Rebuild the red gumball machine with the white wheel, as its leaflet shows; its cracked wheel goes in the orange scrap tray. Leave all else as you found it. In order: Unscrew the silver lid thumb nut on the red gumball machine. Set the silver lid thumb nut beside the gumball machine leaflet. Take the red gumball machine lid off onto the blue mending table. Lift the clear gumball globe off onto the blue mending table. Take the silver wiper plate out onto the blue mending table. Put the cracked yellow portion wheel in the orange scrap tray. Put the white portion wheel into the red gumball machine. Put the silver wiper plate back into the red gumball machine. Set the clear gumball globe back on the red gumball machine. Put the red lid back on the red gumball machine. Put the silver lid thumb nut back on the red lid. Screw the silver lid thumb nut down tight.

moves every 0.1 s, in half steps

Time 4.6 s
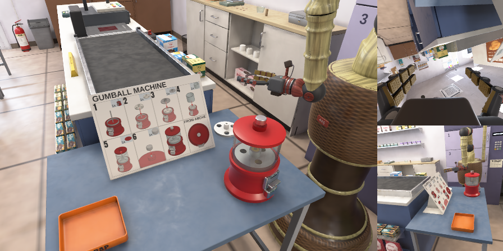C535 R559609501425507566434479427132e601500453

R501498502
B503501500
B510504500
B520507500
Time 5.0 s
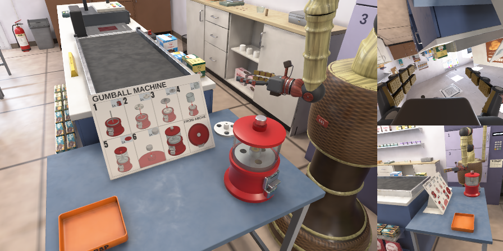C535 R558608500425507566435479427132e600500452

B529511500
B535513501
B537514501
B536513500
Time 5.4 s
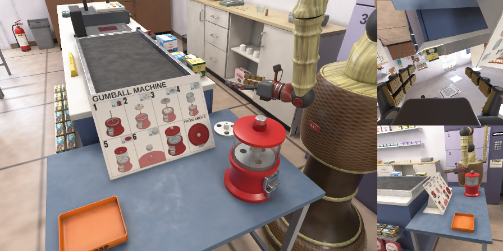C535 R545609490425507566435479427132e589501444

B531511500
B524509500
B514505500
hold
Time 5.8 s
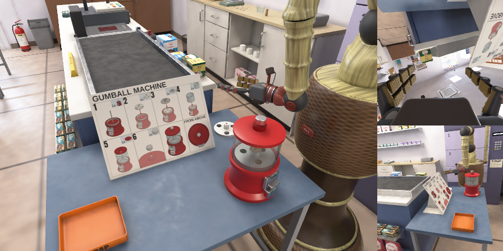C535 R538609485425507566434479427132e580500438

R504496505
hold
hold
hold
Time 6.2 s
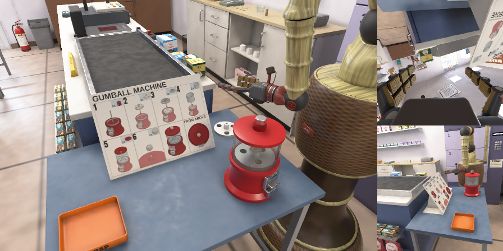C535 R538609486425507566435479427132e580500438

hold
hold
hold
R503480483495498498460
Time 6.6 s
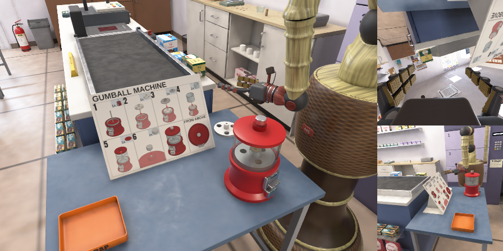C535 R538609486425507566434479427132e580500438

R505462460489496496460
R506438435478496495460
R510426424468498493500
R510420420457504494460
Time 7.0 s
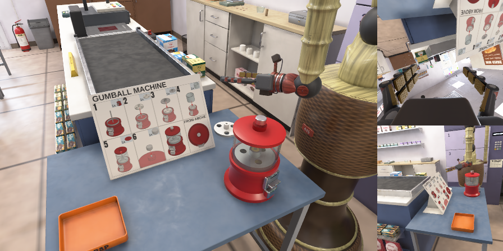C535 R539599474424518562436471429122e593482433

R512426423448508494460
R509436431445512496460
R506444439444516498460
R505454446446520499460
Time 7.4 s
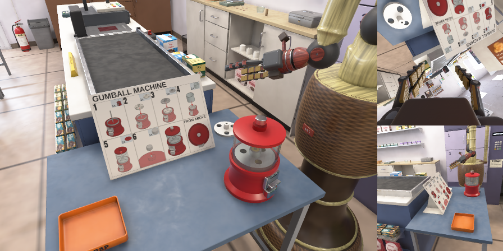C535 R542585459430544556429448452082e618458438

R504458449446524499500
R504462454448526498500
R504464454448528498500
R505466455450530498500
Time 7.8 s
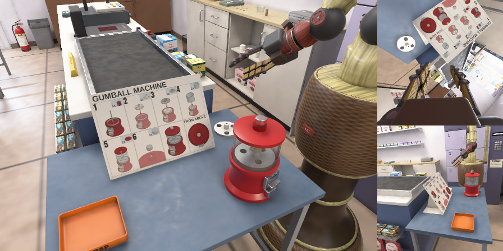C535 R543578449440563549423438486056e632448446

R506468457450532498500
R505470455452534497500
R505472455453534494500
R503474452454536493500
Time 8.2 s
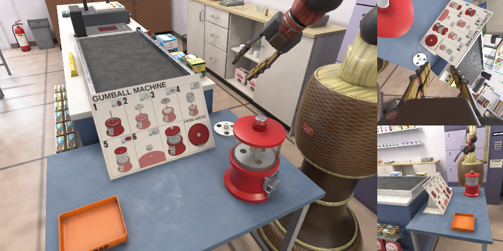C535 R544573439452579538422441524056e639443451

R505474451455536491500
R505476446458538487500
R505474442458538487500
R507478432461540483500
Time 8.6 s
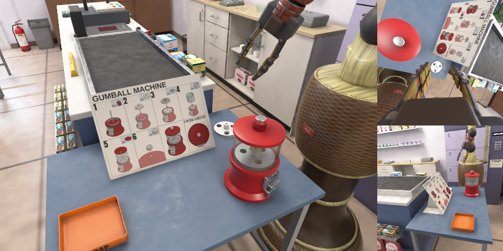C535 R545568428467591525429459558056e640440452

R507482423462540481500
R508490407464536475500
R507502395466532472500
R506522393473526471500
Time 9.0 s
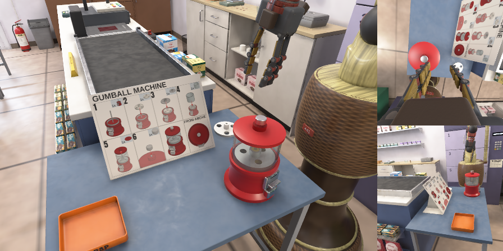C535 R547567408487599509442485580056e633441448

R507542403478520473500
R506552435484514481500
R504546467489510487500
R505526491
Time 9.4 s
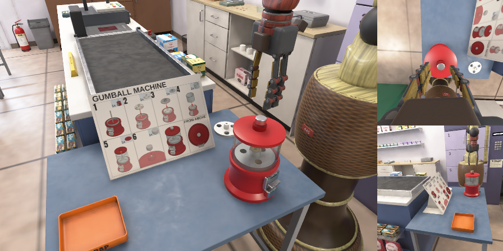C535 R547577396500600501449499586056e621445441

R503508501
hold
hold
hold
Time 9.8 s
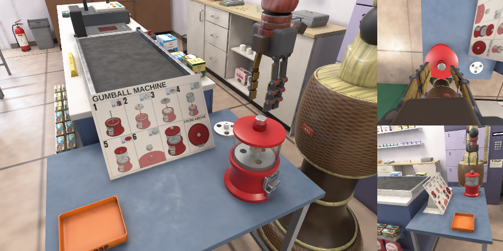C535 R548578396500600500449500586056e620446440

hold
hold
R502494504
hold
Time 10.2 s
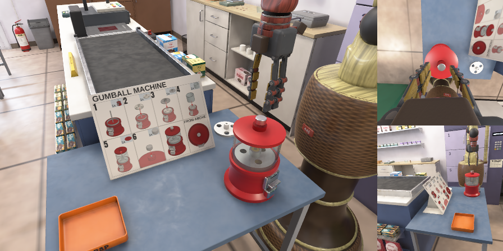C535 R547578396500600500449500586056e620446440

hold
hold
R507516510
R513534518
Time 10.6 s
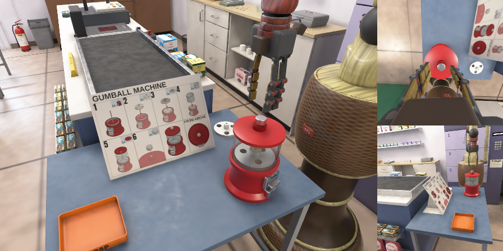C535 R548579397500600500449500586056e620446440

R518548524499502498500
R515546522
R511544514500502500500
R506540508
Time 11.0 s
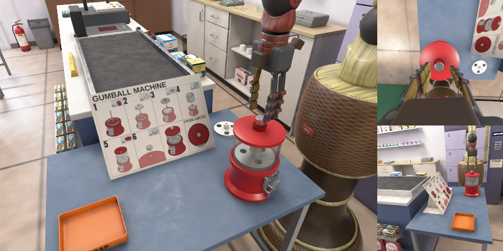C535 R551589400500600500450500586056e617448439

R504536503
R501530502
R502518504
hold
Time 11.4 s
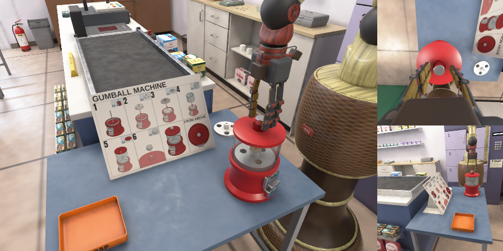C535 R550595400500600500450500586056e614450437

hold
R504494503500500500460
R501496502500500500460
R501496502500500500460
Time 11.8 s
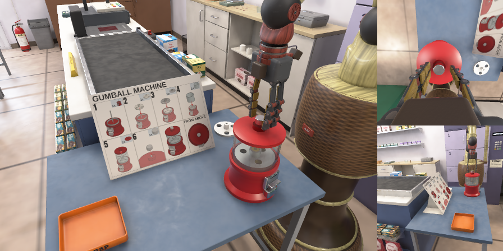C535 R551595400500600500450500586056e614450437

hold
R502496504498500501460
R501498502498500501460
R501498502500500500463
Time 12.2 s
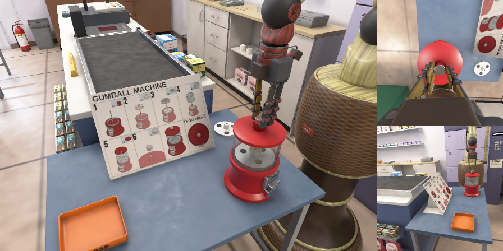C535 R551595400500600500450500586031e614450437

hold
hold
hold
hold
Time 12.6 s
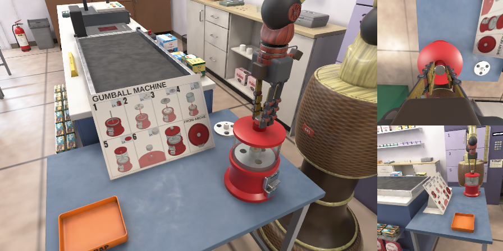C535 R551595400501600500450500586030e614450437

hold
R499496507500454500500
R499496507500408500500
R501496506500382500500
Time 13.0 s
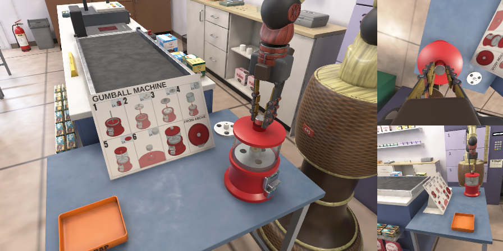C535 R551595400501600500420500561030e614450437

R500496504498380501500
R502496504498380501500
R502496504500380500500
R502496504501378502500
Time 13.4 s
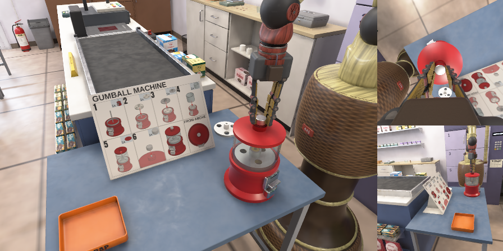C535 R550595400501600499401500483030e614450438

R504496505501378502500
R504496505501378502500
R504496505501380502500
R506496504500380500500
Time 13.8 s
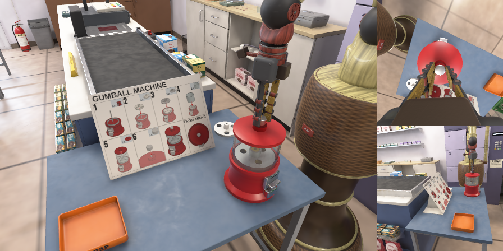C535 R550595400500600500446500416030e614450438

R506496504500378500500
R506496504500378500500
R507496505500386500512
R507496505500426500500
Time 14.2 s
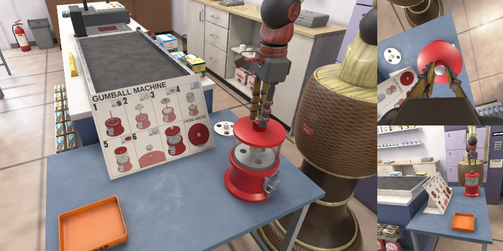C535 R550595399500600499522499403030e614450438

R507496505502468499500
hold
hold
hold
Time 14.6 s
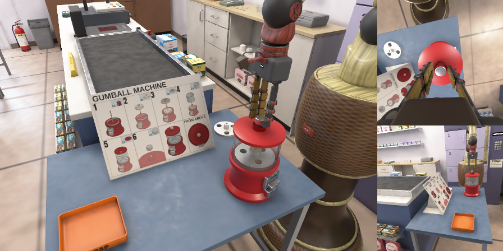C535 R551594400500600500528500404042e615450438

hold
R501498502
hold
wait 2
R502498504498544501500
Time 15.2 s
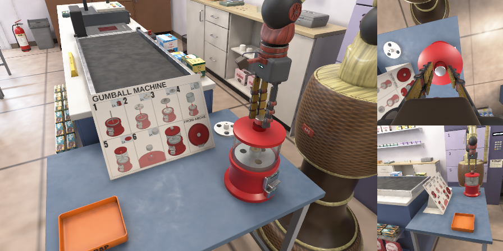C535 R551595400500600500528500404042e614450437

R501498502500588500500
R502496504500614500500
R501496502500616500500
R501496502500616500500
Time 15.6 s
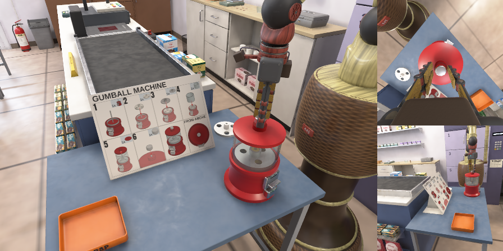C535 R551595400500600500461500408042e614450437

R501496502500614500500
R501496502500614500500
R501498502500616500500
R501496502500616500500
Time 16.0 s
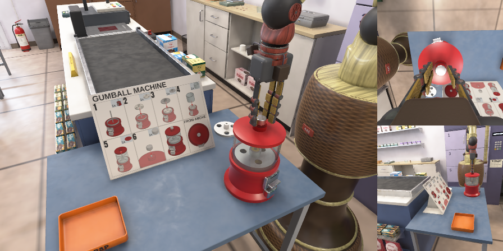C535 R551595400500600500407500464042e614451437

R501496502500616500500
R501496502500614500500
R502498504500614500500
R502498504500614500500
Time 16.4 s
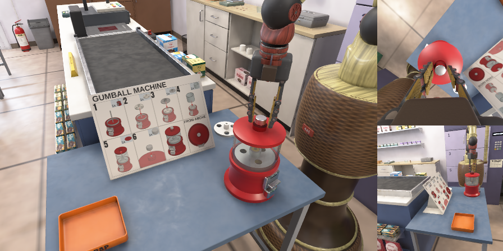C535 R551595400500600500409500541042e614451437

R502496504498616501500
R501496502498616501500
R501496502500616500500
R501496502499614498500
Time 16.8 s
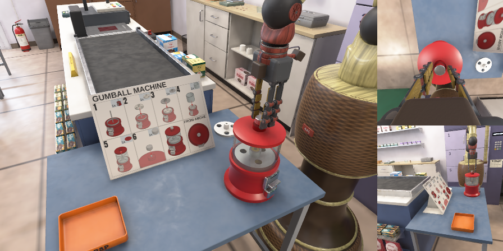C535 R551595400500600500467500594042e615451437

R501496502499614498500
R502498504500616500500
R502498504500616500500
R502498504500616500500
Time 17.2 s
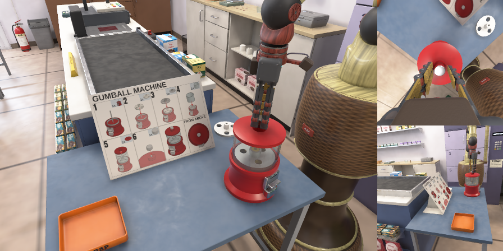C535 R551595400500600500544500590042e614451437

R501496502500614500500
R501496502500614500500
R501496502500608500500
R502498504500572500500
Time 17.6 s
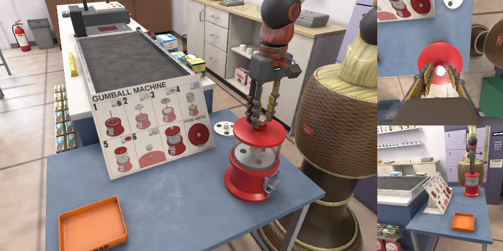C535 R550595400500600500595500532042e614451437

Re488494494
hold
R501496502498500501460
R503496501500500500460
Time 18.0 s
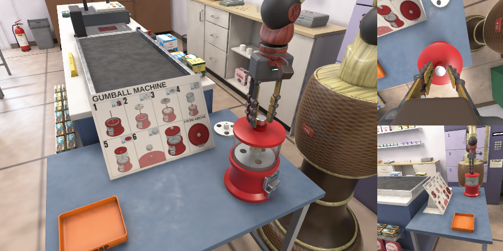C535 R550595400500600500598500520042e614450437

R504496503500500500460
hold
hold
R501498502500500500460
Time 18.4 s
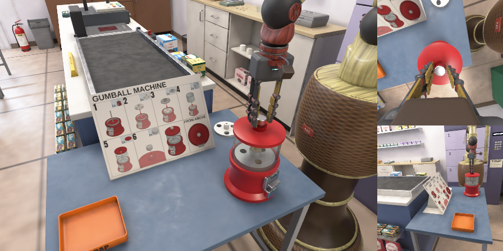C535 R551595400500600500598500519038e614450437

hold
hold
hold
hold
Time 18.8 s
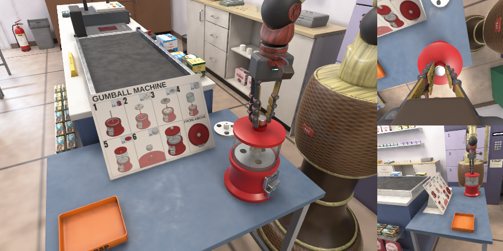C535 R551595400500600500598500519030e614450437

hold
hold
hold
hold
R502498504498456501500
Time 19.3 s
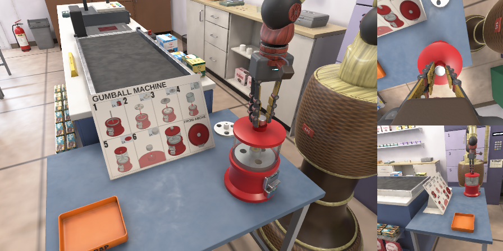C535 R551595400500600500598500519030e614450437

R502498504498412501500
R502496504500386500500
R502496504501384502500
R502496504500384500500
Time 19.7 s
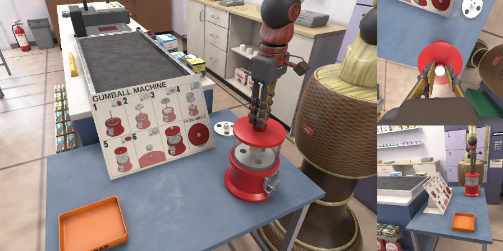C535 R551595400500600500564500577030e614450437

R502496504500384500500
R502496504500386500500
R502496504498384501500
R502496504500384500500
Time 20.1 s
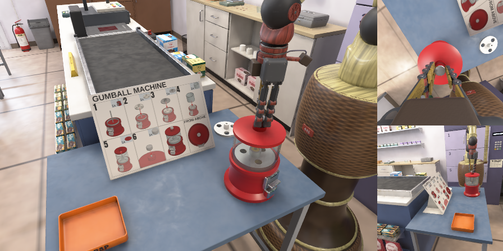C535 R550595400500600500489500599030e614450437

R502496504500384500500e490500494
R502496504500386500500
R502496504500384500500
R502496504500384500500
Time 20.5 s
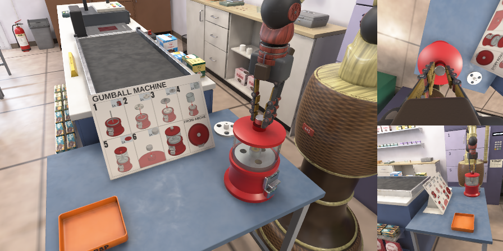C535 R550595400500600500421500561030e614450437

R502496504500384500500
R502496504500386500500
R502496504500384500500
R502496504500384500500
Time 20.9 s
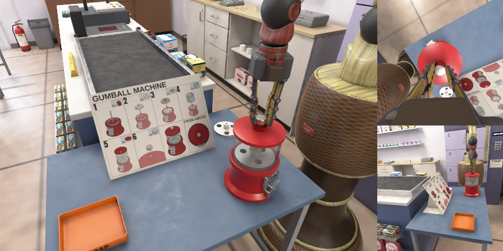C535 R550594399500600500401500486030e614450437

R502496504500384500500
R503496505500386500500
R503496505500384500500
R503496505498384501500
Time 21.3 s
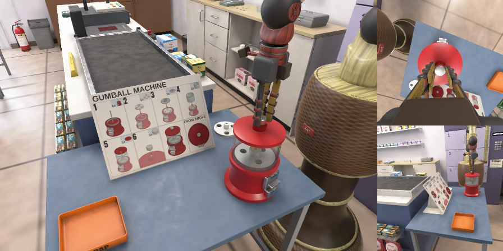C535 R551594399501600500441500419030e614450437

R502496504498384501500
R502496504500386500500
R502496504501392502512
R502496504501428502500
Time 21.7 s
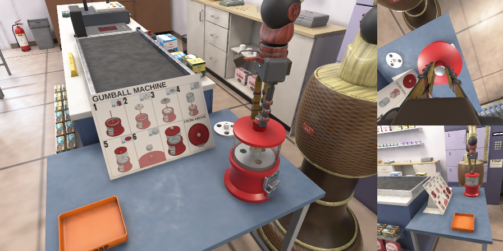C535 R551594399500600500515500401030e614450437

hold
hold
R501496502500500500500
hold
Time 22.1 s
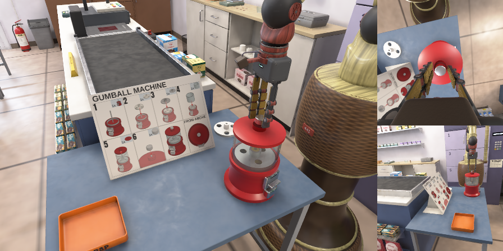C535 R551594400500600500529500404042e614450437

hold
hold
R502498504500546500500
R502498504500590500500
R502496504500614500500
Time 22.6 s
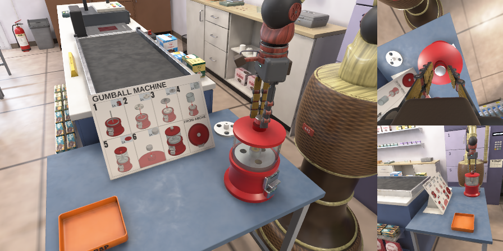C535 R551595400500600500500500400042e614450437

R501496502500614500500
R501496502500616500500
R501498502500616500500
R502496504500616500500
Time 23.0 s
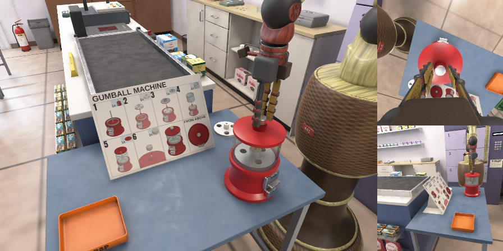C535 R551594400500600500428500430042e614450437

R502496504500614500500
R502496504500614500500
R501498502500614500500
R501498502500616500500
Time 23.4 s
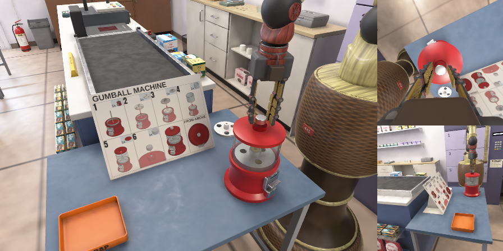C535 R551594400500600500400500502042e614450437

R501498502500616500500
R501496502498616501500
R501496502498614501500
R502496504500614500500
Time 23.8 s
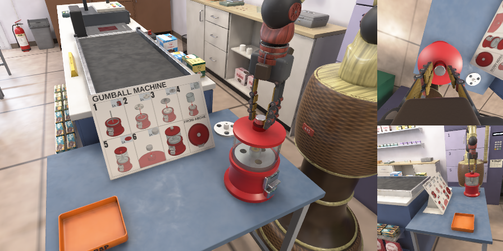C535 R550594400500600500432500574042e615450438

R502496504499616498500
R501496502500616500500
R501496502500616500500
R502498504500614500500
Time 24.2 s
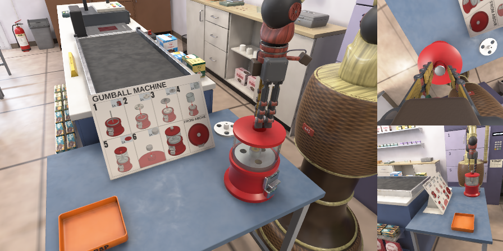C535 R550594400500600500506500600042e614451437

R502498504500614500500
R502498504500616500500
R503496501500616500500
R503496501498616501500
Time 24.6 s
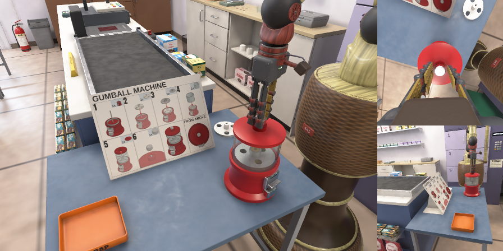C535 R550595400500600500569500572042e614451437

R501496502498608501500
R502498504500570500500
R502498504500528500500
hold
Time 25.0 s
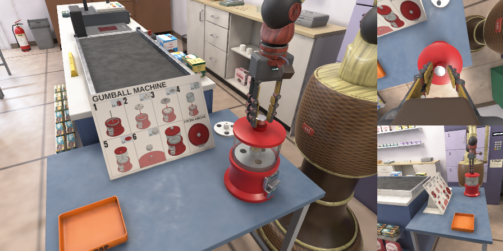C535 R550595400500600500598500519042e614451437

R501496502500500500460
R501496502500500500460
R501496502500500500460
hold
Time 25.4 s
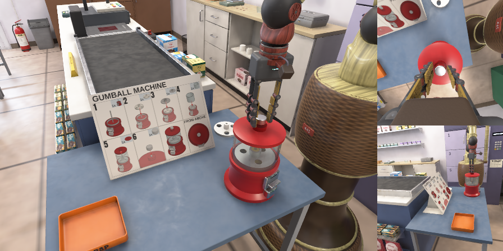C535 R550594400500600500598500519037e614451437

R502496504498500501463
Re486496494
hold
hold
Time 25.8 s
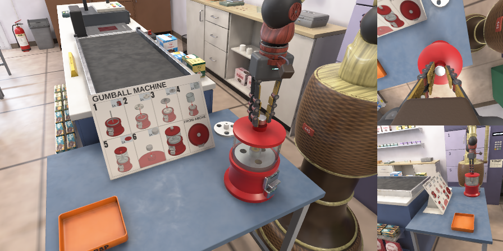C535 R551594400500600500598500519030e614450437

hold
hold
R501496502500456500500
R501496502500410500500
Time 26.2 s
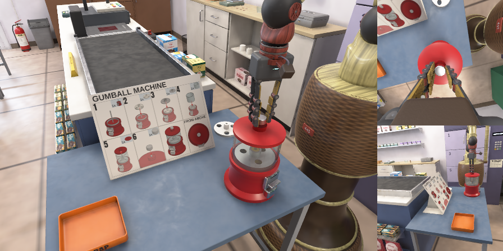C535 R551594400500600500596500528030e614450437

R501496502500386500500
R502496504500384500500
R502496504500384500500
R502496504500384500500
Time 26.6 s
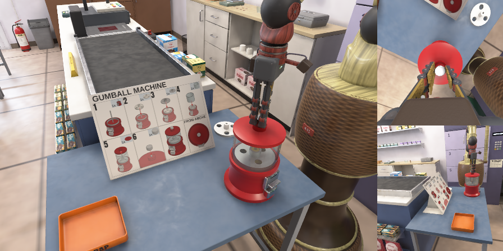C535 R550594400500600500547500588030e614450437

R504496503501386502500
R504496503501386502500
R504496503500384500500
R502496504502384499500
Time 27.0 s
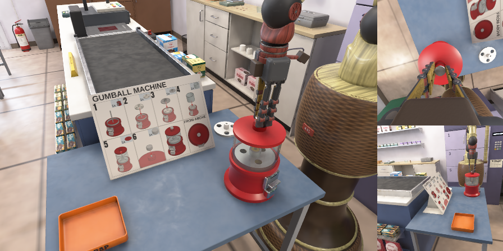C535 R550594399500600499470500595030e614450438

R502496504502384499500
R503496505500384500500
R503496505501384502500
R503496505501384502500
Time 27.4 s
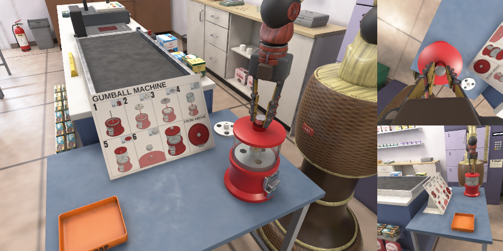C535 R550594399500600499410501544030e614450438

R503496505501384502500
R503496505501386502500
R503496505501386502500
R503496505501384502500
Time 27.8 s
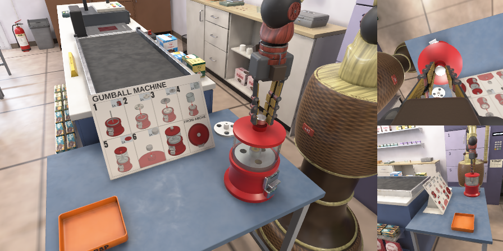C535 R551594399501600500406500467030e614450438

R502496504501384502500
R500496504501384502500
R500496504501384502500
R500496504498384501500
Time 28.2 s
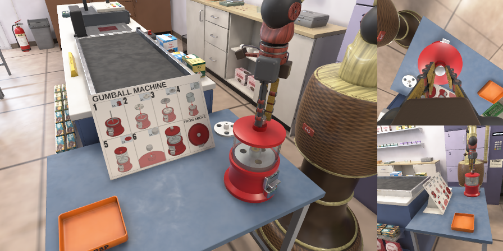C535 R551594399501600500458500409030e614450437

R500496504498384501500
R500496504501392502512
R500496504499430503500
R500496504498470501500
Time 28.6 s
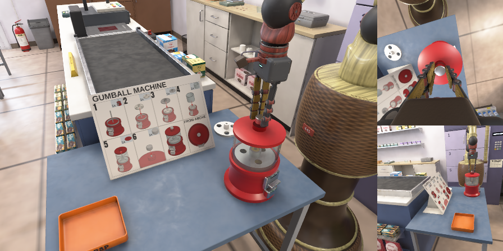C535 R551594400500600500526500403030e615450438

hold
hold
hold
hold
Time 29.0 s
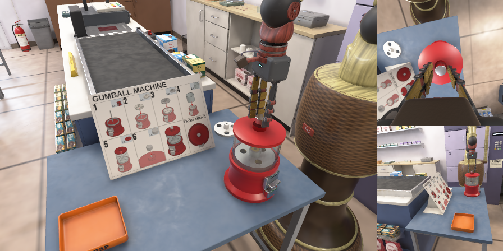C535 R550594400500600500529500404042e615450438

hold
hold
hold
R501498502500544500500
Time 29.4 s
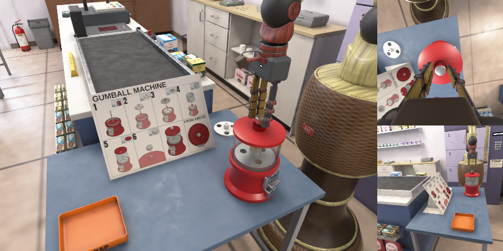C535 R550594400500600500529500404042e615450438

R501498502500590500500
R503496501500614500500
R504496503500614500500
R502496504500616500500
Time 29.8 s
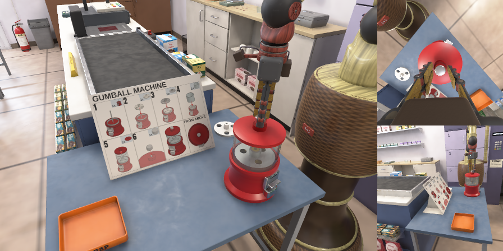C535 R551594400500600500462500408042e615450438

R502498504500616500500
R501496502500616500500
R501498502500614500500
R501496502500614500500
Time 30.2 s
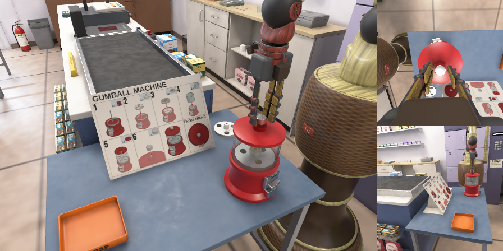C535 R551594400500600500407500464042e615450438

R502498504499616498500
R502496504499616498500
R502498504500616500500
R501496502500614500500
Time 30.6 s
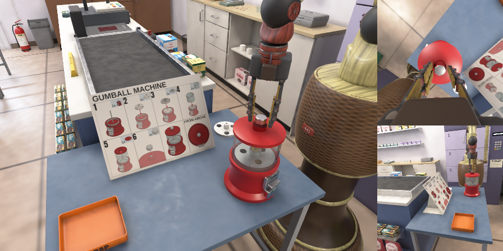C535 R550594400500600500409500542042e615451438

R503496501500614500500
R501496502500616500500
R502498504500616500500
R502498504500616500500
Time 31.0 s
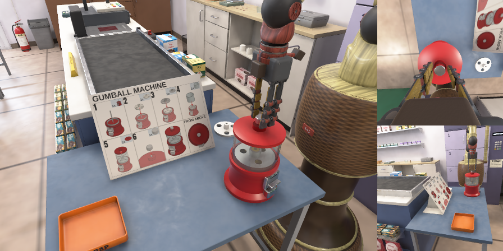C535 R550594400500600500467500594042e615451438

R502496504500614500500
R501496502500614500500
R501496502498614501500
R503498501498616501500
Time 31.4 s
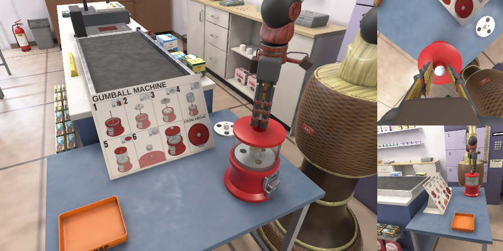C535 R550594400500600500544500590042e615451438

R504496503500616500500
R502496504500616500500
R501496502500608500500
R501498502498570501500
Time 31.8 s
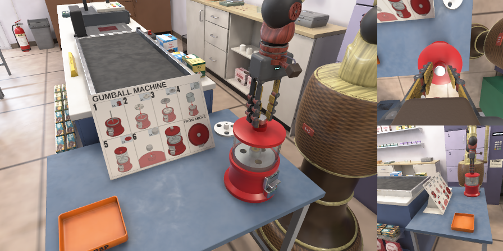C535 R551594400500600500595500532042e615451438

R501496502498530501500
R502496504e485496492
R502496504500500500460
R501498502500498500460
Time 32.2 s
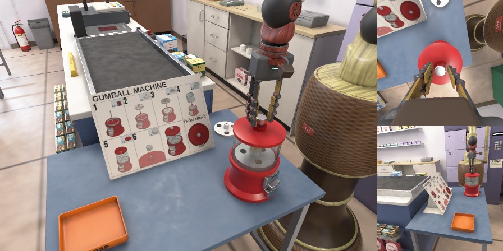C535 R551594400500600500598500519042e615451438

R501498502500498500460
hold
hold
R502496504500500500461
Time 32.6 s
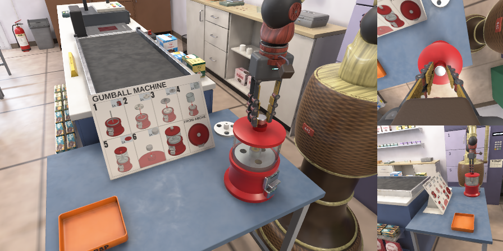C535 R550594400500600500598500520033e615451438

hold
hold
hold
hold
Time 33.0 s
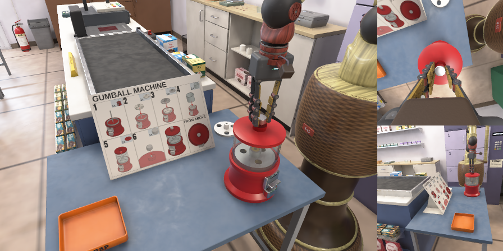C535 R551594400500600500598500520030e615451438

hold
hold
R501496502500456500500
R501496502500412500500
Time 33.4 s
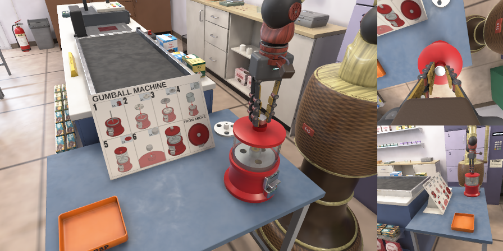C535 R551594400500600500596500528029e615451438

R501496502500386500500
R502496504500384500500
R502496504500384500500
R502496504500386500500
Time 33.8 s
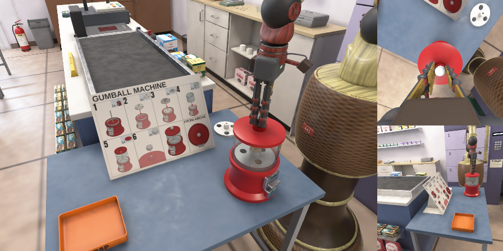C535 R550594400500600500547500588029e615451438

R504496503500386500500
R504496503500384500500
R504496503500384500500
R502496504500384500500
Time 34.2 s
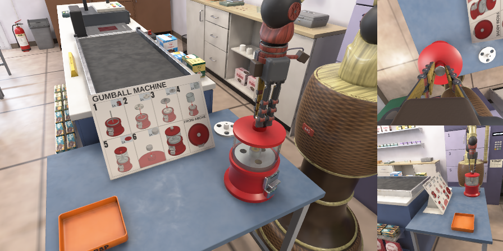C535 R550594399500600500470500595029e615451438

R503496505500384500500
R503496505500384500500
R503496505500384500500
R503496505500384500500
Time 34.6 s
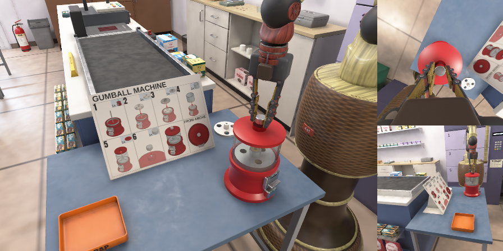C535 R550594399500600500410501544029e615451438

R503496505501386502500
R503496505501386502500
R503496505501384502500
R503496505501384502500
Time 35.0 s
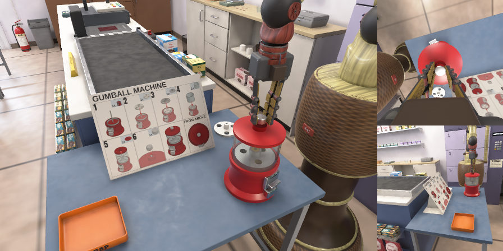C535 R551594399501600500406500467029e615451438

R501496506501384502500
R501496506501384502500
R500496504499384503500
R500494504498384501500
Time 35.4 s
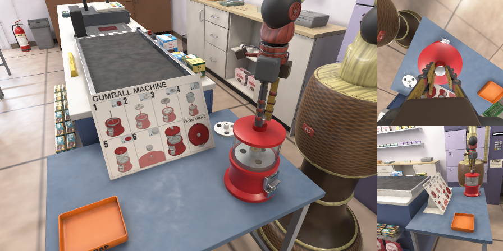C535 R551594399501600500459500409029e615451438

R500494504498384501500
R500494504498392501513
R500496504499430503500
R500496504498470501500
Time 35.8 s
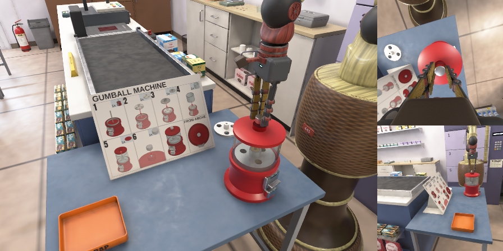C535 R551594400501600500526500404029e615451438

hold
hold
hold
R503496501
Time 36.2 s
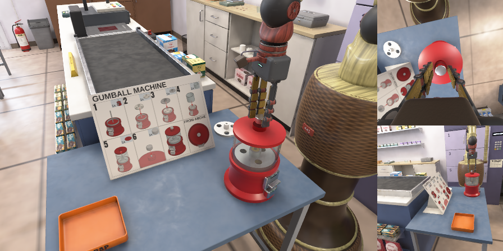C535 R550594400501600500529499404043e615451438

hold
hold
hold
hold
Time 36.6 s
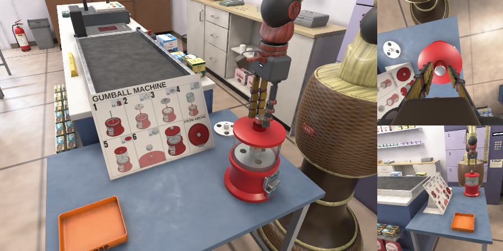C535 R551594400501600500529500404043e615451438

R502498504500544500500
R502498504500590500500
R502496504500614500500
R501496502500616500500
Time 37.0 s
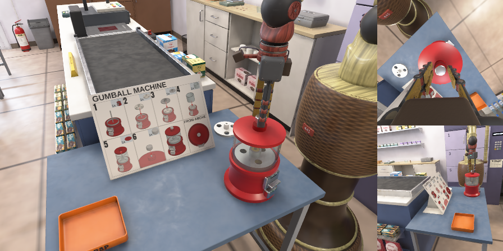C535 R551594400500600500471500404043e615451438

R501496502500616500500
R501498502500616500500
R502498504500614500500
R502498504500614500500
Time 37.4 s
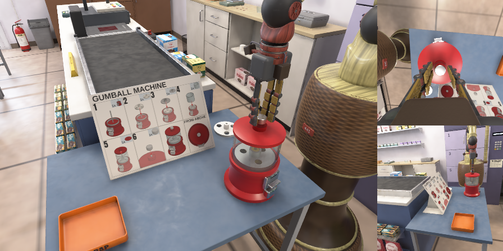C535 R551594400500600500411500454043e615451438

R501496502500616500500
R501496502499616498500
R503496501499616498500
R502498504500614500500
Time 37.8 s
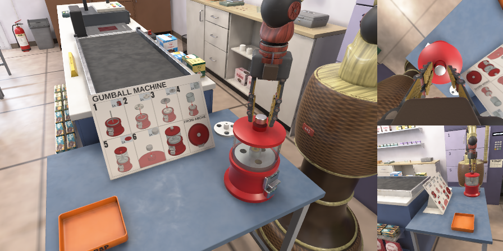C535 R551594400500600500405501533043e615451438

R502496504500614500500
R502496504500614500500
R501496502500616500500
R501498502500616500500
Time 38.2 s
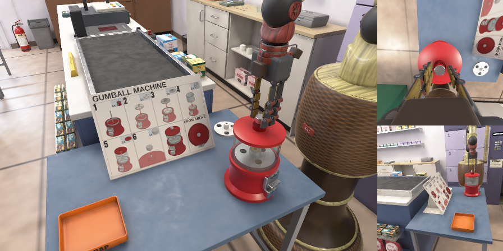C535 R550594400500600500457500590043e615451438

R501498502500616500500
R501496502500614500500
R504496503500614500500
R504496503498616501500
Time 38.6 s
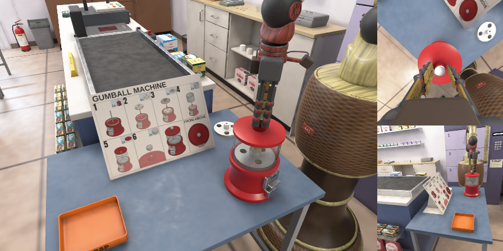C535 R551594400500600501535499594043e615451438

R502496504498616501500
R501496502498616501500
R501498502499614498500
R501498502499608498500
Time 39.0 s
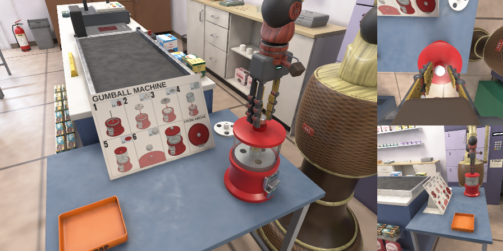C535 R551594400500600500592500540043e615451438

R501496502500570500500
R502496504500530500500
hold
R502498504500500500460
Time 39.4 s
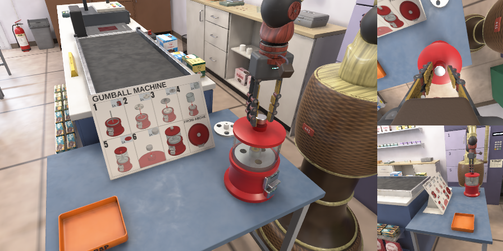C535 R551594400501600500598499519043e615451438

R501496502500498500460
R501496502500500500460
hold
hold
R501498502498498501463
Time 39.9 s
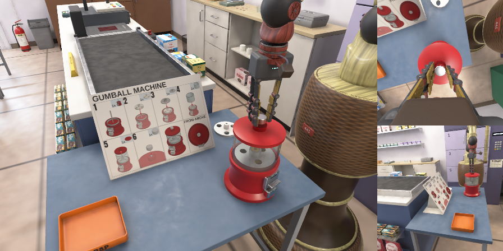C535 R551594400501600500598499519031e615451438

hold
R501498502500500500500
hold
hold
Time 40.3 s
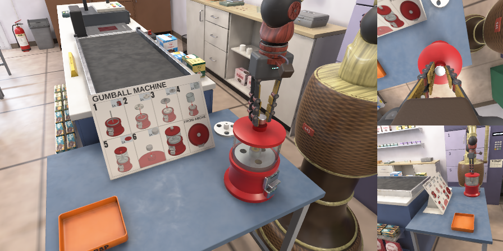C535 R551594400501600500598499519030e615451438

hold
hold
R501498502498456501500
R501498502498410501500
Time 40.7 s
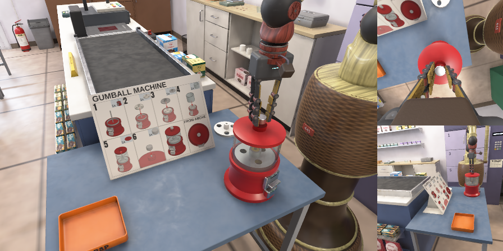C535 R550594400500600500596500528030e615451438

R501498502500386500500
R501496502500386500500
R504496503498386501500
R504496503498384501500
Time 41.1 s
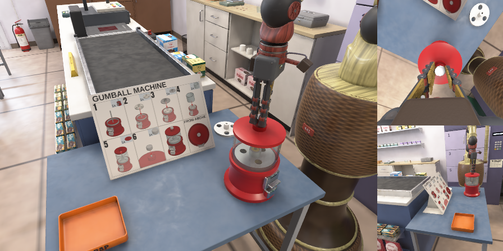C535 R550594400500600500547500588030e615451438

R504496503500384500500
R504496503500384500500
R504496503500384500500
R504496503500384500500
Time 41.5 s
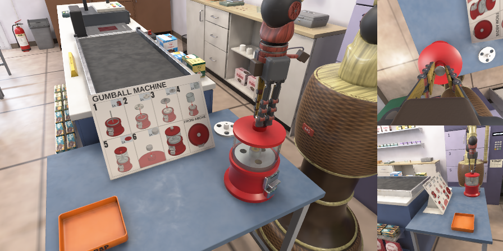C535 R550594399500600500469500595030e616451438

R504496505500384500500
R503496505500386500500
R503496505500386500500
R503496505500384500500
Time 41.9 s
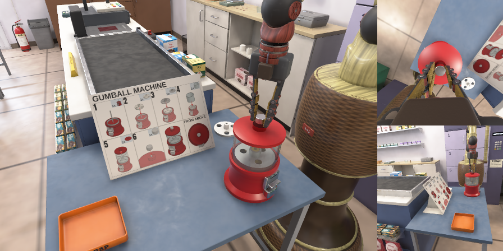C535 R550594399500600500411500545030e616451438

R503496505500384500500
R503496505500384500500
R503496505500384500500
R503496505501384502500
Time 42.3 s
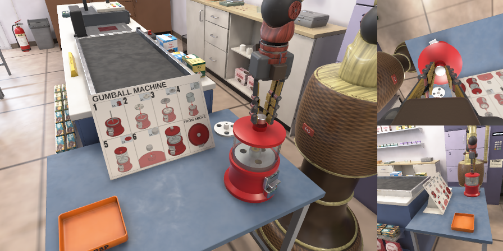C535 R551594399501600500406500466030e616451438

R501496506501386502500
R501496506501386502500
R501496506501384502500
R500496504501384502500
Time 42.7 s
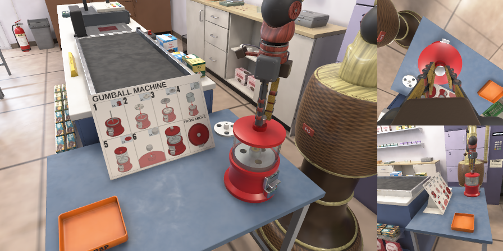C535 R551594399501600500449500414030e616451438

R500496504500384500500
R500496504498392501512
R500496504499428503500
Re490498494
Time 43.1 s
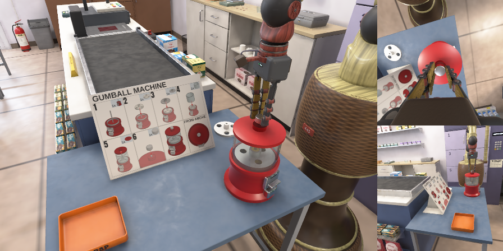C535 R551594400501600500526500404030e616451438

hold
R499496503500500500500
hold
hold
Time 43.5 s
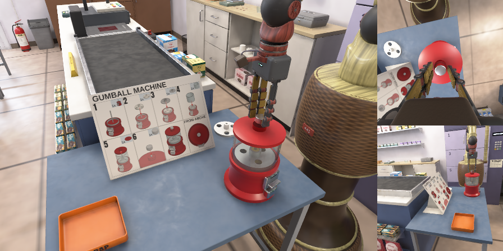C535 R550594400501600500529500404042e615451438

hold
hold
R502498504
hold
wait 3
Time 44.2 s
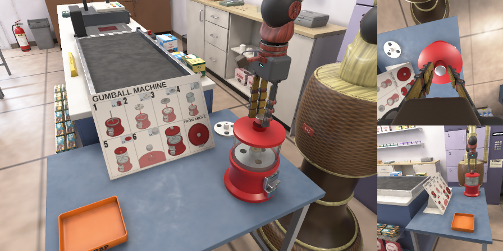C535 R550594400500600500529500404042e615451438

R504496503500546500500
R502496504500590500500
R502498504500614500500
R502498504500614500500
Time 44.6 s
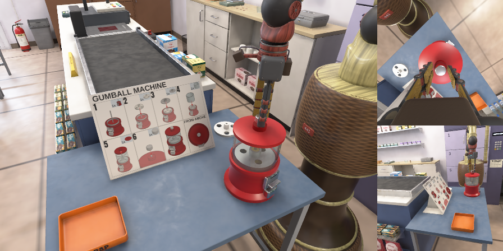C535 R551594400500600500471500404042e615451438

R502498504500616500500
R501496502500616500500
R501496502500614500500
R501496502500614500500
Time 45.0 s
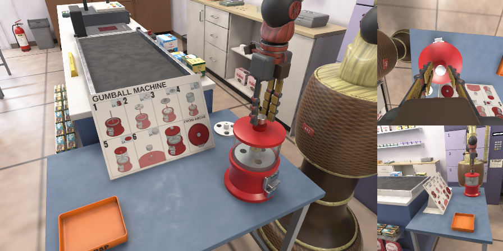C535 R551594400500600500411500454042e615451438

R502498504500616500500
R502498504500616500500
R502496504500616500500
R501496502500614500500
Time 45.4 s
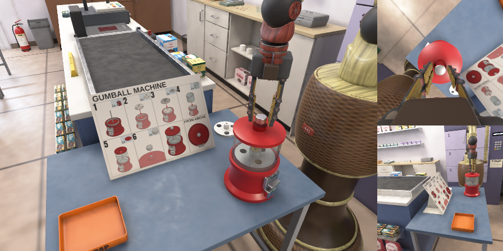C535 R551594400500600500405500533042e615451438

R501496502500614500500
R503498501500614500500
R501496502500616500500
R502496504498616501500
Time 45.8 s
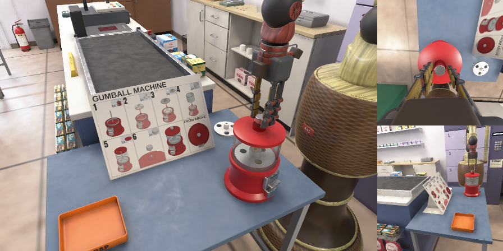C535 R551594400500600500457500590042e615451438

R502496504498616501500
R504498503500616500500
R501496502499614498500
R501496502499614498500
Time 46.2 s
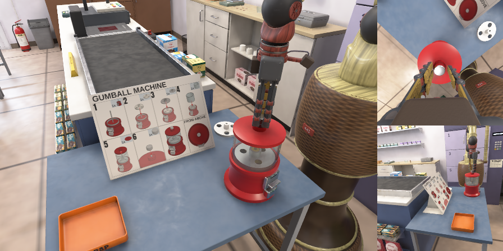C535 R551594400500600500535500594042e616451438

R501496502500616500500
R502498504500616500500
R502498504500614500500
R502496504500608500500
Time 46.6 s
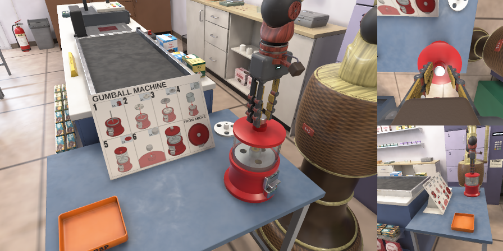C535 R551594400501600500591499540042e615451438

R501496502500570500500
R501496502498530501500
hold
R502496504500500500460
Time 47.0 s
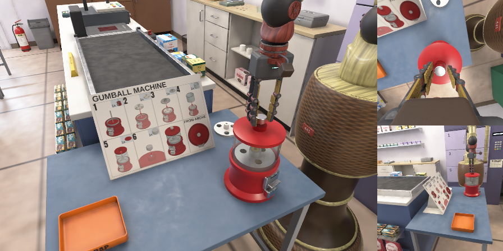C535 R551594400500600500598500519042e616451438

R501496502500498500460
R501498502500500500460
hold
R504498503500500500460
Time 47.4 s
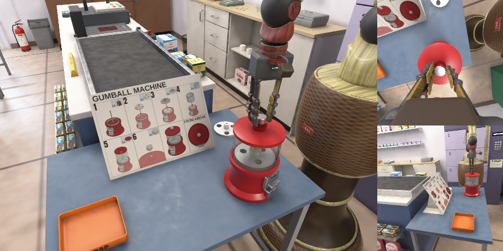C535 R551594400500600500598500519031e615451438

hold
hold
hold
hold
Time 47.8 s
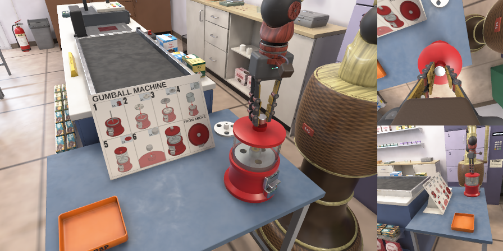C535 R551594400500600500598500519030e615451438

hold
hold
hold
R504496503500456500500
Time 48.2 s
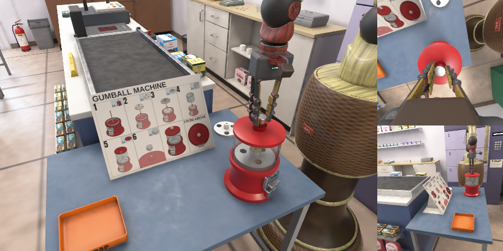C535 R551594400500600500598500520030e616451438

R504496503500410500500
R504494503500384500500
R504494503500384500500
R504494503498384501500
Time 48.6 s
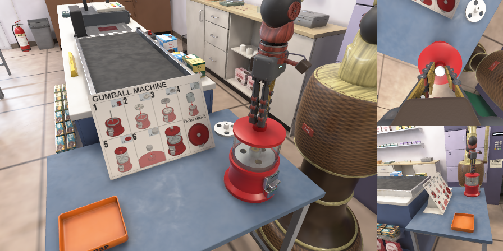C535 R550594400500600500564499577030e616451438

R504494503498384501500
R504494503498382501500
R504494505498382501500
R504494505500384500500
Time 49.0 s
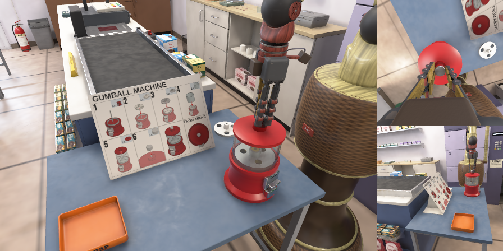C535 R550594400500600500479500598030e616451438

R504494505500384500500
R504494505500384500500
R505492506500382500500
R505492506502382499500
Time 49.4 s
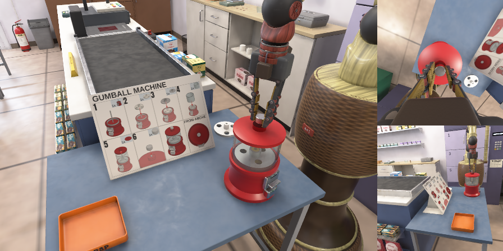C535 R550594399499600499415500553030e616451439

R505492506502384499500
R503492507502384499500
R503492507502384499500
R503492507502382499500
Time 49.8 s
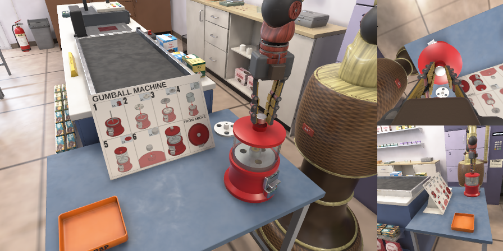C535 R551593399500600500403500477030e616451439

R503492507500382500500
R501496506500384500500
R503496505501384502500
R503496505503384501500
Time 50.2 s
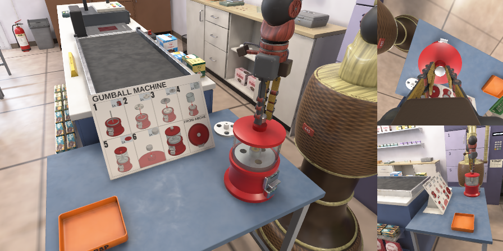C535 R551593400500600499449499414030e616451439

R503496505501382502500
R501496506500382500500
R500496504500390500500
R500496504503428501500
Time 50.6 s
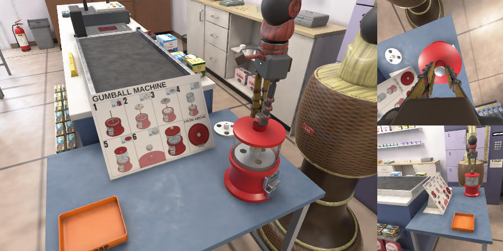C535 R551593400501600500523499403030e616451439

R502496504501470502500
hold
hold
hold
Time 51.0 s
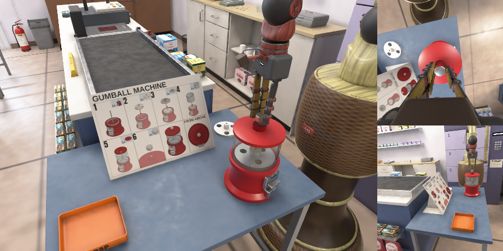C535 R551593400500600500528500404030e616451439

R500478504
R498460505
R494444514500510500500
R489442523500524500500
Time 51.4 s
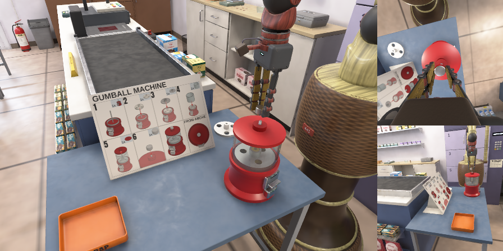C535 R550586401500600500524500403031e619449441

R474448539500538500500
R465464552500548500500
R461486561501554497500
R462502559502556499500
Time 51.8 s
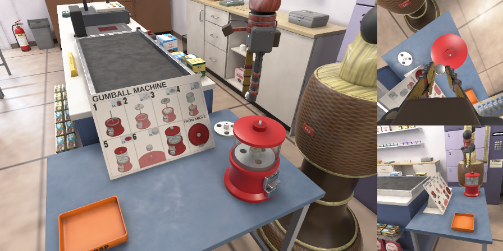C535 R543580411501600499491500400031e620447445

R466520554502556499500e462508505
R472530547501556502500
R476538543501556502500
R477544540501556502500
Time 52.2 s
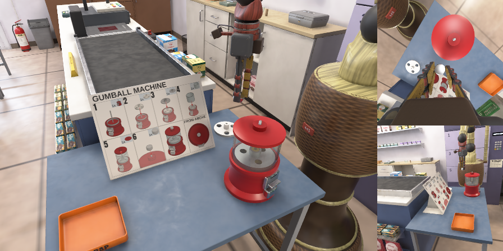C535 R537587420501600500453500412030e613449446

R480548536501556502500
R483552533500556500500
R484552528501556502500
R485554525501556502500
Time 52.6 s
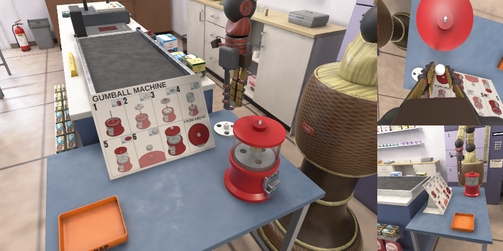C535 R533598426501600500423500436030e605454447

R487556524501554502500
R489558523500554500500
R488558521500556500500
R490560520501556502500
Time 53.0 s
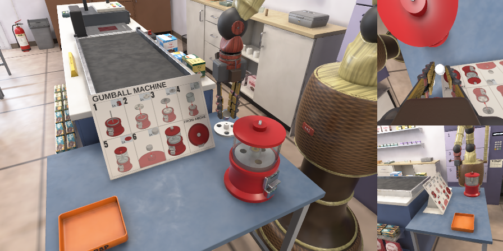C535 R530611430501600500404501471030e596460447

R492564520501556502500
R493566517499556503500
R492570515498556501500
R494574514500554500500
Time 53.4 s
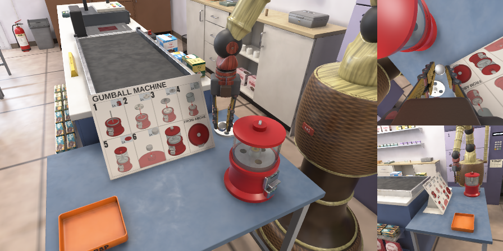C535 R528625433501600500400501509030e588468446

R494580514500554500500
R494588514501554502500
R495594513501550502500
R496592511501542502500
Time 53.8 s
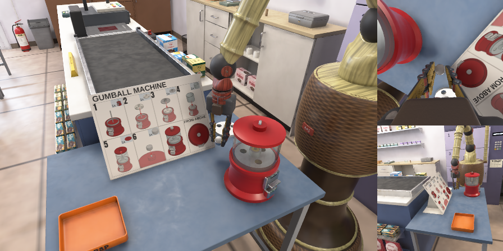C535 R526644435501600500410501544030e577480446

R501578506499526503500
R501560502
R503540501
R503528501500498500522
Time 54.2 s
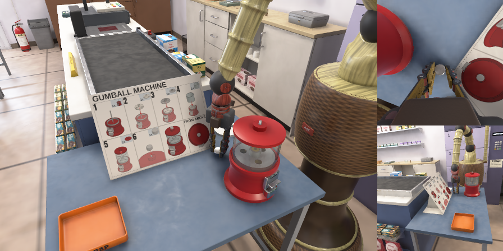C535 R526655436500600500414500551030e570491445

R500514500
hold
hold
hold
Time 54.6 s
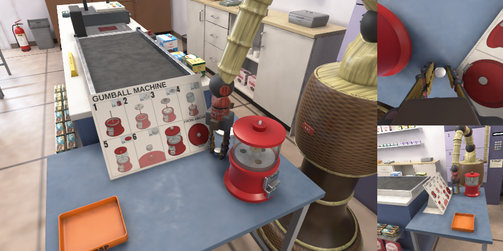C535 R526657436501600500414501550039e569493445

hold
R504496500
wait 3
R501496502
hold
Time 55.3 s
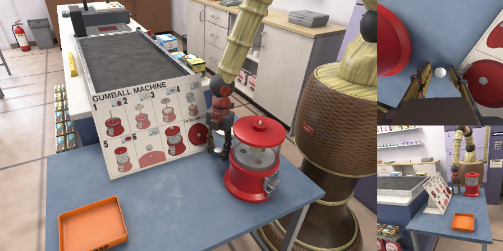C535 R526657436501600500413500550052e569492445

R500494500
hold
hold
hold
R503474501
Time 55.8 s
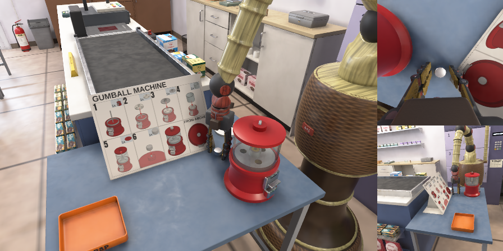C535 R526657436500600500413500550052e569492445

R504450503500502500510
R506422508500508500500
R514410515500518500500
R521398521500528500500
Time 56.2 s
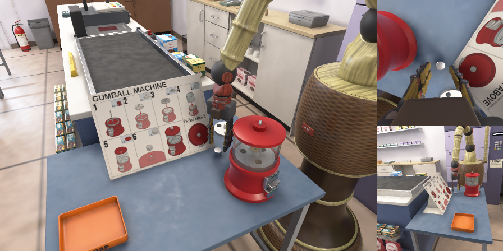C535 R527644437500600500416500555057e576482447

R528394522500536500500
R532392520500542500500
R536392516500546500500
R540392509498548505500
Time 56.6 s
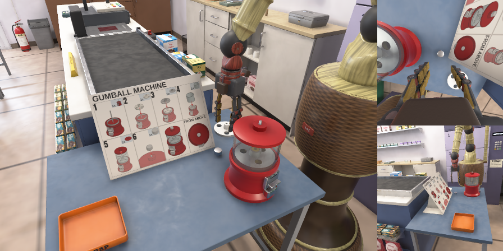C535 R533623441499600500435499576062e591466451

R543392501495546513500
R545392492492542520500
R548396484490538525500
R550402471486532527500
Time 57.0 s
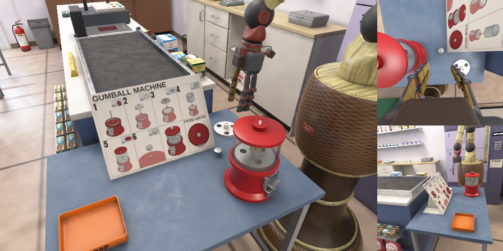C535 R542602439485599497460497592062e616451453

R551408459485524529500
R551416444484510530500
R552428433484496530500
R549446418485482529500
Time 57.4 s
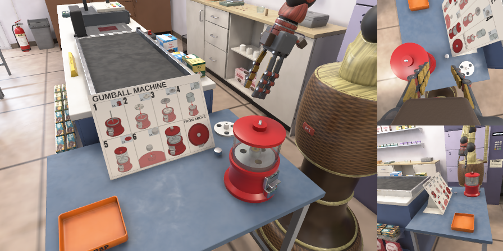C535 R552585429463592489469499595062e644443457

R544462408487474528500
R532486405489472523500
R520506408489476519500
R505522424491482513500
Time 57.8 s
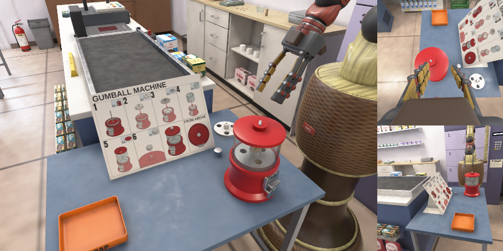C535 R558582412451583475454499589062e652444459

R498526445493488508500
R496520469495492504500
Re539560521
Re545554525
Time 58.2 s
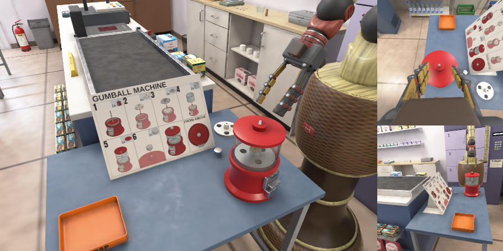C535 R557586404449581470450500586062e649448457

Re549552527
Re549552527
Re549552527
hold
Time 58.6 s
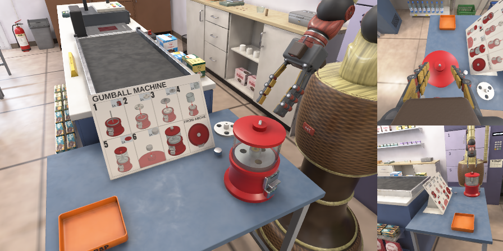C535 R558586404449581470449500586062e649448457

hold
R492514497
R482530491
R476538487
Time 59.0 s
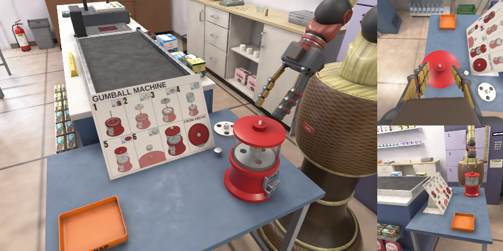C535 R556589403449581470449500586062e644449455

R478534486
R482528491
R488522494
R493512499
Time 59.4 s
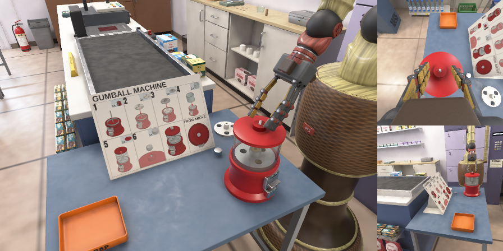C535 R552596400449581470449500586062e636452450

hold
R501498502
R503496501500500500465
hold
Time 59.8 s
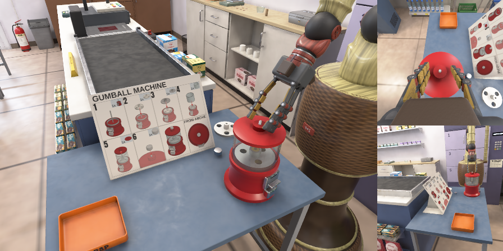C535 R551597400449581470449500586062e635453449

hold
hold
hold
hold
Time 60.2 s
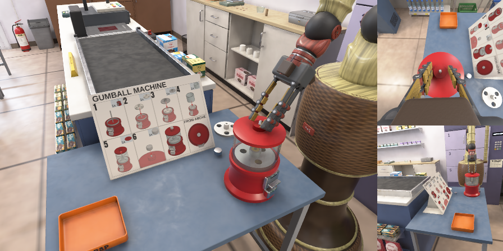C535 R551597400449581470449500586045e635453449

hold
hold
hold
hold
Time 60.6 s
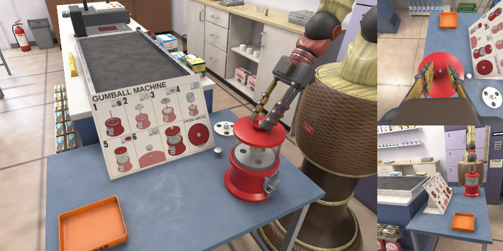C535 R551597400449581470449500586039e635453449

hold
hold
R502478504
R502458504
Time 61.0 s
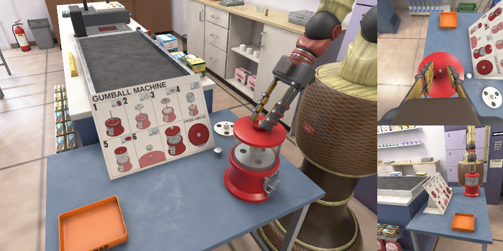C535 R551596400449581470449500586039e636452450

R499432503
R493420499
R470420497498504501500
R442430495498506501500
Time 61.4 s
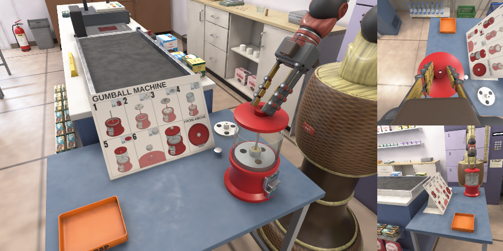C535 R551584400449581470449500586039e644447454

R413452491500508500500
R395476489500508500500
R388504490498508501500
R390524493499506503500
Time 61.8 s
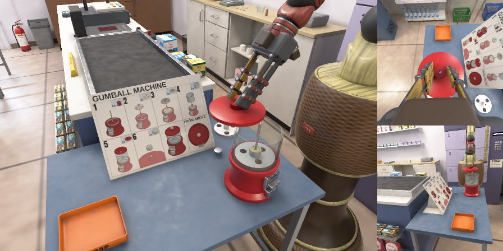C535 R530577396448581473455500589039e632447449

R398544496499506503500
R404554495499506503500
R411566494
R415572494499504503500
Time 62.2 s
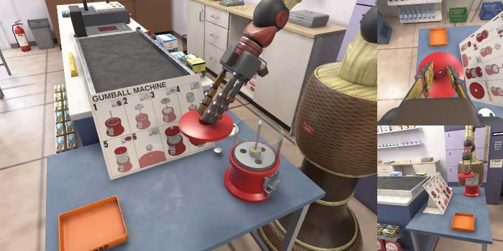C535 R510589394447581476458500591039e612456441

R420578495499504503500
R422580495498504501500
R427584496498504501500
R431586496
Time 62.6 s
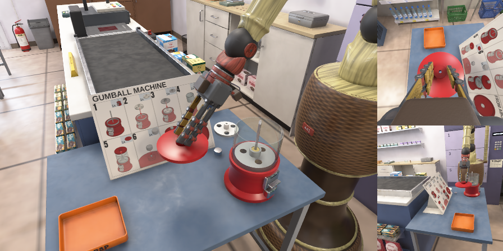C535 R494606392446581477461500592039e593469435

R436590496499502503500
R438592497499502503500
R443594497499504503500
R446596495
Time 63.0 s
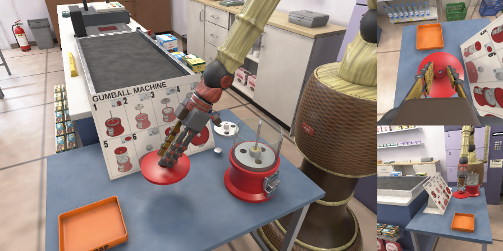C535 R480625390446581478463500593039e578486430

R454594496
R463588498
R478574500
R494560501
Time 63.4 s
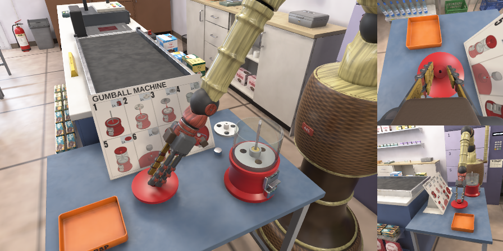C535 R472644389445581478463500593039e568502428

R504542503
R505530502500500500517
R503516501
hold
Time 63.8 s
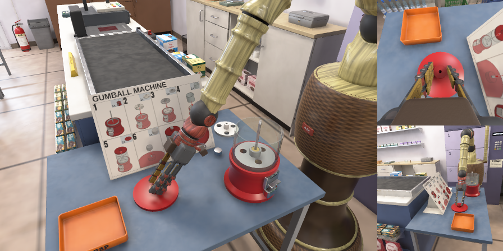C535 R472651389445581478463500593039e566508427

hold
hold
hold
hold
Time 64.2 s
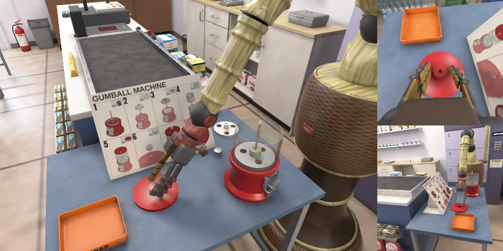C535 R472652389445581478463500593056e566509427

hold
R515478508
R528456513498500501481
R536432518
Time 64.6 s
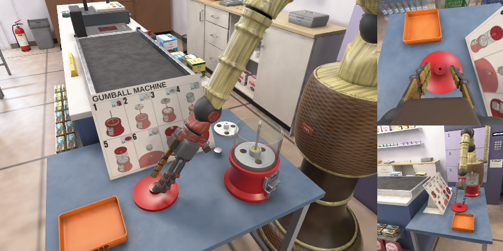C535 R475648390445580478463500593056e568505427

R538422519500502500500
R536408523
R535396521
R537390522
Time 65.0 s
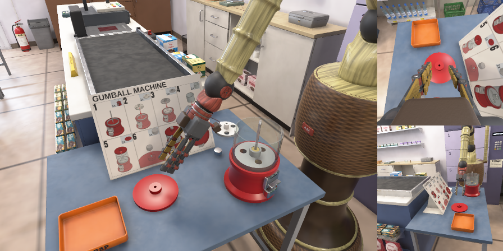C535 R483628394444580478464500593045e577489431

R545390520500502500500
R552394519
R559396516499500498500
R566402512499498498500
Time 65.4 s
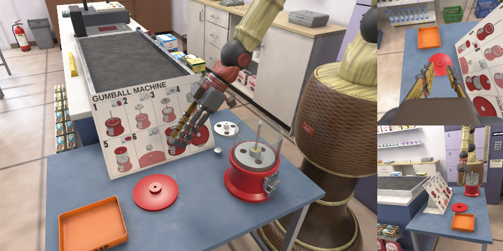C535 R494608397444580478464500593037e591472436

R573406509
R583414506499496498500
R588420502500494500500
R596430500499494498500
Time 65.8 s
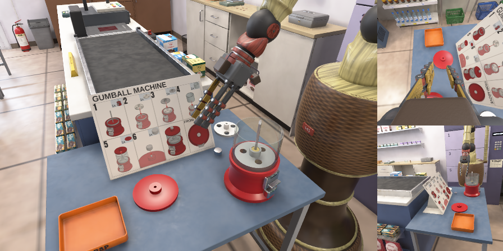C535 R510592399444579476462501592037e609458442

R602438495499492498500
R608450490499490498500
R612462488499488498500
R616476484499486498500
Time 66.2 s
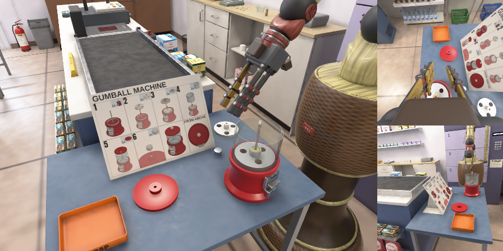C535 R531582397446579472456501590037e628449447

R617486481499486498500
R617502475497484499500
R615516471499482498500
R606538471499482498500
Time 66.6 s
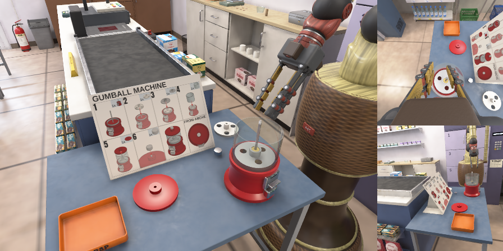C535 R553584393449579466446502584037e641446452

R590552470499482498500
R559556476499486498500
R530548483
R512528492
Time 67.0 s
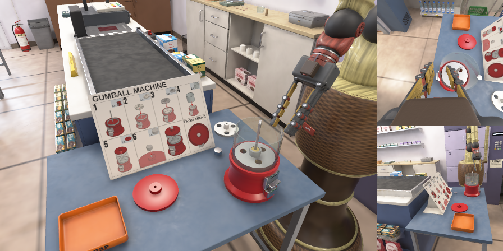C535 R563594389452579463441502580037e639449448

hold
hold
hold
hold
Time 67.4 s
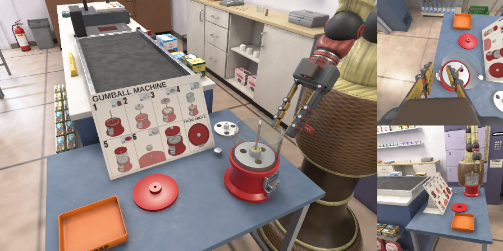C535 R564595388452579462440502580037e638450448

R497516499
R494534496
R491546495
R491542495
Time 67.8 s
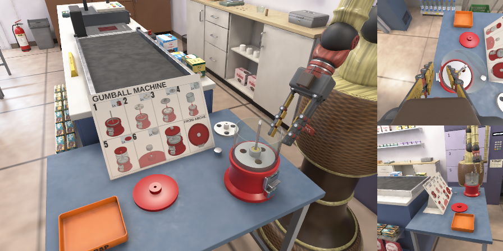C535 R562602387453580462440502580037e632453443

R495538498499498503500
R497532499
R497528499
R496524497
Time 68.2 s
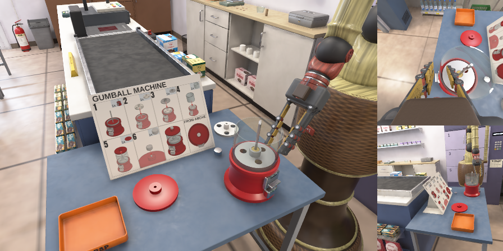C535 R561609386452579462440502580037e626457438

R498514501
hold
R501494502
R503496501500500500463
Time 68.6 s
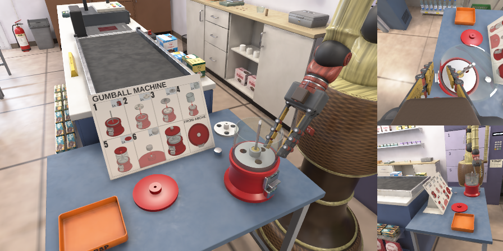C535 R561611386452579462440502580037e624459437

hold
hold
hold
hold
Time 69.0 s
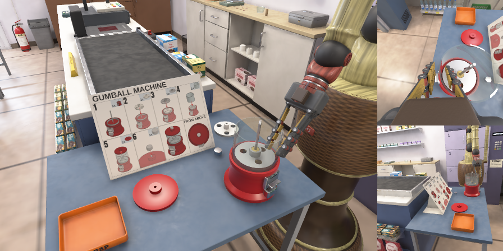C535 R561611386452579462440502580025e624459437

hold
hold
hold
hold
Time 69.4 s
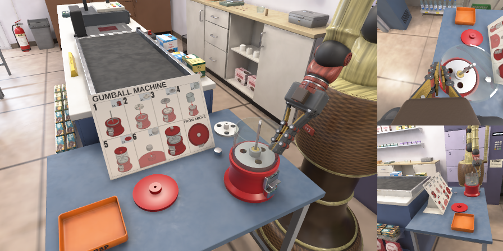C535 R561611386452579462440502580005e624459437

hold
hold
hold
hold
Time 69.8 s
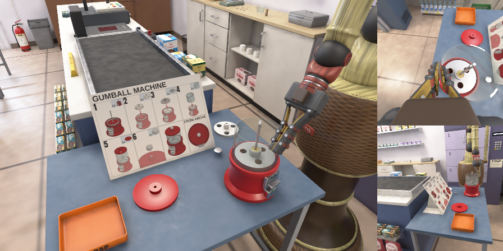C535 R561611386452579462440502580005e624459437

hold
R499478503
R499456503
R499424503
R502404504
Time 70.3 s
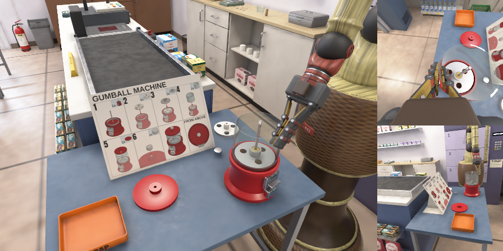C535 R560604386453579462440502580005e629454441

R501386502
R501384502
R500398500
R500416500
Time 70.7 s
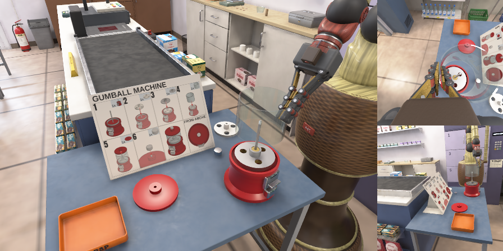C535 R561584386452579462440502580005e645446453

R496426500
R484426490500500500500
R469426477
R445442455
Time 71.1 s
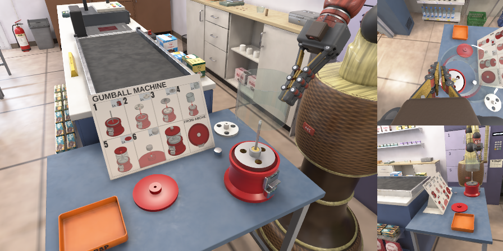C535 R558568383452579462440502580005e651442458

R426464440
R419502433500502500500
R419530435
R430558443499504503500
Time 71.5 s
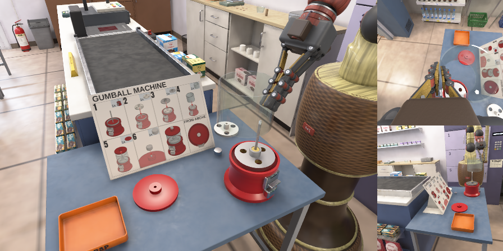C535 R543567370453580463441502581005e637444446

R439574452
R450586462497504504500
R457592467
R463598474499504503500
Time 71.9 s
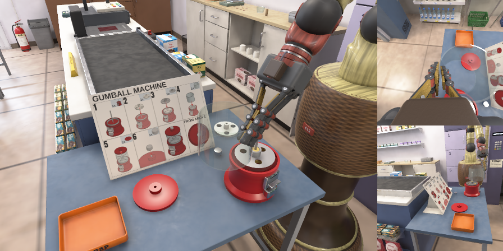C535 R531585360452580464443503582005e624459436

R465602475
R470604479499504503500
R473606482
R480608485499504503500
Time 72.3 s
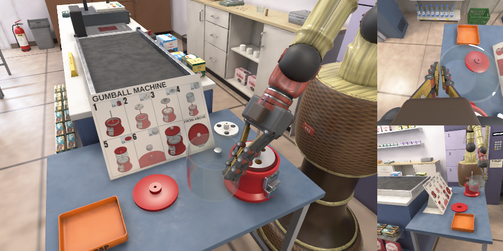C535 R524607355451580465445502583005e618481430

R483608488
R487604491e473600477
R491596495498502501500
R497580499
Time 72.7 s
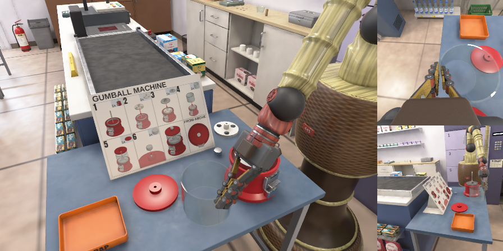C535 R520628352450579466446502584005e613501426

R503560501e486556485
R505540502
R505530502500498500524
R506522504
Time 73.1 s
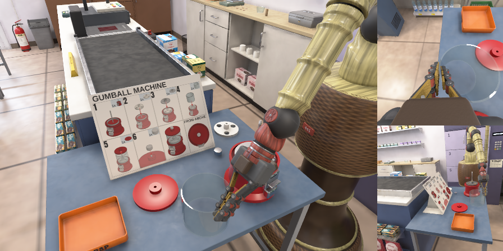C535 R520639352450579465446503584005e611509424

hold
hold
hold
hold
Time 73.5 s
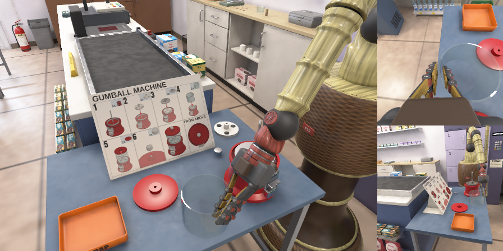C535 R520640352450579465446502584019e611510424

hold
hold
hold
hold
R505474506
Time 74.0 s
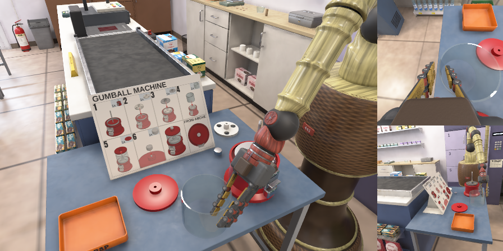C535 R521640352450579465446502584030e611510424

R509456509
R508456507
hold
hold
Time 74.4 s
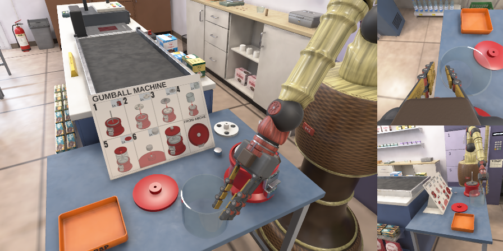C535 R522634353450579465446502584030e613504425

hold
hold
hold
hold
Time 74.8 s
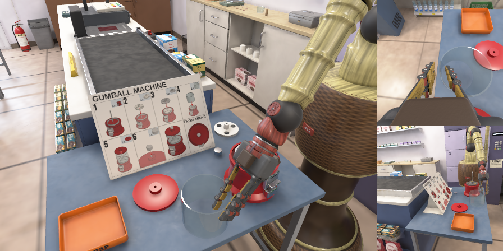C535 R522634353450579465446502584030e613504425

R502496504
hold
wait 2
R502492504500502500530
R508466507
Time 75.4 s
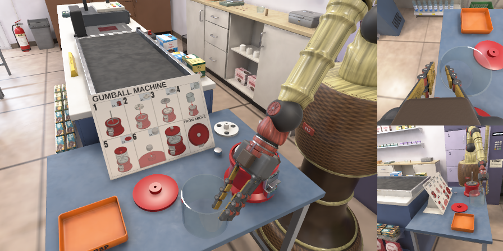C535 R522634353450579466446502584030e613504425

R516436515
R525412528
R531406545
R537406558
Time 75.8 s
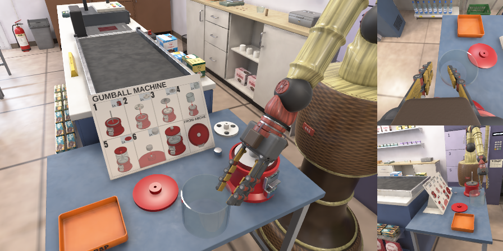C535 R525622357449579466446502584044e618491430

R539410563502500499500
R542414568
R545418569503502501500
R549424574
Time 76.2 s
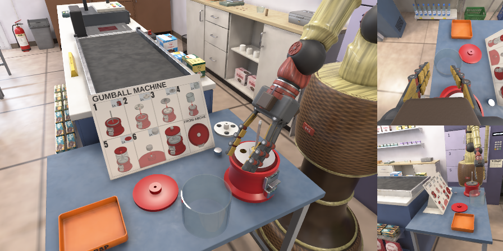C535 R534603371449579466447502585060e628474440

R554428578502502499500
R558436583502502499500
R561450584502504499500
R567472588
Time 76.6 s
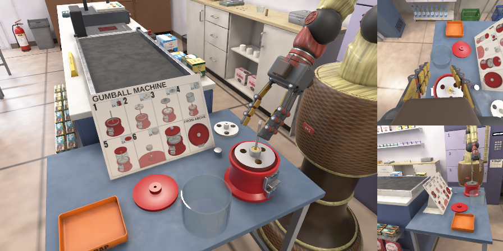C535 R543591385448579467447501585060e642461452

R568492589502504499500e559476545
R564524578
R555552562502504499500
R540578545
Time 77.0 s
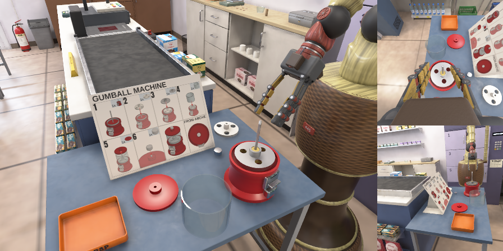C535 R557594402447579468450501586060e655464461

R523588529502500499500
R511572513
R502542504
R497516499503500501500
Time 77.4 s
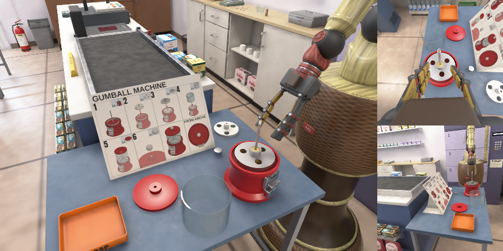C535 R560608405448579469450500586060e658477462

R496512502
R498514501
R499508498
Re488496493
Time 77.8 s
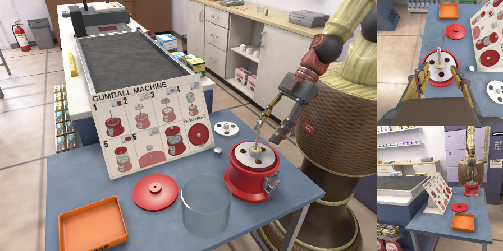C535 R559611405448580470449499586060e656479461

Re490492494
Re485484492
Re482486491
Re484486490
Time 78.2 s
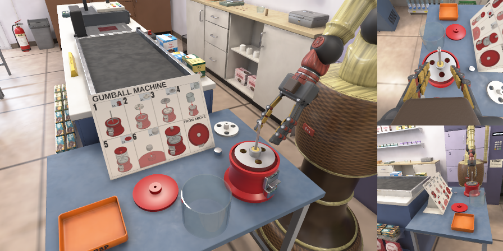C535 R559611404447580470450499586060e657480462

Re484486490
R499498503e482486491
Re481486489
Re481486489
Re481486489
Re481486489
Re481486489
R501496502
hold
R504498503
R505498506
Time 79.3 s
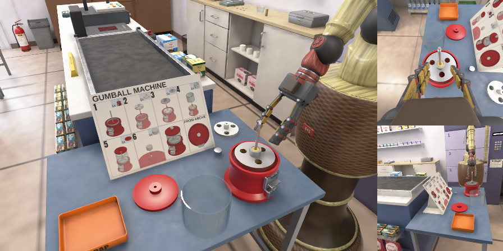C535 R559611404448580470450499586060e657480462

hold
R502496504500500500500
hold
R501498502
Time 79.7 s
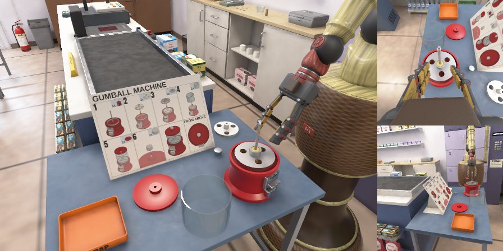C535 R559611405448580470450499586060e657480462

hold
hold
hold
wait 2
R502498504502500499500
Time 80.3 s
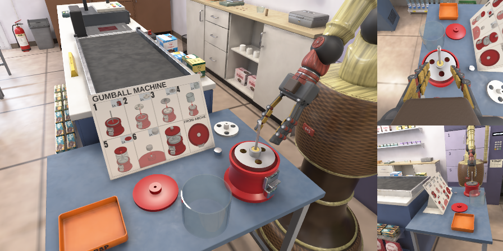C535 R559611405448580470450499586060e657480462

hold
hold
Re494494496
Re493492495
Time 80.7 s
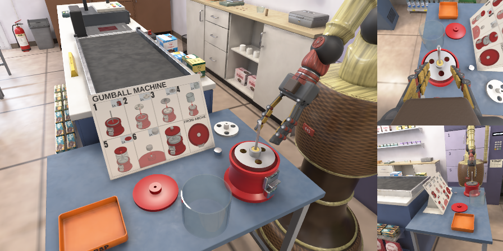C535 R559612405448580471450498586060e656479461

Re491492495
R500498500e488494494
R489512496e472500484
R480526490e454506473
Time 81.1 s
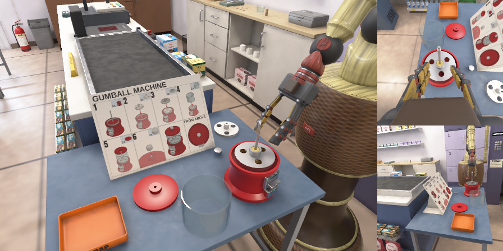C535 R559612405448581471450498586060e655479461

R473540486500502500500
R468542480
R468548475
R473542476498500501500
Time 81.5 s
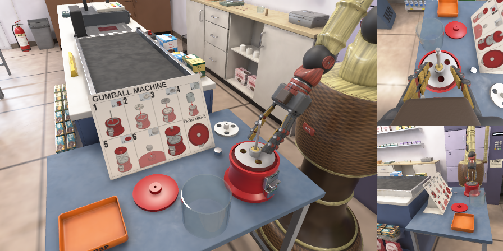C535 R553620401448581472450498587060e645480455

R488522488
hold
hold
R504496503498500501464
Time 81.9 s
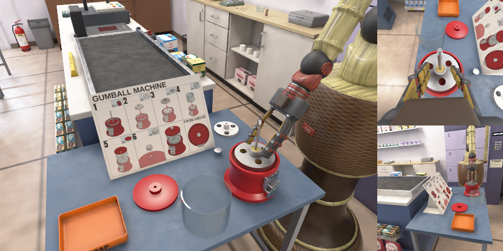C535 R553621401447580472450498587060e641481452

hold
hold
hold
hold
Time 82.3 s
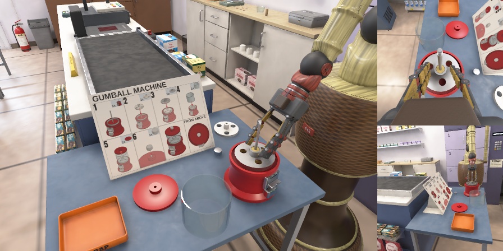C535 R552621400447580472450498587054e641481452

hold
hold
hold
hold
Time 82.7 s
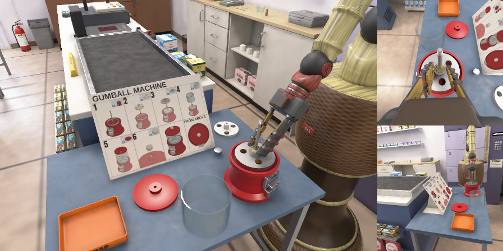C535 R553621400447580472450498587035e641481452

hold
hold
hold
hold
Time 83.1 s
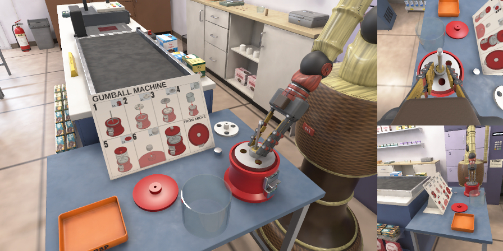C535 R553621400447580471450498587034e641482452

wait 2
R503480505
R505458506
R503430507497498499500
R503412505497498499500
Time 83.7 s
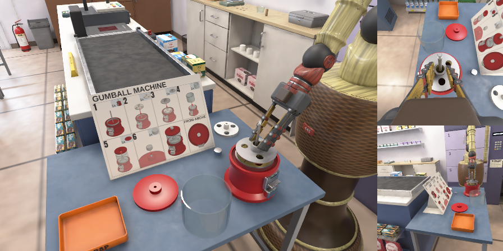C535 R553615401448580471450499587034e646478455

R500392504
R500386500
R495390498
R492396502
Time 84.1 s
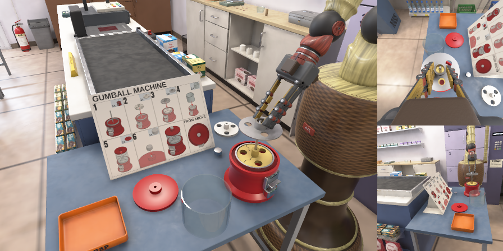C535 R553593401448580470450499586034e650461457

R477408511
R454424520
R424452530e481500494
R404480535e443504483
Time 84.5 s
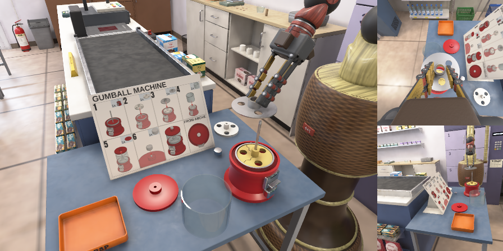C535 R545578404448580470449500586034e650453458

R396514537498498501500
R400538537499494503500
R417560536499490503500
R431572531500488504500
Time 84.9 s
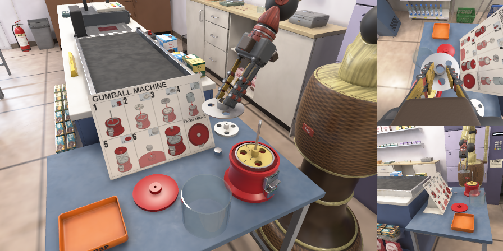C535 R524585411450580467446501584034e637464456

R443588525501486502500
R452598521501484502500
R462604518499482503500e419576497
R469608515499480503500e411566499
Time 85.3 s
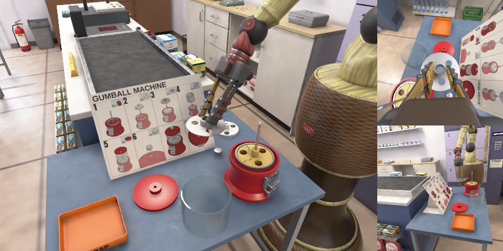C535 R513605415454580462437500577034e623480455

R476608514499480503500
R483612511501480502500e413570500
R491610509501482502500e409566500
R495612504501484502500e406562499
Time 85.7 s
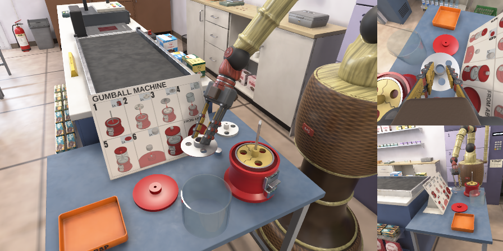C535 R509624416459580456428500569034e605492455

R500608504499488503500e420566499
R504596503499490503500e431562500
R506576504
R507558501
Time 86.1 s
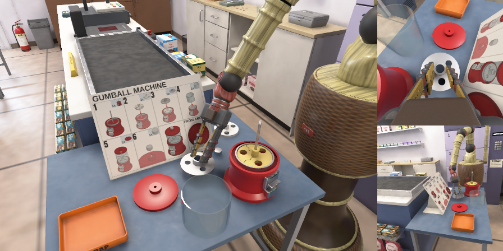C535 R508647417462579452422500562034e592504455

R506540499
R504530500502500499520
R503516501
hold
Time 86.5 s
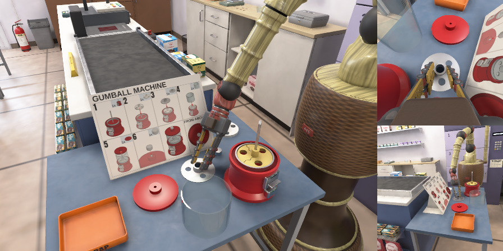C535 R508654417462580453422500562034e589509455

hold
hold
hold
hold
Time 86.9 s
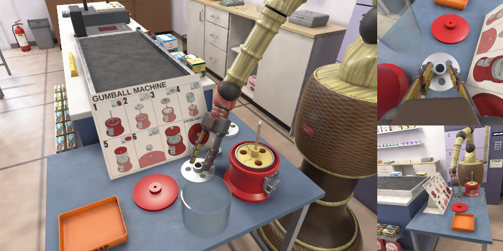C535 R508654417462580453422500562050e589510455

hold
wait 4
R504496500
hold
hold
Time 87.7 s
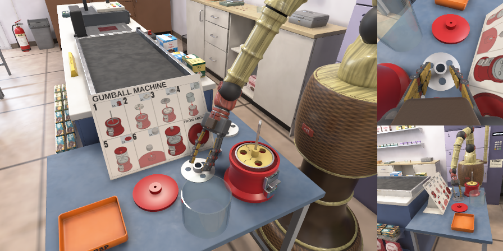C535 R509654417463580453422500562054e590509455

hold
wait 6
R500496500
hold
hold
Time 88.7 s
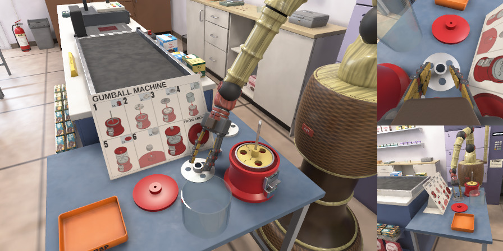C535 R508654417462580453422500562054e589509455

hold
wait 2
R511478513
R520458524500500500497
R528438535498504501500
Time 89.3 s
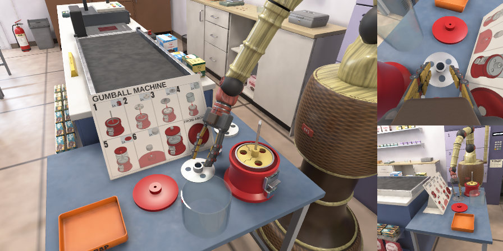C535 R511649420462580453422500562054e592506456

R534430539498508501500
R544420541498514501500
R550412540498520501500
R559410536498524501500
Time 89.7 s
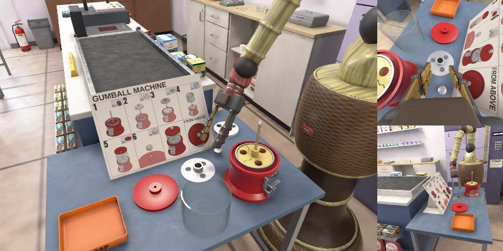C535 R519633428456579457429500571051e604493459

R565412529498526501500
R571416519498526501500
R578418509498526501500
R583424497496524502500
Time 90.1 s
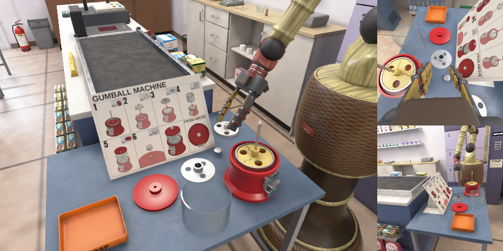C535 R534617431447577465444500583051e627479459

R587430487497520504500
R588440471497514504500
R588450457498510501500
R584468439498504501500e581484516
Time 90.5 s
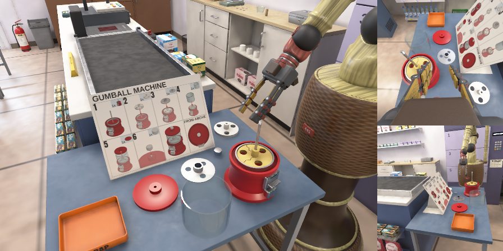C535 R551606425442575469452499588051e654474460

R575486430498498501500e556496519
R551506435498496501500
R528516448498494501500e514528511
R514516455
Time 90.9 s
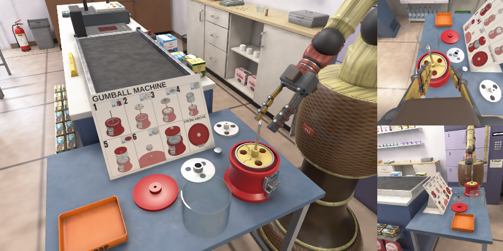C535 R560607413442574467450499587051e665478465

R509520460497496499500e480514496
R502522463e459502484
R495526471e437486471
R494522483e453492476
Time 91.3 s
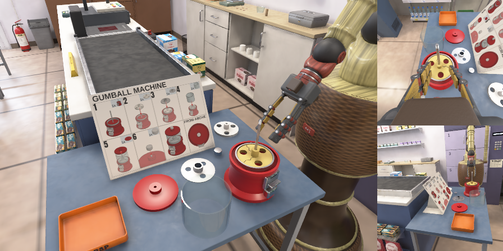C535 R560611406442574466450500586051e659480463

Re477498489
R504496500499500503500
R505494502
hold
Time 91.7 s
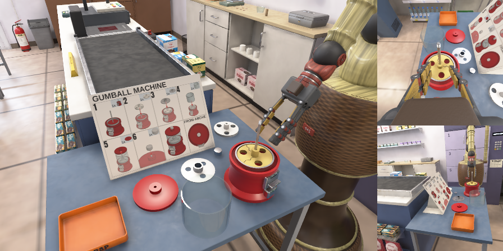C535 R560613405442574466450500586051e656480461

hold
hold
R488512494
R477526489
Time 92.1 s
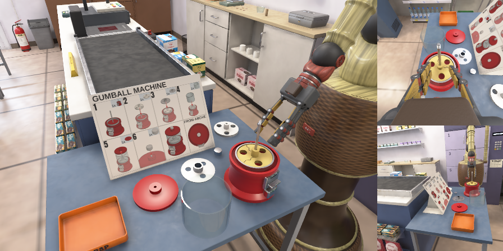C535 R559614404442574466449500586051e654480460

R471536485
R473530486
R480526490
R485520492
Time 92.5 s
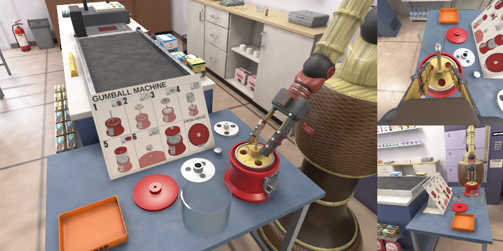C535 R553621401442574466449500586051e642481453

R491510495500500500500
R497502499
hold
R502498504500500500462
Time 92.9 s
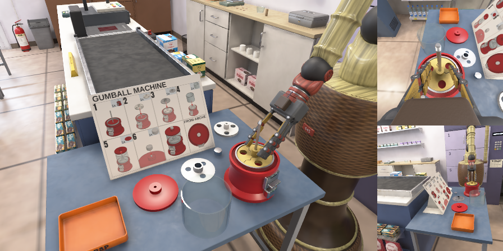C535 R552622400442574466449500586051e639482452

hold
hold
hold
hold
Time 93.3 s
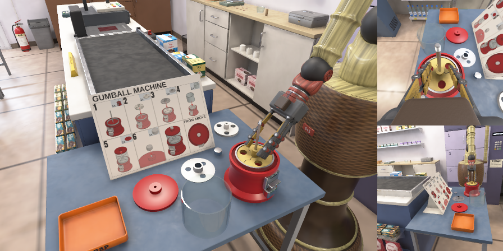C535 R552623400442574466450500586046e639482451

hold
hold
hold
hold
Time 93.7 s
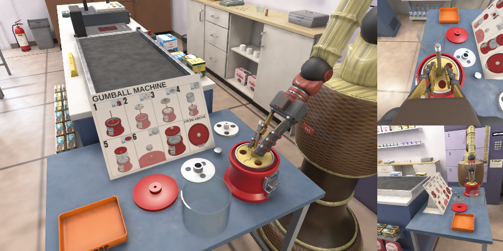C535 R552623400442574466450500586024e639482451

hold
hold
hold
hold
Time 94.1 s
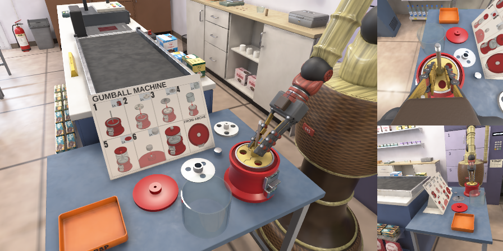C535 R552623400442574466450500586023e639482451

hold
R501476502
R501454502
R501424502
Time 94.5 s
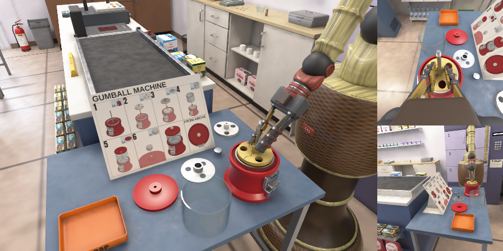C535 R552617400442574466449500586023e641480453

R501404502
R499388503
R499382503
R501382502
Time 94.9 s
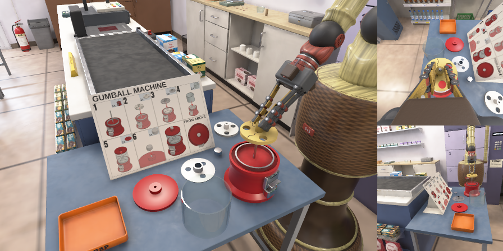C535 R552596400442574466450500586023e653470459

R497386499
R477396493
R451408486498502501500
R423428473
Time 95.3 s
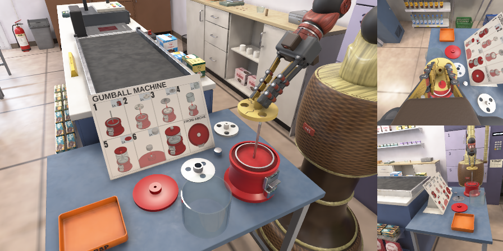C535 R548578399442574466450500586023e660464463

R404452467500504500500
R391474464500504500500
R390492465499504503500
R392508466497504504500
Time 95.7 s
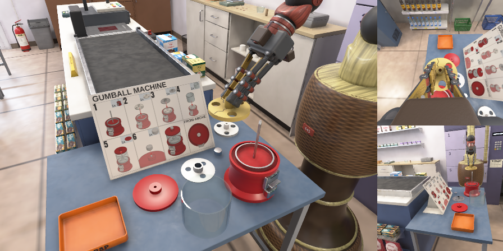C535 R524573390442575468452500588023e644463455

R397516466
R398526467499504503500
R398534467
R399542467499502503500
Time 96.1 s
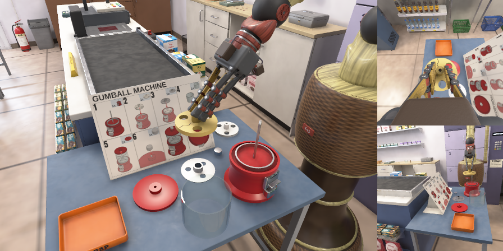C535 R503580382441575470454500589023e624468445

R402548467
R405550468497502504500
R406552468
R409556468499502503500
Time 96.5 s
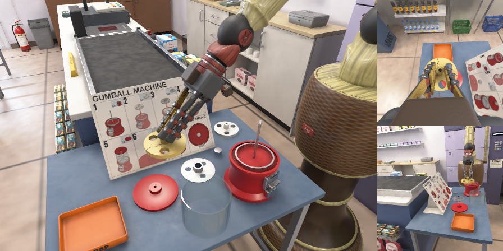C535 R484591375441575470455500589023e605479436

R409558468499502503500
R410562470
R415560472499502503500
R430552479
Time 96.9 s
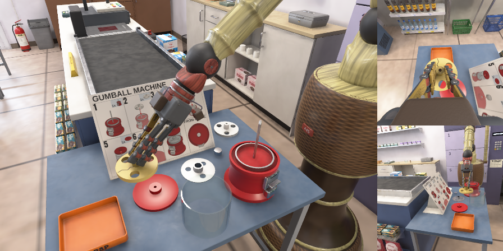C535 R465604368441575471456500590023e588493429

R445542482
R453534485
R457532485
R461530488499502503500
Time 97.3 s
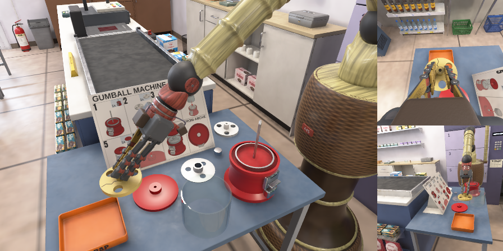C535 R457611365440575471456500590023e579503425

R464530491
R466528490
R464528491
R453544485498500501500
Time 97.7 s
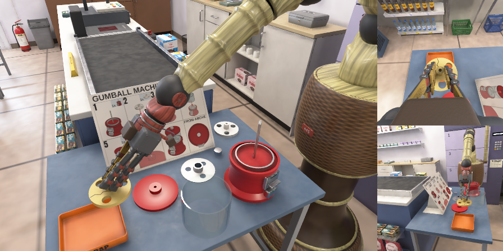C535 R448619362440574471457500590023e573512422

R437562480
R428576475498502501500
R431578476
R454572482
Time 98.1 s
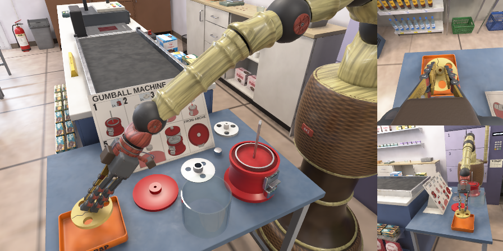C535 R435633358440575472458500591023e562533418

R477562493
R496554500
R501550502
R503544501
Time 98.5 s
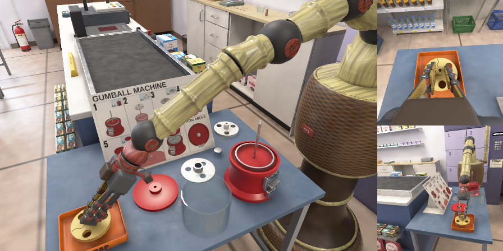C535 R432646356439574471458500591023e559547417

R503532501500500500521
R504514503
R504500503
hold
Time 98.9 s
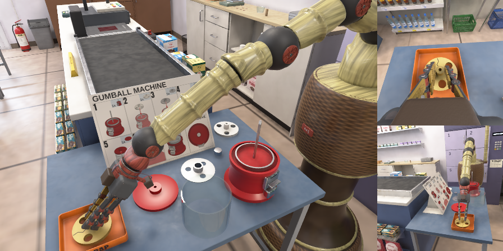C535 R432651356440574472458500591029e559551417

hold
hold
hold
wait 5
R504494505
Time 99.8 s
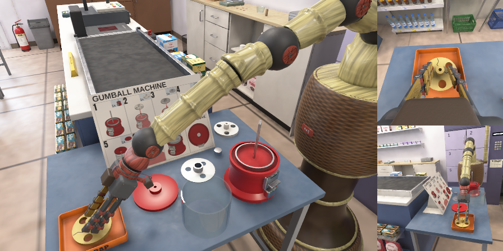C535 R432651356440574472458500591044e559551417

hold
hold
hold
R516478510
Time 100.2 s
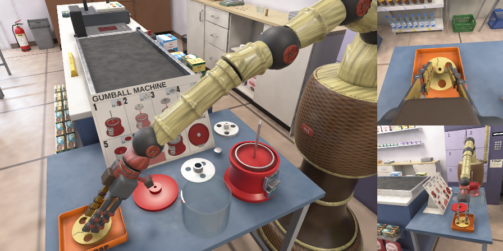C535 R432651356440574472458500591044e559550417

R533460517500500500508
R545444525
R553448532
R562454545500502500500
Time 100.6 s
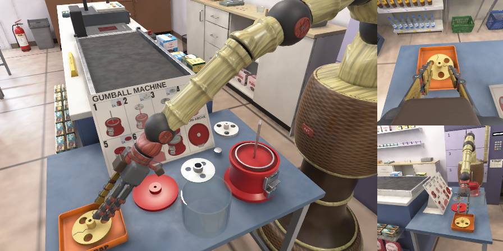C535 R440643360439574471458500591046e563535419

R572458556
R581460567501504497500
R584460573501504497500
R587462578502504499500
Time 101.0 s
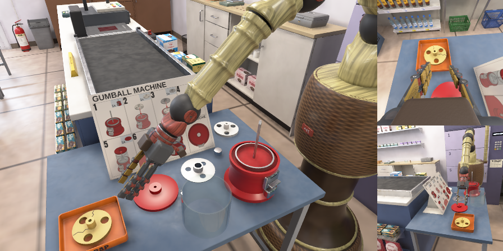C535 R457634374438574473460500592052e572517425

R587466578500504500500
R587466578499506498500
R586468581
R584468582501506497500
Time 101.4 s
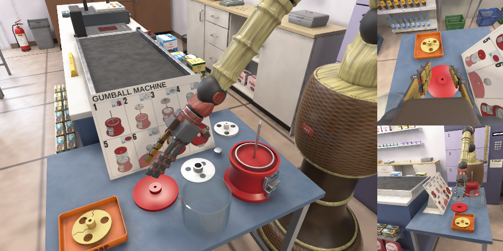C535 R474628389437574475463500593052e584502433

R584472582501506497500
R586474581501508497500
R587474582502508499500
R587476582500508500500
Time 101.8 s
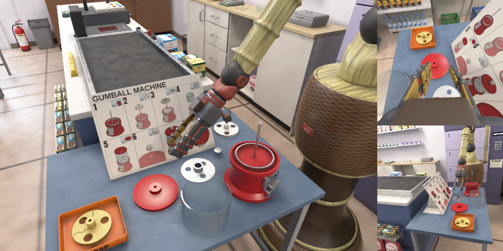C535 R491623405436574478468500595052e596491441

R586478585500508500500
R584480586501508497500
R584482586501508497500
R584484586
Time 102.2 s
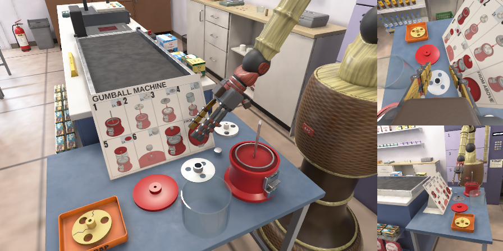C535 R507619421435574481472500596052e608482448

R582488587
R582490587502498499500
R583492589502496499500
R581496590502496499500
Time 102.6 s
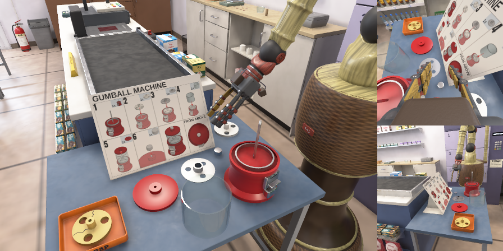C535 R524617438436574480470500595052e617475456

R579500590500496500500
R578506591
R576510592499498498500
R572518594501500497500
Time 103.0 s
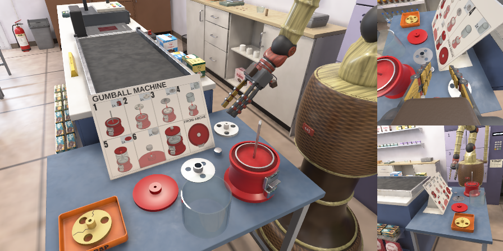C535 R539619456436574478468501595052e621471465

R570528595502502499500
R561538593502506499500
R551550591502508499500
R533568582
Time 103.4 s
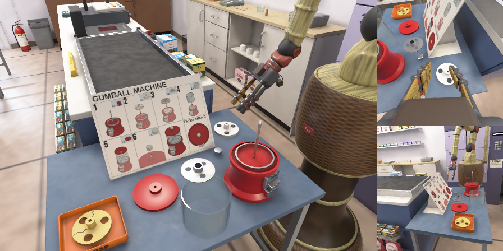C535 R550627474436574480471501596052e619474476

R516578570502504499500e438564574
R499572545
R489554523502500499500
R492528506
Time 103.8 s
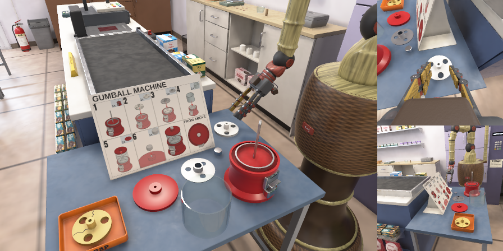C535 R549641482436574480470501596052e609486487

hold
hold
hold
hold
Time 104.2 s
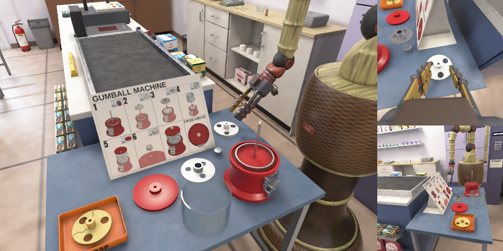C535 R549641482436575480471500596052e608487488

hold
R500498500
R499500498
hold
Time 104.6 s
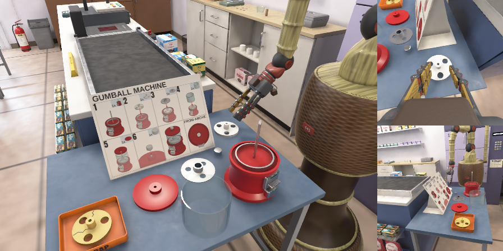C535 R549641482436575480471500596052e608487487

hold
hold
R491512491501498502500
R481528485501496502500
R475536481500494500500
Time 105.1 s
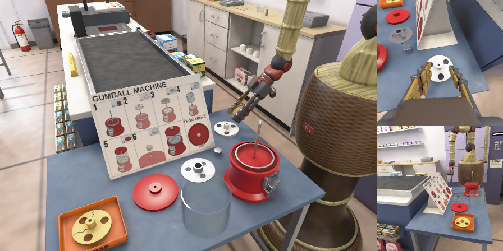C535 R547644480436574480470500595052e605490487

R475530485
R477524489500498500500
R482520491
R491510495
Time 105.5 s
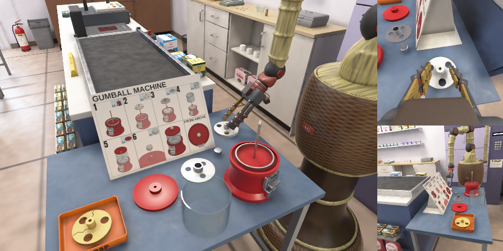C535 R542651478437575478468500595052e600496487

hold
hold
R502498499500500500461
hold
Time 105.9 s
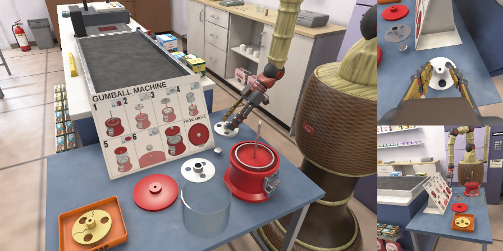C535 R541651478437575478468500595052e600497487

hold
hold
hold
hold
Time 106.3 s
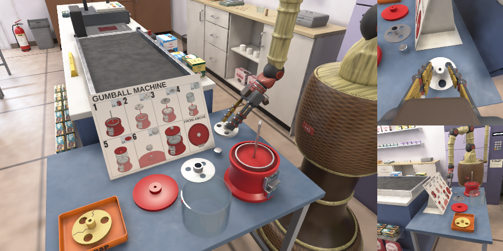C535 R541651478437575478468500595044e599497487

hold
hold
hold
hold
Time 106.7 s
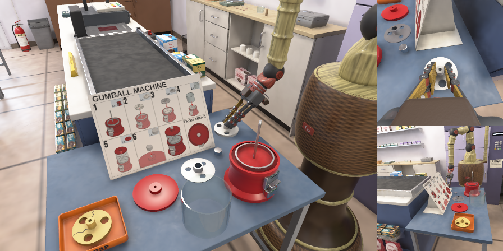C535 R541651478437575478468500595023e599497487

hold
hold
hold
hold
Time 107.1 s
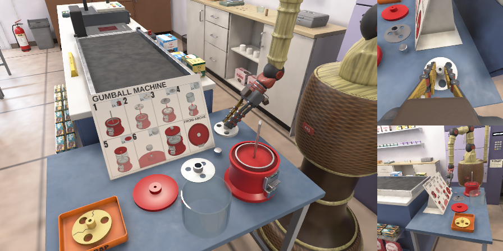C535 R541651478437575478468500595023e599497487

R502494499
R502484499
R502470499e498476501
R502458499e496462502
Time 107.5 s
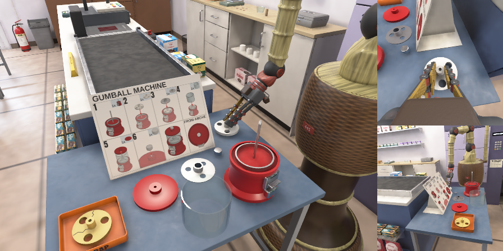C535 R541648478437575478468500595023e600494486

R500444500e498452501
R502438499e502444499
R502438499e502444499
R502446499e500452500
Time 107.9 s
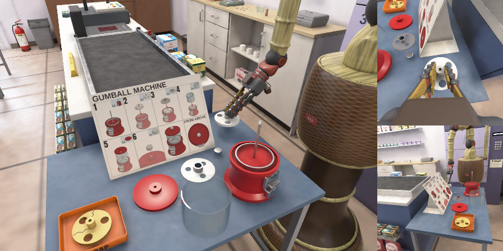C535 R541636478437575478468500595023e600483486

R504456498e498462501
R504456498e498462501
R502456499e498462501
R502456499e497462499
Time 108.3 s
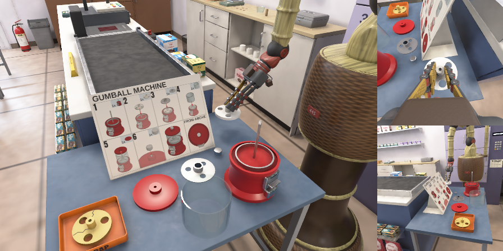C535 R541628478437575478468500595023e600475486

R502458499e497462499
R504458498e497464499
R502458499e498464501
R502462499e496466500
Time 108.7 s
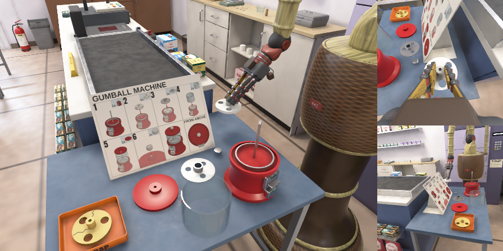C535 R541621478437575478468500595023e600467486

R502462499e498468501
R502462499e500468500
R502462499e500468500
R502464499e498470501
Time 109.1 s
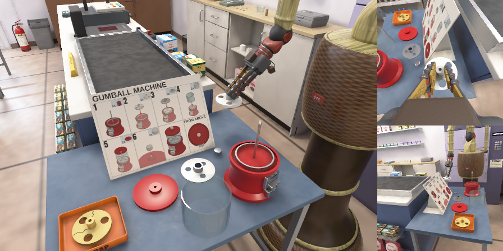C535 R541614478437575478468500595023e600460486

R502472499e494476501
R502482499e492486502
Re492496502
hold
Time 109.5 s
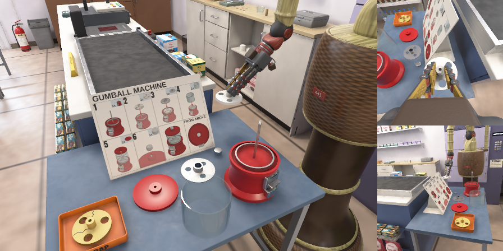C535 R541611478437575478468500595023e599457487

hold
hold
R506480479501496502500
R509462458
R512438434501496502500
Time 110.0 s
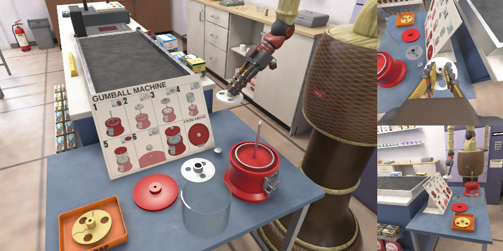C535 R541608474437574478466500594023e601454484

R514426420500496500500
R515418413498496501500
R515418411498496501500
R514420409498496501500
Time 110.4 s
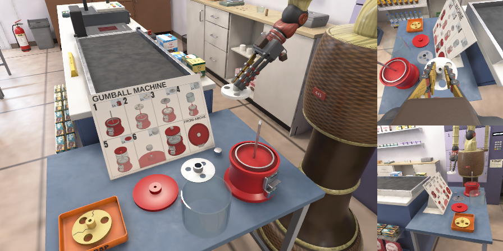C535 R544593458437574477465499594023e610440470

R515424406498496501500
R515428404498492501500
R516432401498488501500
R516438396497482499500
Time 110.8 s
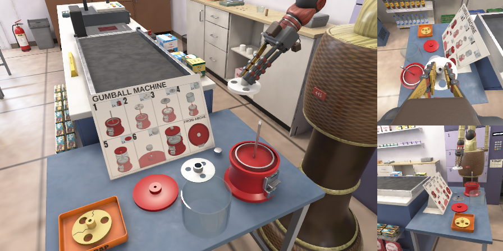C535 R547579438438574475461499592023e623429458

R517448392497476499500
R515464388497472499500
R517484387498470501500e499498471
R517512392498470501500
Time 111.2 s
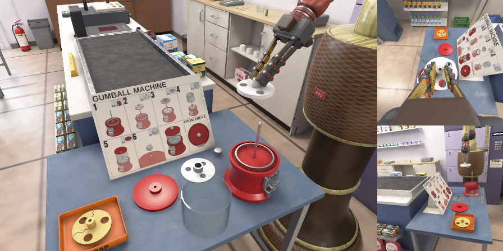C535 R551572416443575465447499585023e629424453

R515536402498472501500
R511550430497480499500
R508552461497488499500
R505542487
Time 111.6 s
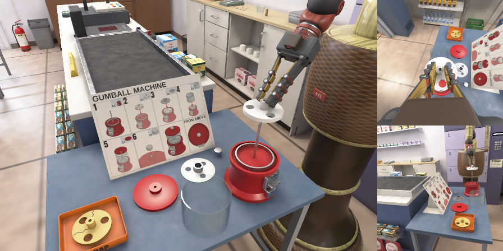C535 R553581400449574457435499576023e620431445

R503532501
R501516506
hold
R501498502
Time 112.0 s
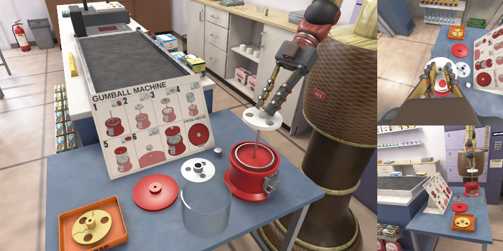C535 R553586400449574456435500576023e617435444

hold
hold
hold
hold
R501496506
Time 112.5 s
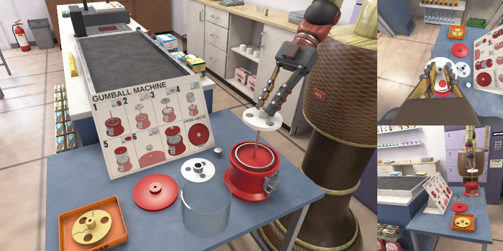C535 R553586400449574457435500576023e617435444

hold
hold
hold
R500500504
R497504508500502500500
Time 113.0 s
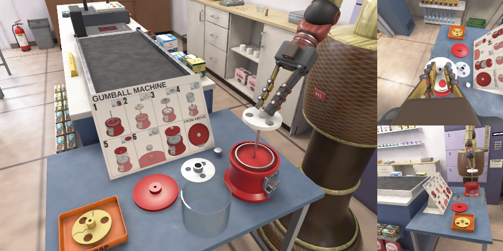C535 R553586401449574457435500576023e616435444

R497508508
R500508504
R503506501
hold
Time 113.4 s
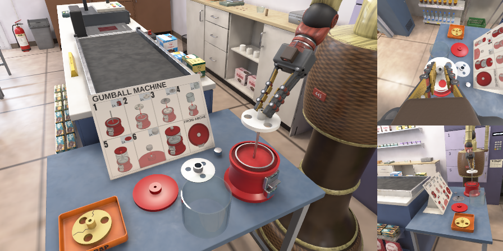C535 R552588401449574457436500576023e615437443

R502498504
hold
hold
R502502504
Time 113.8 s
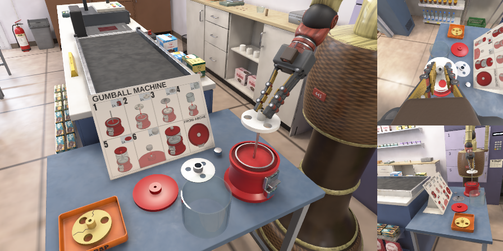C535 R552588401449574457436500576023e615437443

R502508504
R502510504
R502510504
hold
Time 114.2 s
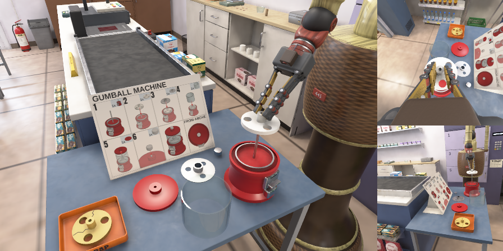C535 R552590401448574457435500576023e613438443

hold
hold
R502502504
R502496504
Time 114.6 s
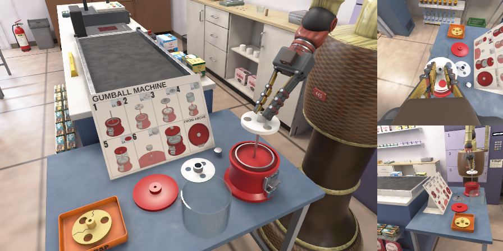C535 R552590401448574456435500576023e613438443

hold
hold
R503498505
R503500505
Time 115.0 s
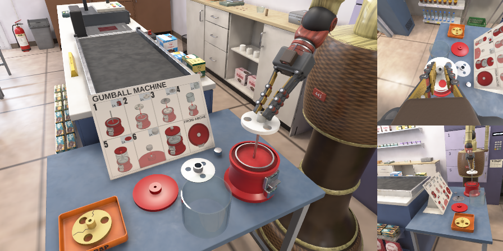C535 R552590401449574457435500576023e614438443

R502504504
R502506504
hold
hold
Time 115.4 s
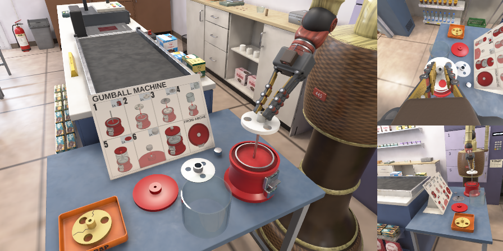C535 R552590401448574456435500576023e613439443

R502500504
R502496504
hold
hold
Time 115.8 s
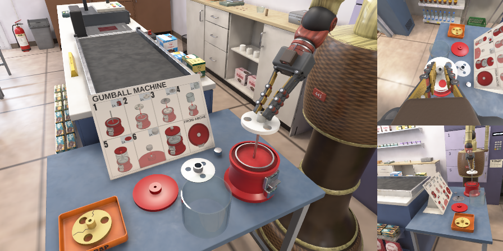C535 R552590401449574457435500576023e614438443

R503498505
R503500505
R502502504
R502506504
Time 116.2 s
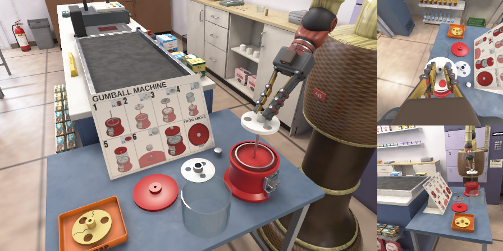C535 R552590401448574457435500576023e613438443

hold
hold
R502500504
R502496504
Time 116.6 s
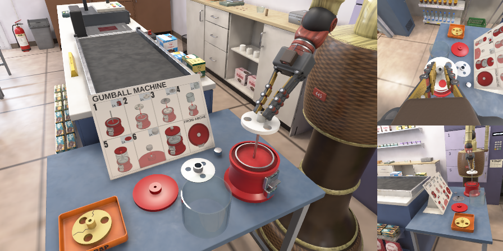C535 R552590401449574457435500576023e613438443

hold
hold
R503498505
R503500505
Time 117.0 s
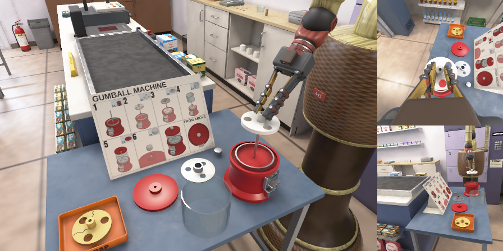C535 R552590401449574457435500576023e614438443

R502504504
R502506504
hold
hold
R502500504
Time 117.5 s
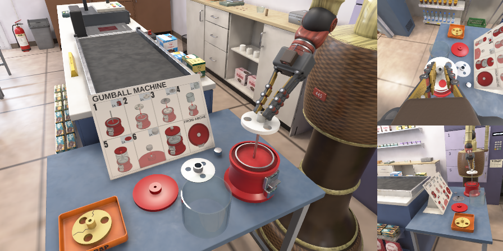C535 R552590401448574456435500576023e613438443

R502496504
hold
hold
R503498505
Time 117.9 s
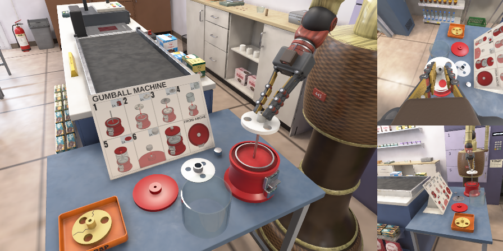C535 R552590401449574457435500576023e614438443

R503500505
R503504505
R502506504
hold
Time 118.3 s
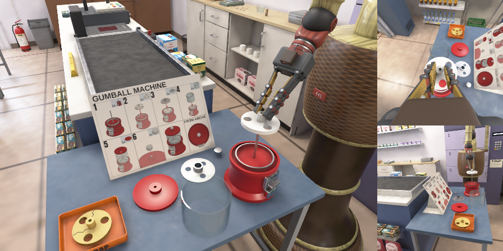C535 R552590401448574456435500576023e613438443

hold
R502500504
R502496504
hold
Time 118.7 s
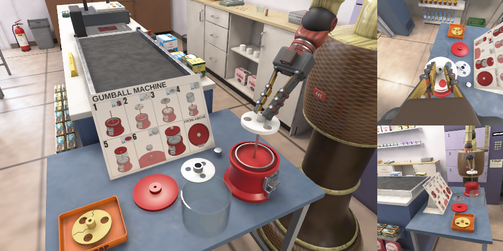C535 R552590401449574457435500576023e613438443

hold
R503498505
R503500505
R503502505
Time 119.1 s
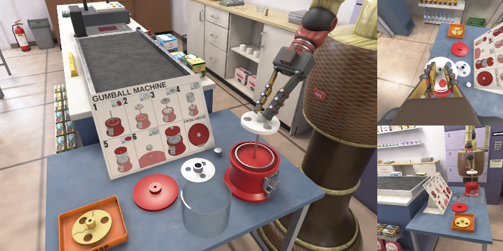C535 R552590401448574457435500576023e613438443

R502506504
hold
hold
R502500504
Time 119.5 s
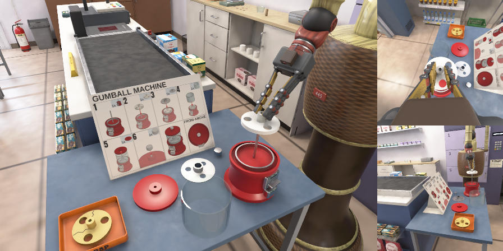C535 R552590401448574456435500576023e613438443

R502496504
hold
R503496505
R503498505
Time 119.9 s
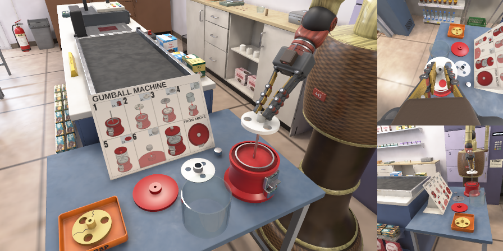C535 R552590401449574457435500576023e614438443

R503500505
R503504505
R502506504
hold
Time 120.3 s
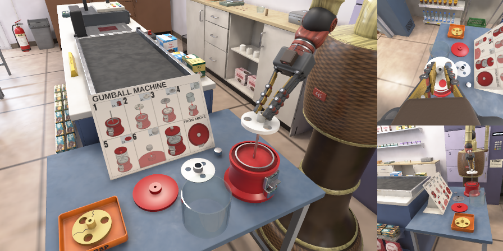C535 R552590401448574456435500576023e613438443

hold
R502500504
R502496504
R502496504503500496500
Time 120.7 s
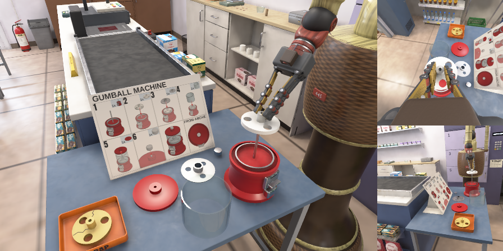C535 R552590401449574457435500576023e613438443

R502496504503500496500
R502498504
R503500505
R503504505
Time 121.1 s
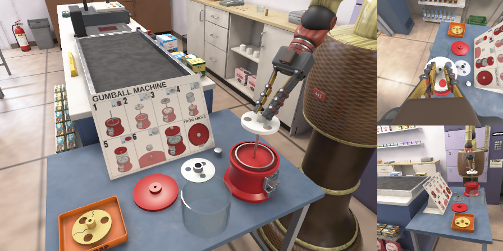C535 R552590401450575457435500576023e613438443

R502506504
hold
hold
R502498504
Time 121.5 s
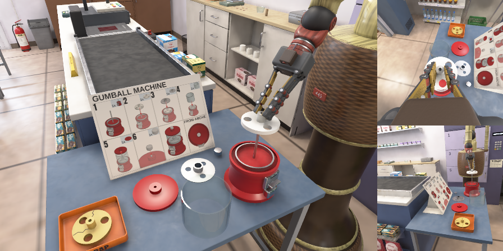C535 R552590401449575457435500576023e613438443

R502494504
R502492504
hold
hold
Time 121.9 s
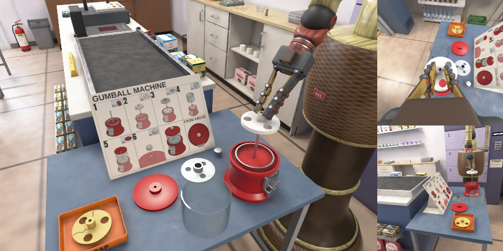C535 R552590401450576458435500576023e614437443

hold
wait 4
R502500504
R502504504
R502506504
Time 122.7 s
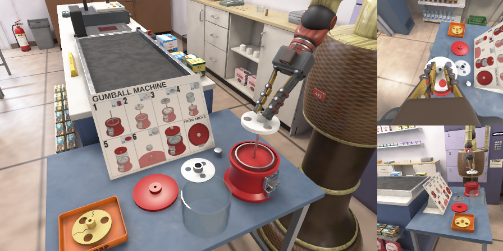C535 R552590401450575457435500576023e613437443

R502504504
hold
hold
R501498502501500497500
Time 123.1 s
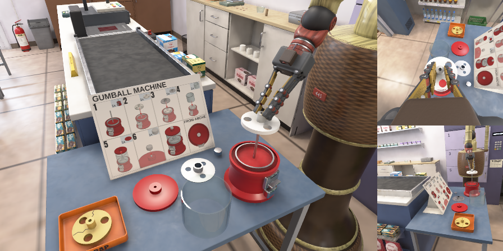C535 R552590401450575457435500576023e613438443

R500492500
hold
R503494501
R504502503
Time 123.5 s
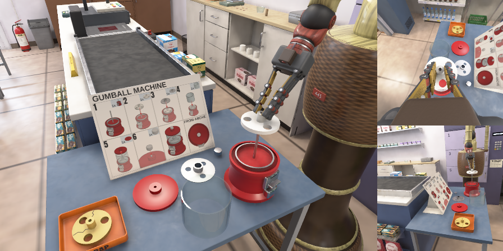C535 R552590401451576458435501576023e613437443

R502506504
hold
R501500502
hold
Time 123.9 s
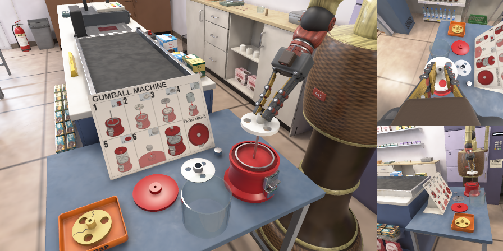C535 R552591401450576458435501576023e612438442

hold
hold
R502520504
R499544503
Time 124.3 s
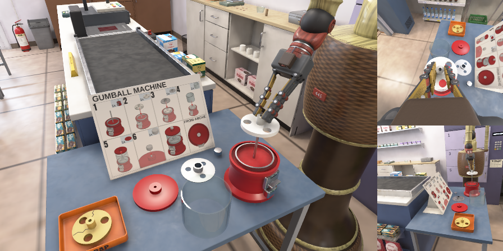C535 R552594401451576458435501576023e612439442

R502572504
R501582502
R502586504
R502582504
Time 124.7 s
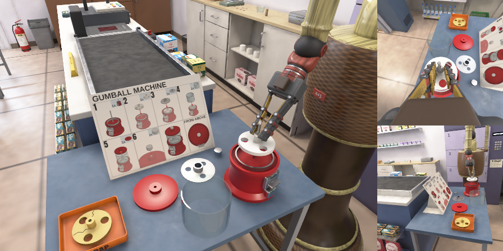C535 R552611401450576457435501576023e602453438

R502568504
R502552504
R502534504
R502524504
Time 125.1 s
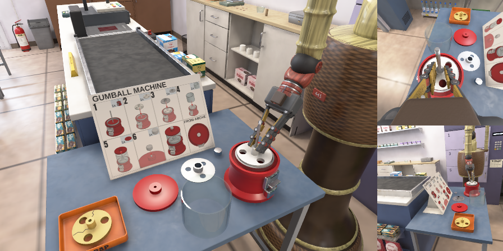C535 R552621401450576457435501576023e596464436

R502512504e485516492
hold
hold
hold
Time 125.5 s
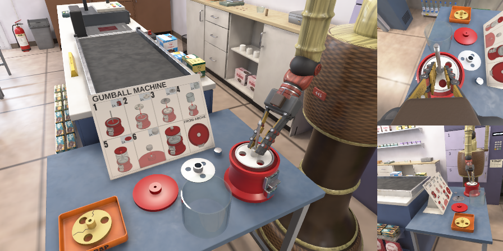C535 R552623401451576457435501576023e594466435

R504496503501500502521
hold
hold
R501498502
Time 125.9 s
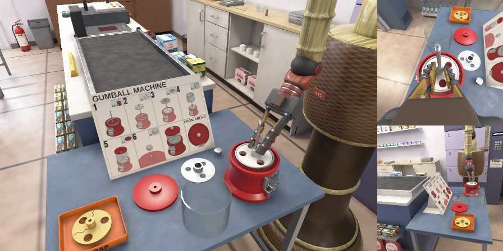C535 R552623401450576458435500576024e595466435

hold
hold
hold
hold
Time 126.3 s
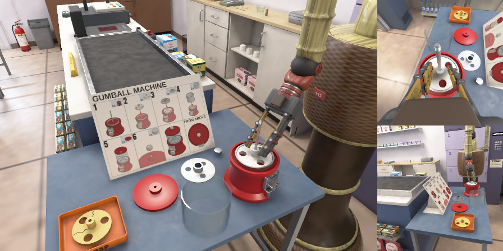C535 R552623401450576458435500576044e595466435

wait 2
R512478512
R525458524500500500516
R533440540
R530438552500502500500
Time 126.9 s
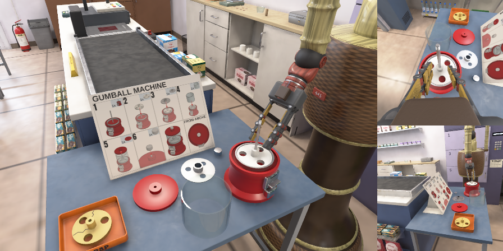C535 R556616405450576458435500576044e598460438

R505444575500506500500
R477458591500510500500
R446484595498510501500
R426508585498508501500
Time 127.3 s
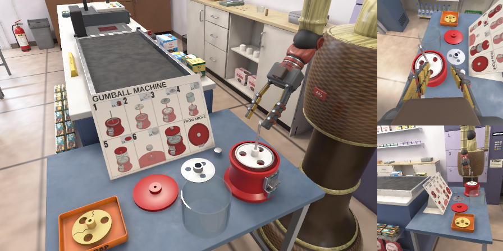C535 R555608419448576460439500579060e598452451

R414532571500504500500
R410544553503498501500
R414558533503492501500
R414566515501488502500
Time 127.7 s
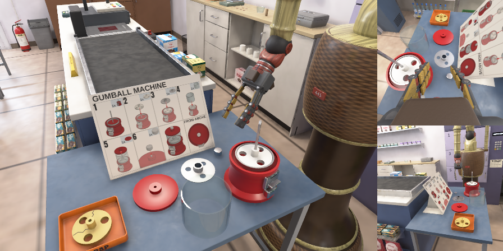C535 R537615431448575460439500579060e586462461

R420576499500486500500
R424578486501482502500
R435580471501480502500
R445574464501482502500
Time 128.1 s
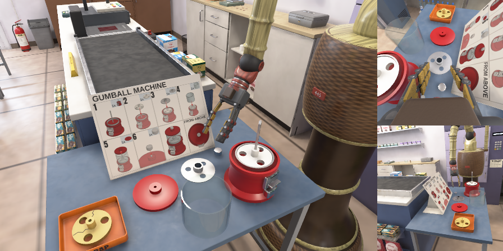C535 R519633429454575453429500570060e573479462

R461560466500486500500
R475540472501490502500
R491518482
hold
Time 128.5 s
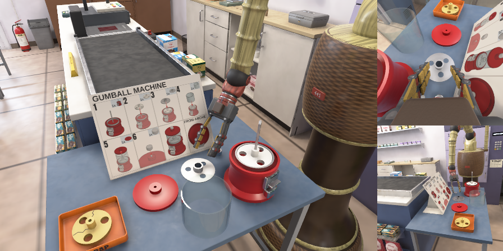C535 R513644424457575450424500565060e568490460

R502496499
hold
hold
hold
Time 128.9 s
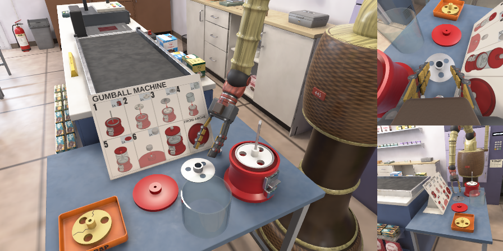C535 R513643424457575450424500565060e568490460

hold
R501496497
hold
hold
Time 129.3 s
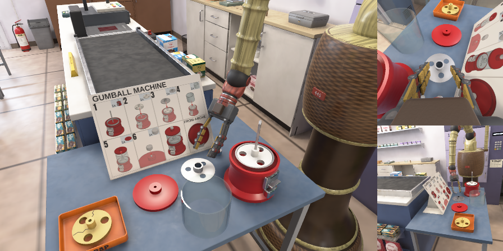C535 R513643423457575450424500565060e568490459

hold
R495512489500498500500
R488528479500494500500
R482536473
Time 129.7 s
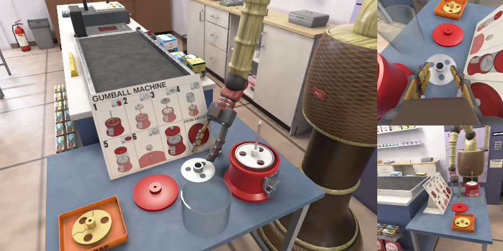C535 R511647421458575449422500563060e566493458

R483532475500496500500
R486524480
R490520485
R496510491
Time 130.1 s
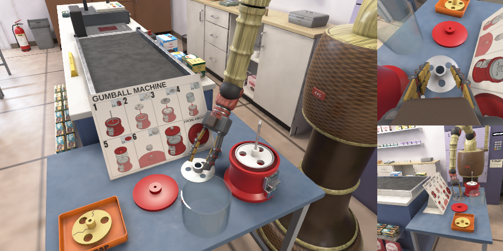C535 R508653416459575448422500562060e564499455

hold
hold
R501496502500500500464
hold
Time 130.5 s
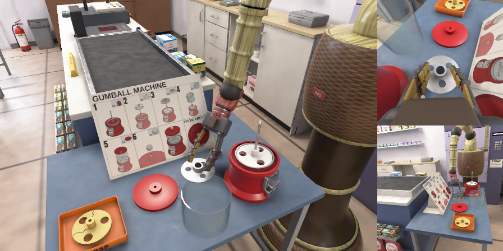C535 R508653416459575448422500562060e564500455

hold
hold
hold
hold
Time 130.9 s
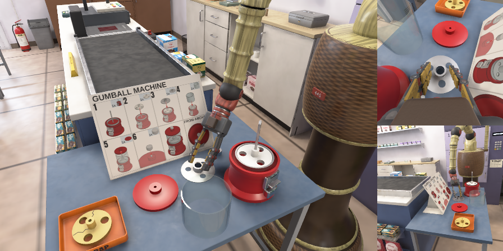C535 R508653416459575448422500562049e564500455

hold
hold
hold
hold
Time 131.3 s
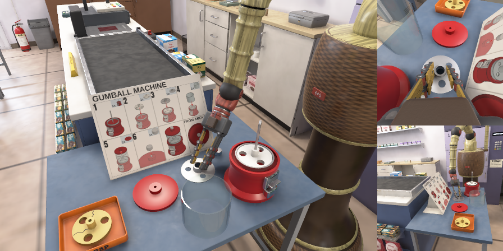C535 R508653416459575448422500562035e564500455

hold
hold
hold
hold
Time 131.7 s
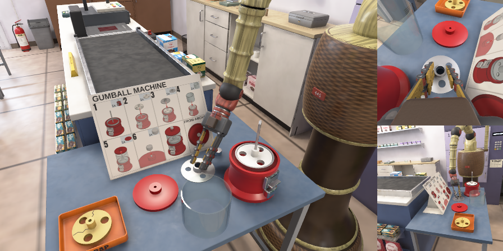C535 R508653416459575448422500562035e564500455

R502476499
R502452499
R500422500498502501500
R502406499498506501500
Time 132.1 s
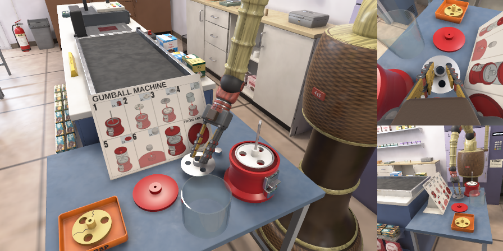C535 R508646416458575448422500563035e565492455

R504390498500510500500
R509384496499512498500
R513380494499514498500
R516380492500516500500e560400486
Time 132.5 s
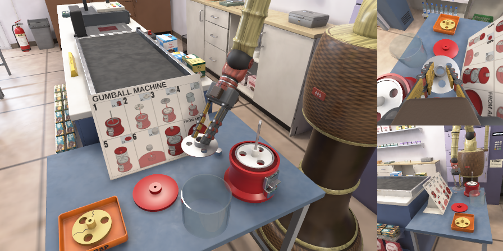C535 R509621416454575453429500570035e573472453

R520378490500516500500
R529380491498516501500
R536384487497516499500
R542390486499516498500
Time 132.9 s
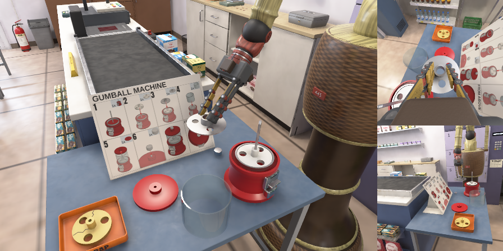C535 R515597413448575458437500578035e588451450

R550394480500512500500
R565402478500510500500
R580414472500508500500
R592430469499506498500
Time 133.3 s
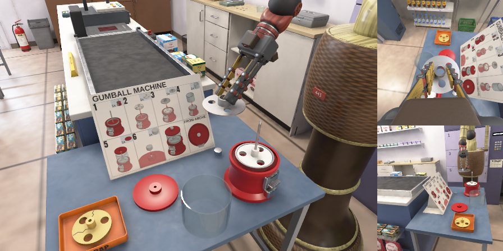C535 R529579409445575463443499582035e608435448

R601460466
R606488466497498499500
R596524469498496501500
R577550476500494500500
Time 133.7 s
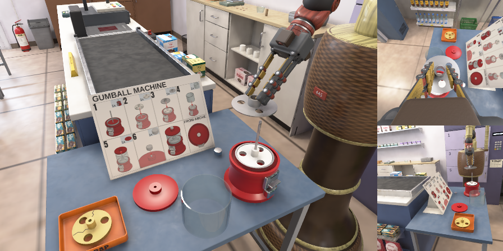C535 R548579402445575462443499582035e624431447

R547576486499496498500
R520590495
R505600502
R502602504
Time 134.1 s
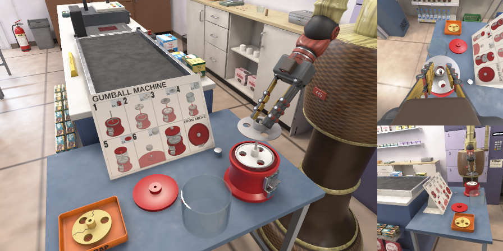C535 R552598400447575461442500581035e615443441

R504590505e438580468
R504574505
R504552505
R504534503
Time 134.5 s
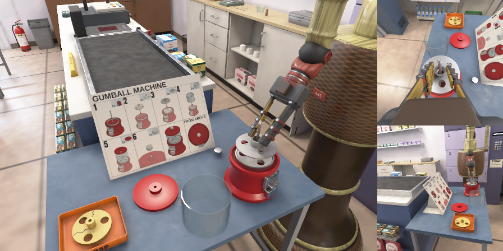C535 R552612401446575461442500581035e605457436

R504514503
hold
R501496502
hold
hold
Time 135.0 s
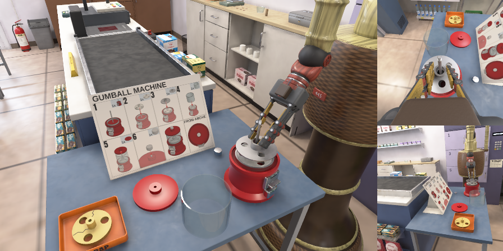C535 R552614400446575461442500581035e604459435

hold
hold
R502496504
hold
hold
R502496504
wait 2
R499502503e489506492
R499508503501502502500e480510487
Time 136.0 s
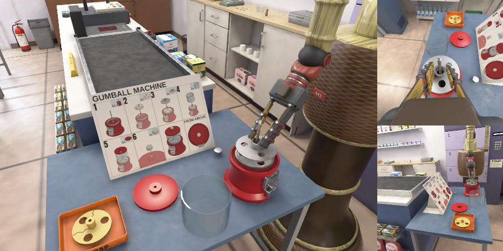C535 R552614401446575461442500581035e603459435

R499510503
R501510502
Re481508494
R504500503
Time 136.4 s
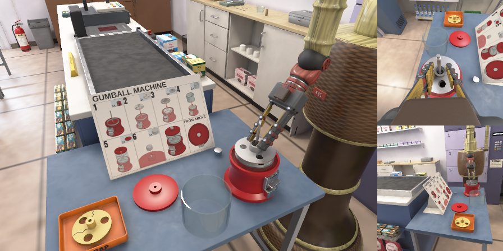C535 R552616401446575462442500582035e601461433

Re485502496
hold
hold
hold
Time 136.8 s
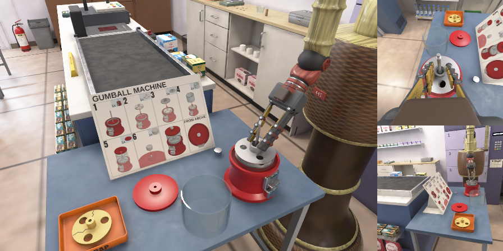C535 R552617401446575462442500582035e600461433

R504506503
R504516503
R502522504
R499518503
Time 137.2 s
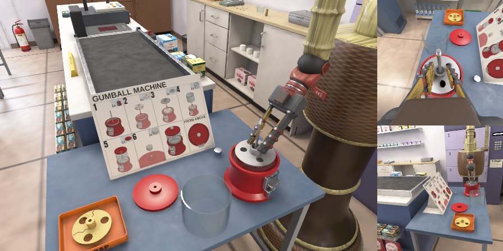C535 R552620401446575462442500582035e598464432

R501510502
hold
hold
hold
R502498504500498500519
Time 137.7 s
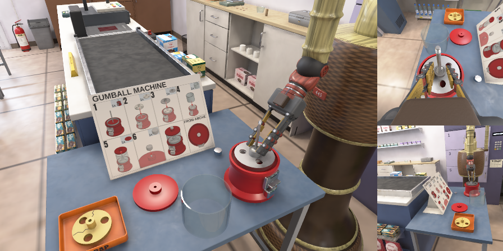C535 R552621401445575462442500582035e598466432

hold
hold
hold
hold
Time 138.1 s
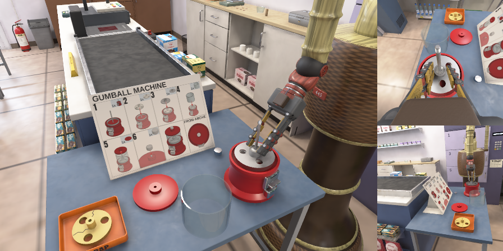C535 R552621401446575461442500581040e597466432

hold
hold
hold
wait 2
R514480511
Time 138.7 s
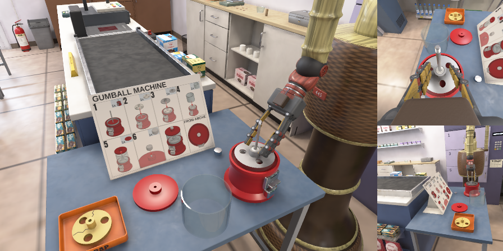C535 R552621401446575461442500581054e597466432

R527460520500502500483
R535440525
R531430523
R517412512499502498500
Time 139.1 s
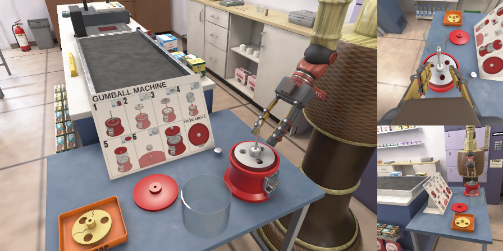C535 R558612405445575462442500582050e603456436

R504396498500502496500
R486386480500502496500
R477390467503502496500
R461410448503500496500
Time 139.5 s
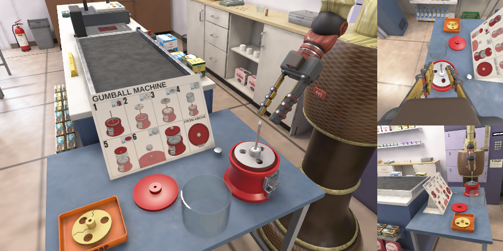C535 R557591402447576463444501583037e615437440

R451436431502498495500
R440476418
R435508412500498496500
R439540416500498496500
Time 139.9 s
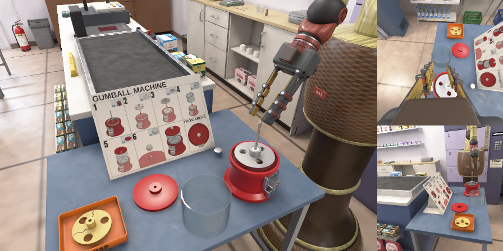C535 R546585386450579464443501582037e614434434

R444554421501498497500
R452568428499498498500
R453572431499498498500
R458580436498496501500
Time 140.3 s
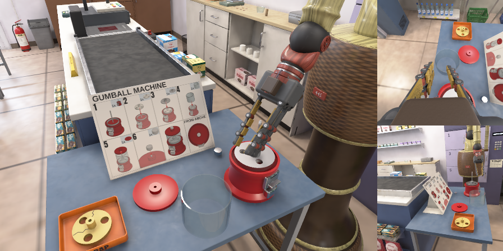C535 R535599370452580464442502582037e602448422

R458584440498496501500
R463588447498496501500
R465582450498496501500
R476568465
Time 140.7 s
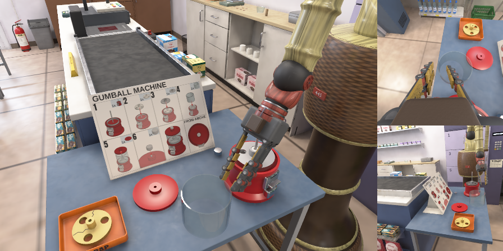C535 R526617358453580463440502580037e593465412

R483548479
R494522492499498503500
R500506500
R502496504
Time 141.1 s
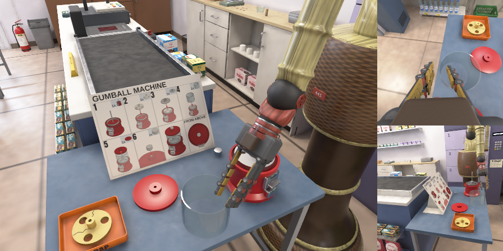C535 R524624355453580462439502579037e590472409

hold
hold
R496514497
R494530496
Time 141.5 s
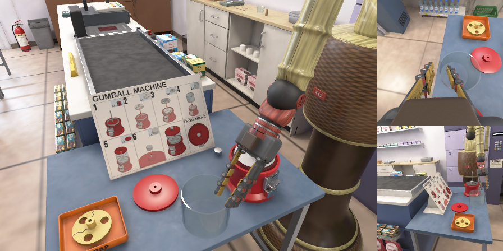C535 R524624355453580462439502579037e590473409

R493544495
R493540495
R496538495
R496532497
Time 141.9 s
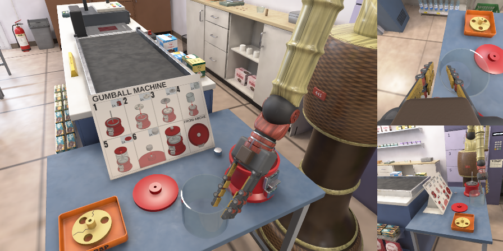C535 R522634353453580462439502579037e587482407

R496528497
R497522499
R498512501
hold
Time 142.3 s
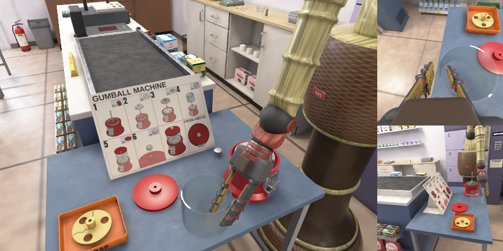C535 R521639353453580462439502579037e585487405

R501496502
R501494502499500498463
hold
hold
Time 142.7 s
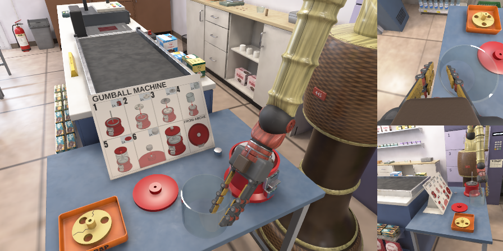C535 R521639353454580462439502579037e585487406

hold
hold
hold
hold
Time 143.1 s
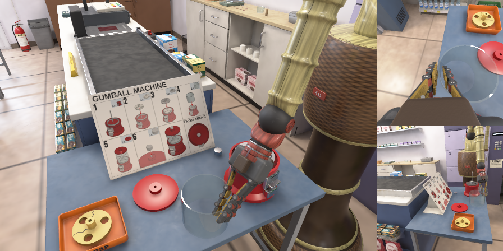C535 R521639353454580462439502579010e585487406

hold
hold
hold
hold
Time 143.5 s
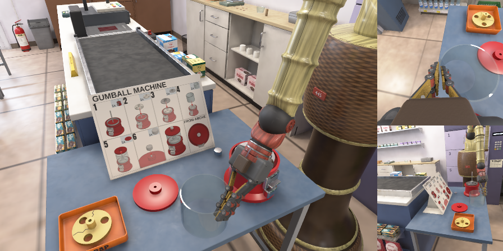C535 R521639353454580462439502579005e585487406

hold
hold
hold
R501476502
R501454502
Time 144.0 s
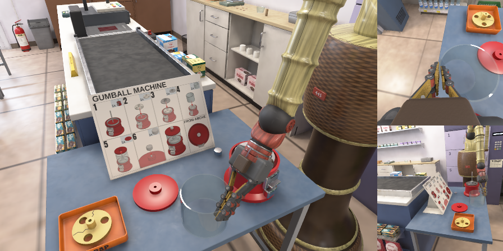C535 R521638353454580462439502579005e585486406

R504426503
R509412509
R512396512
R516388515
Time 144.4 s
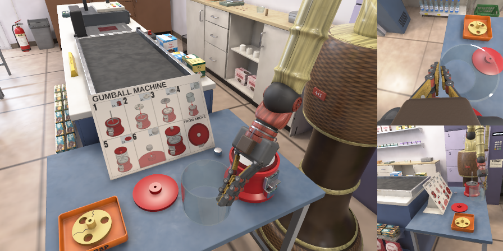C535 R523622354454580462439503579005e589472409

R519384515
R522386518
R526386521
R527388524
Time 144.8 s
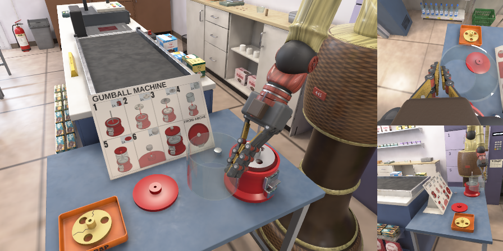C535 R527600357454580462439503579005e598452416

R531388527
R535392530
R542396535
R546400540
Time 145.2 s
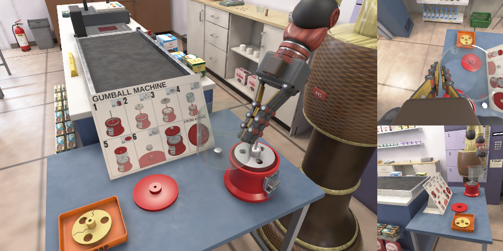C535 R534579363454580462439503579005e610436426

R554408547
R562418554
R573440564
R578464569
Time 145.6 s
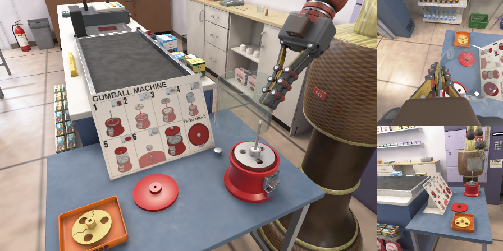C535 R546563373454580462439503579005e626423438

R579500571500502500500
R570530566e532504525
R550556549
R527570527
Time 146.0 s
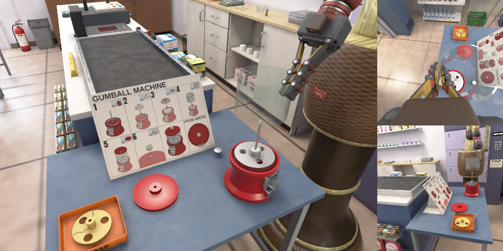C535 R560568385453580462440503580005e633422444

R510584511
R503596505
R503600505
R505596506501500502500
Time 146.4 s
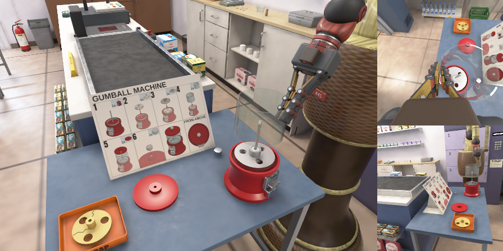C535 R560587386454580462440503580005e621434435

R507582505
R504566505
R504546503
R502532504
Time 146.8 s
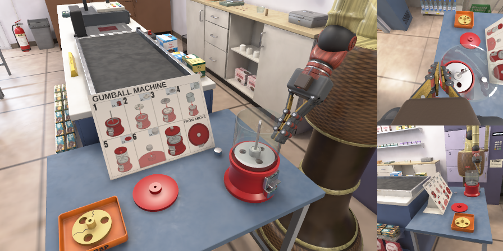C535 R561602386453580462440503580005e612445428

R502514504
R502502504
hold
hold
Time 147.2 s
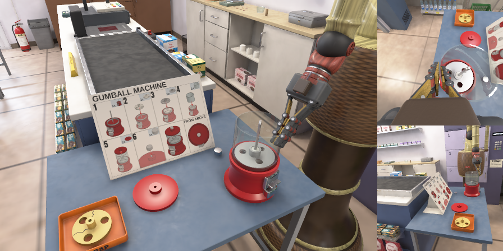C535 R561604386453580462440503580005e611447427

hold
R502508504
R502518504
R504520503501500502500
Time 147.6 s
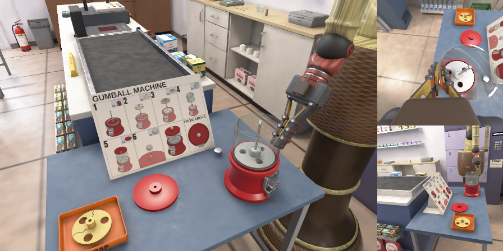C535 R561607386453580462440503580005e610449426

R501512502
R501510502
R502510504
R502506504
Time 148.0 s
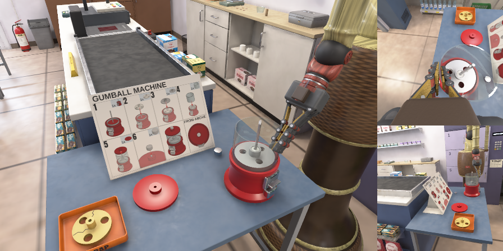C535 R561610386453580462440502580005e609452425

hold
R502498504500500500500
hold
hold
hold
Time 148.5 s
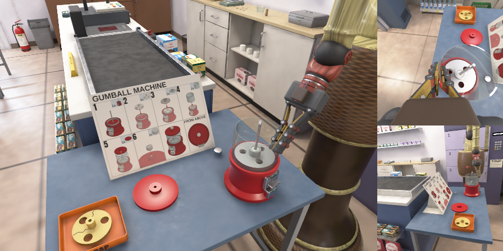C535 R561610386453580463440502580004e609452425

R504500503500500500524
hold
hold
hold
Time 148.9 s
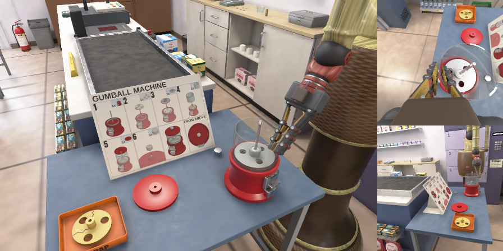C535 R561611386453580463440502580016e608452425

hold
hold
hold
hold
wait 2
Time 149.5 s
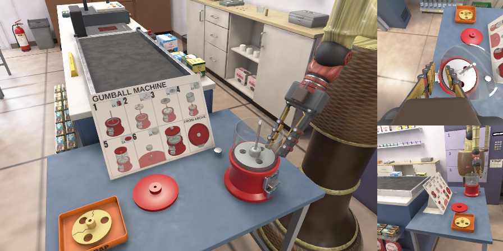C535 R561611386453580463440502580030e608452425

R505474506
R509450509498500501532
R512428512
R513420514e550438538
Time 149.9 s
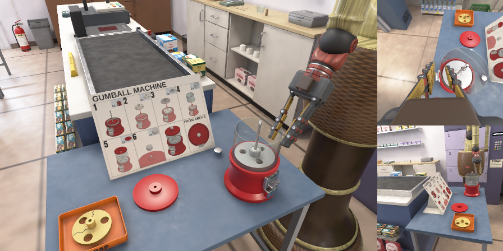C535 R563601388453580462440502580030e613446428

R502410517500502500500
R481406520500506500500
R451416524500512500500
R422430527501516502500
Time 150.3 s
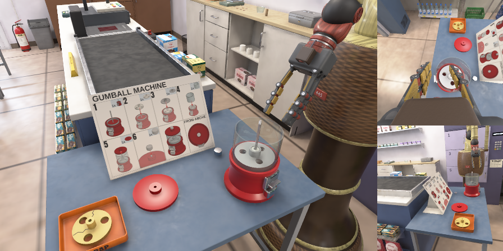C535 R557584392451580465444502583058e622433438

R401454526501518502500
R391474524500518500500
R389494523500516500500
R388506521501514502500
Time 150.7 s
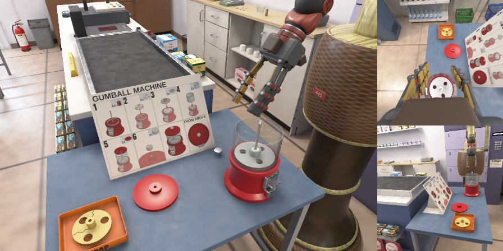C535 R535580396447580470453502588062e616432440

R392520519502512504500
R392528517502512504500
R395538513501512502500
R401546510499510503500
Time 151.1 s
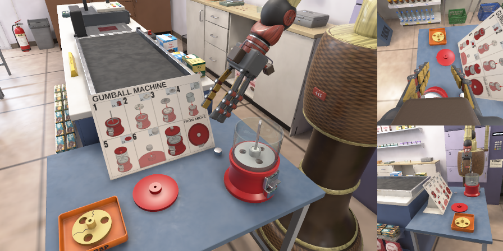C535 R514587398445580475460501592062e602440437

R406556508499508503500
R412564507500506504500
R417572503
R425578501499504503500
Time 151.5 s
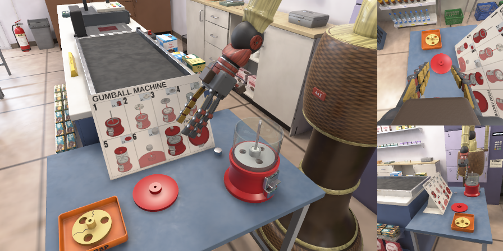C535 R496601398443579477463501593062e587454434

R434586497
R442592495501502502500
R454598491
R463600487500500504500
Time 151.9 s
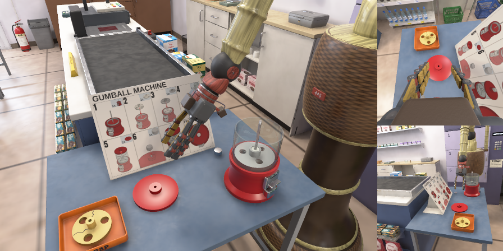C535 R484621396443579478465500594062e575472431

R475602485
R481596485499498503500
R489576486
R495554489
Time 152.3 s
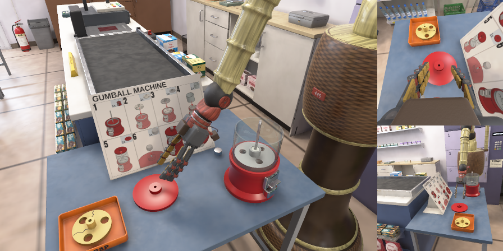C535 R480639393442579478464500593062e569491428

R497524493499498503500
hold
hold
hold
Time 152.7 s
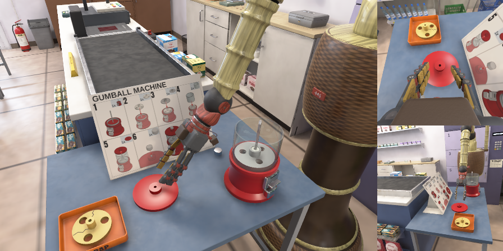C535 R480641392442578477463500593062e568495427

hold
R489514496
R477528493
R473538491
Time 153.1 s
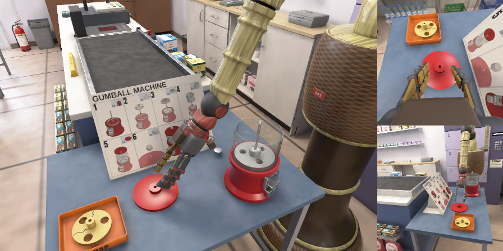C535 R477645391442578477463500593062e567499427

R473532491
R479526493
R482520495
R490510498
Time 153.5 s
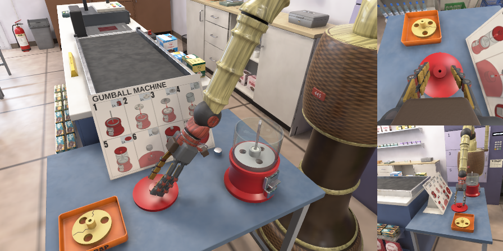C535 R472651389442578477463500593062e565507426

hold
hold
R503496501500500500465
hold
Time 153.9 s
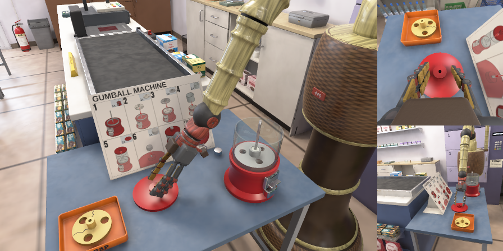C535 R472652389442578477463500593062e564508426

hold
hold
hold
hold
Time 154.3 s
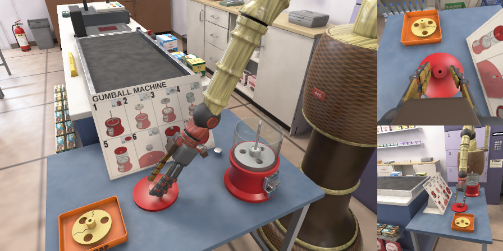C535 R472652389442578477463500593052e564508426

hold
hold
hold
hold
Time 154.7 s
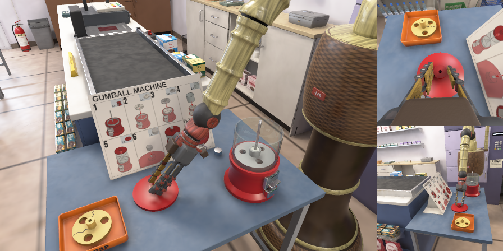C535 R472652389442578477463500593039e564508426

hold
hold
hold
hold
R501476502
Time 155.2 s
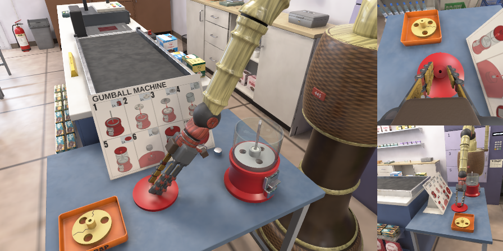C535 R472652389442578477463500593039e564508426

R504452503
R511422504
R528410507
R539398508500498500500
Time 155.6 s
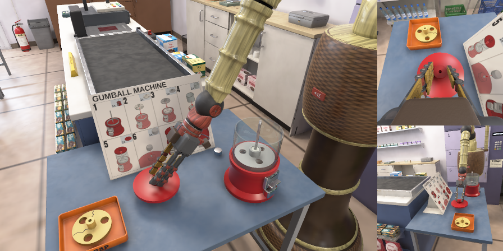C535 R475640390442578477463500593039e567495427

R548394508
R553392508
R556394511500498500500
R561396511
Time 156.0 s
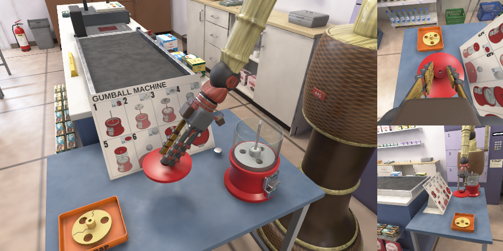C535 R485619391442578477462499592039e575474429

R563398512499498498500
R565400511499496498500
R570402511
R575406513500496500500
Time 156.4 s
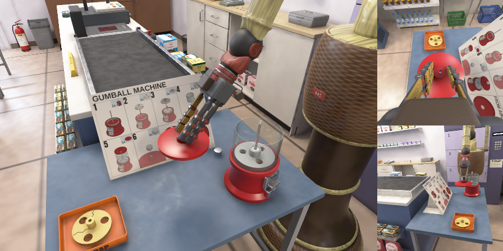C535 R498600393443578475460500592039e587455432

R579410513
R584416513502496499500
R588420513502494499500e581434525
R596430514499494498500
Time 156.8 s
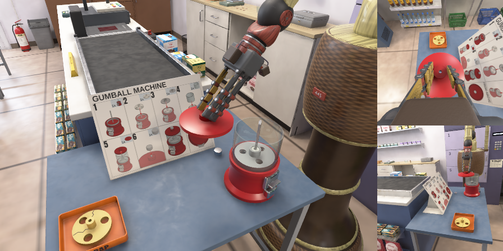C535 R512585395443578474458499591039e603439437

R603442515499494498500
R607460515499492498500
R610480516500492500500
R609510514500492500500
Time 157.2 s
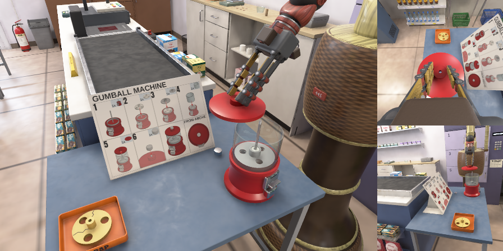C535 R536575398445578471453500588039e619429442

R599534512500492500500
R571548508499492498500
R540548505
R517540503
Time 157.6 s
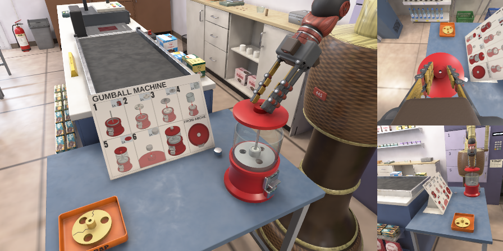C535 R550583400446578468449500586039e621432441

R509532505
R504514503
R504502505
hold
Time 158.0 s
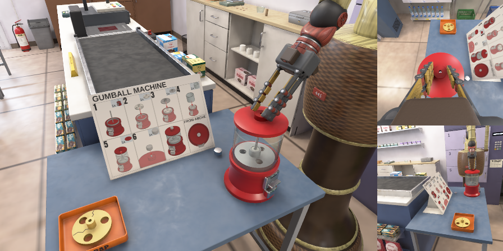C535 R551588400446578468449500586039e618435440

hold
hold
R499502503
R499506503500498500500
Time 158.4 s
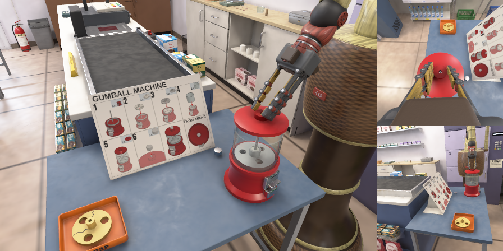C535 R551588400446578468449500586039e618435440

R501510502
R501506502
R502504504
hold
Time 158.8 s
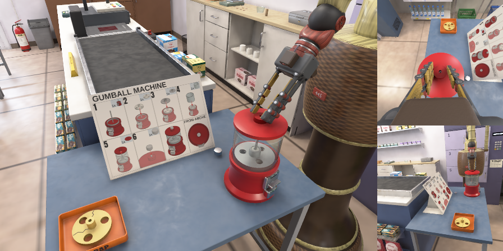C535 R551590400447578468449500586039e617437439

hold
hold
R501500502
R501506502
R501510502
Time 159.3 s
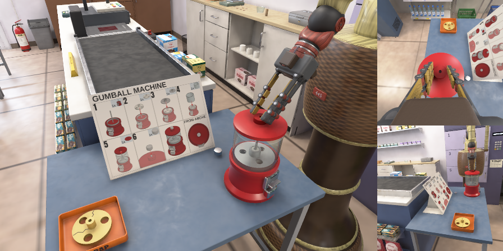C535 R551591400447578468449500586039e616438439

R501510502
hold
hold
hold
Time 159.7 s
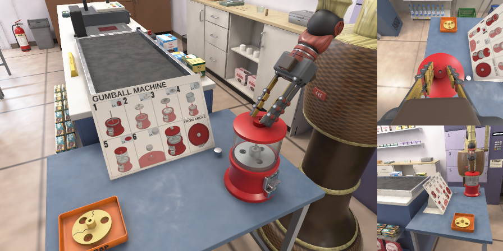C535 R551593400447578468449500586039e615439438

R501500502
R501506502
R501512502
R501512502
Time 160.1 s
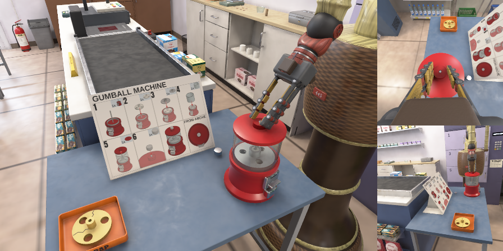C535 R551596400447578468449500586039e613441437

R501510502
R501508502
hold
hold
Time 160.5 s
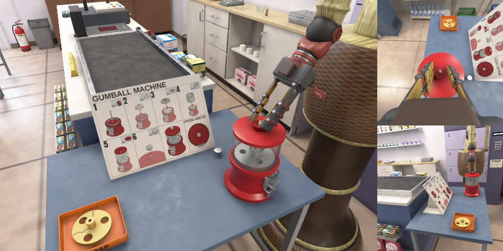C535 R551597400447578468449500586039e612442436

hold
R499498503500500500517
hold
hold
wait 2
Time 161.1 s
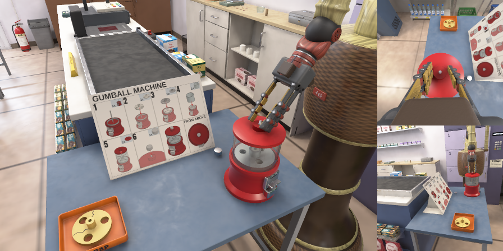C535 R551597400447578468449500586048e612442436

hold
hold
R504498503
hold
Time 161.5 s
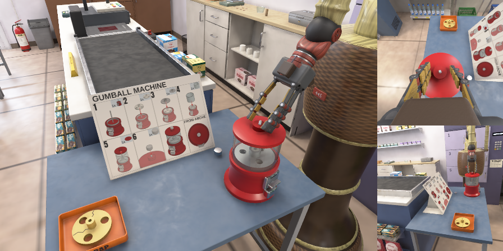C535 R551597400447578468449500586056e612442436

hold
hold
hold
R516476510
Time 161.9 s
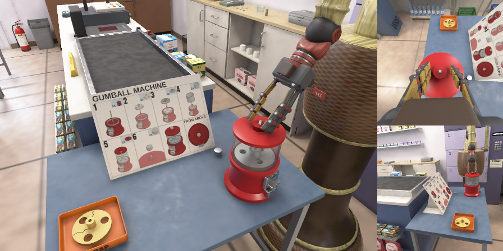C535 R551597400447578468449500586056e612443436

R527456520
R537442535501502497500
R535444550505506491500
R520452577511516481500
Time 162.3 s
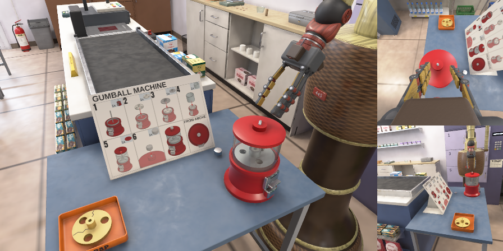C535 R558587407449581471451500587056e621433442

R501470599515524471500
R483500608519524462500
R472526603520520459500
R464540582520512464500
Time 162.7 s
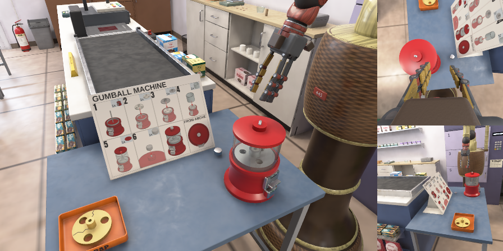C535 R554588427467594488464499593056e617427448

R465544557516502470500
R469542542514494473500
R472544538512488474500
R463560538509480473500
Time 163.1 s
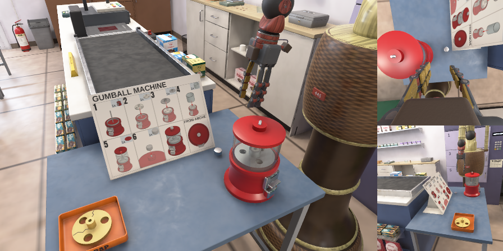C535 R547598434486599496459498591056e595430446

R457580534511470472500
R448596525509462478500
R443604515507456488500
R445606506503454496500
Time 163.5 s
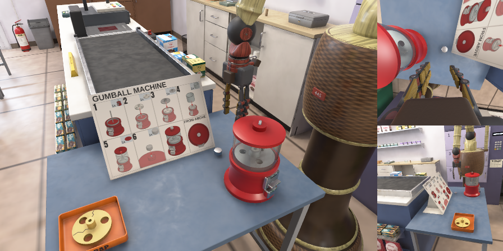C535 R536618438501600500435501576056e575448446

R451604499501452502500
R455600495500456504500
R461598492500462504500
R471582492499474503500
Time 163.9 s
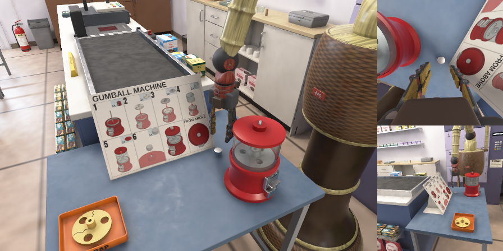C535 R528639437501600500416501555056e563468444

R481560494499482503500
R492530497
hold
hold
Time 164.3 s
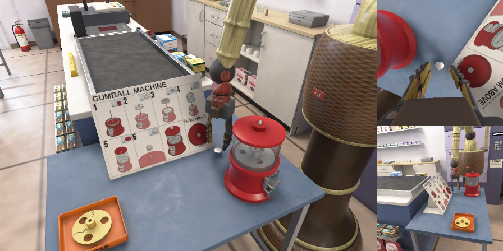C535 R526645437500600500414500550056e560477444

hold
hold
hold
R500516500
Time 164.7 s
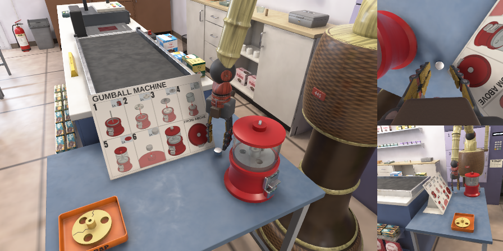C535 R526645436500600500414500550056e560477444

R503532501
R504542500
R502536499
R503530501
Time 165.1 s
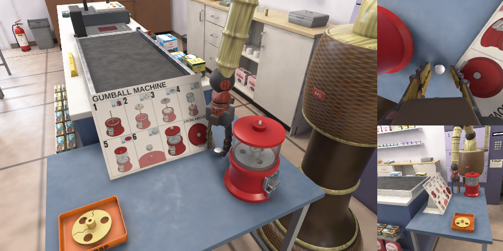C535 R526653436500600500414500551056e558483443

R503526501
R501514502
hold
hold
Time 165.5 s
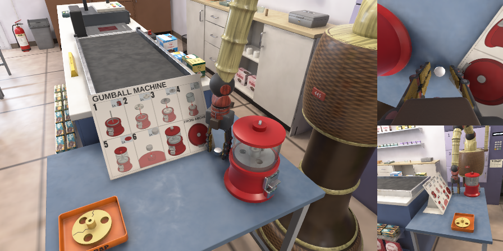C535 R526656436500600500414500551056e557487443

R503496501500500500460
R503496501500500500460
R501496502500500500460
hold
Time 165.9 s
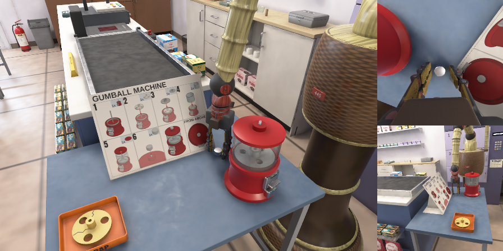C535 R526656436500600500414500551049e557487443

R501498502500500500460
R503498501500500500460
R502498499500500500464
hold
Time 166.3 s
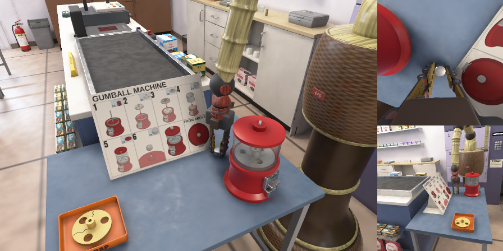C535 R526656436500600500414500551030e557487443

hold
R501496502
hold
hold
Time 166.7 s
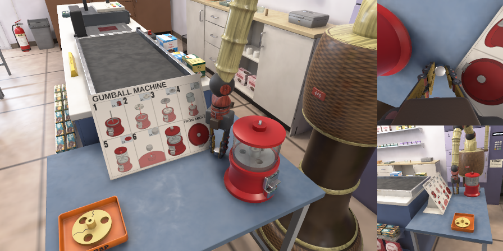C535 R526656436500600500414500551030e557487443

R503476501
R503452501500496500500
R503424496499484503500
R506410495500468500500
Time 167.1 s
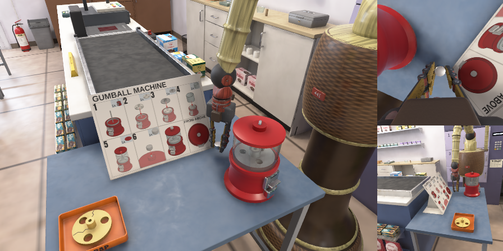C535 R526646436499600500410499544029e560480443

R507400492500456500500
R508400489501448497500
R512408488501444497500
R510414488501444497500
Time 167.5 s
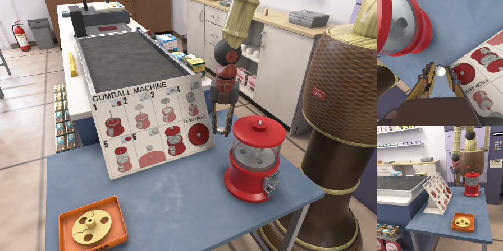C535 R528628434499600500400499510029e566463443

R512420488501444497500
R511424486500444500500
R511428486500444500500
R513430485500444500500
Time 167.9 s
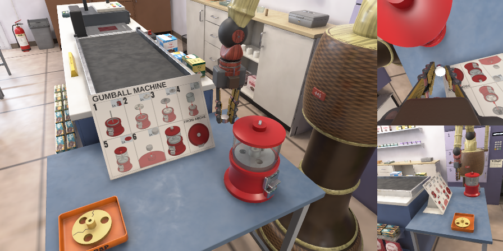C535 R530613431499600500404499471029e574450442

R512432483501444497500
R514434482499444498500
R515436480499446498500
R516436479500446500500
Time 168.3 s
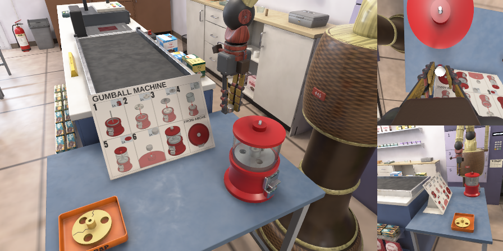C535 R533600426500600500422500437029e581440441

R518438478500444500500
R519440475500444500500
R522442472499444498500
R523444469501446497500
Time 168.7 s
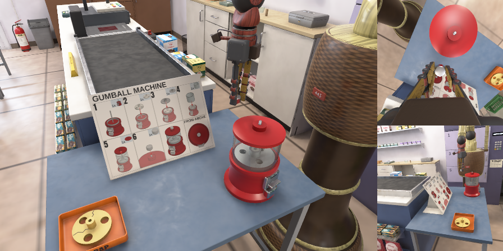C535 R537589421500600500452500412029e590432440

R525448465499446498500
R527456460500444500500
R534464455500444500500
R537474449500444500500
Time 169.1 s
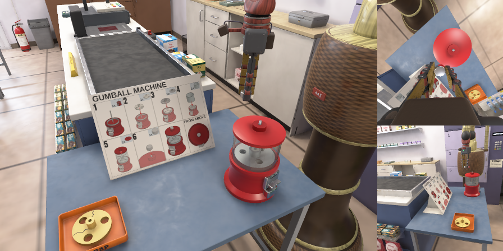C535 R542581412499600501489501401029e597426437

R540492445499446498500
R540512445499446498500
R533532453499452498500
R527542465497462499500
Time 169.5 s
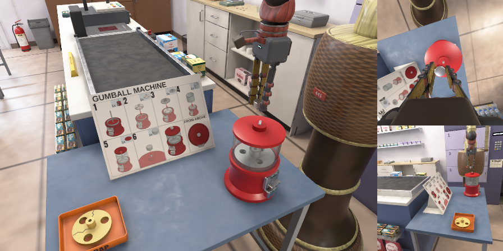C535 R549585401500600501525501403029e600427430

R515542481497478499500
R507532497
R502516504
hold
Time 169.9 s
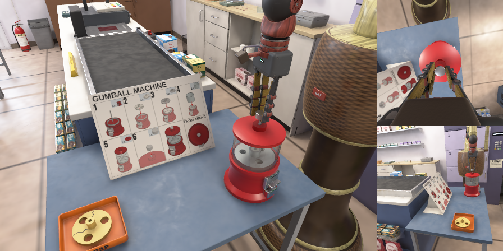C535 R550591400500600500531500405029e597431427

hold
hold
hold
R503506501
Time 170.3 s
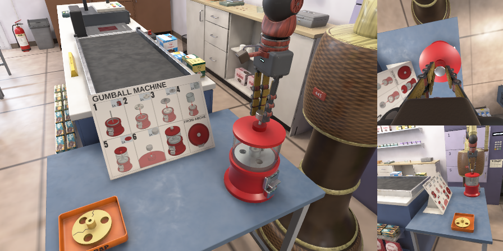C535 R551591399500600500531500405029e597431427

R504512503
R504516503
R502512504
R502508504
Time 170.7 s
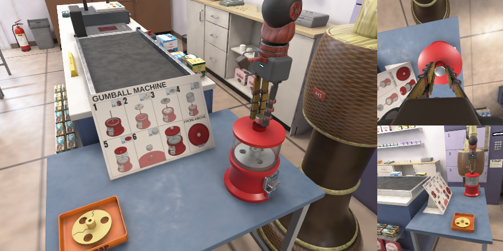C535 R551594400500600500531500405030e595433426

hold
hold
R501502502500542500500
R503502501500586500500
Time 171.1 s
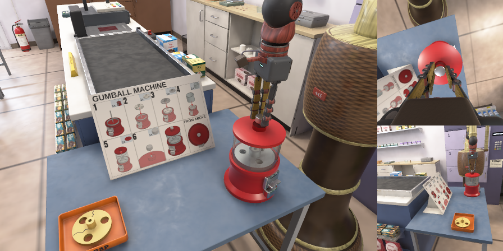C535 R551594399500600500514500401030e595433426

R503502501500612500500
R503502501500614500500
R503502501500614500500
R503502501500614500500
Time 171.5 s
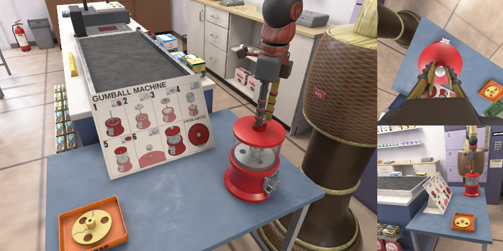C535 R551594399500600500440500420030e595433426

R503502501498614501500
R504502503498612501500
R504502503498612501500
R503502501499614498500
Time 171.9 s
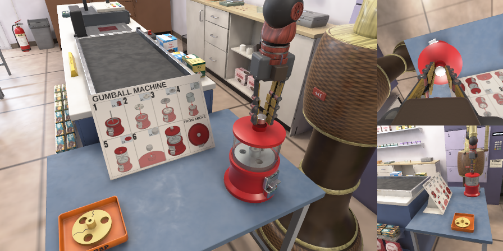C535 R551594399499600500403499475029e595433426

R503502501499614498500
R504502503497614499500
R504500503498614501500
R503500501498614501500
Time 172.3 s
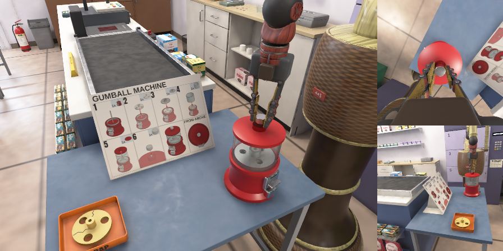C535 R550594399499600501419499559029e595433426

R503500501499614498500
R503500501497614499500
R503500501497614499500
R503500501498614501500
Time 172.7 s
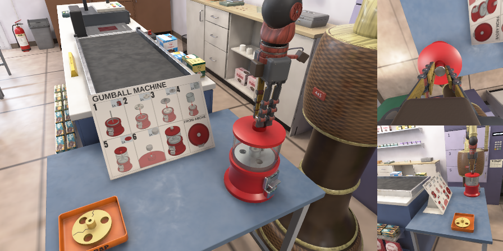C535 R550594399500600501484499599029e595434426

R503500501498614501500
R503500501498614501500
R503500501496614500500
R503500501496614502500
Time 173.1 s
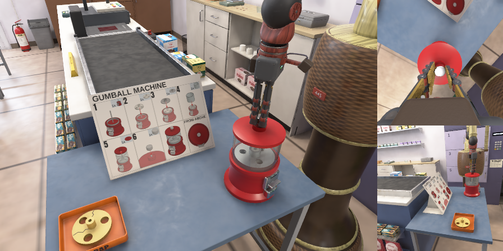C535 R550594400500600501558499581030e595434426

R503500501498614501500
R503500501498612501500
R503500501498614501500
R503500501498614501500
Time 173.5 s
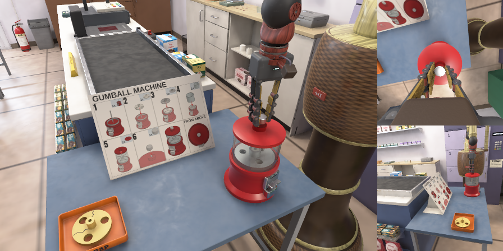C535 R551594400500600501599500517029e595434426

R503500501498614501500
R503500501499614503500
R503500501499614503500
R503500501499606503500
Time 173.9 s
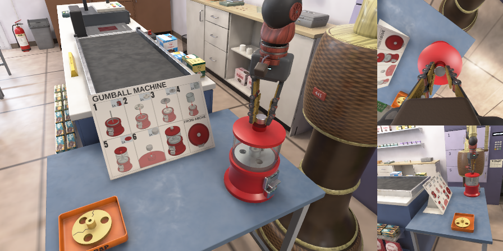C535 R551594400500600500582500443029e595434426

R503500501498570501500
hold
R501500502500506500500
hold
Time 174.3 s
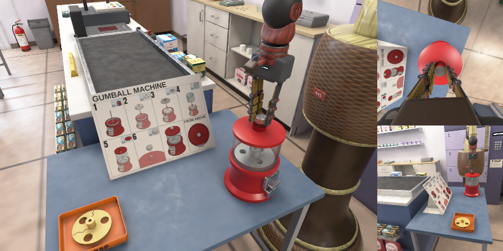C535 R551594400500600500568500427029e595434426

hold
hold
R501500502500500500513
hold
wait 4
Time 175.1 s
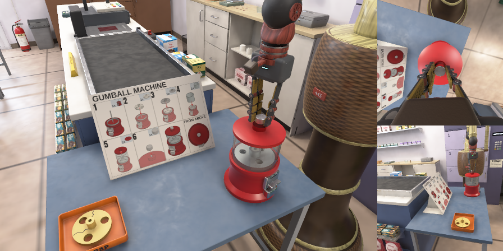C535 R551595400500600500568500427033e595434426

hold
hold
hold
hold
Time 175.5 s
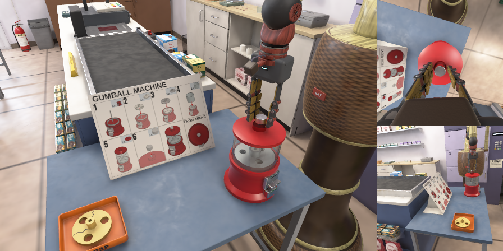C535 R551595400500600500568500427043e595434426

R504498503500478500500
R501498502500436500500
R501498502500402500500
R501496502500390500500
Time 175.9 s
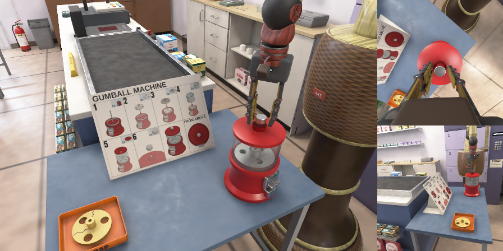C535 R551595399500600501594500465043e595434426

R502496504500388500500
R502496504500388500500
R502496504500388500500
R501496502500390500500
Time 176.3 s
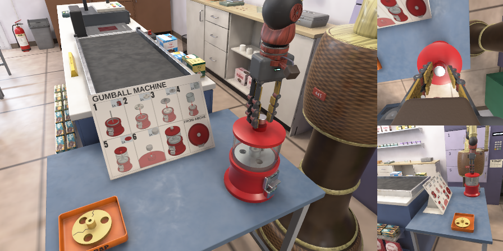C535 R551595400500600500591500541043e595434426

R501496502500390500500
R501496502500388500500
R504498503500388500500
R501496502500388500500
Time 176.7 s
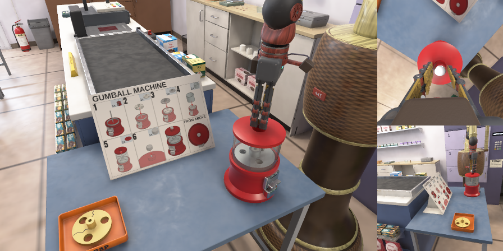C535 R551595399500600500545500589043e595434426

R501498502500390500500
R501496502500390500500
R502498504500388500500
R502496504500388500500
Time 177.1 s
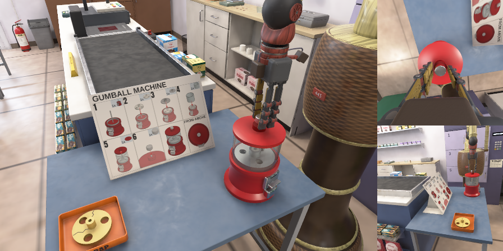C535 R551595399500600500461500592043e595434426

R502496504500388500500
R501496502501388502500
R501496502501388502500
R503498501500390500500
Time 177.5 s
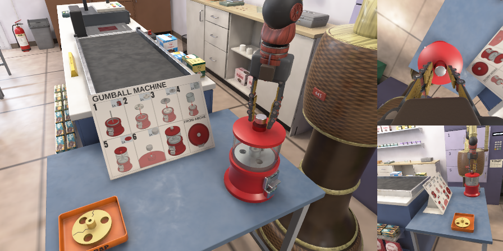C535 R551595399500600500408500538043e595434426

R503496501500390500500
R501496502500388500500
R501496502501388502500
R502498504501388502500
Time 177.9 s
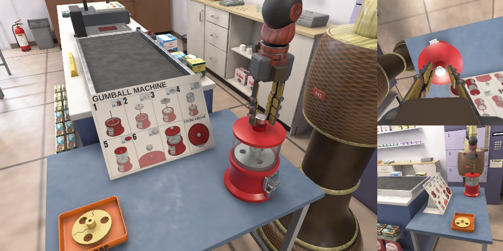C535 R551595399500600500407500463043e595434426

R502498504500390500500
R502496504502390499500
R501496502500388500500
R503496501500388500500
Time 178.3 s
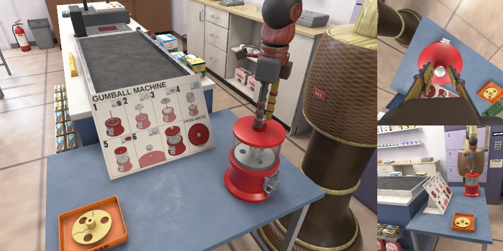C535 R551595399500600500460500408043e595434426

R501496502500412500500
R501496502500454500500
R502496504500486500500
R502498504
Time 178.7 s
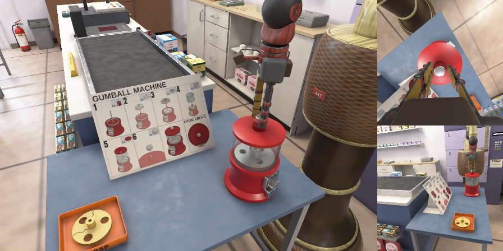C535 R551594399500600500489500401043e595434426

R502498504500500500460
R501498502500500500460
R501496502498500501460
hold
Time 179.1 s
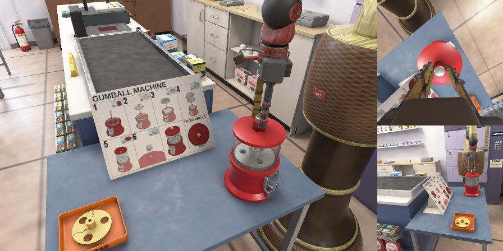C535 R551595399500600500489500401038e595434426

R504496503500502500460
hold
R503496501500500500500
hold
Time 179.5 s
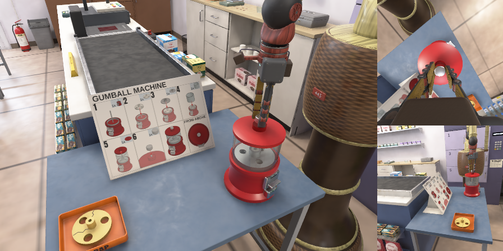C535 R551595399500600500489500401030e595434426

hold
hold
hold
hold
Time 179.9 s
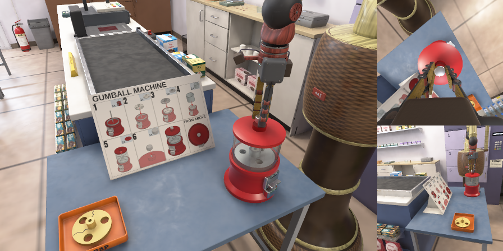C535 R551595399500600500489500401030e595434426

R503496501500542500500
R503496501500586500500
R503496501500610500500
R503496501500612500500
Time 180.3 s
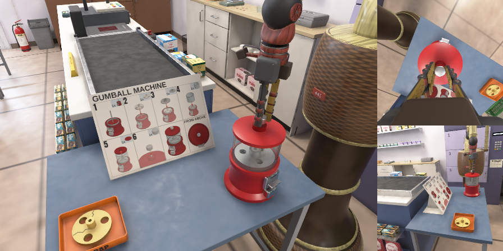C535 R551595399500600500438500422029e595434426

R503496501498614501500
R503496501498614501500
R503496501500612500500
R503496501500612500500
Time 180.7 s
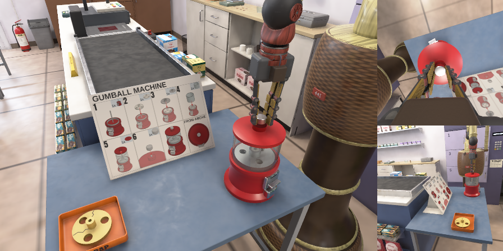C535 R550595399500600501401500487029e595434426

R503498501498614501500
R503498501498614501500
R503498501498612501500
R503498501498612501500
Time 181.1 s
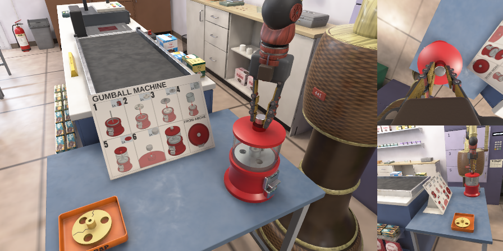C535 R550595399500600501420499560029e595434426

R503498501498614501500
R504498500498614501500
R504498500498612501500
R504498500497612499500
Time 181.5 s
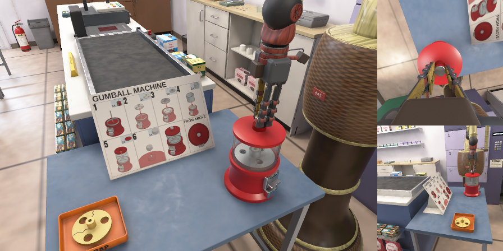C535 R550595400499600501476499597029e595434426

R504498500497614499500
R504498500498614501500
R504498500498612501500
R503498501498612501500
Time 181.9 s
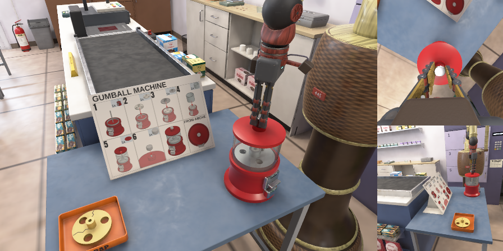C535 R551595400500600501559499581029e595434426

R503498501496614502500
R502498499496614502500
R502498499496614502500
R502498499496612502500
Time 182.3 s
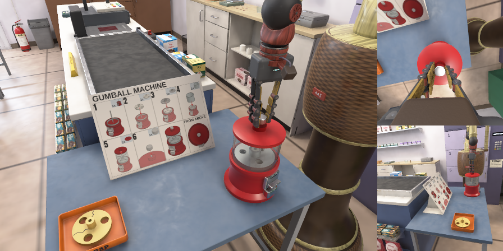C535 R551595400500600501599500516029e595434426

R502498499498612501500
R502498499498612501500
R502498499499614503500
R502498499499606503513
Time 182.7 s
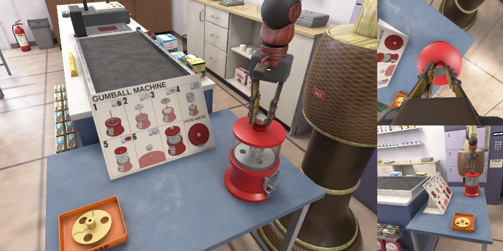C535 R551595399500600501582500443029e595434426

R503498501499570503500
R503498501499530503500
hold
R501496502
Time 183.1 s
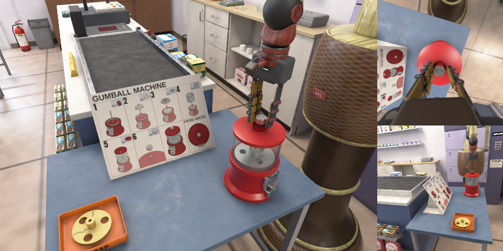C535 R551595399499600500568501427043e596434426

R499496503500500500500
hold
hold
hold
hold
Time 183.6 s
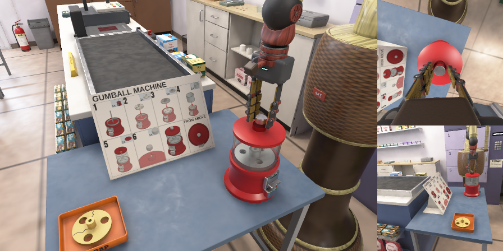C535 R551595399500600500568501427043e595434426

R502496504500458500500
R502496504500414500500
R502496504500390500500
R501496502500388500500
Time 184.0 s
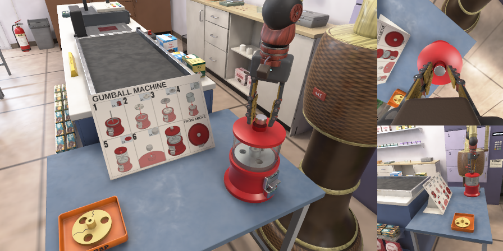C535 R551595399500600500594500465043e595434426

R501496502500388500500
R501496502500388500500
R504498503500390500500
R502498504500390500500
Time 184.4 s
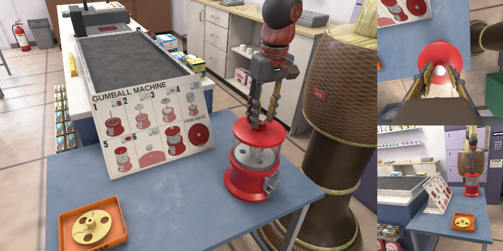C535 R551595399500600500591500541043e595434426

R502498504500388500500
R501496502500388500500
R501496502500388500500
R501496502500388500500
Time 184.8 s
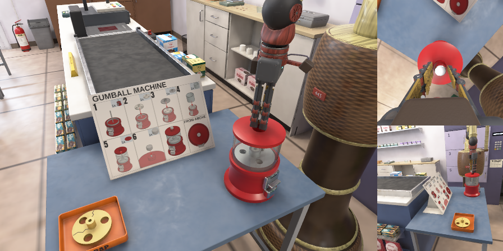C535 R551595399500600500537500593043e595434426

R502496504500388500500
R502496504501390502500
R502496504501390502500
R501498502500388500500
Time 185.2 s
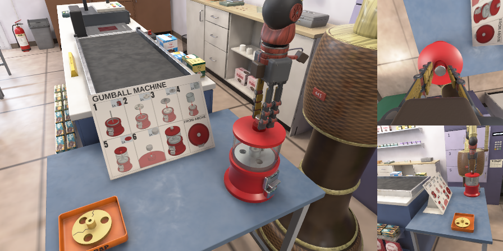C535 R551595399499600500461500592043e596434426

R501498502502388499500
R501498502500388500500
R503496501500388500500
R502496504500390500500
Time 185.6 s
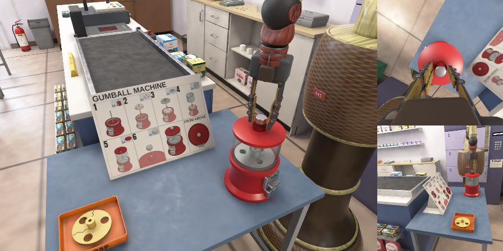C535 R551595399500600500408500538043e595434426

R502496504501390502500
R502496504501388502500
R503496501500388500500
R501496502500388500500
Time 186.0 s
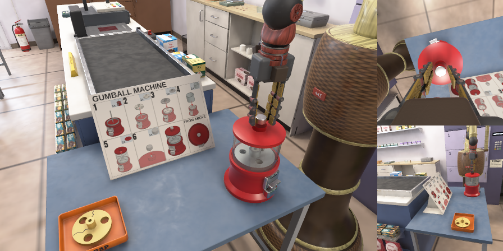C535 R551595399500600500407500463043e595434426

R501498502500390500500
R502498504500390500500
R502496504500388500500
R502496504500394500500
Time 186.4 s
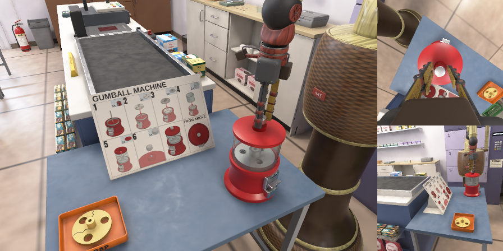C535 R551595399500600500459500409043e595434426

R501496502500432500500
R503498501500472500500
hold
R502496504500500500460
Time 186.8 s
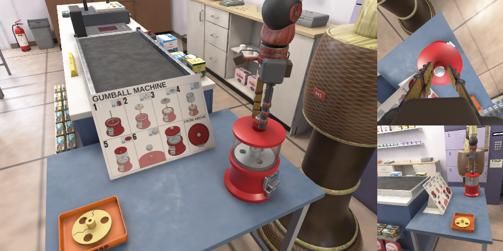C535 R551595399500600500489500401043e595434426

R502496504500502500460
R502496504498500501460
hold
R501496502500500500500
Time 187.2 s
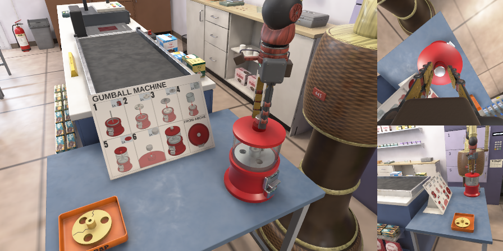C535 R551595399500600500489500401043e595434426

hold
hold
R502498504500500500460
hold
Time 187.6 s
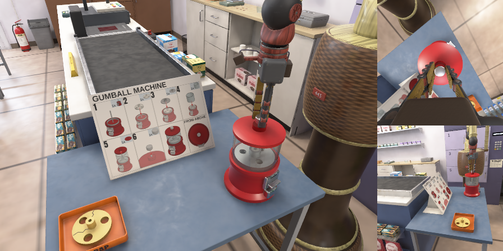C535 R551595399500600500489501401031e595434426

hold
hold
hold
hold
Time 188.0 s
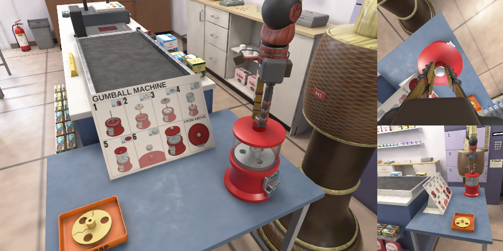C535 R551595399500600500489500401030e595434426

hold
R501496502498544501500
R501498502498586501500
R501498502500610500500
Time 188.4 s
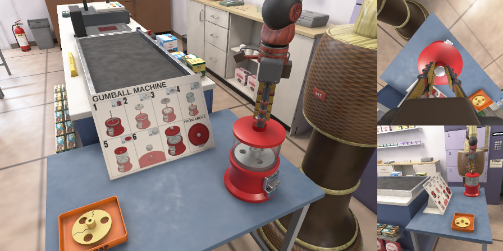C535 R551595399500600500462500408030e595434426

R501498502500610500500
R501498502500612500500
R503498501500612500500
R504498503498612501500
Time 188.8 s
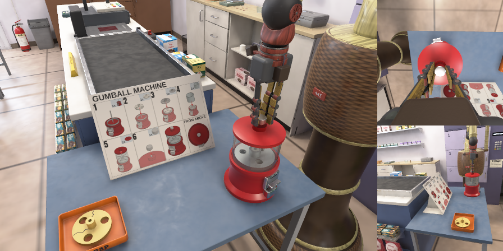C535 R551595399500600500408500460030e595434426

R504498503498612501500
R504498503500612500500
R504498503500612500500
R504498503497610499500
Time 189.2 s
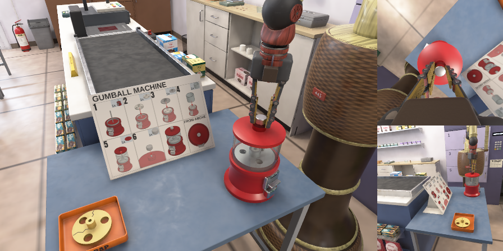C535 R550595399499600501407499536030e595434426

R504498503497612499500
R505498502498612501500
R504498500499612498500
R504498500497612499500
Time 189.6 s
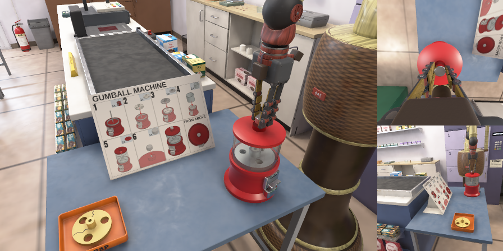C535 R550595399499600501458499591030e596434426

R504498500497612499500
R504498500497612499500
R504498500497612499500
R504498500497612499500
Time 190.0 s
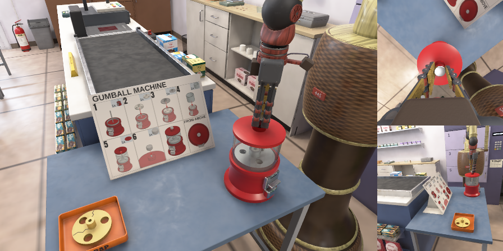C535 R550595400500600501534499594030e595434426

R504498500496612502500
R504498500496612502500
R504498498496610502500
R502498499496612502500
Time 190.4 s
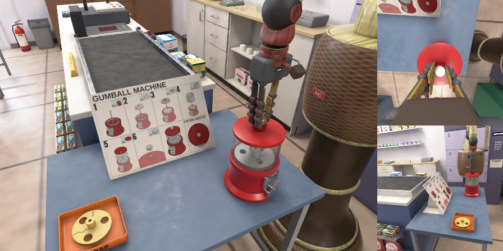C535 R551595400500600501590499544030e595434426

R502498499498612501500
R502498499498612501500
R502498499498612501500
R502498499499612503500
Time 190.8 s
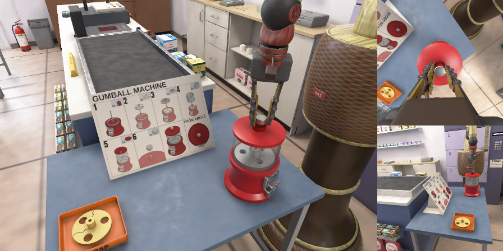C535 R551595400501600501597500477030e595435426

R502498499499604503512
R502498499499568503500
hold
R502498499499506503500
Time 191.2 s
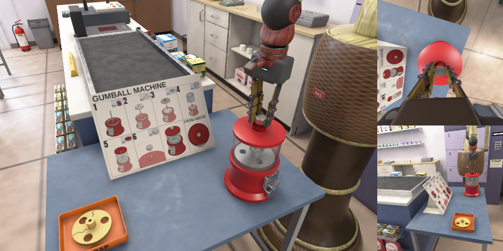C535 R551595399500600501568500427030e595435426

hold
R501496502
R502496504500498500500
R501496506
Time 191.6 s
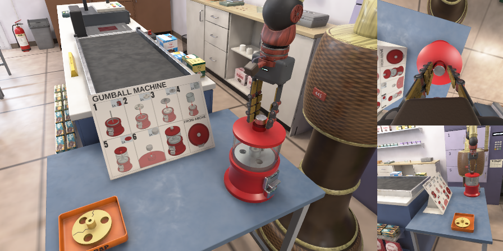C535 R551595399500600500568501426042e595434426

hold
hold
hold
R503496501500458500500
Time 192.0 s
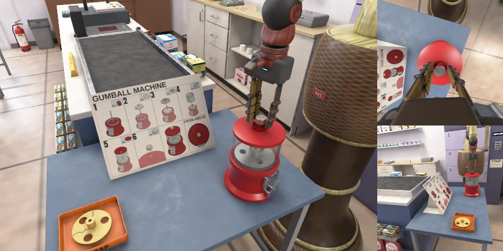C535 R551595399500600500568500427042e595434426

R503496501500414500500
R501496502500390500500
R502498504500388500500
R502498504500388500500
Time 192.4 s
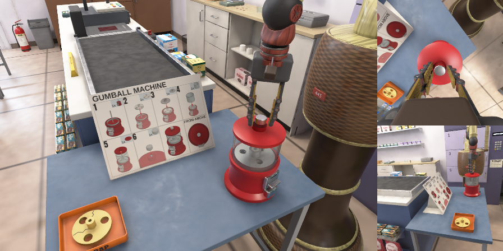C535 R551595399500600500599500484042e595434426

R502498504500388500500
R501496502500388500500
R501496502500388500500
R501496502500390500500
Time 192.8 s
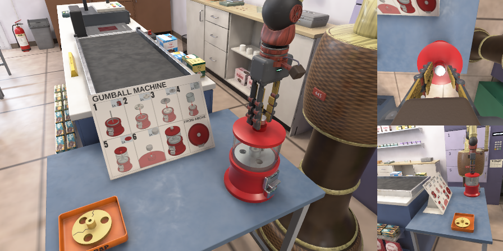C535 R551595399500600500581500558042e595434426

R502496504500390500500
R502496504500388500500
R502496504500388500500
R501498502500388500500
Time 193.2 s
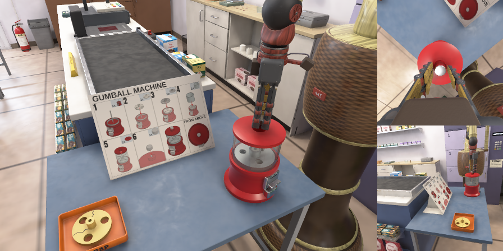C535 R551595399500600500518500598042e595434426

R501498502501390502500
R501498502501388502500
R502496504500388500500
R502496504502388499500
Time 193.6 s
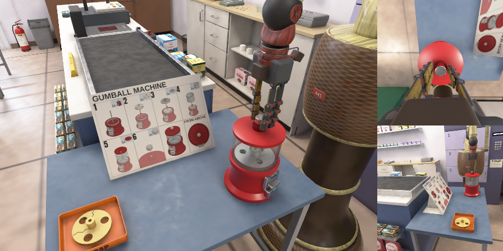C535 R551595399500600500444500583042e595434426

R501496502500390500500
R501496502500390500500
R502496504500388500500
R502496504501388502500
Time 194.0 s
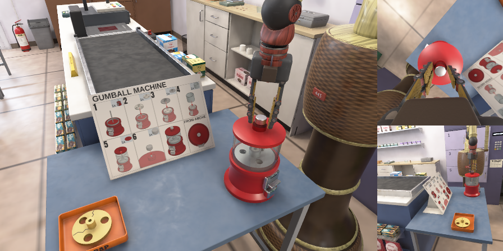C535 R551595399500600500402500520042e595434426

R503498501501388502500
R503498501500388500500
R501496502500388500500
R499496503500390500500
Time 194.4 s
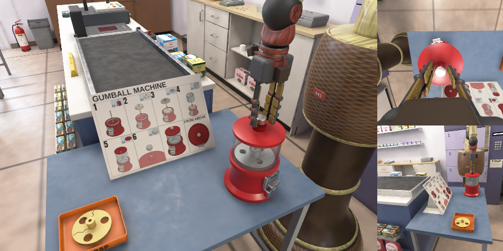C535 R551595399500600500411500454042e595434426

R502496504500390500500
R504498503500388500500
R502496504500396500500
R501496502500432500500
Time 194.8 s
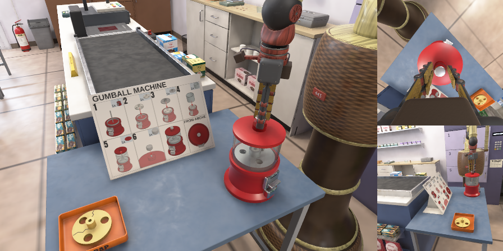C535 R551595399500600500477500403042e595434426

R501496502500472500500
hold
R502496504500500500460
R502496504500500500460
R501496502500500500460
R501498502
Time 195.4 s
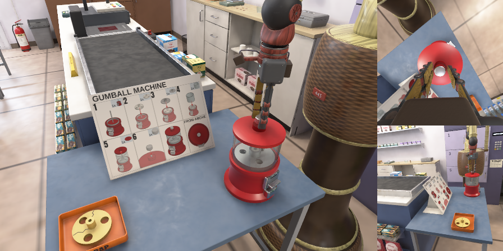C535 R551595399500600500489500401042e595434426

hold
R502498504498500501460
hold
hold
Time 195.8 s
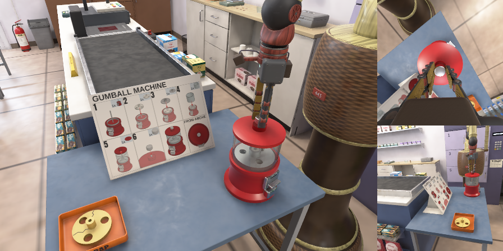C535 R551595399500600500489500401030e595434426

hold
hold
hold
hold
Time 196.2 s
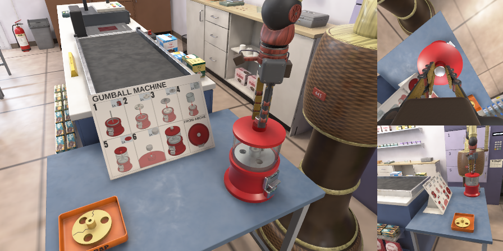C535 R551595399500600500489500401030e595434426

R503496501500544500500
R503496501500586500500
R503496501500610500500
R503496501500612500500
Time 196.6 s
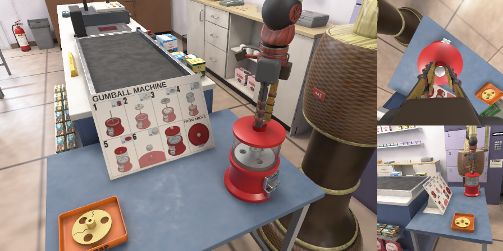C535 R551595399500600500446500416030e595434426

R503496501500612500500
R503496501500612500500
R503496501500612500500
R503496501498612501500
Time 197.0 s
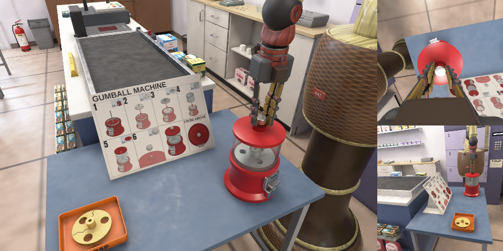C535 R550595399499600501402500478030e595434426

R504496503497612499500
R504496503497614499500
R503496501497614499500
R503496501499612498500
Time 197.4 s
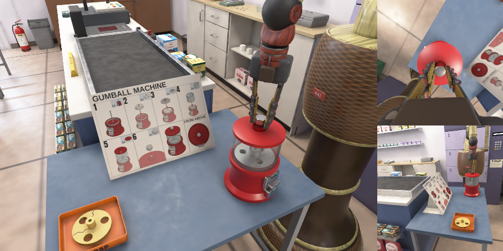C535 R550595399499600501415499553030e595434426

R504496500497612499500
R504496500497612499500
R504496500497612499500
R504496500497612499500
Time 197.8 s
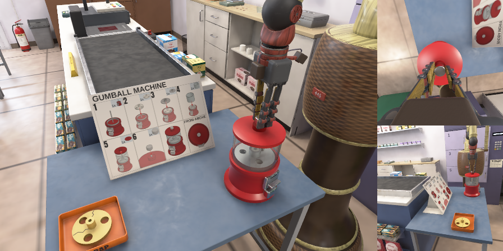C535 R550595400499600501476499597030e595434426

R504496500497612499500
R504496500498612501500
R504496500498612501500
R504496500496612502500
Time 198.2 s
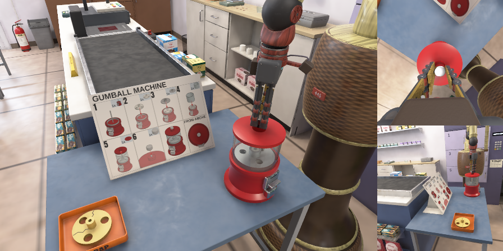C535 R551595400500600501551499586030e595435426

R503496501496612502500
R502496499496612502500
R502496499496612502500
R502496499496612502500
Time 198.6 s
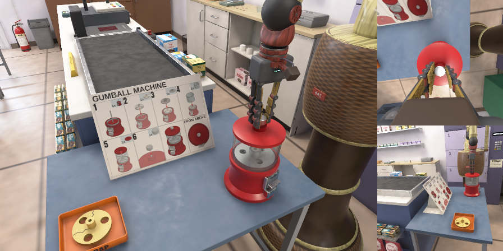C535 R551595400500600501597499526030e595435426

R502496499496612502500
R502496499499612503500
R502496499499614503500
R502496499499606503512
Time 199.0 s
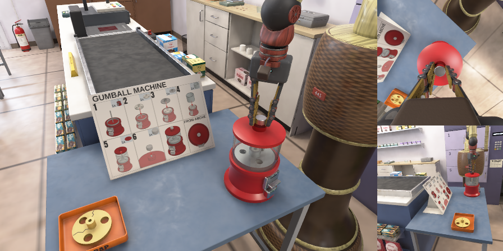C535 R551595400501600501587500451030e595435426

R503496501499570503500
hold
hold
hold
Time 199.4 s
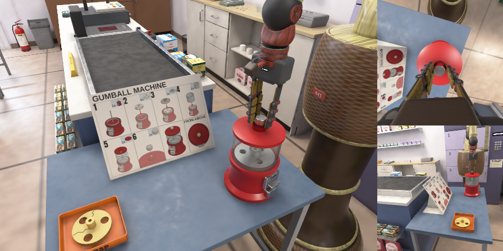C535 R551595399500600500568500427040e595435426

R500498504500500500500
hold
hold
hold
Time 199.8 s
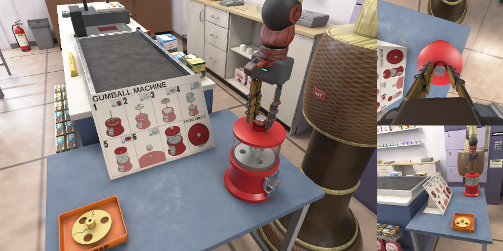C535 R551595399500600500568500427042e595435426

hold
hold
R504496503500458500500
R501496502500414500500
R501496502500390500500
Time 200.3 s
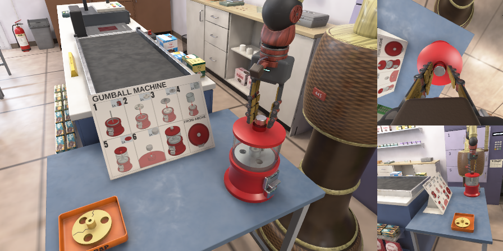C535 R551595399500600500585500448042e595435426

R501498502500388500500
R504498503500388500500
R502496504500388500500
R502496504500388500500
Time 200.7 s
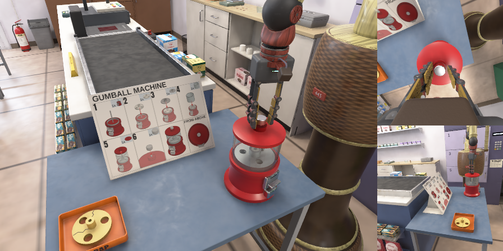C535 R551596399500600500597500523042e595435426

R501496502500388500500
R501498502500390500500
R501496502500390500500
R502496504500388500500
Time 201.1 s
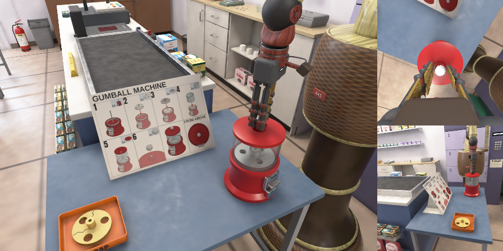C535 R551596399500600500554500584042e595435426

R502496504500388500500
R502496504500388500500
R501498502500390500500
R501498502501390502500
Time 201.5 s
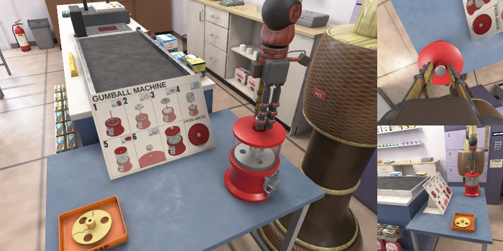C535 R551595399500600500480500598042e595435426

R501498502501388502500
R502496504500388500500
R502496504500388500500
R502496504500388500500
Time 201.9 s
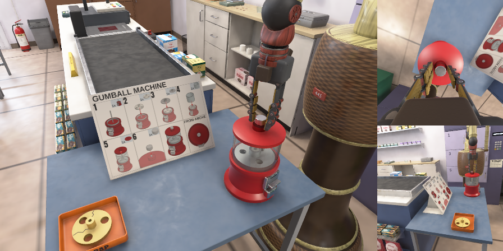C535 R551595399500600500417500556042e595435426

R501496502501388502500
R501496502501390502500
R503496501500390500500
R504498503502388499500
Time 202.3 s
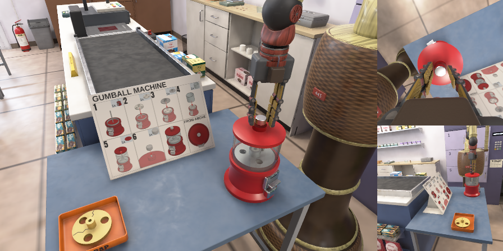C535 R551595399500600500402500482042e595434426

R501498502500388500500
R501498502500388500500
R501496502500390500500
R502496504501388502500
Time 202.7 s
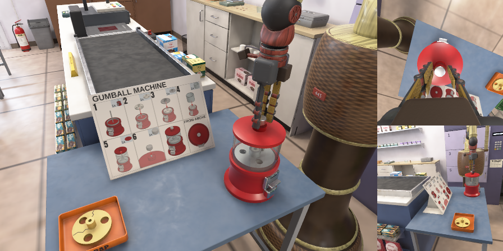C535 R551596399500600500443500418042e595435426

R502496504500396500500
R502496504500432500500
R501496502500472500500
hold
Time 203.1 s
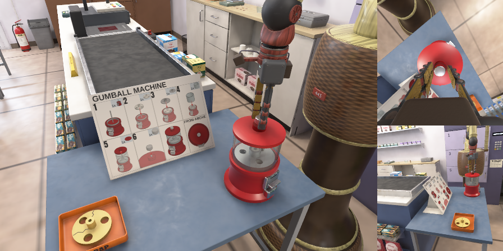C535 R551595399500600500489500401042e595435426

R502496504500500500460
R502496504500500500460
R502496504498500501460
hold
R501498502500502500460
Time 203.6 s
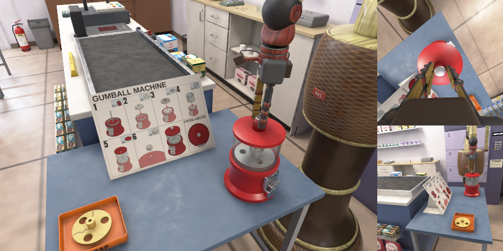C535 R551595399500600500489500401034e595434426

hold
R501498502500500500500
hold
hold
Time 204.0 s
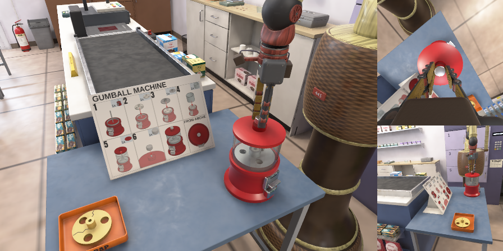C535 R551595399500600500489500401030e595435426

hold
hold
hold
R501498502500546500500
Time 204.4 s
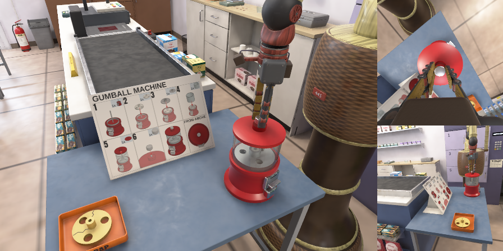C535 R551595399500600500489500401030e595435426

R501498502500590500500
R501498502498616501500
R501498502498616501500
R503498501498618501500
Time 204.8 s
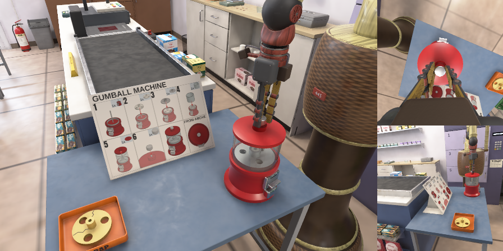C535 R551595399500600500428500431030e595435426

R503498501498618501500
R503498501498618501500
R504498503498618501500
R504498503498618501500
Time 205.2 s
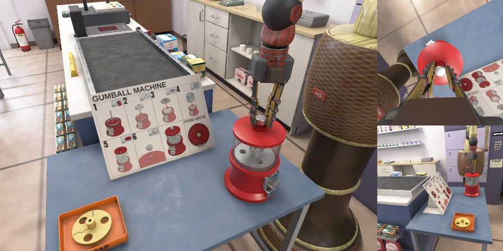C535 R550595399500600501400500495030e595435426

R504498503498618501500
R504498503497618499500
R504498503498618501500
R503498501498618501500
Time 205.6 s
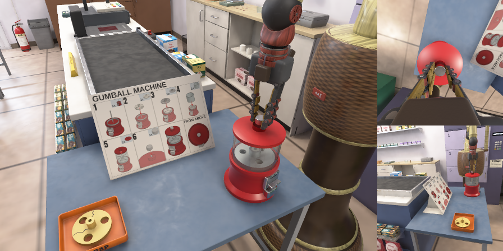C535 R550595399499600501436499577030e595435426

R504498500497618499500
R504498500497618499500
R504498500497618499500
R504498500498618501500
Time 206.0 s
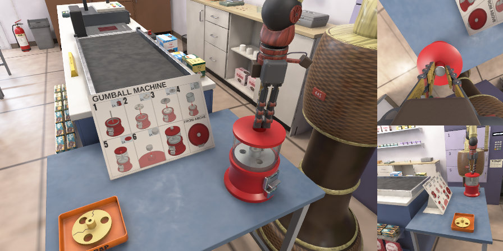C535 R550595400500600501512499599030e595435426

R504498500498618501500
R503498501498620501500
R501498502496620500500
R501498502498620501500
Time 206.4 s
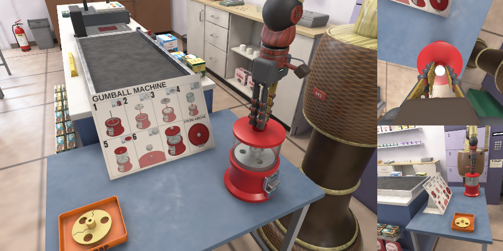C535 R551596399500600501580500560030e595435426

R501498502498614501500
R501498502500576500500
R501496502498534501500
R502496504
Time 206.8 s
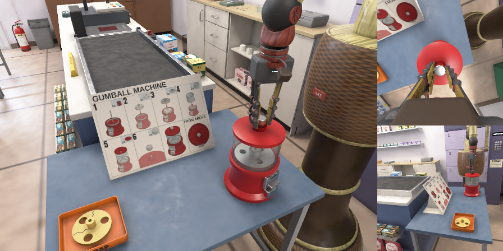C535 R551596399500600500599500512030e595435426

hold
hold
R502496504500534500500
R502496504500562500500
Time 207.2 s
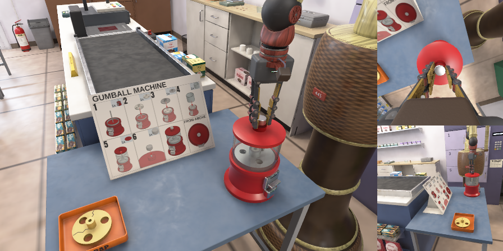C535 R551596399500600500600500505030e595435426

R502496504500554500500
hold
R503496505501508502500
hold
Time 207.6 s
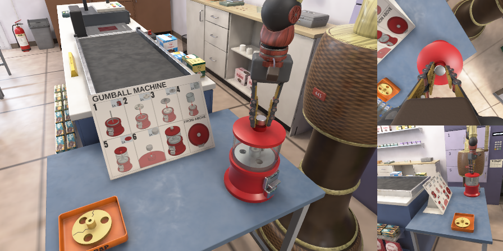C535 R551596399500600500598500482029e595435426

hold
hold
R504496503500534500500
R504496503500570500500
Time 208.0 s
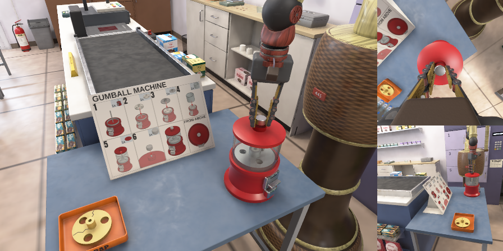C535 R550596399499600500597501475030e595435426

R504496503499590498500
R504496503499588498500
R504496503500558500500
R504496503501526502500
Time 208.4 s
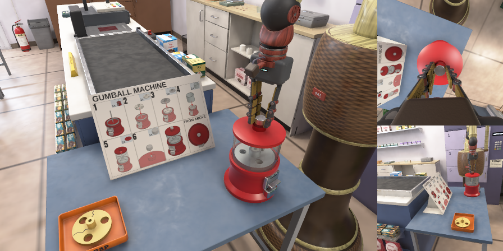C535 R550596399500600500571500429030e595435426

hold
hold
R504496505500502500512
hold
hold
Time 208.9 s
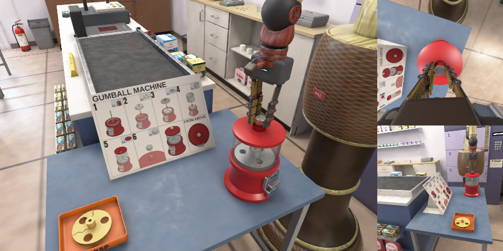C535 R550596399500600500569500428029e595435426

hold
hold
R503496501
hold
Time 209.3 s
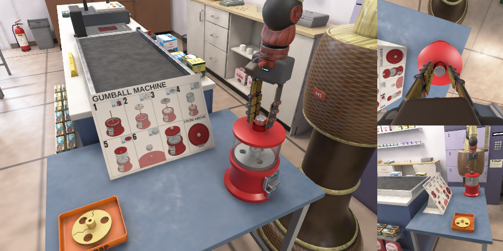C535 R551595399500600500569500427042e596435426

hold
R501498502500492500500
R502498504500454500500
R502496504500412500500
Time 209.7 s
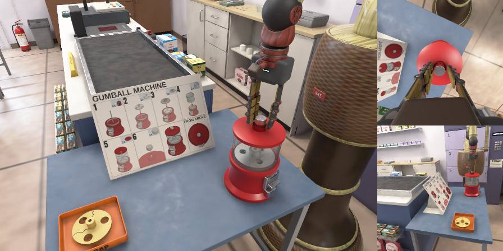C535 R551596399500600500582500442042e595435426

R502496504500388500500
R501496502500382500500
R501498502500380500500
R501498502500380500500
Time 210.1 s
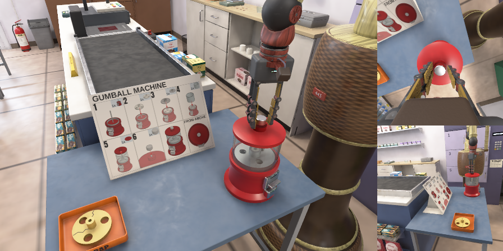C535 R551596399500600500598500520042e595435426

R502496504500382500500
R502496504500382500500
R502496504500382500500
R502498504500382500500
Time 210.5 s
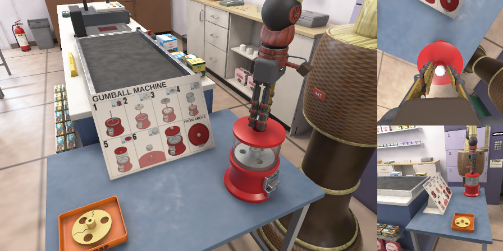C535 R551596399500600500552500585042e595435426

R502496504501382502500
R501496502501380502500
R503496501500380500500
R501498502502382499500
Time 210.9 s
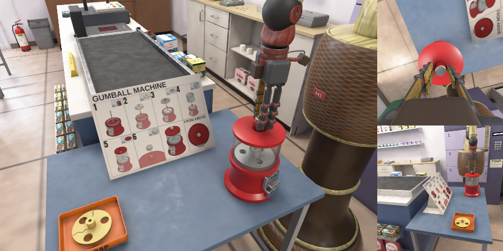C535 R551596399500600500472500596042e595435426

R502498504500382500500
R502496504500388500500
R502496504500426500500
hold
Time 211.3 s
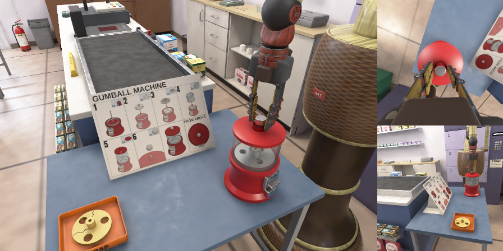C535 R551596399500600500421500561042e595435426

hold
R501498502500500500460
Re488498490
hold
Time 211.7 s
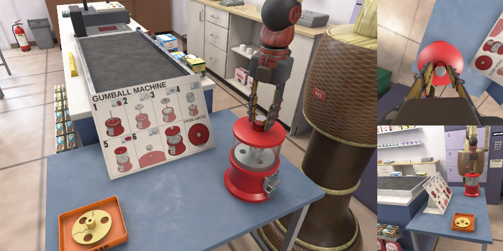C535 R551596399500600500420500561042e595435426

R504496503
hold
hold
hold
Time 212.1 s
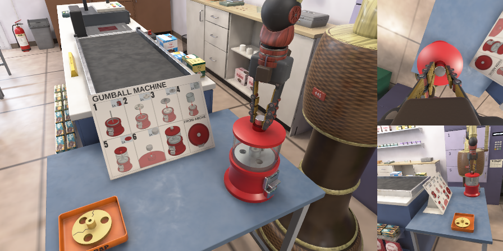C535 R550596399500600500421500561030e595435426

hold
hold
hold
hold
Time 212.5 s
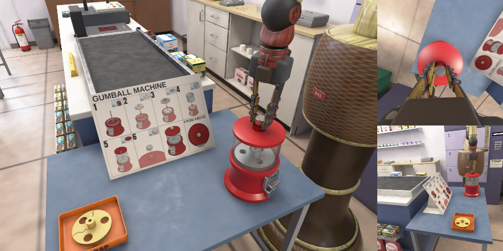C535 R550596399500600500421500561030e595434426

hold
R503496501500534500500
R503496501500562500500
R503496501498554501500
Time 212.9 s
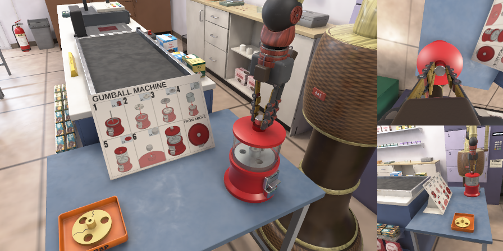C535 R551596400500600501438499578030e595435425

R502496499
hold
hold
R502496499500502500540
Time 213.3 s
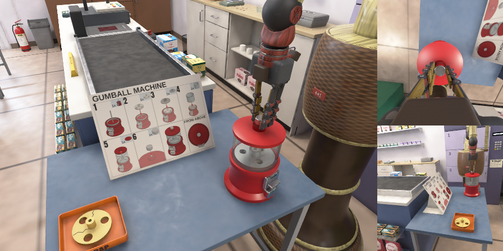C535 R551596400500600500442499581029e595435426

hold
hold
hold
hold
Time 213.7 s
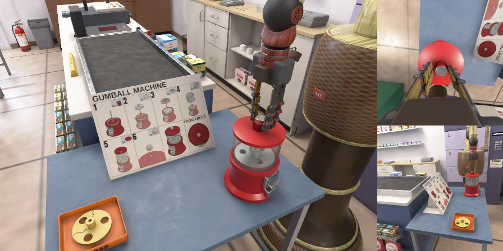C535 R551596399500600501442499581048e595435425

hold
R500496504
hold
R501496502
hold
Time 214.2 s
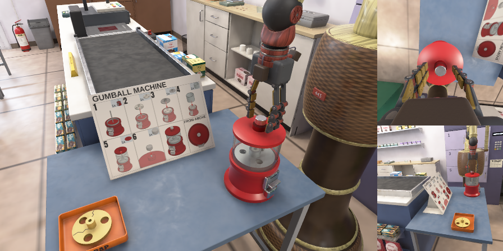C535 R551596399500600501442499582070e595434426

R501488502
R502476504
R501452502495500507500
R502430504488500517500
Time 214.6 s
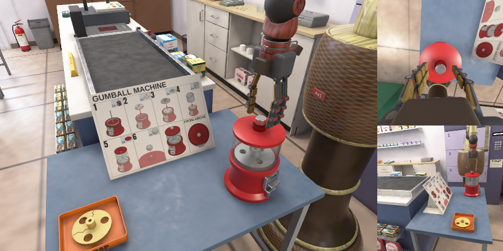C535 R550590399497600498442499582070e598431427

R511412508484500526500
R527404518482500531500
R538412524481500534500
R541426525481500534500
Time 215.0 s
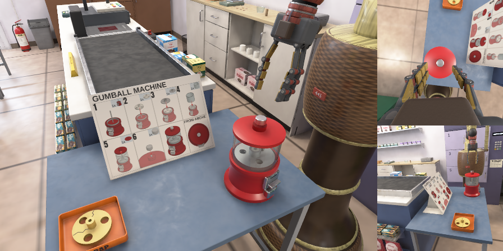C535 R556572402475596485442497582070e617418439

R534452519485500525500e566472539
R516476510e528486517
Re501498502
hold
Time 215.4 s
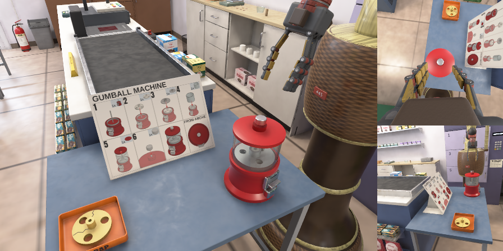C535 R559568404467592481443497582070e627414444

hold
hold
hold
R504494505
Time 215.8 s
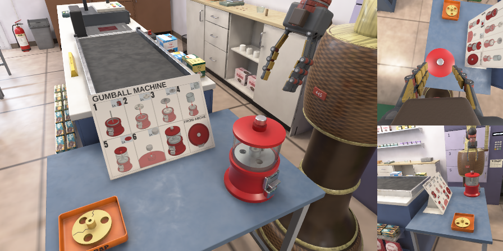C535 R559568404467593481443497582070e627414444

R504496505
R504496505
hold
hold
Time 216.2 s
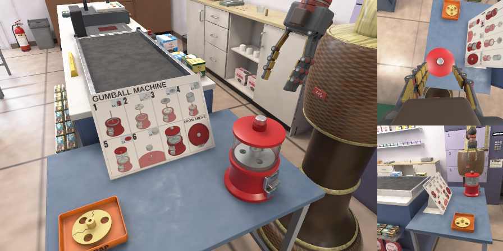C535 R559568404467593481443497582070e628413445

hold
hold
hold
hold
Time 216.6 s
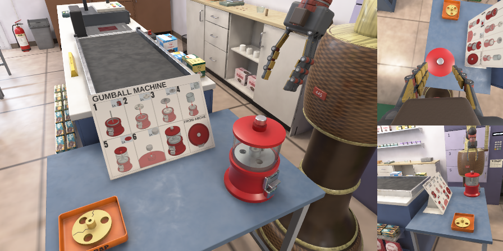C535 R559568404467593481443497582070e628413445

hold
hold
hold
hold
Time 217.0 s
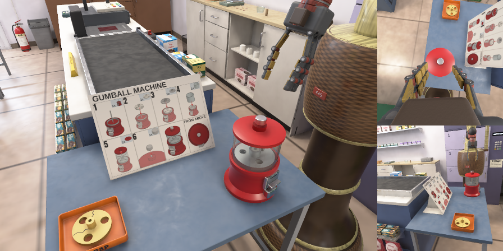C535 R559568404467593481443497582070e628413445

done
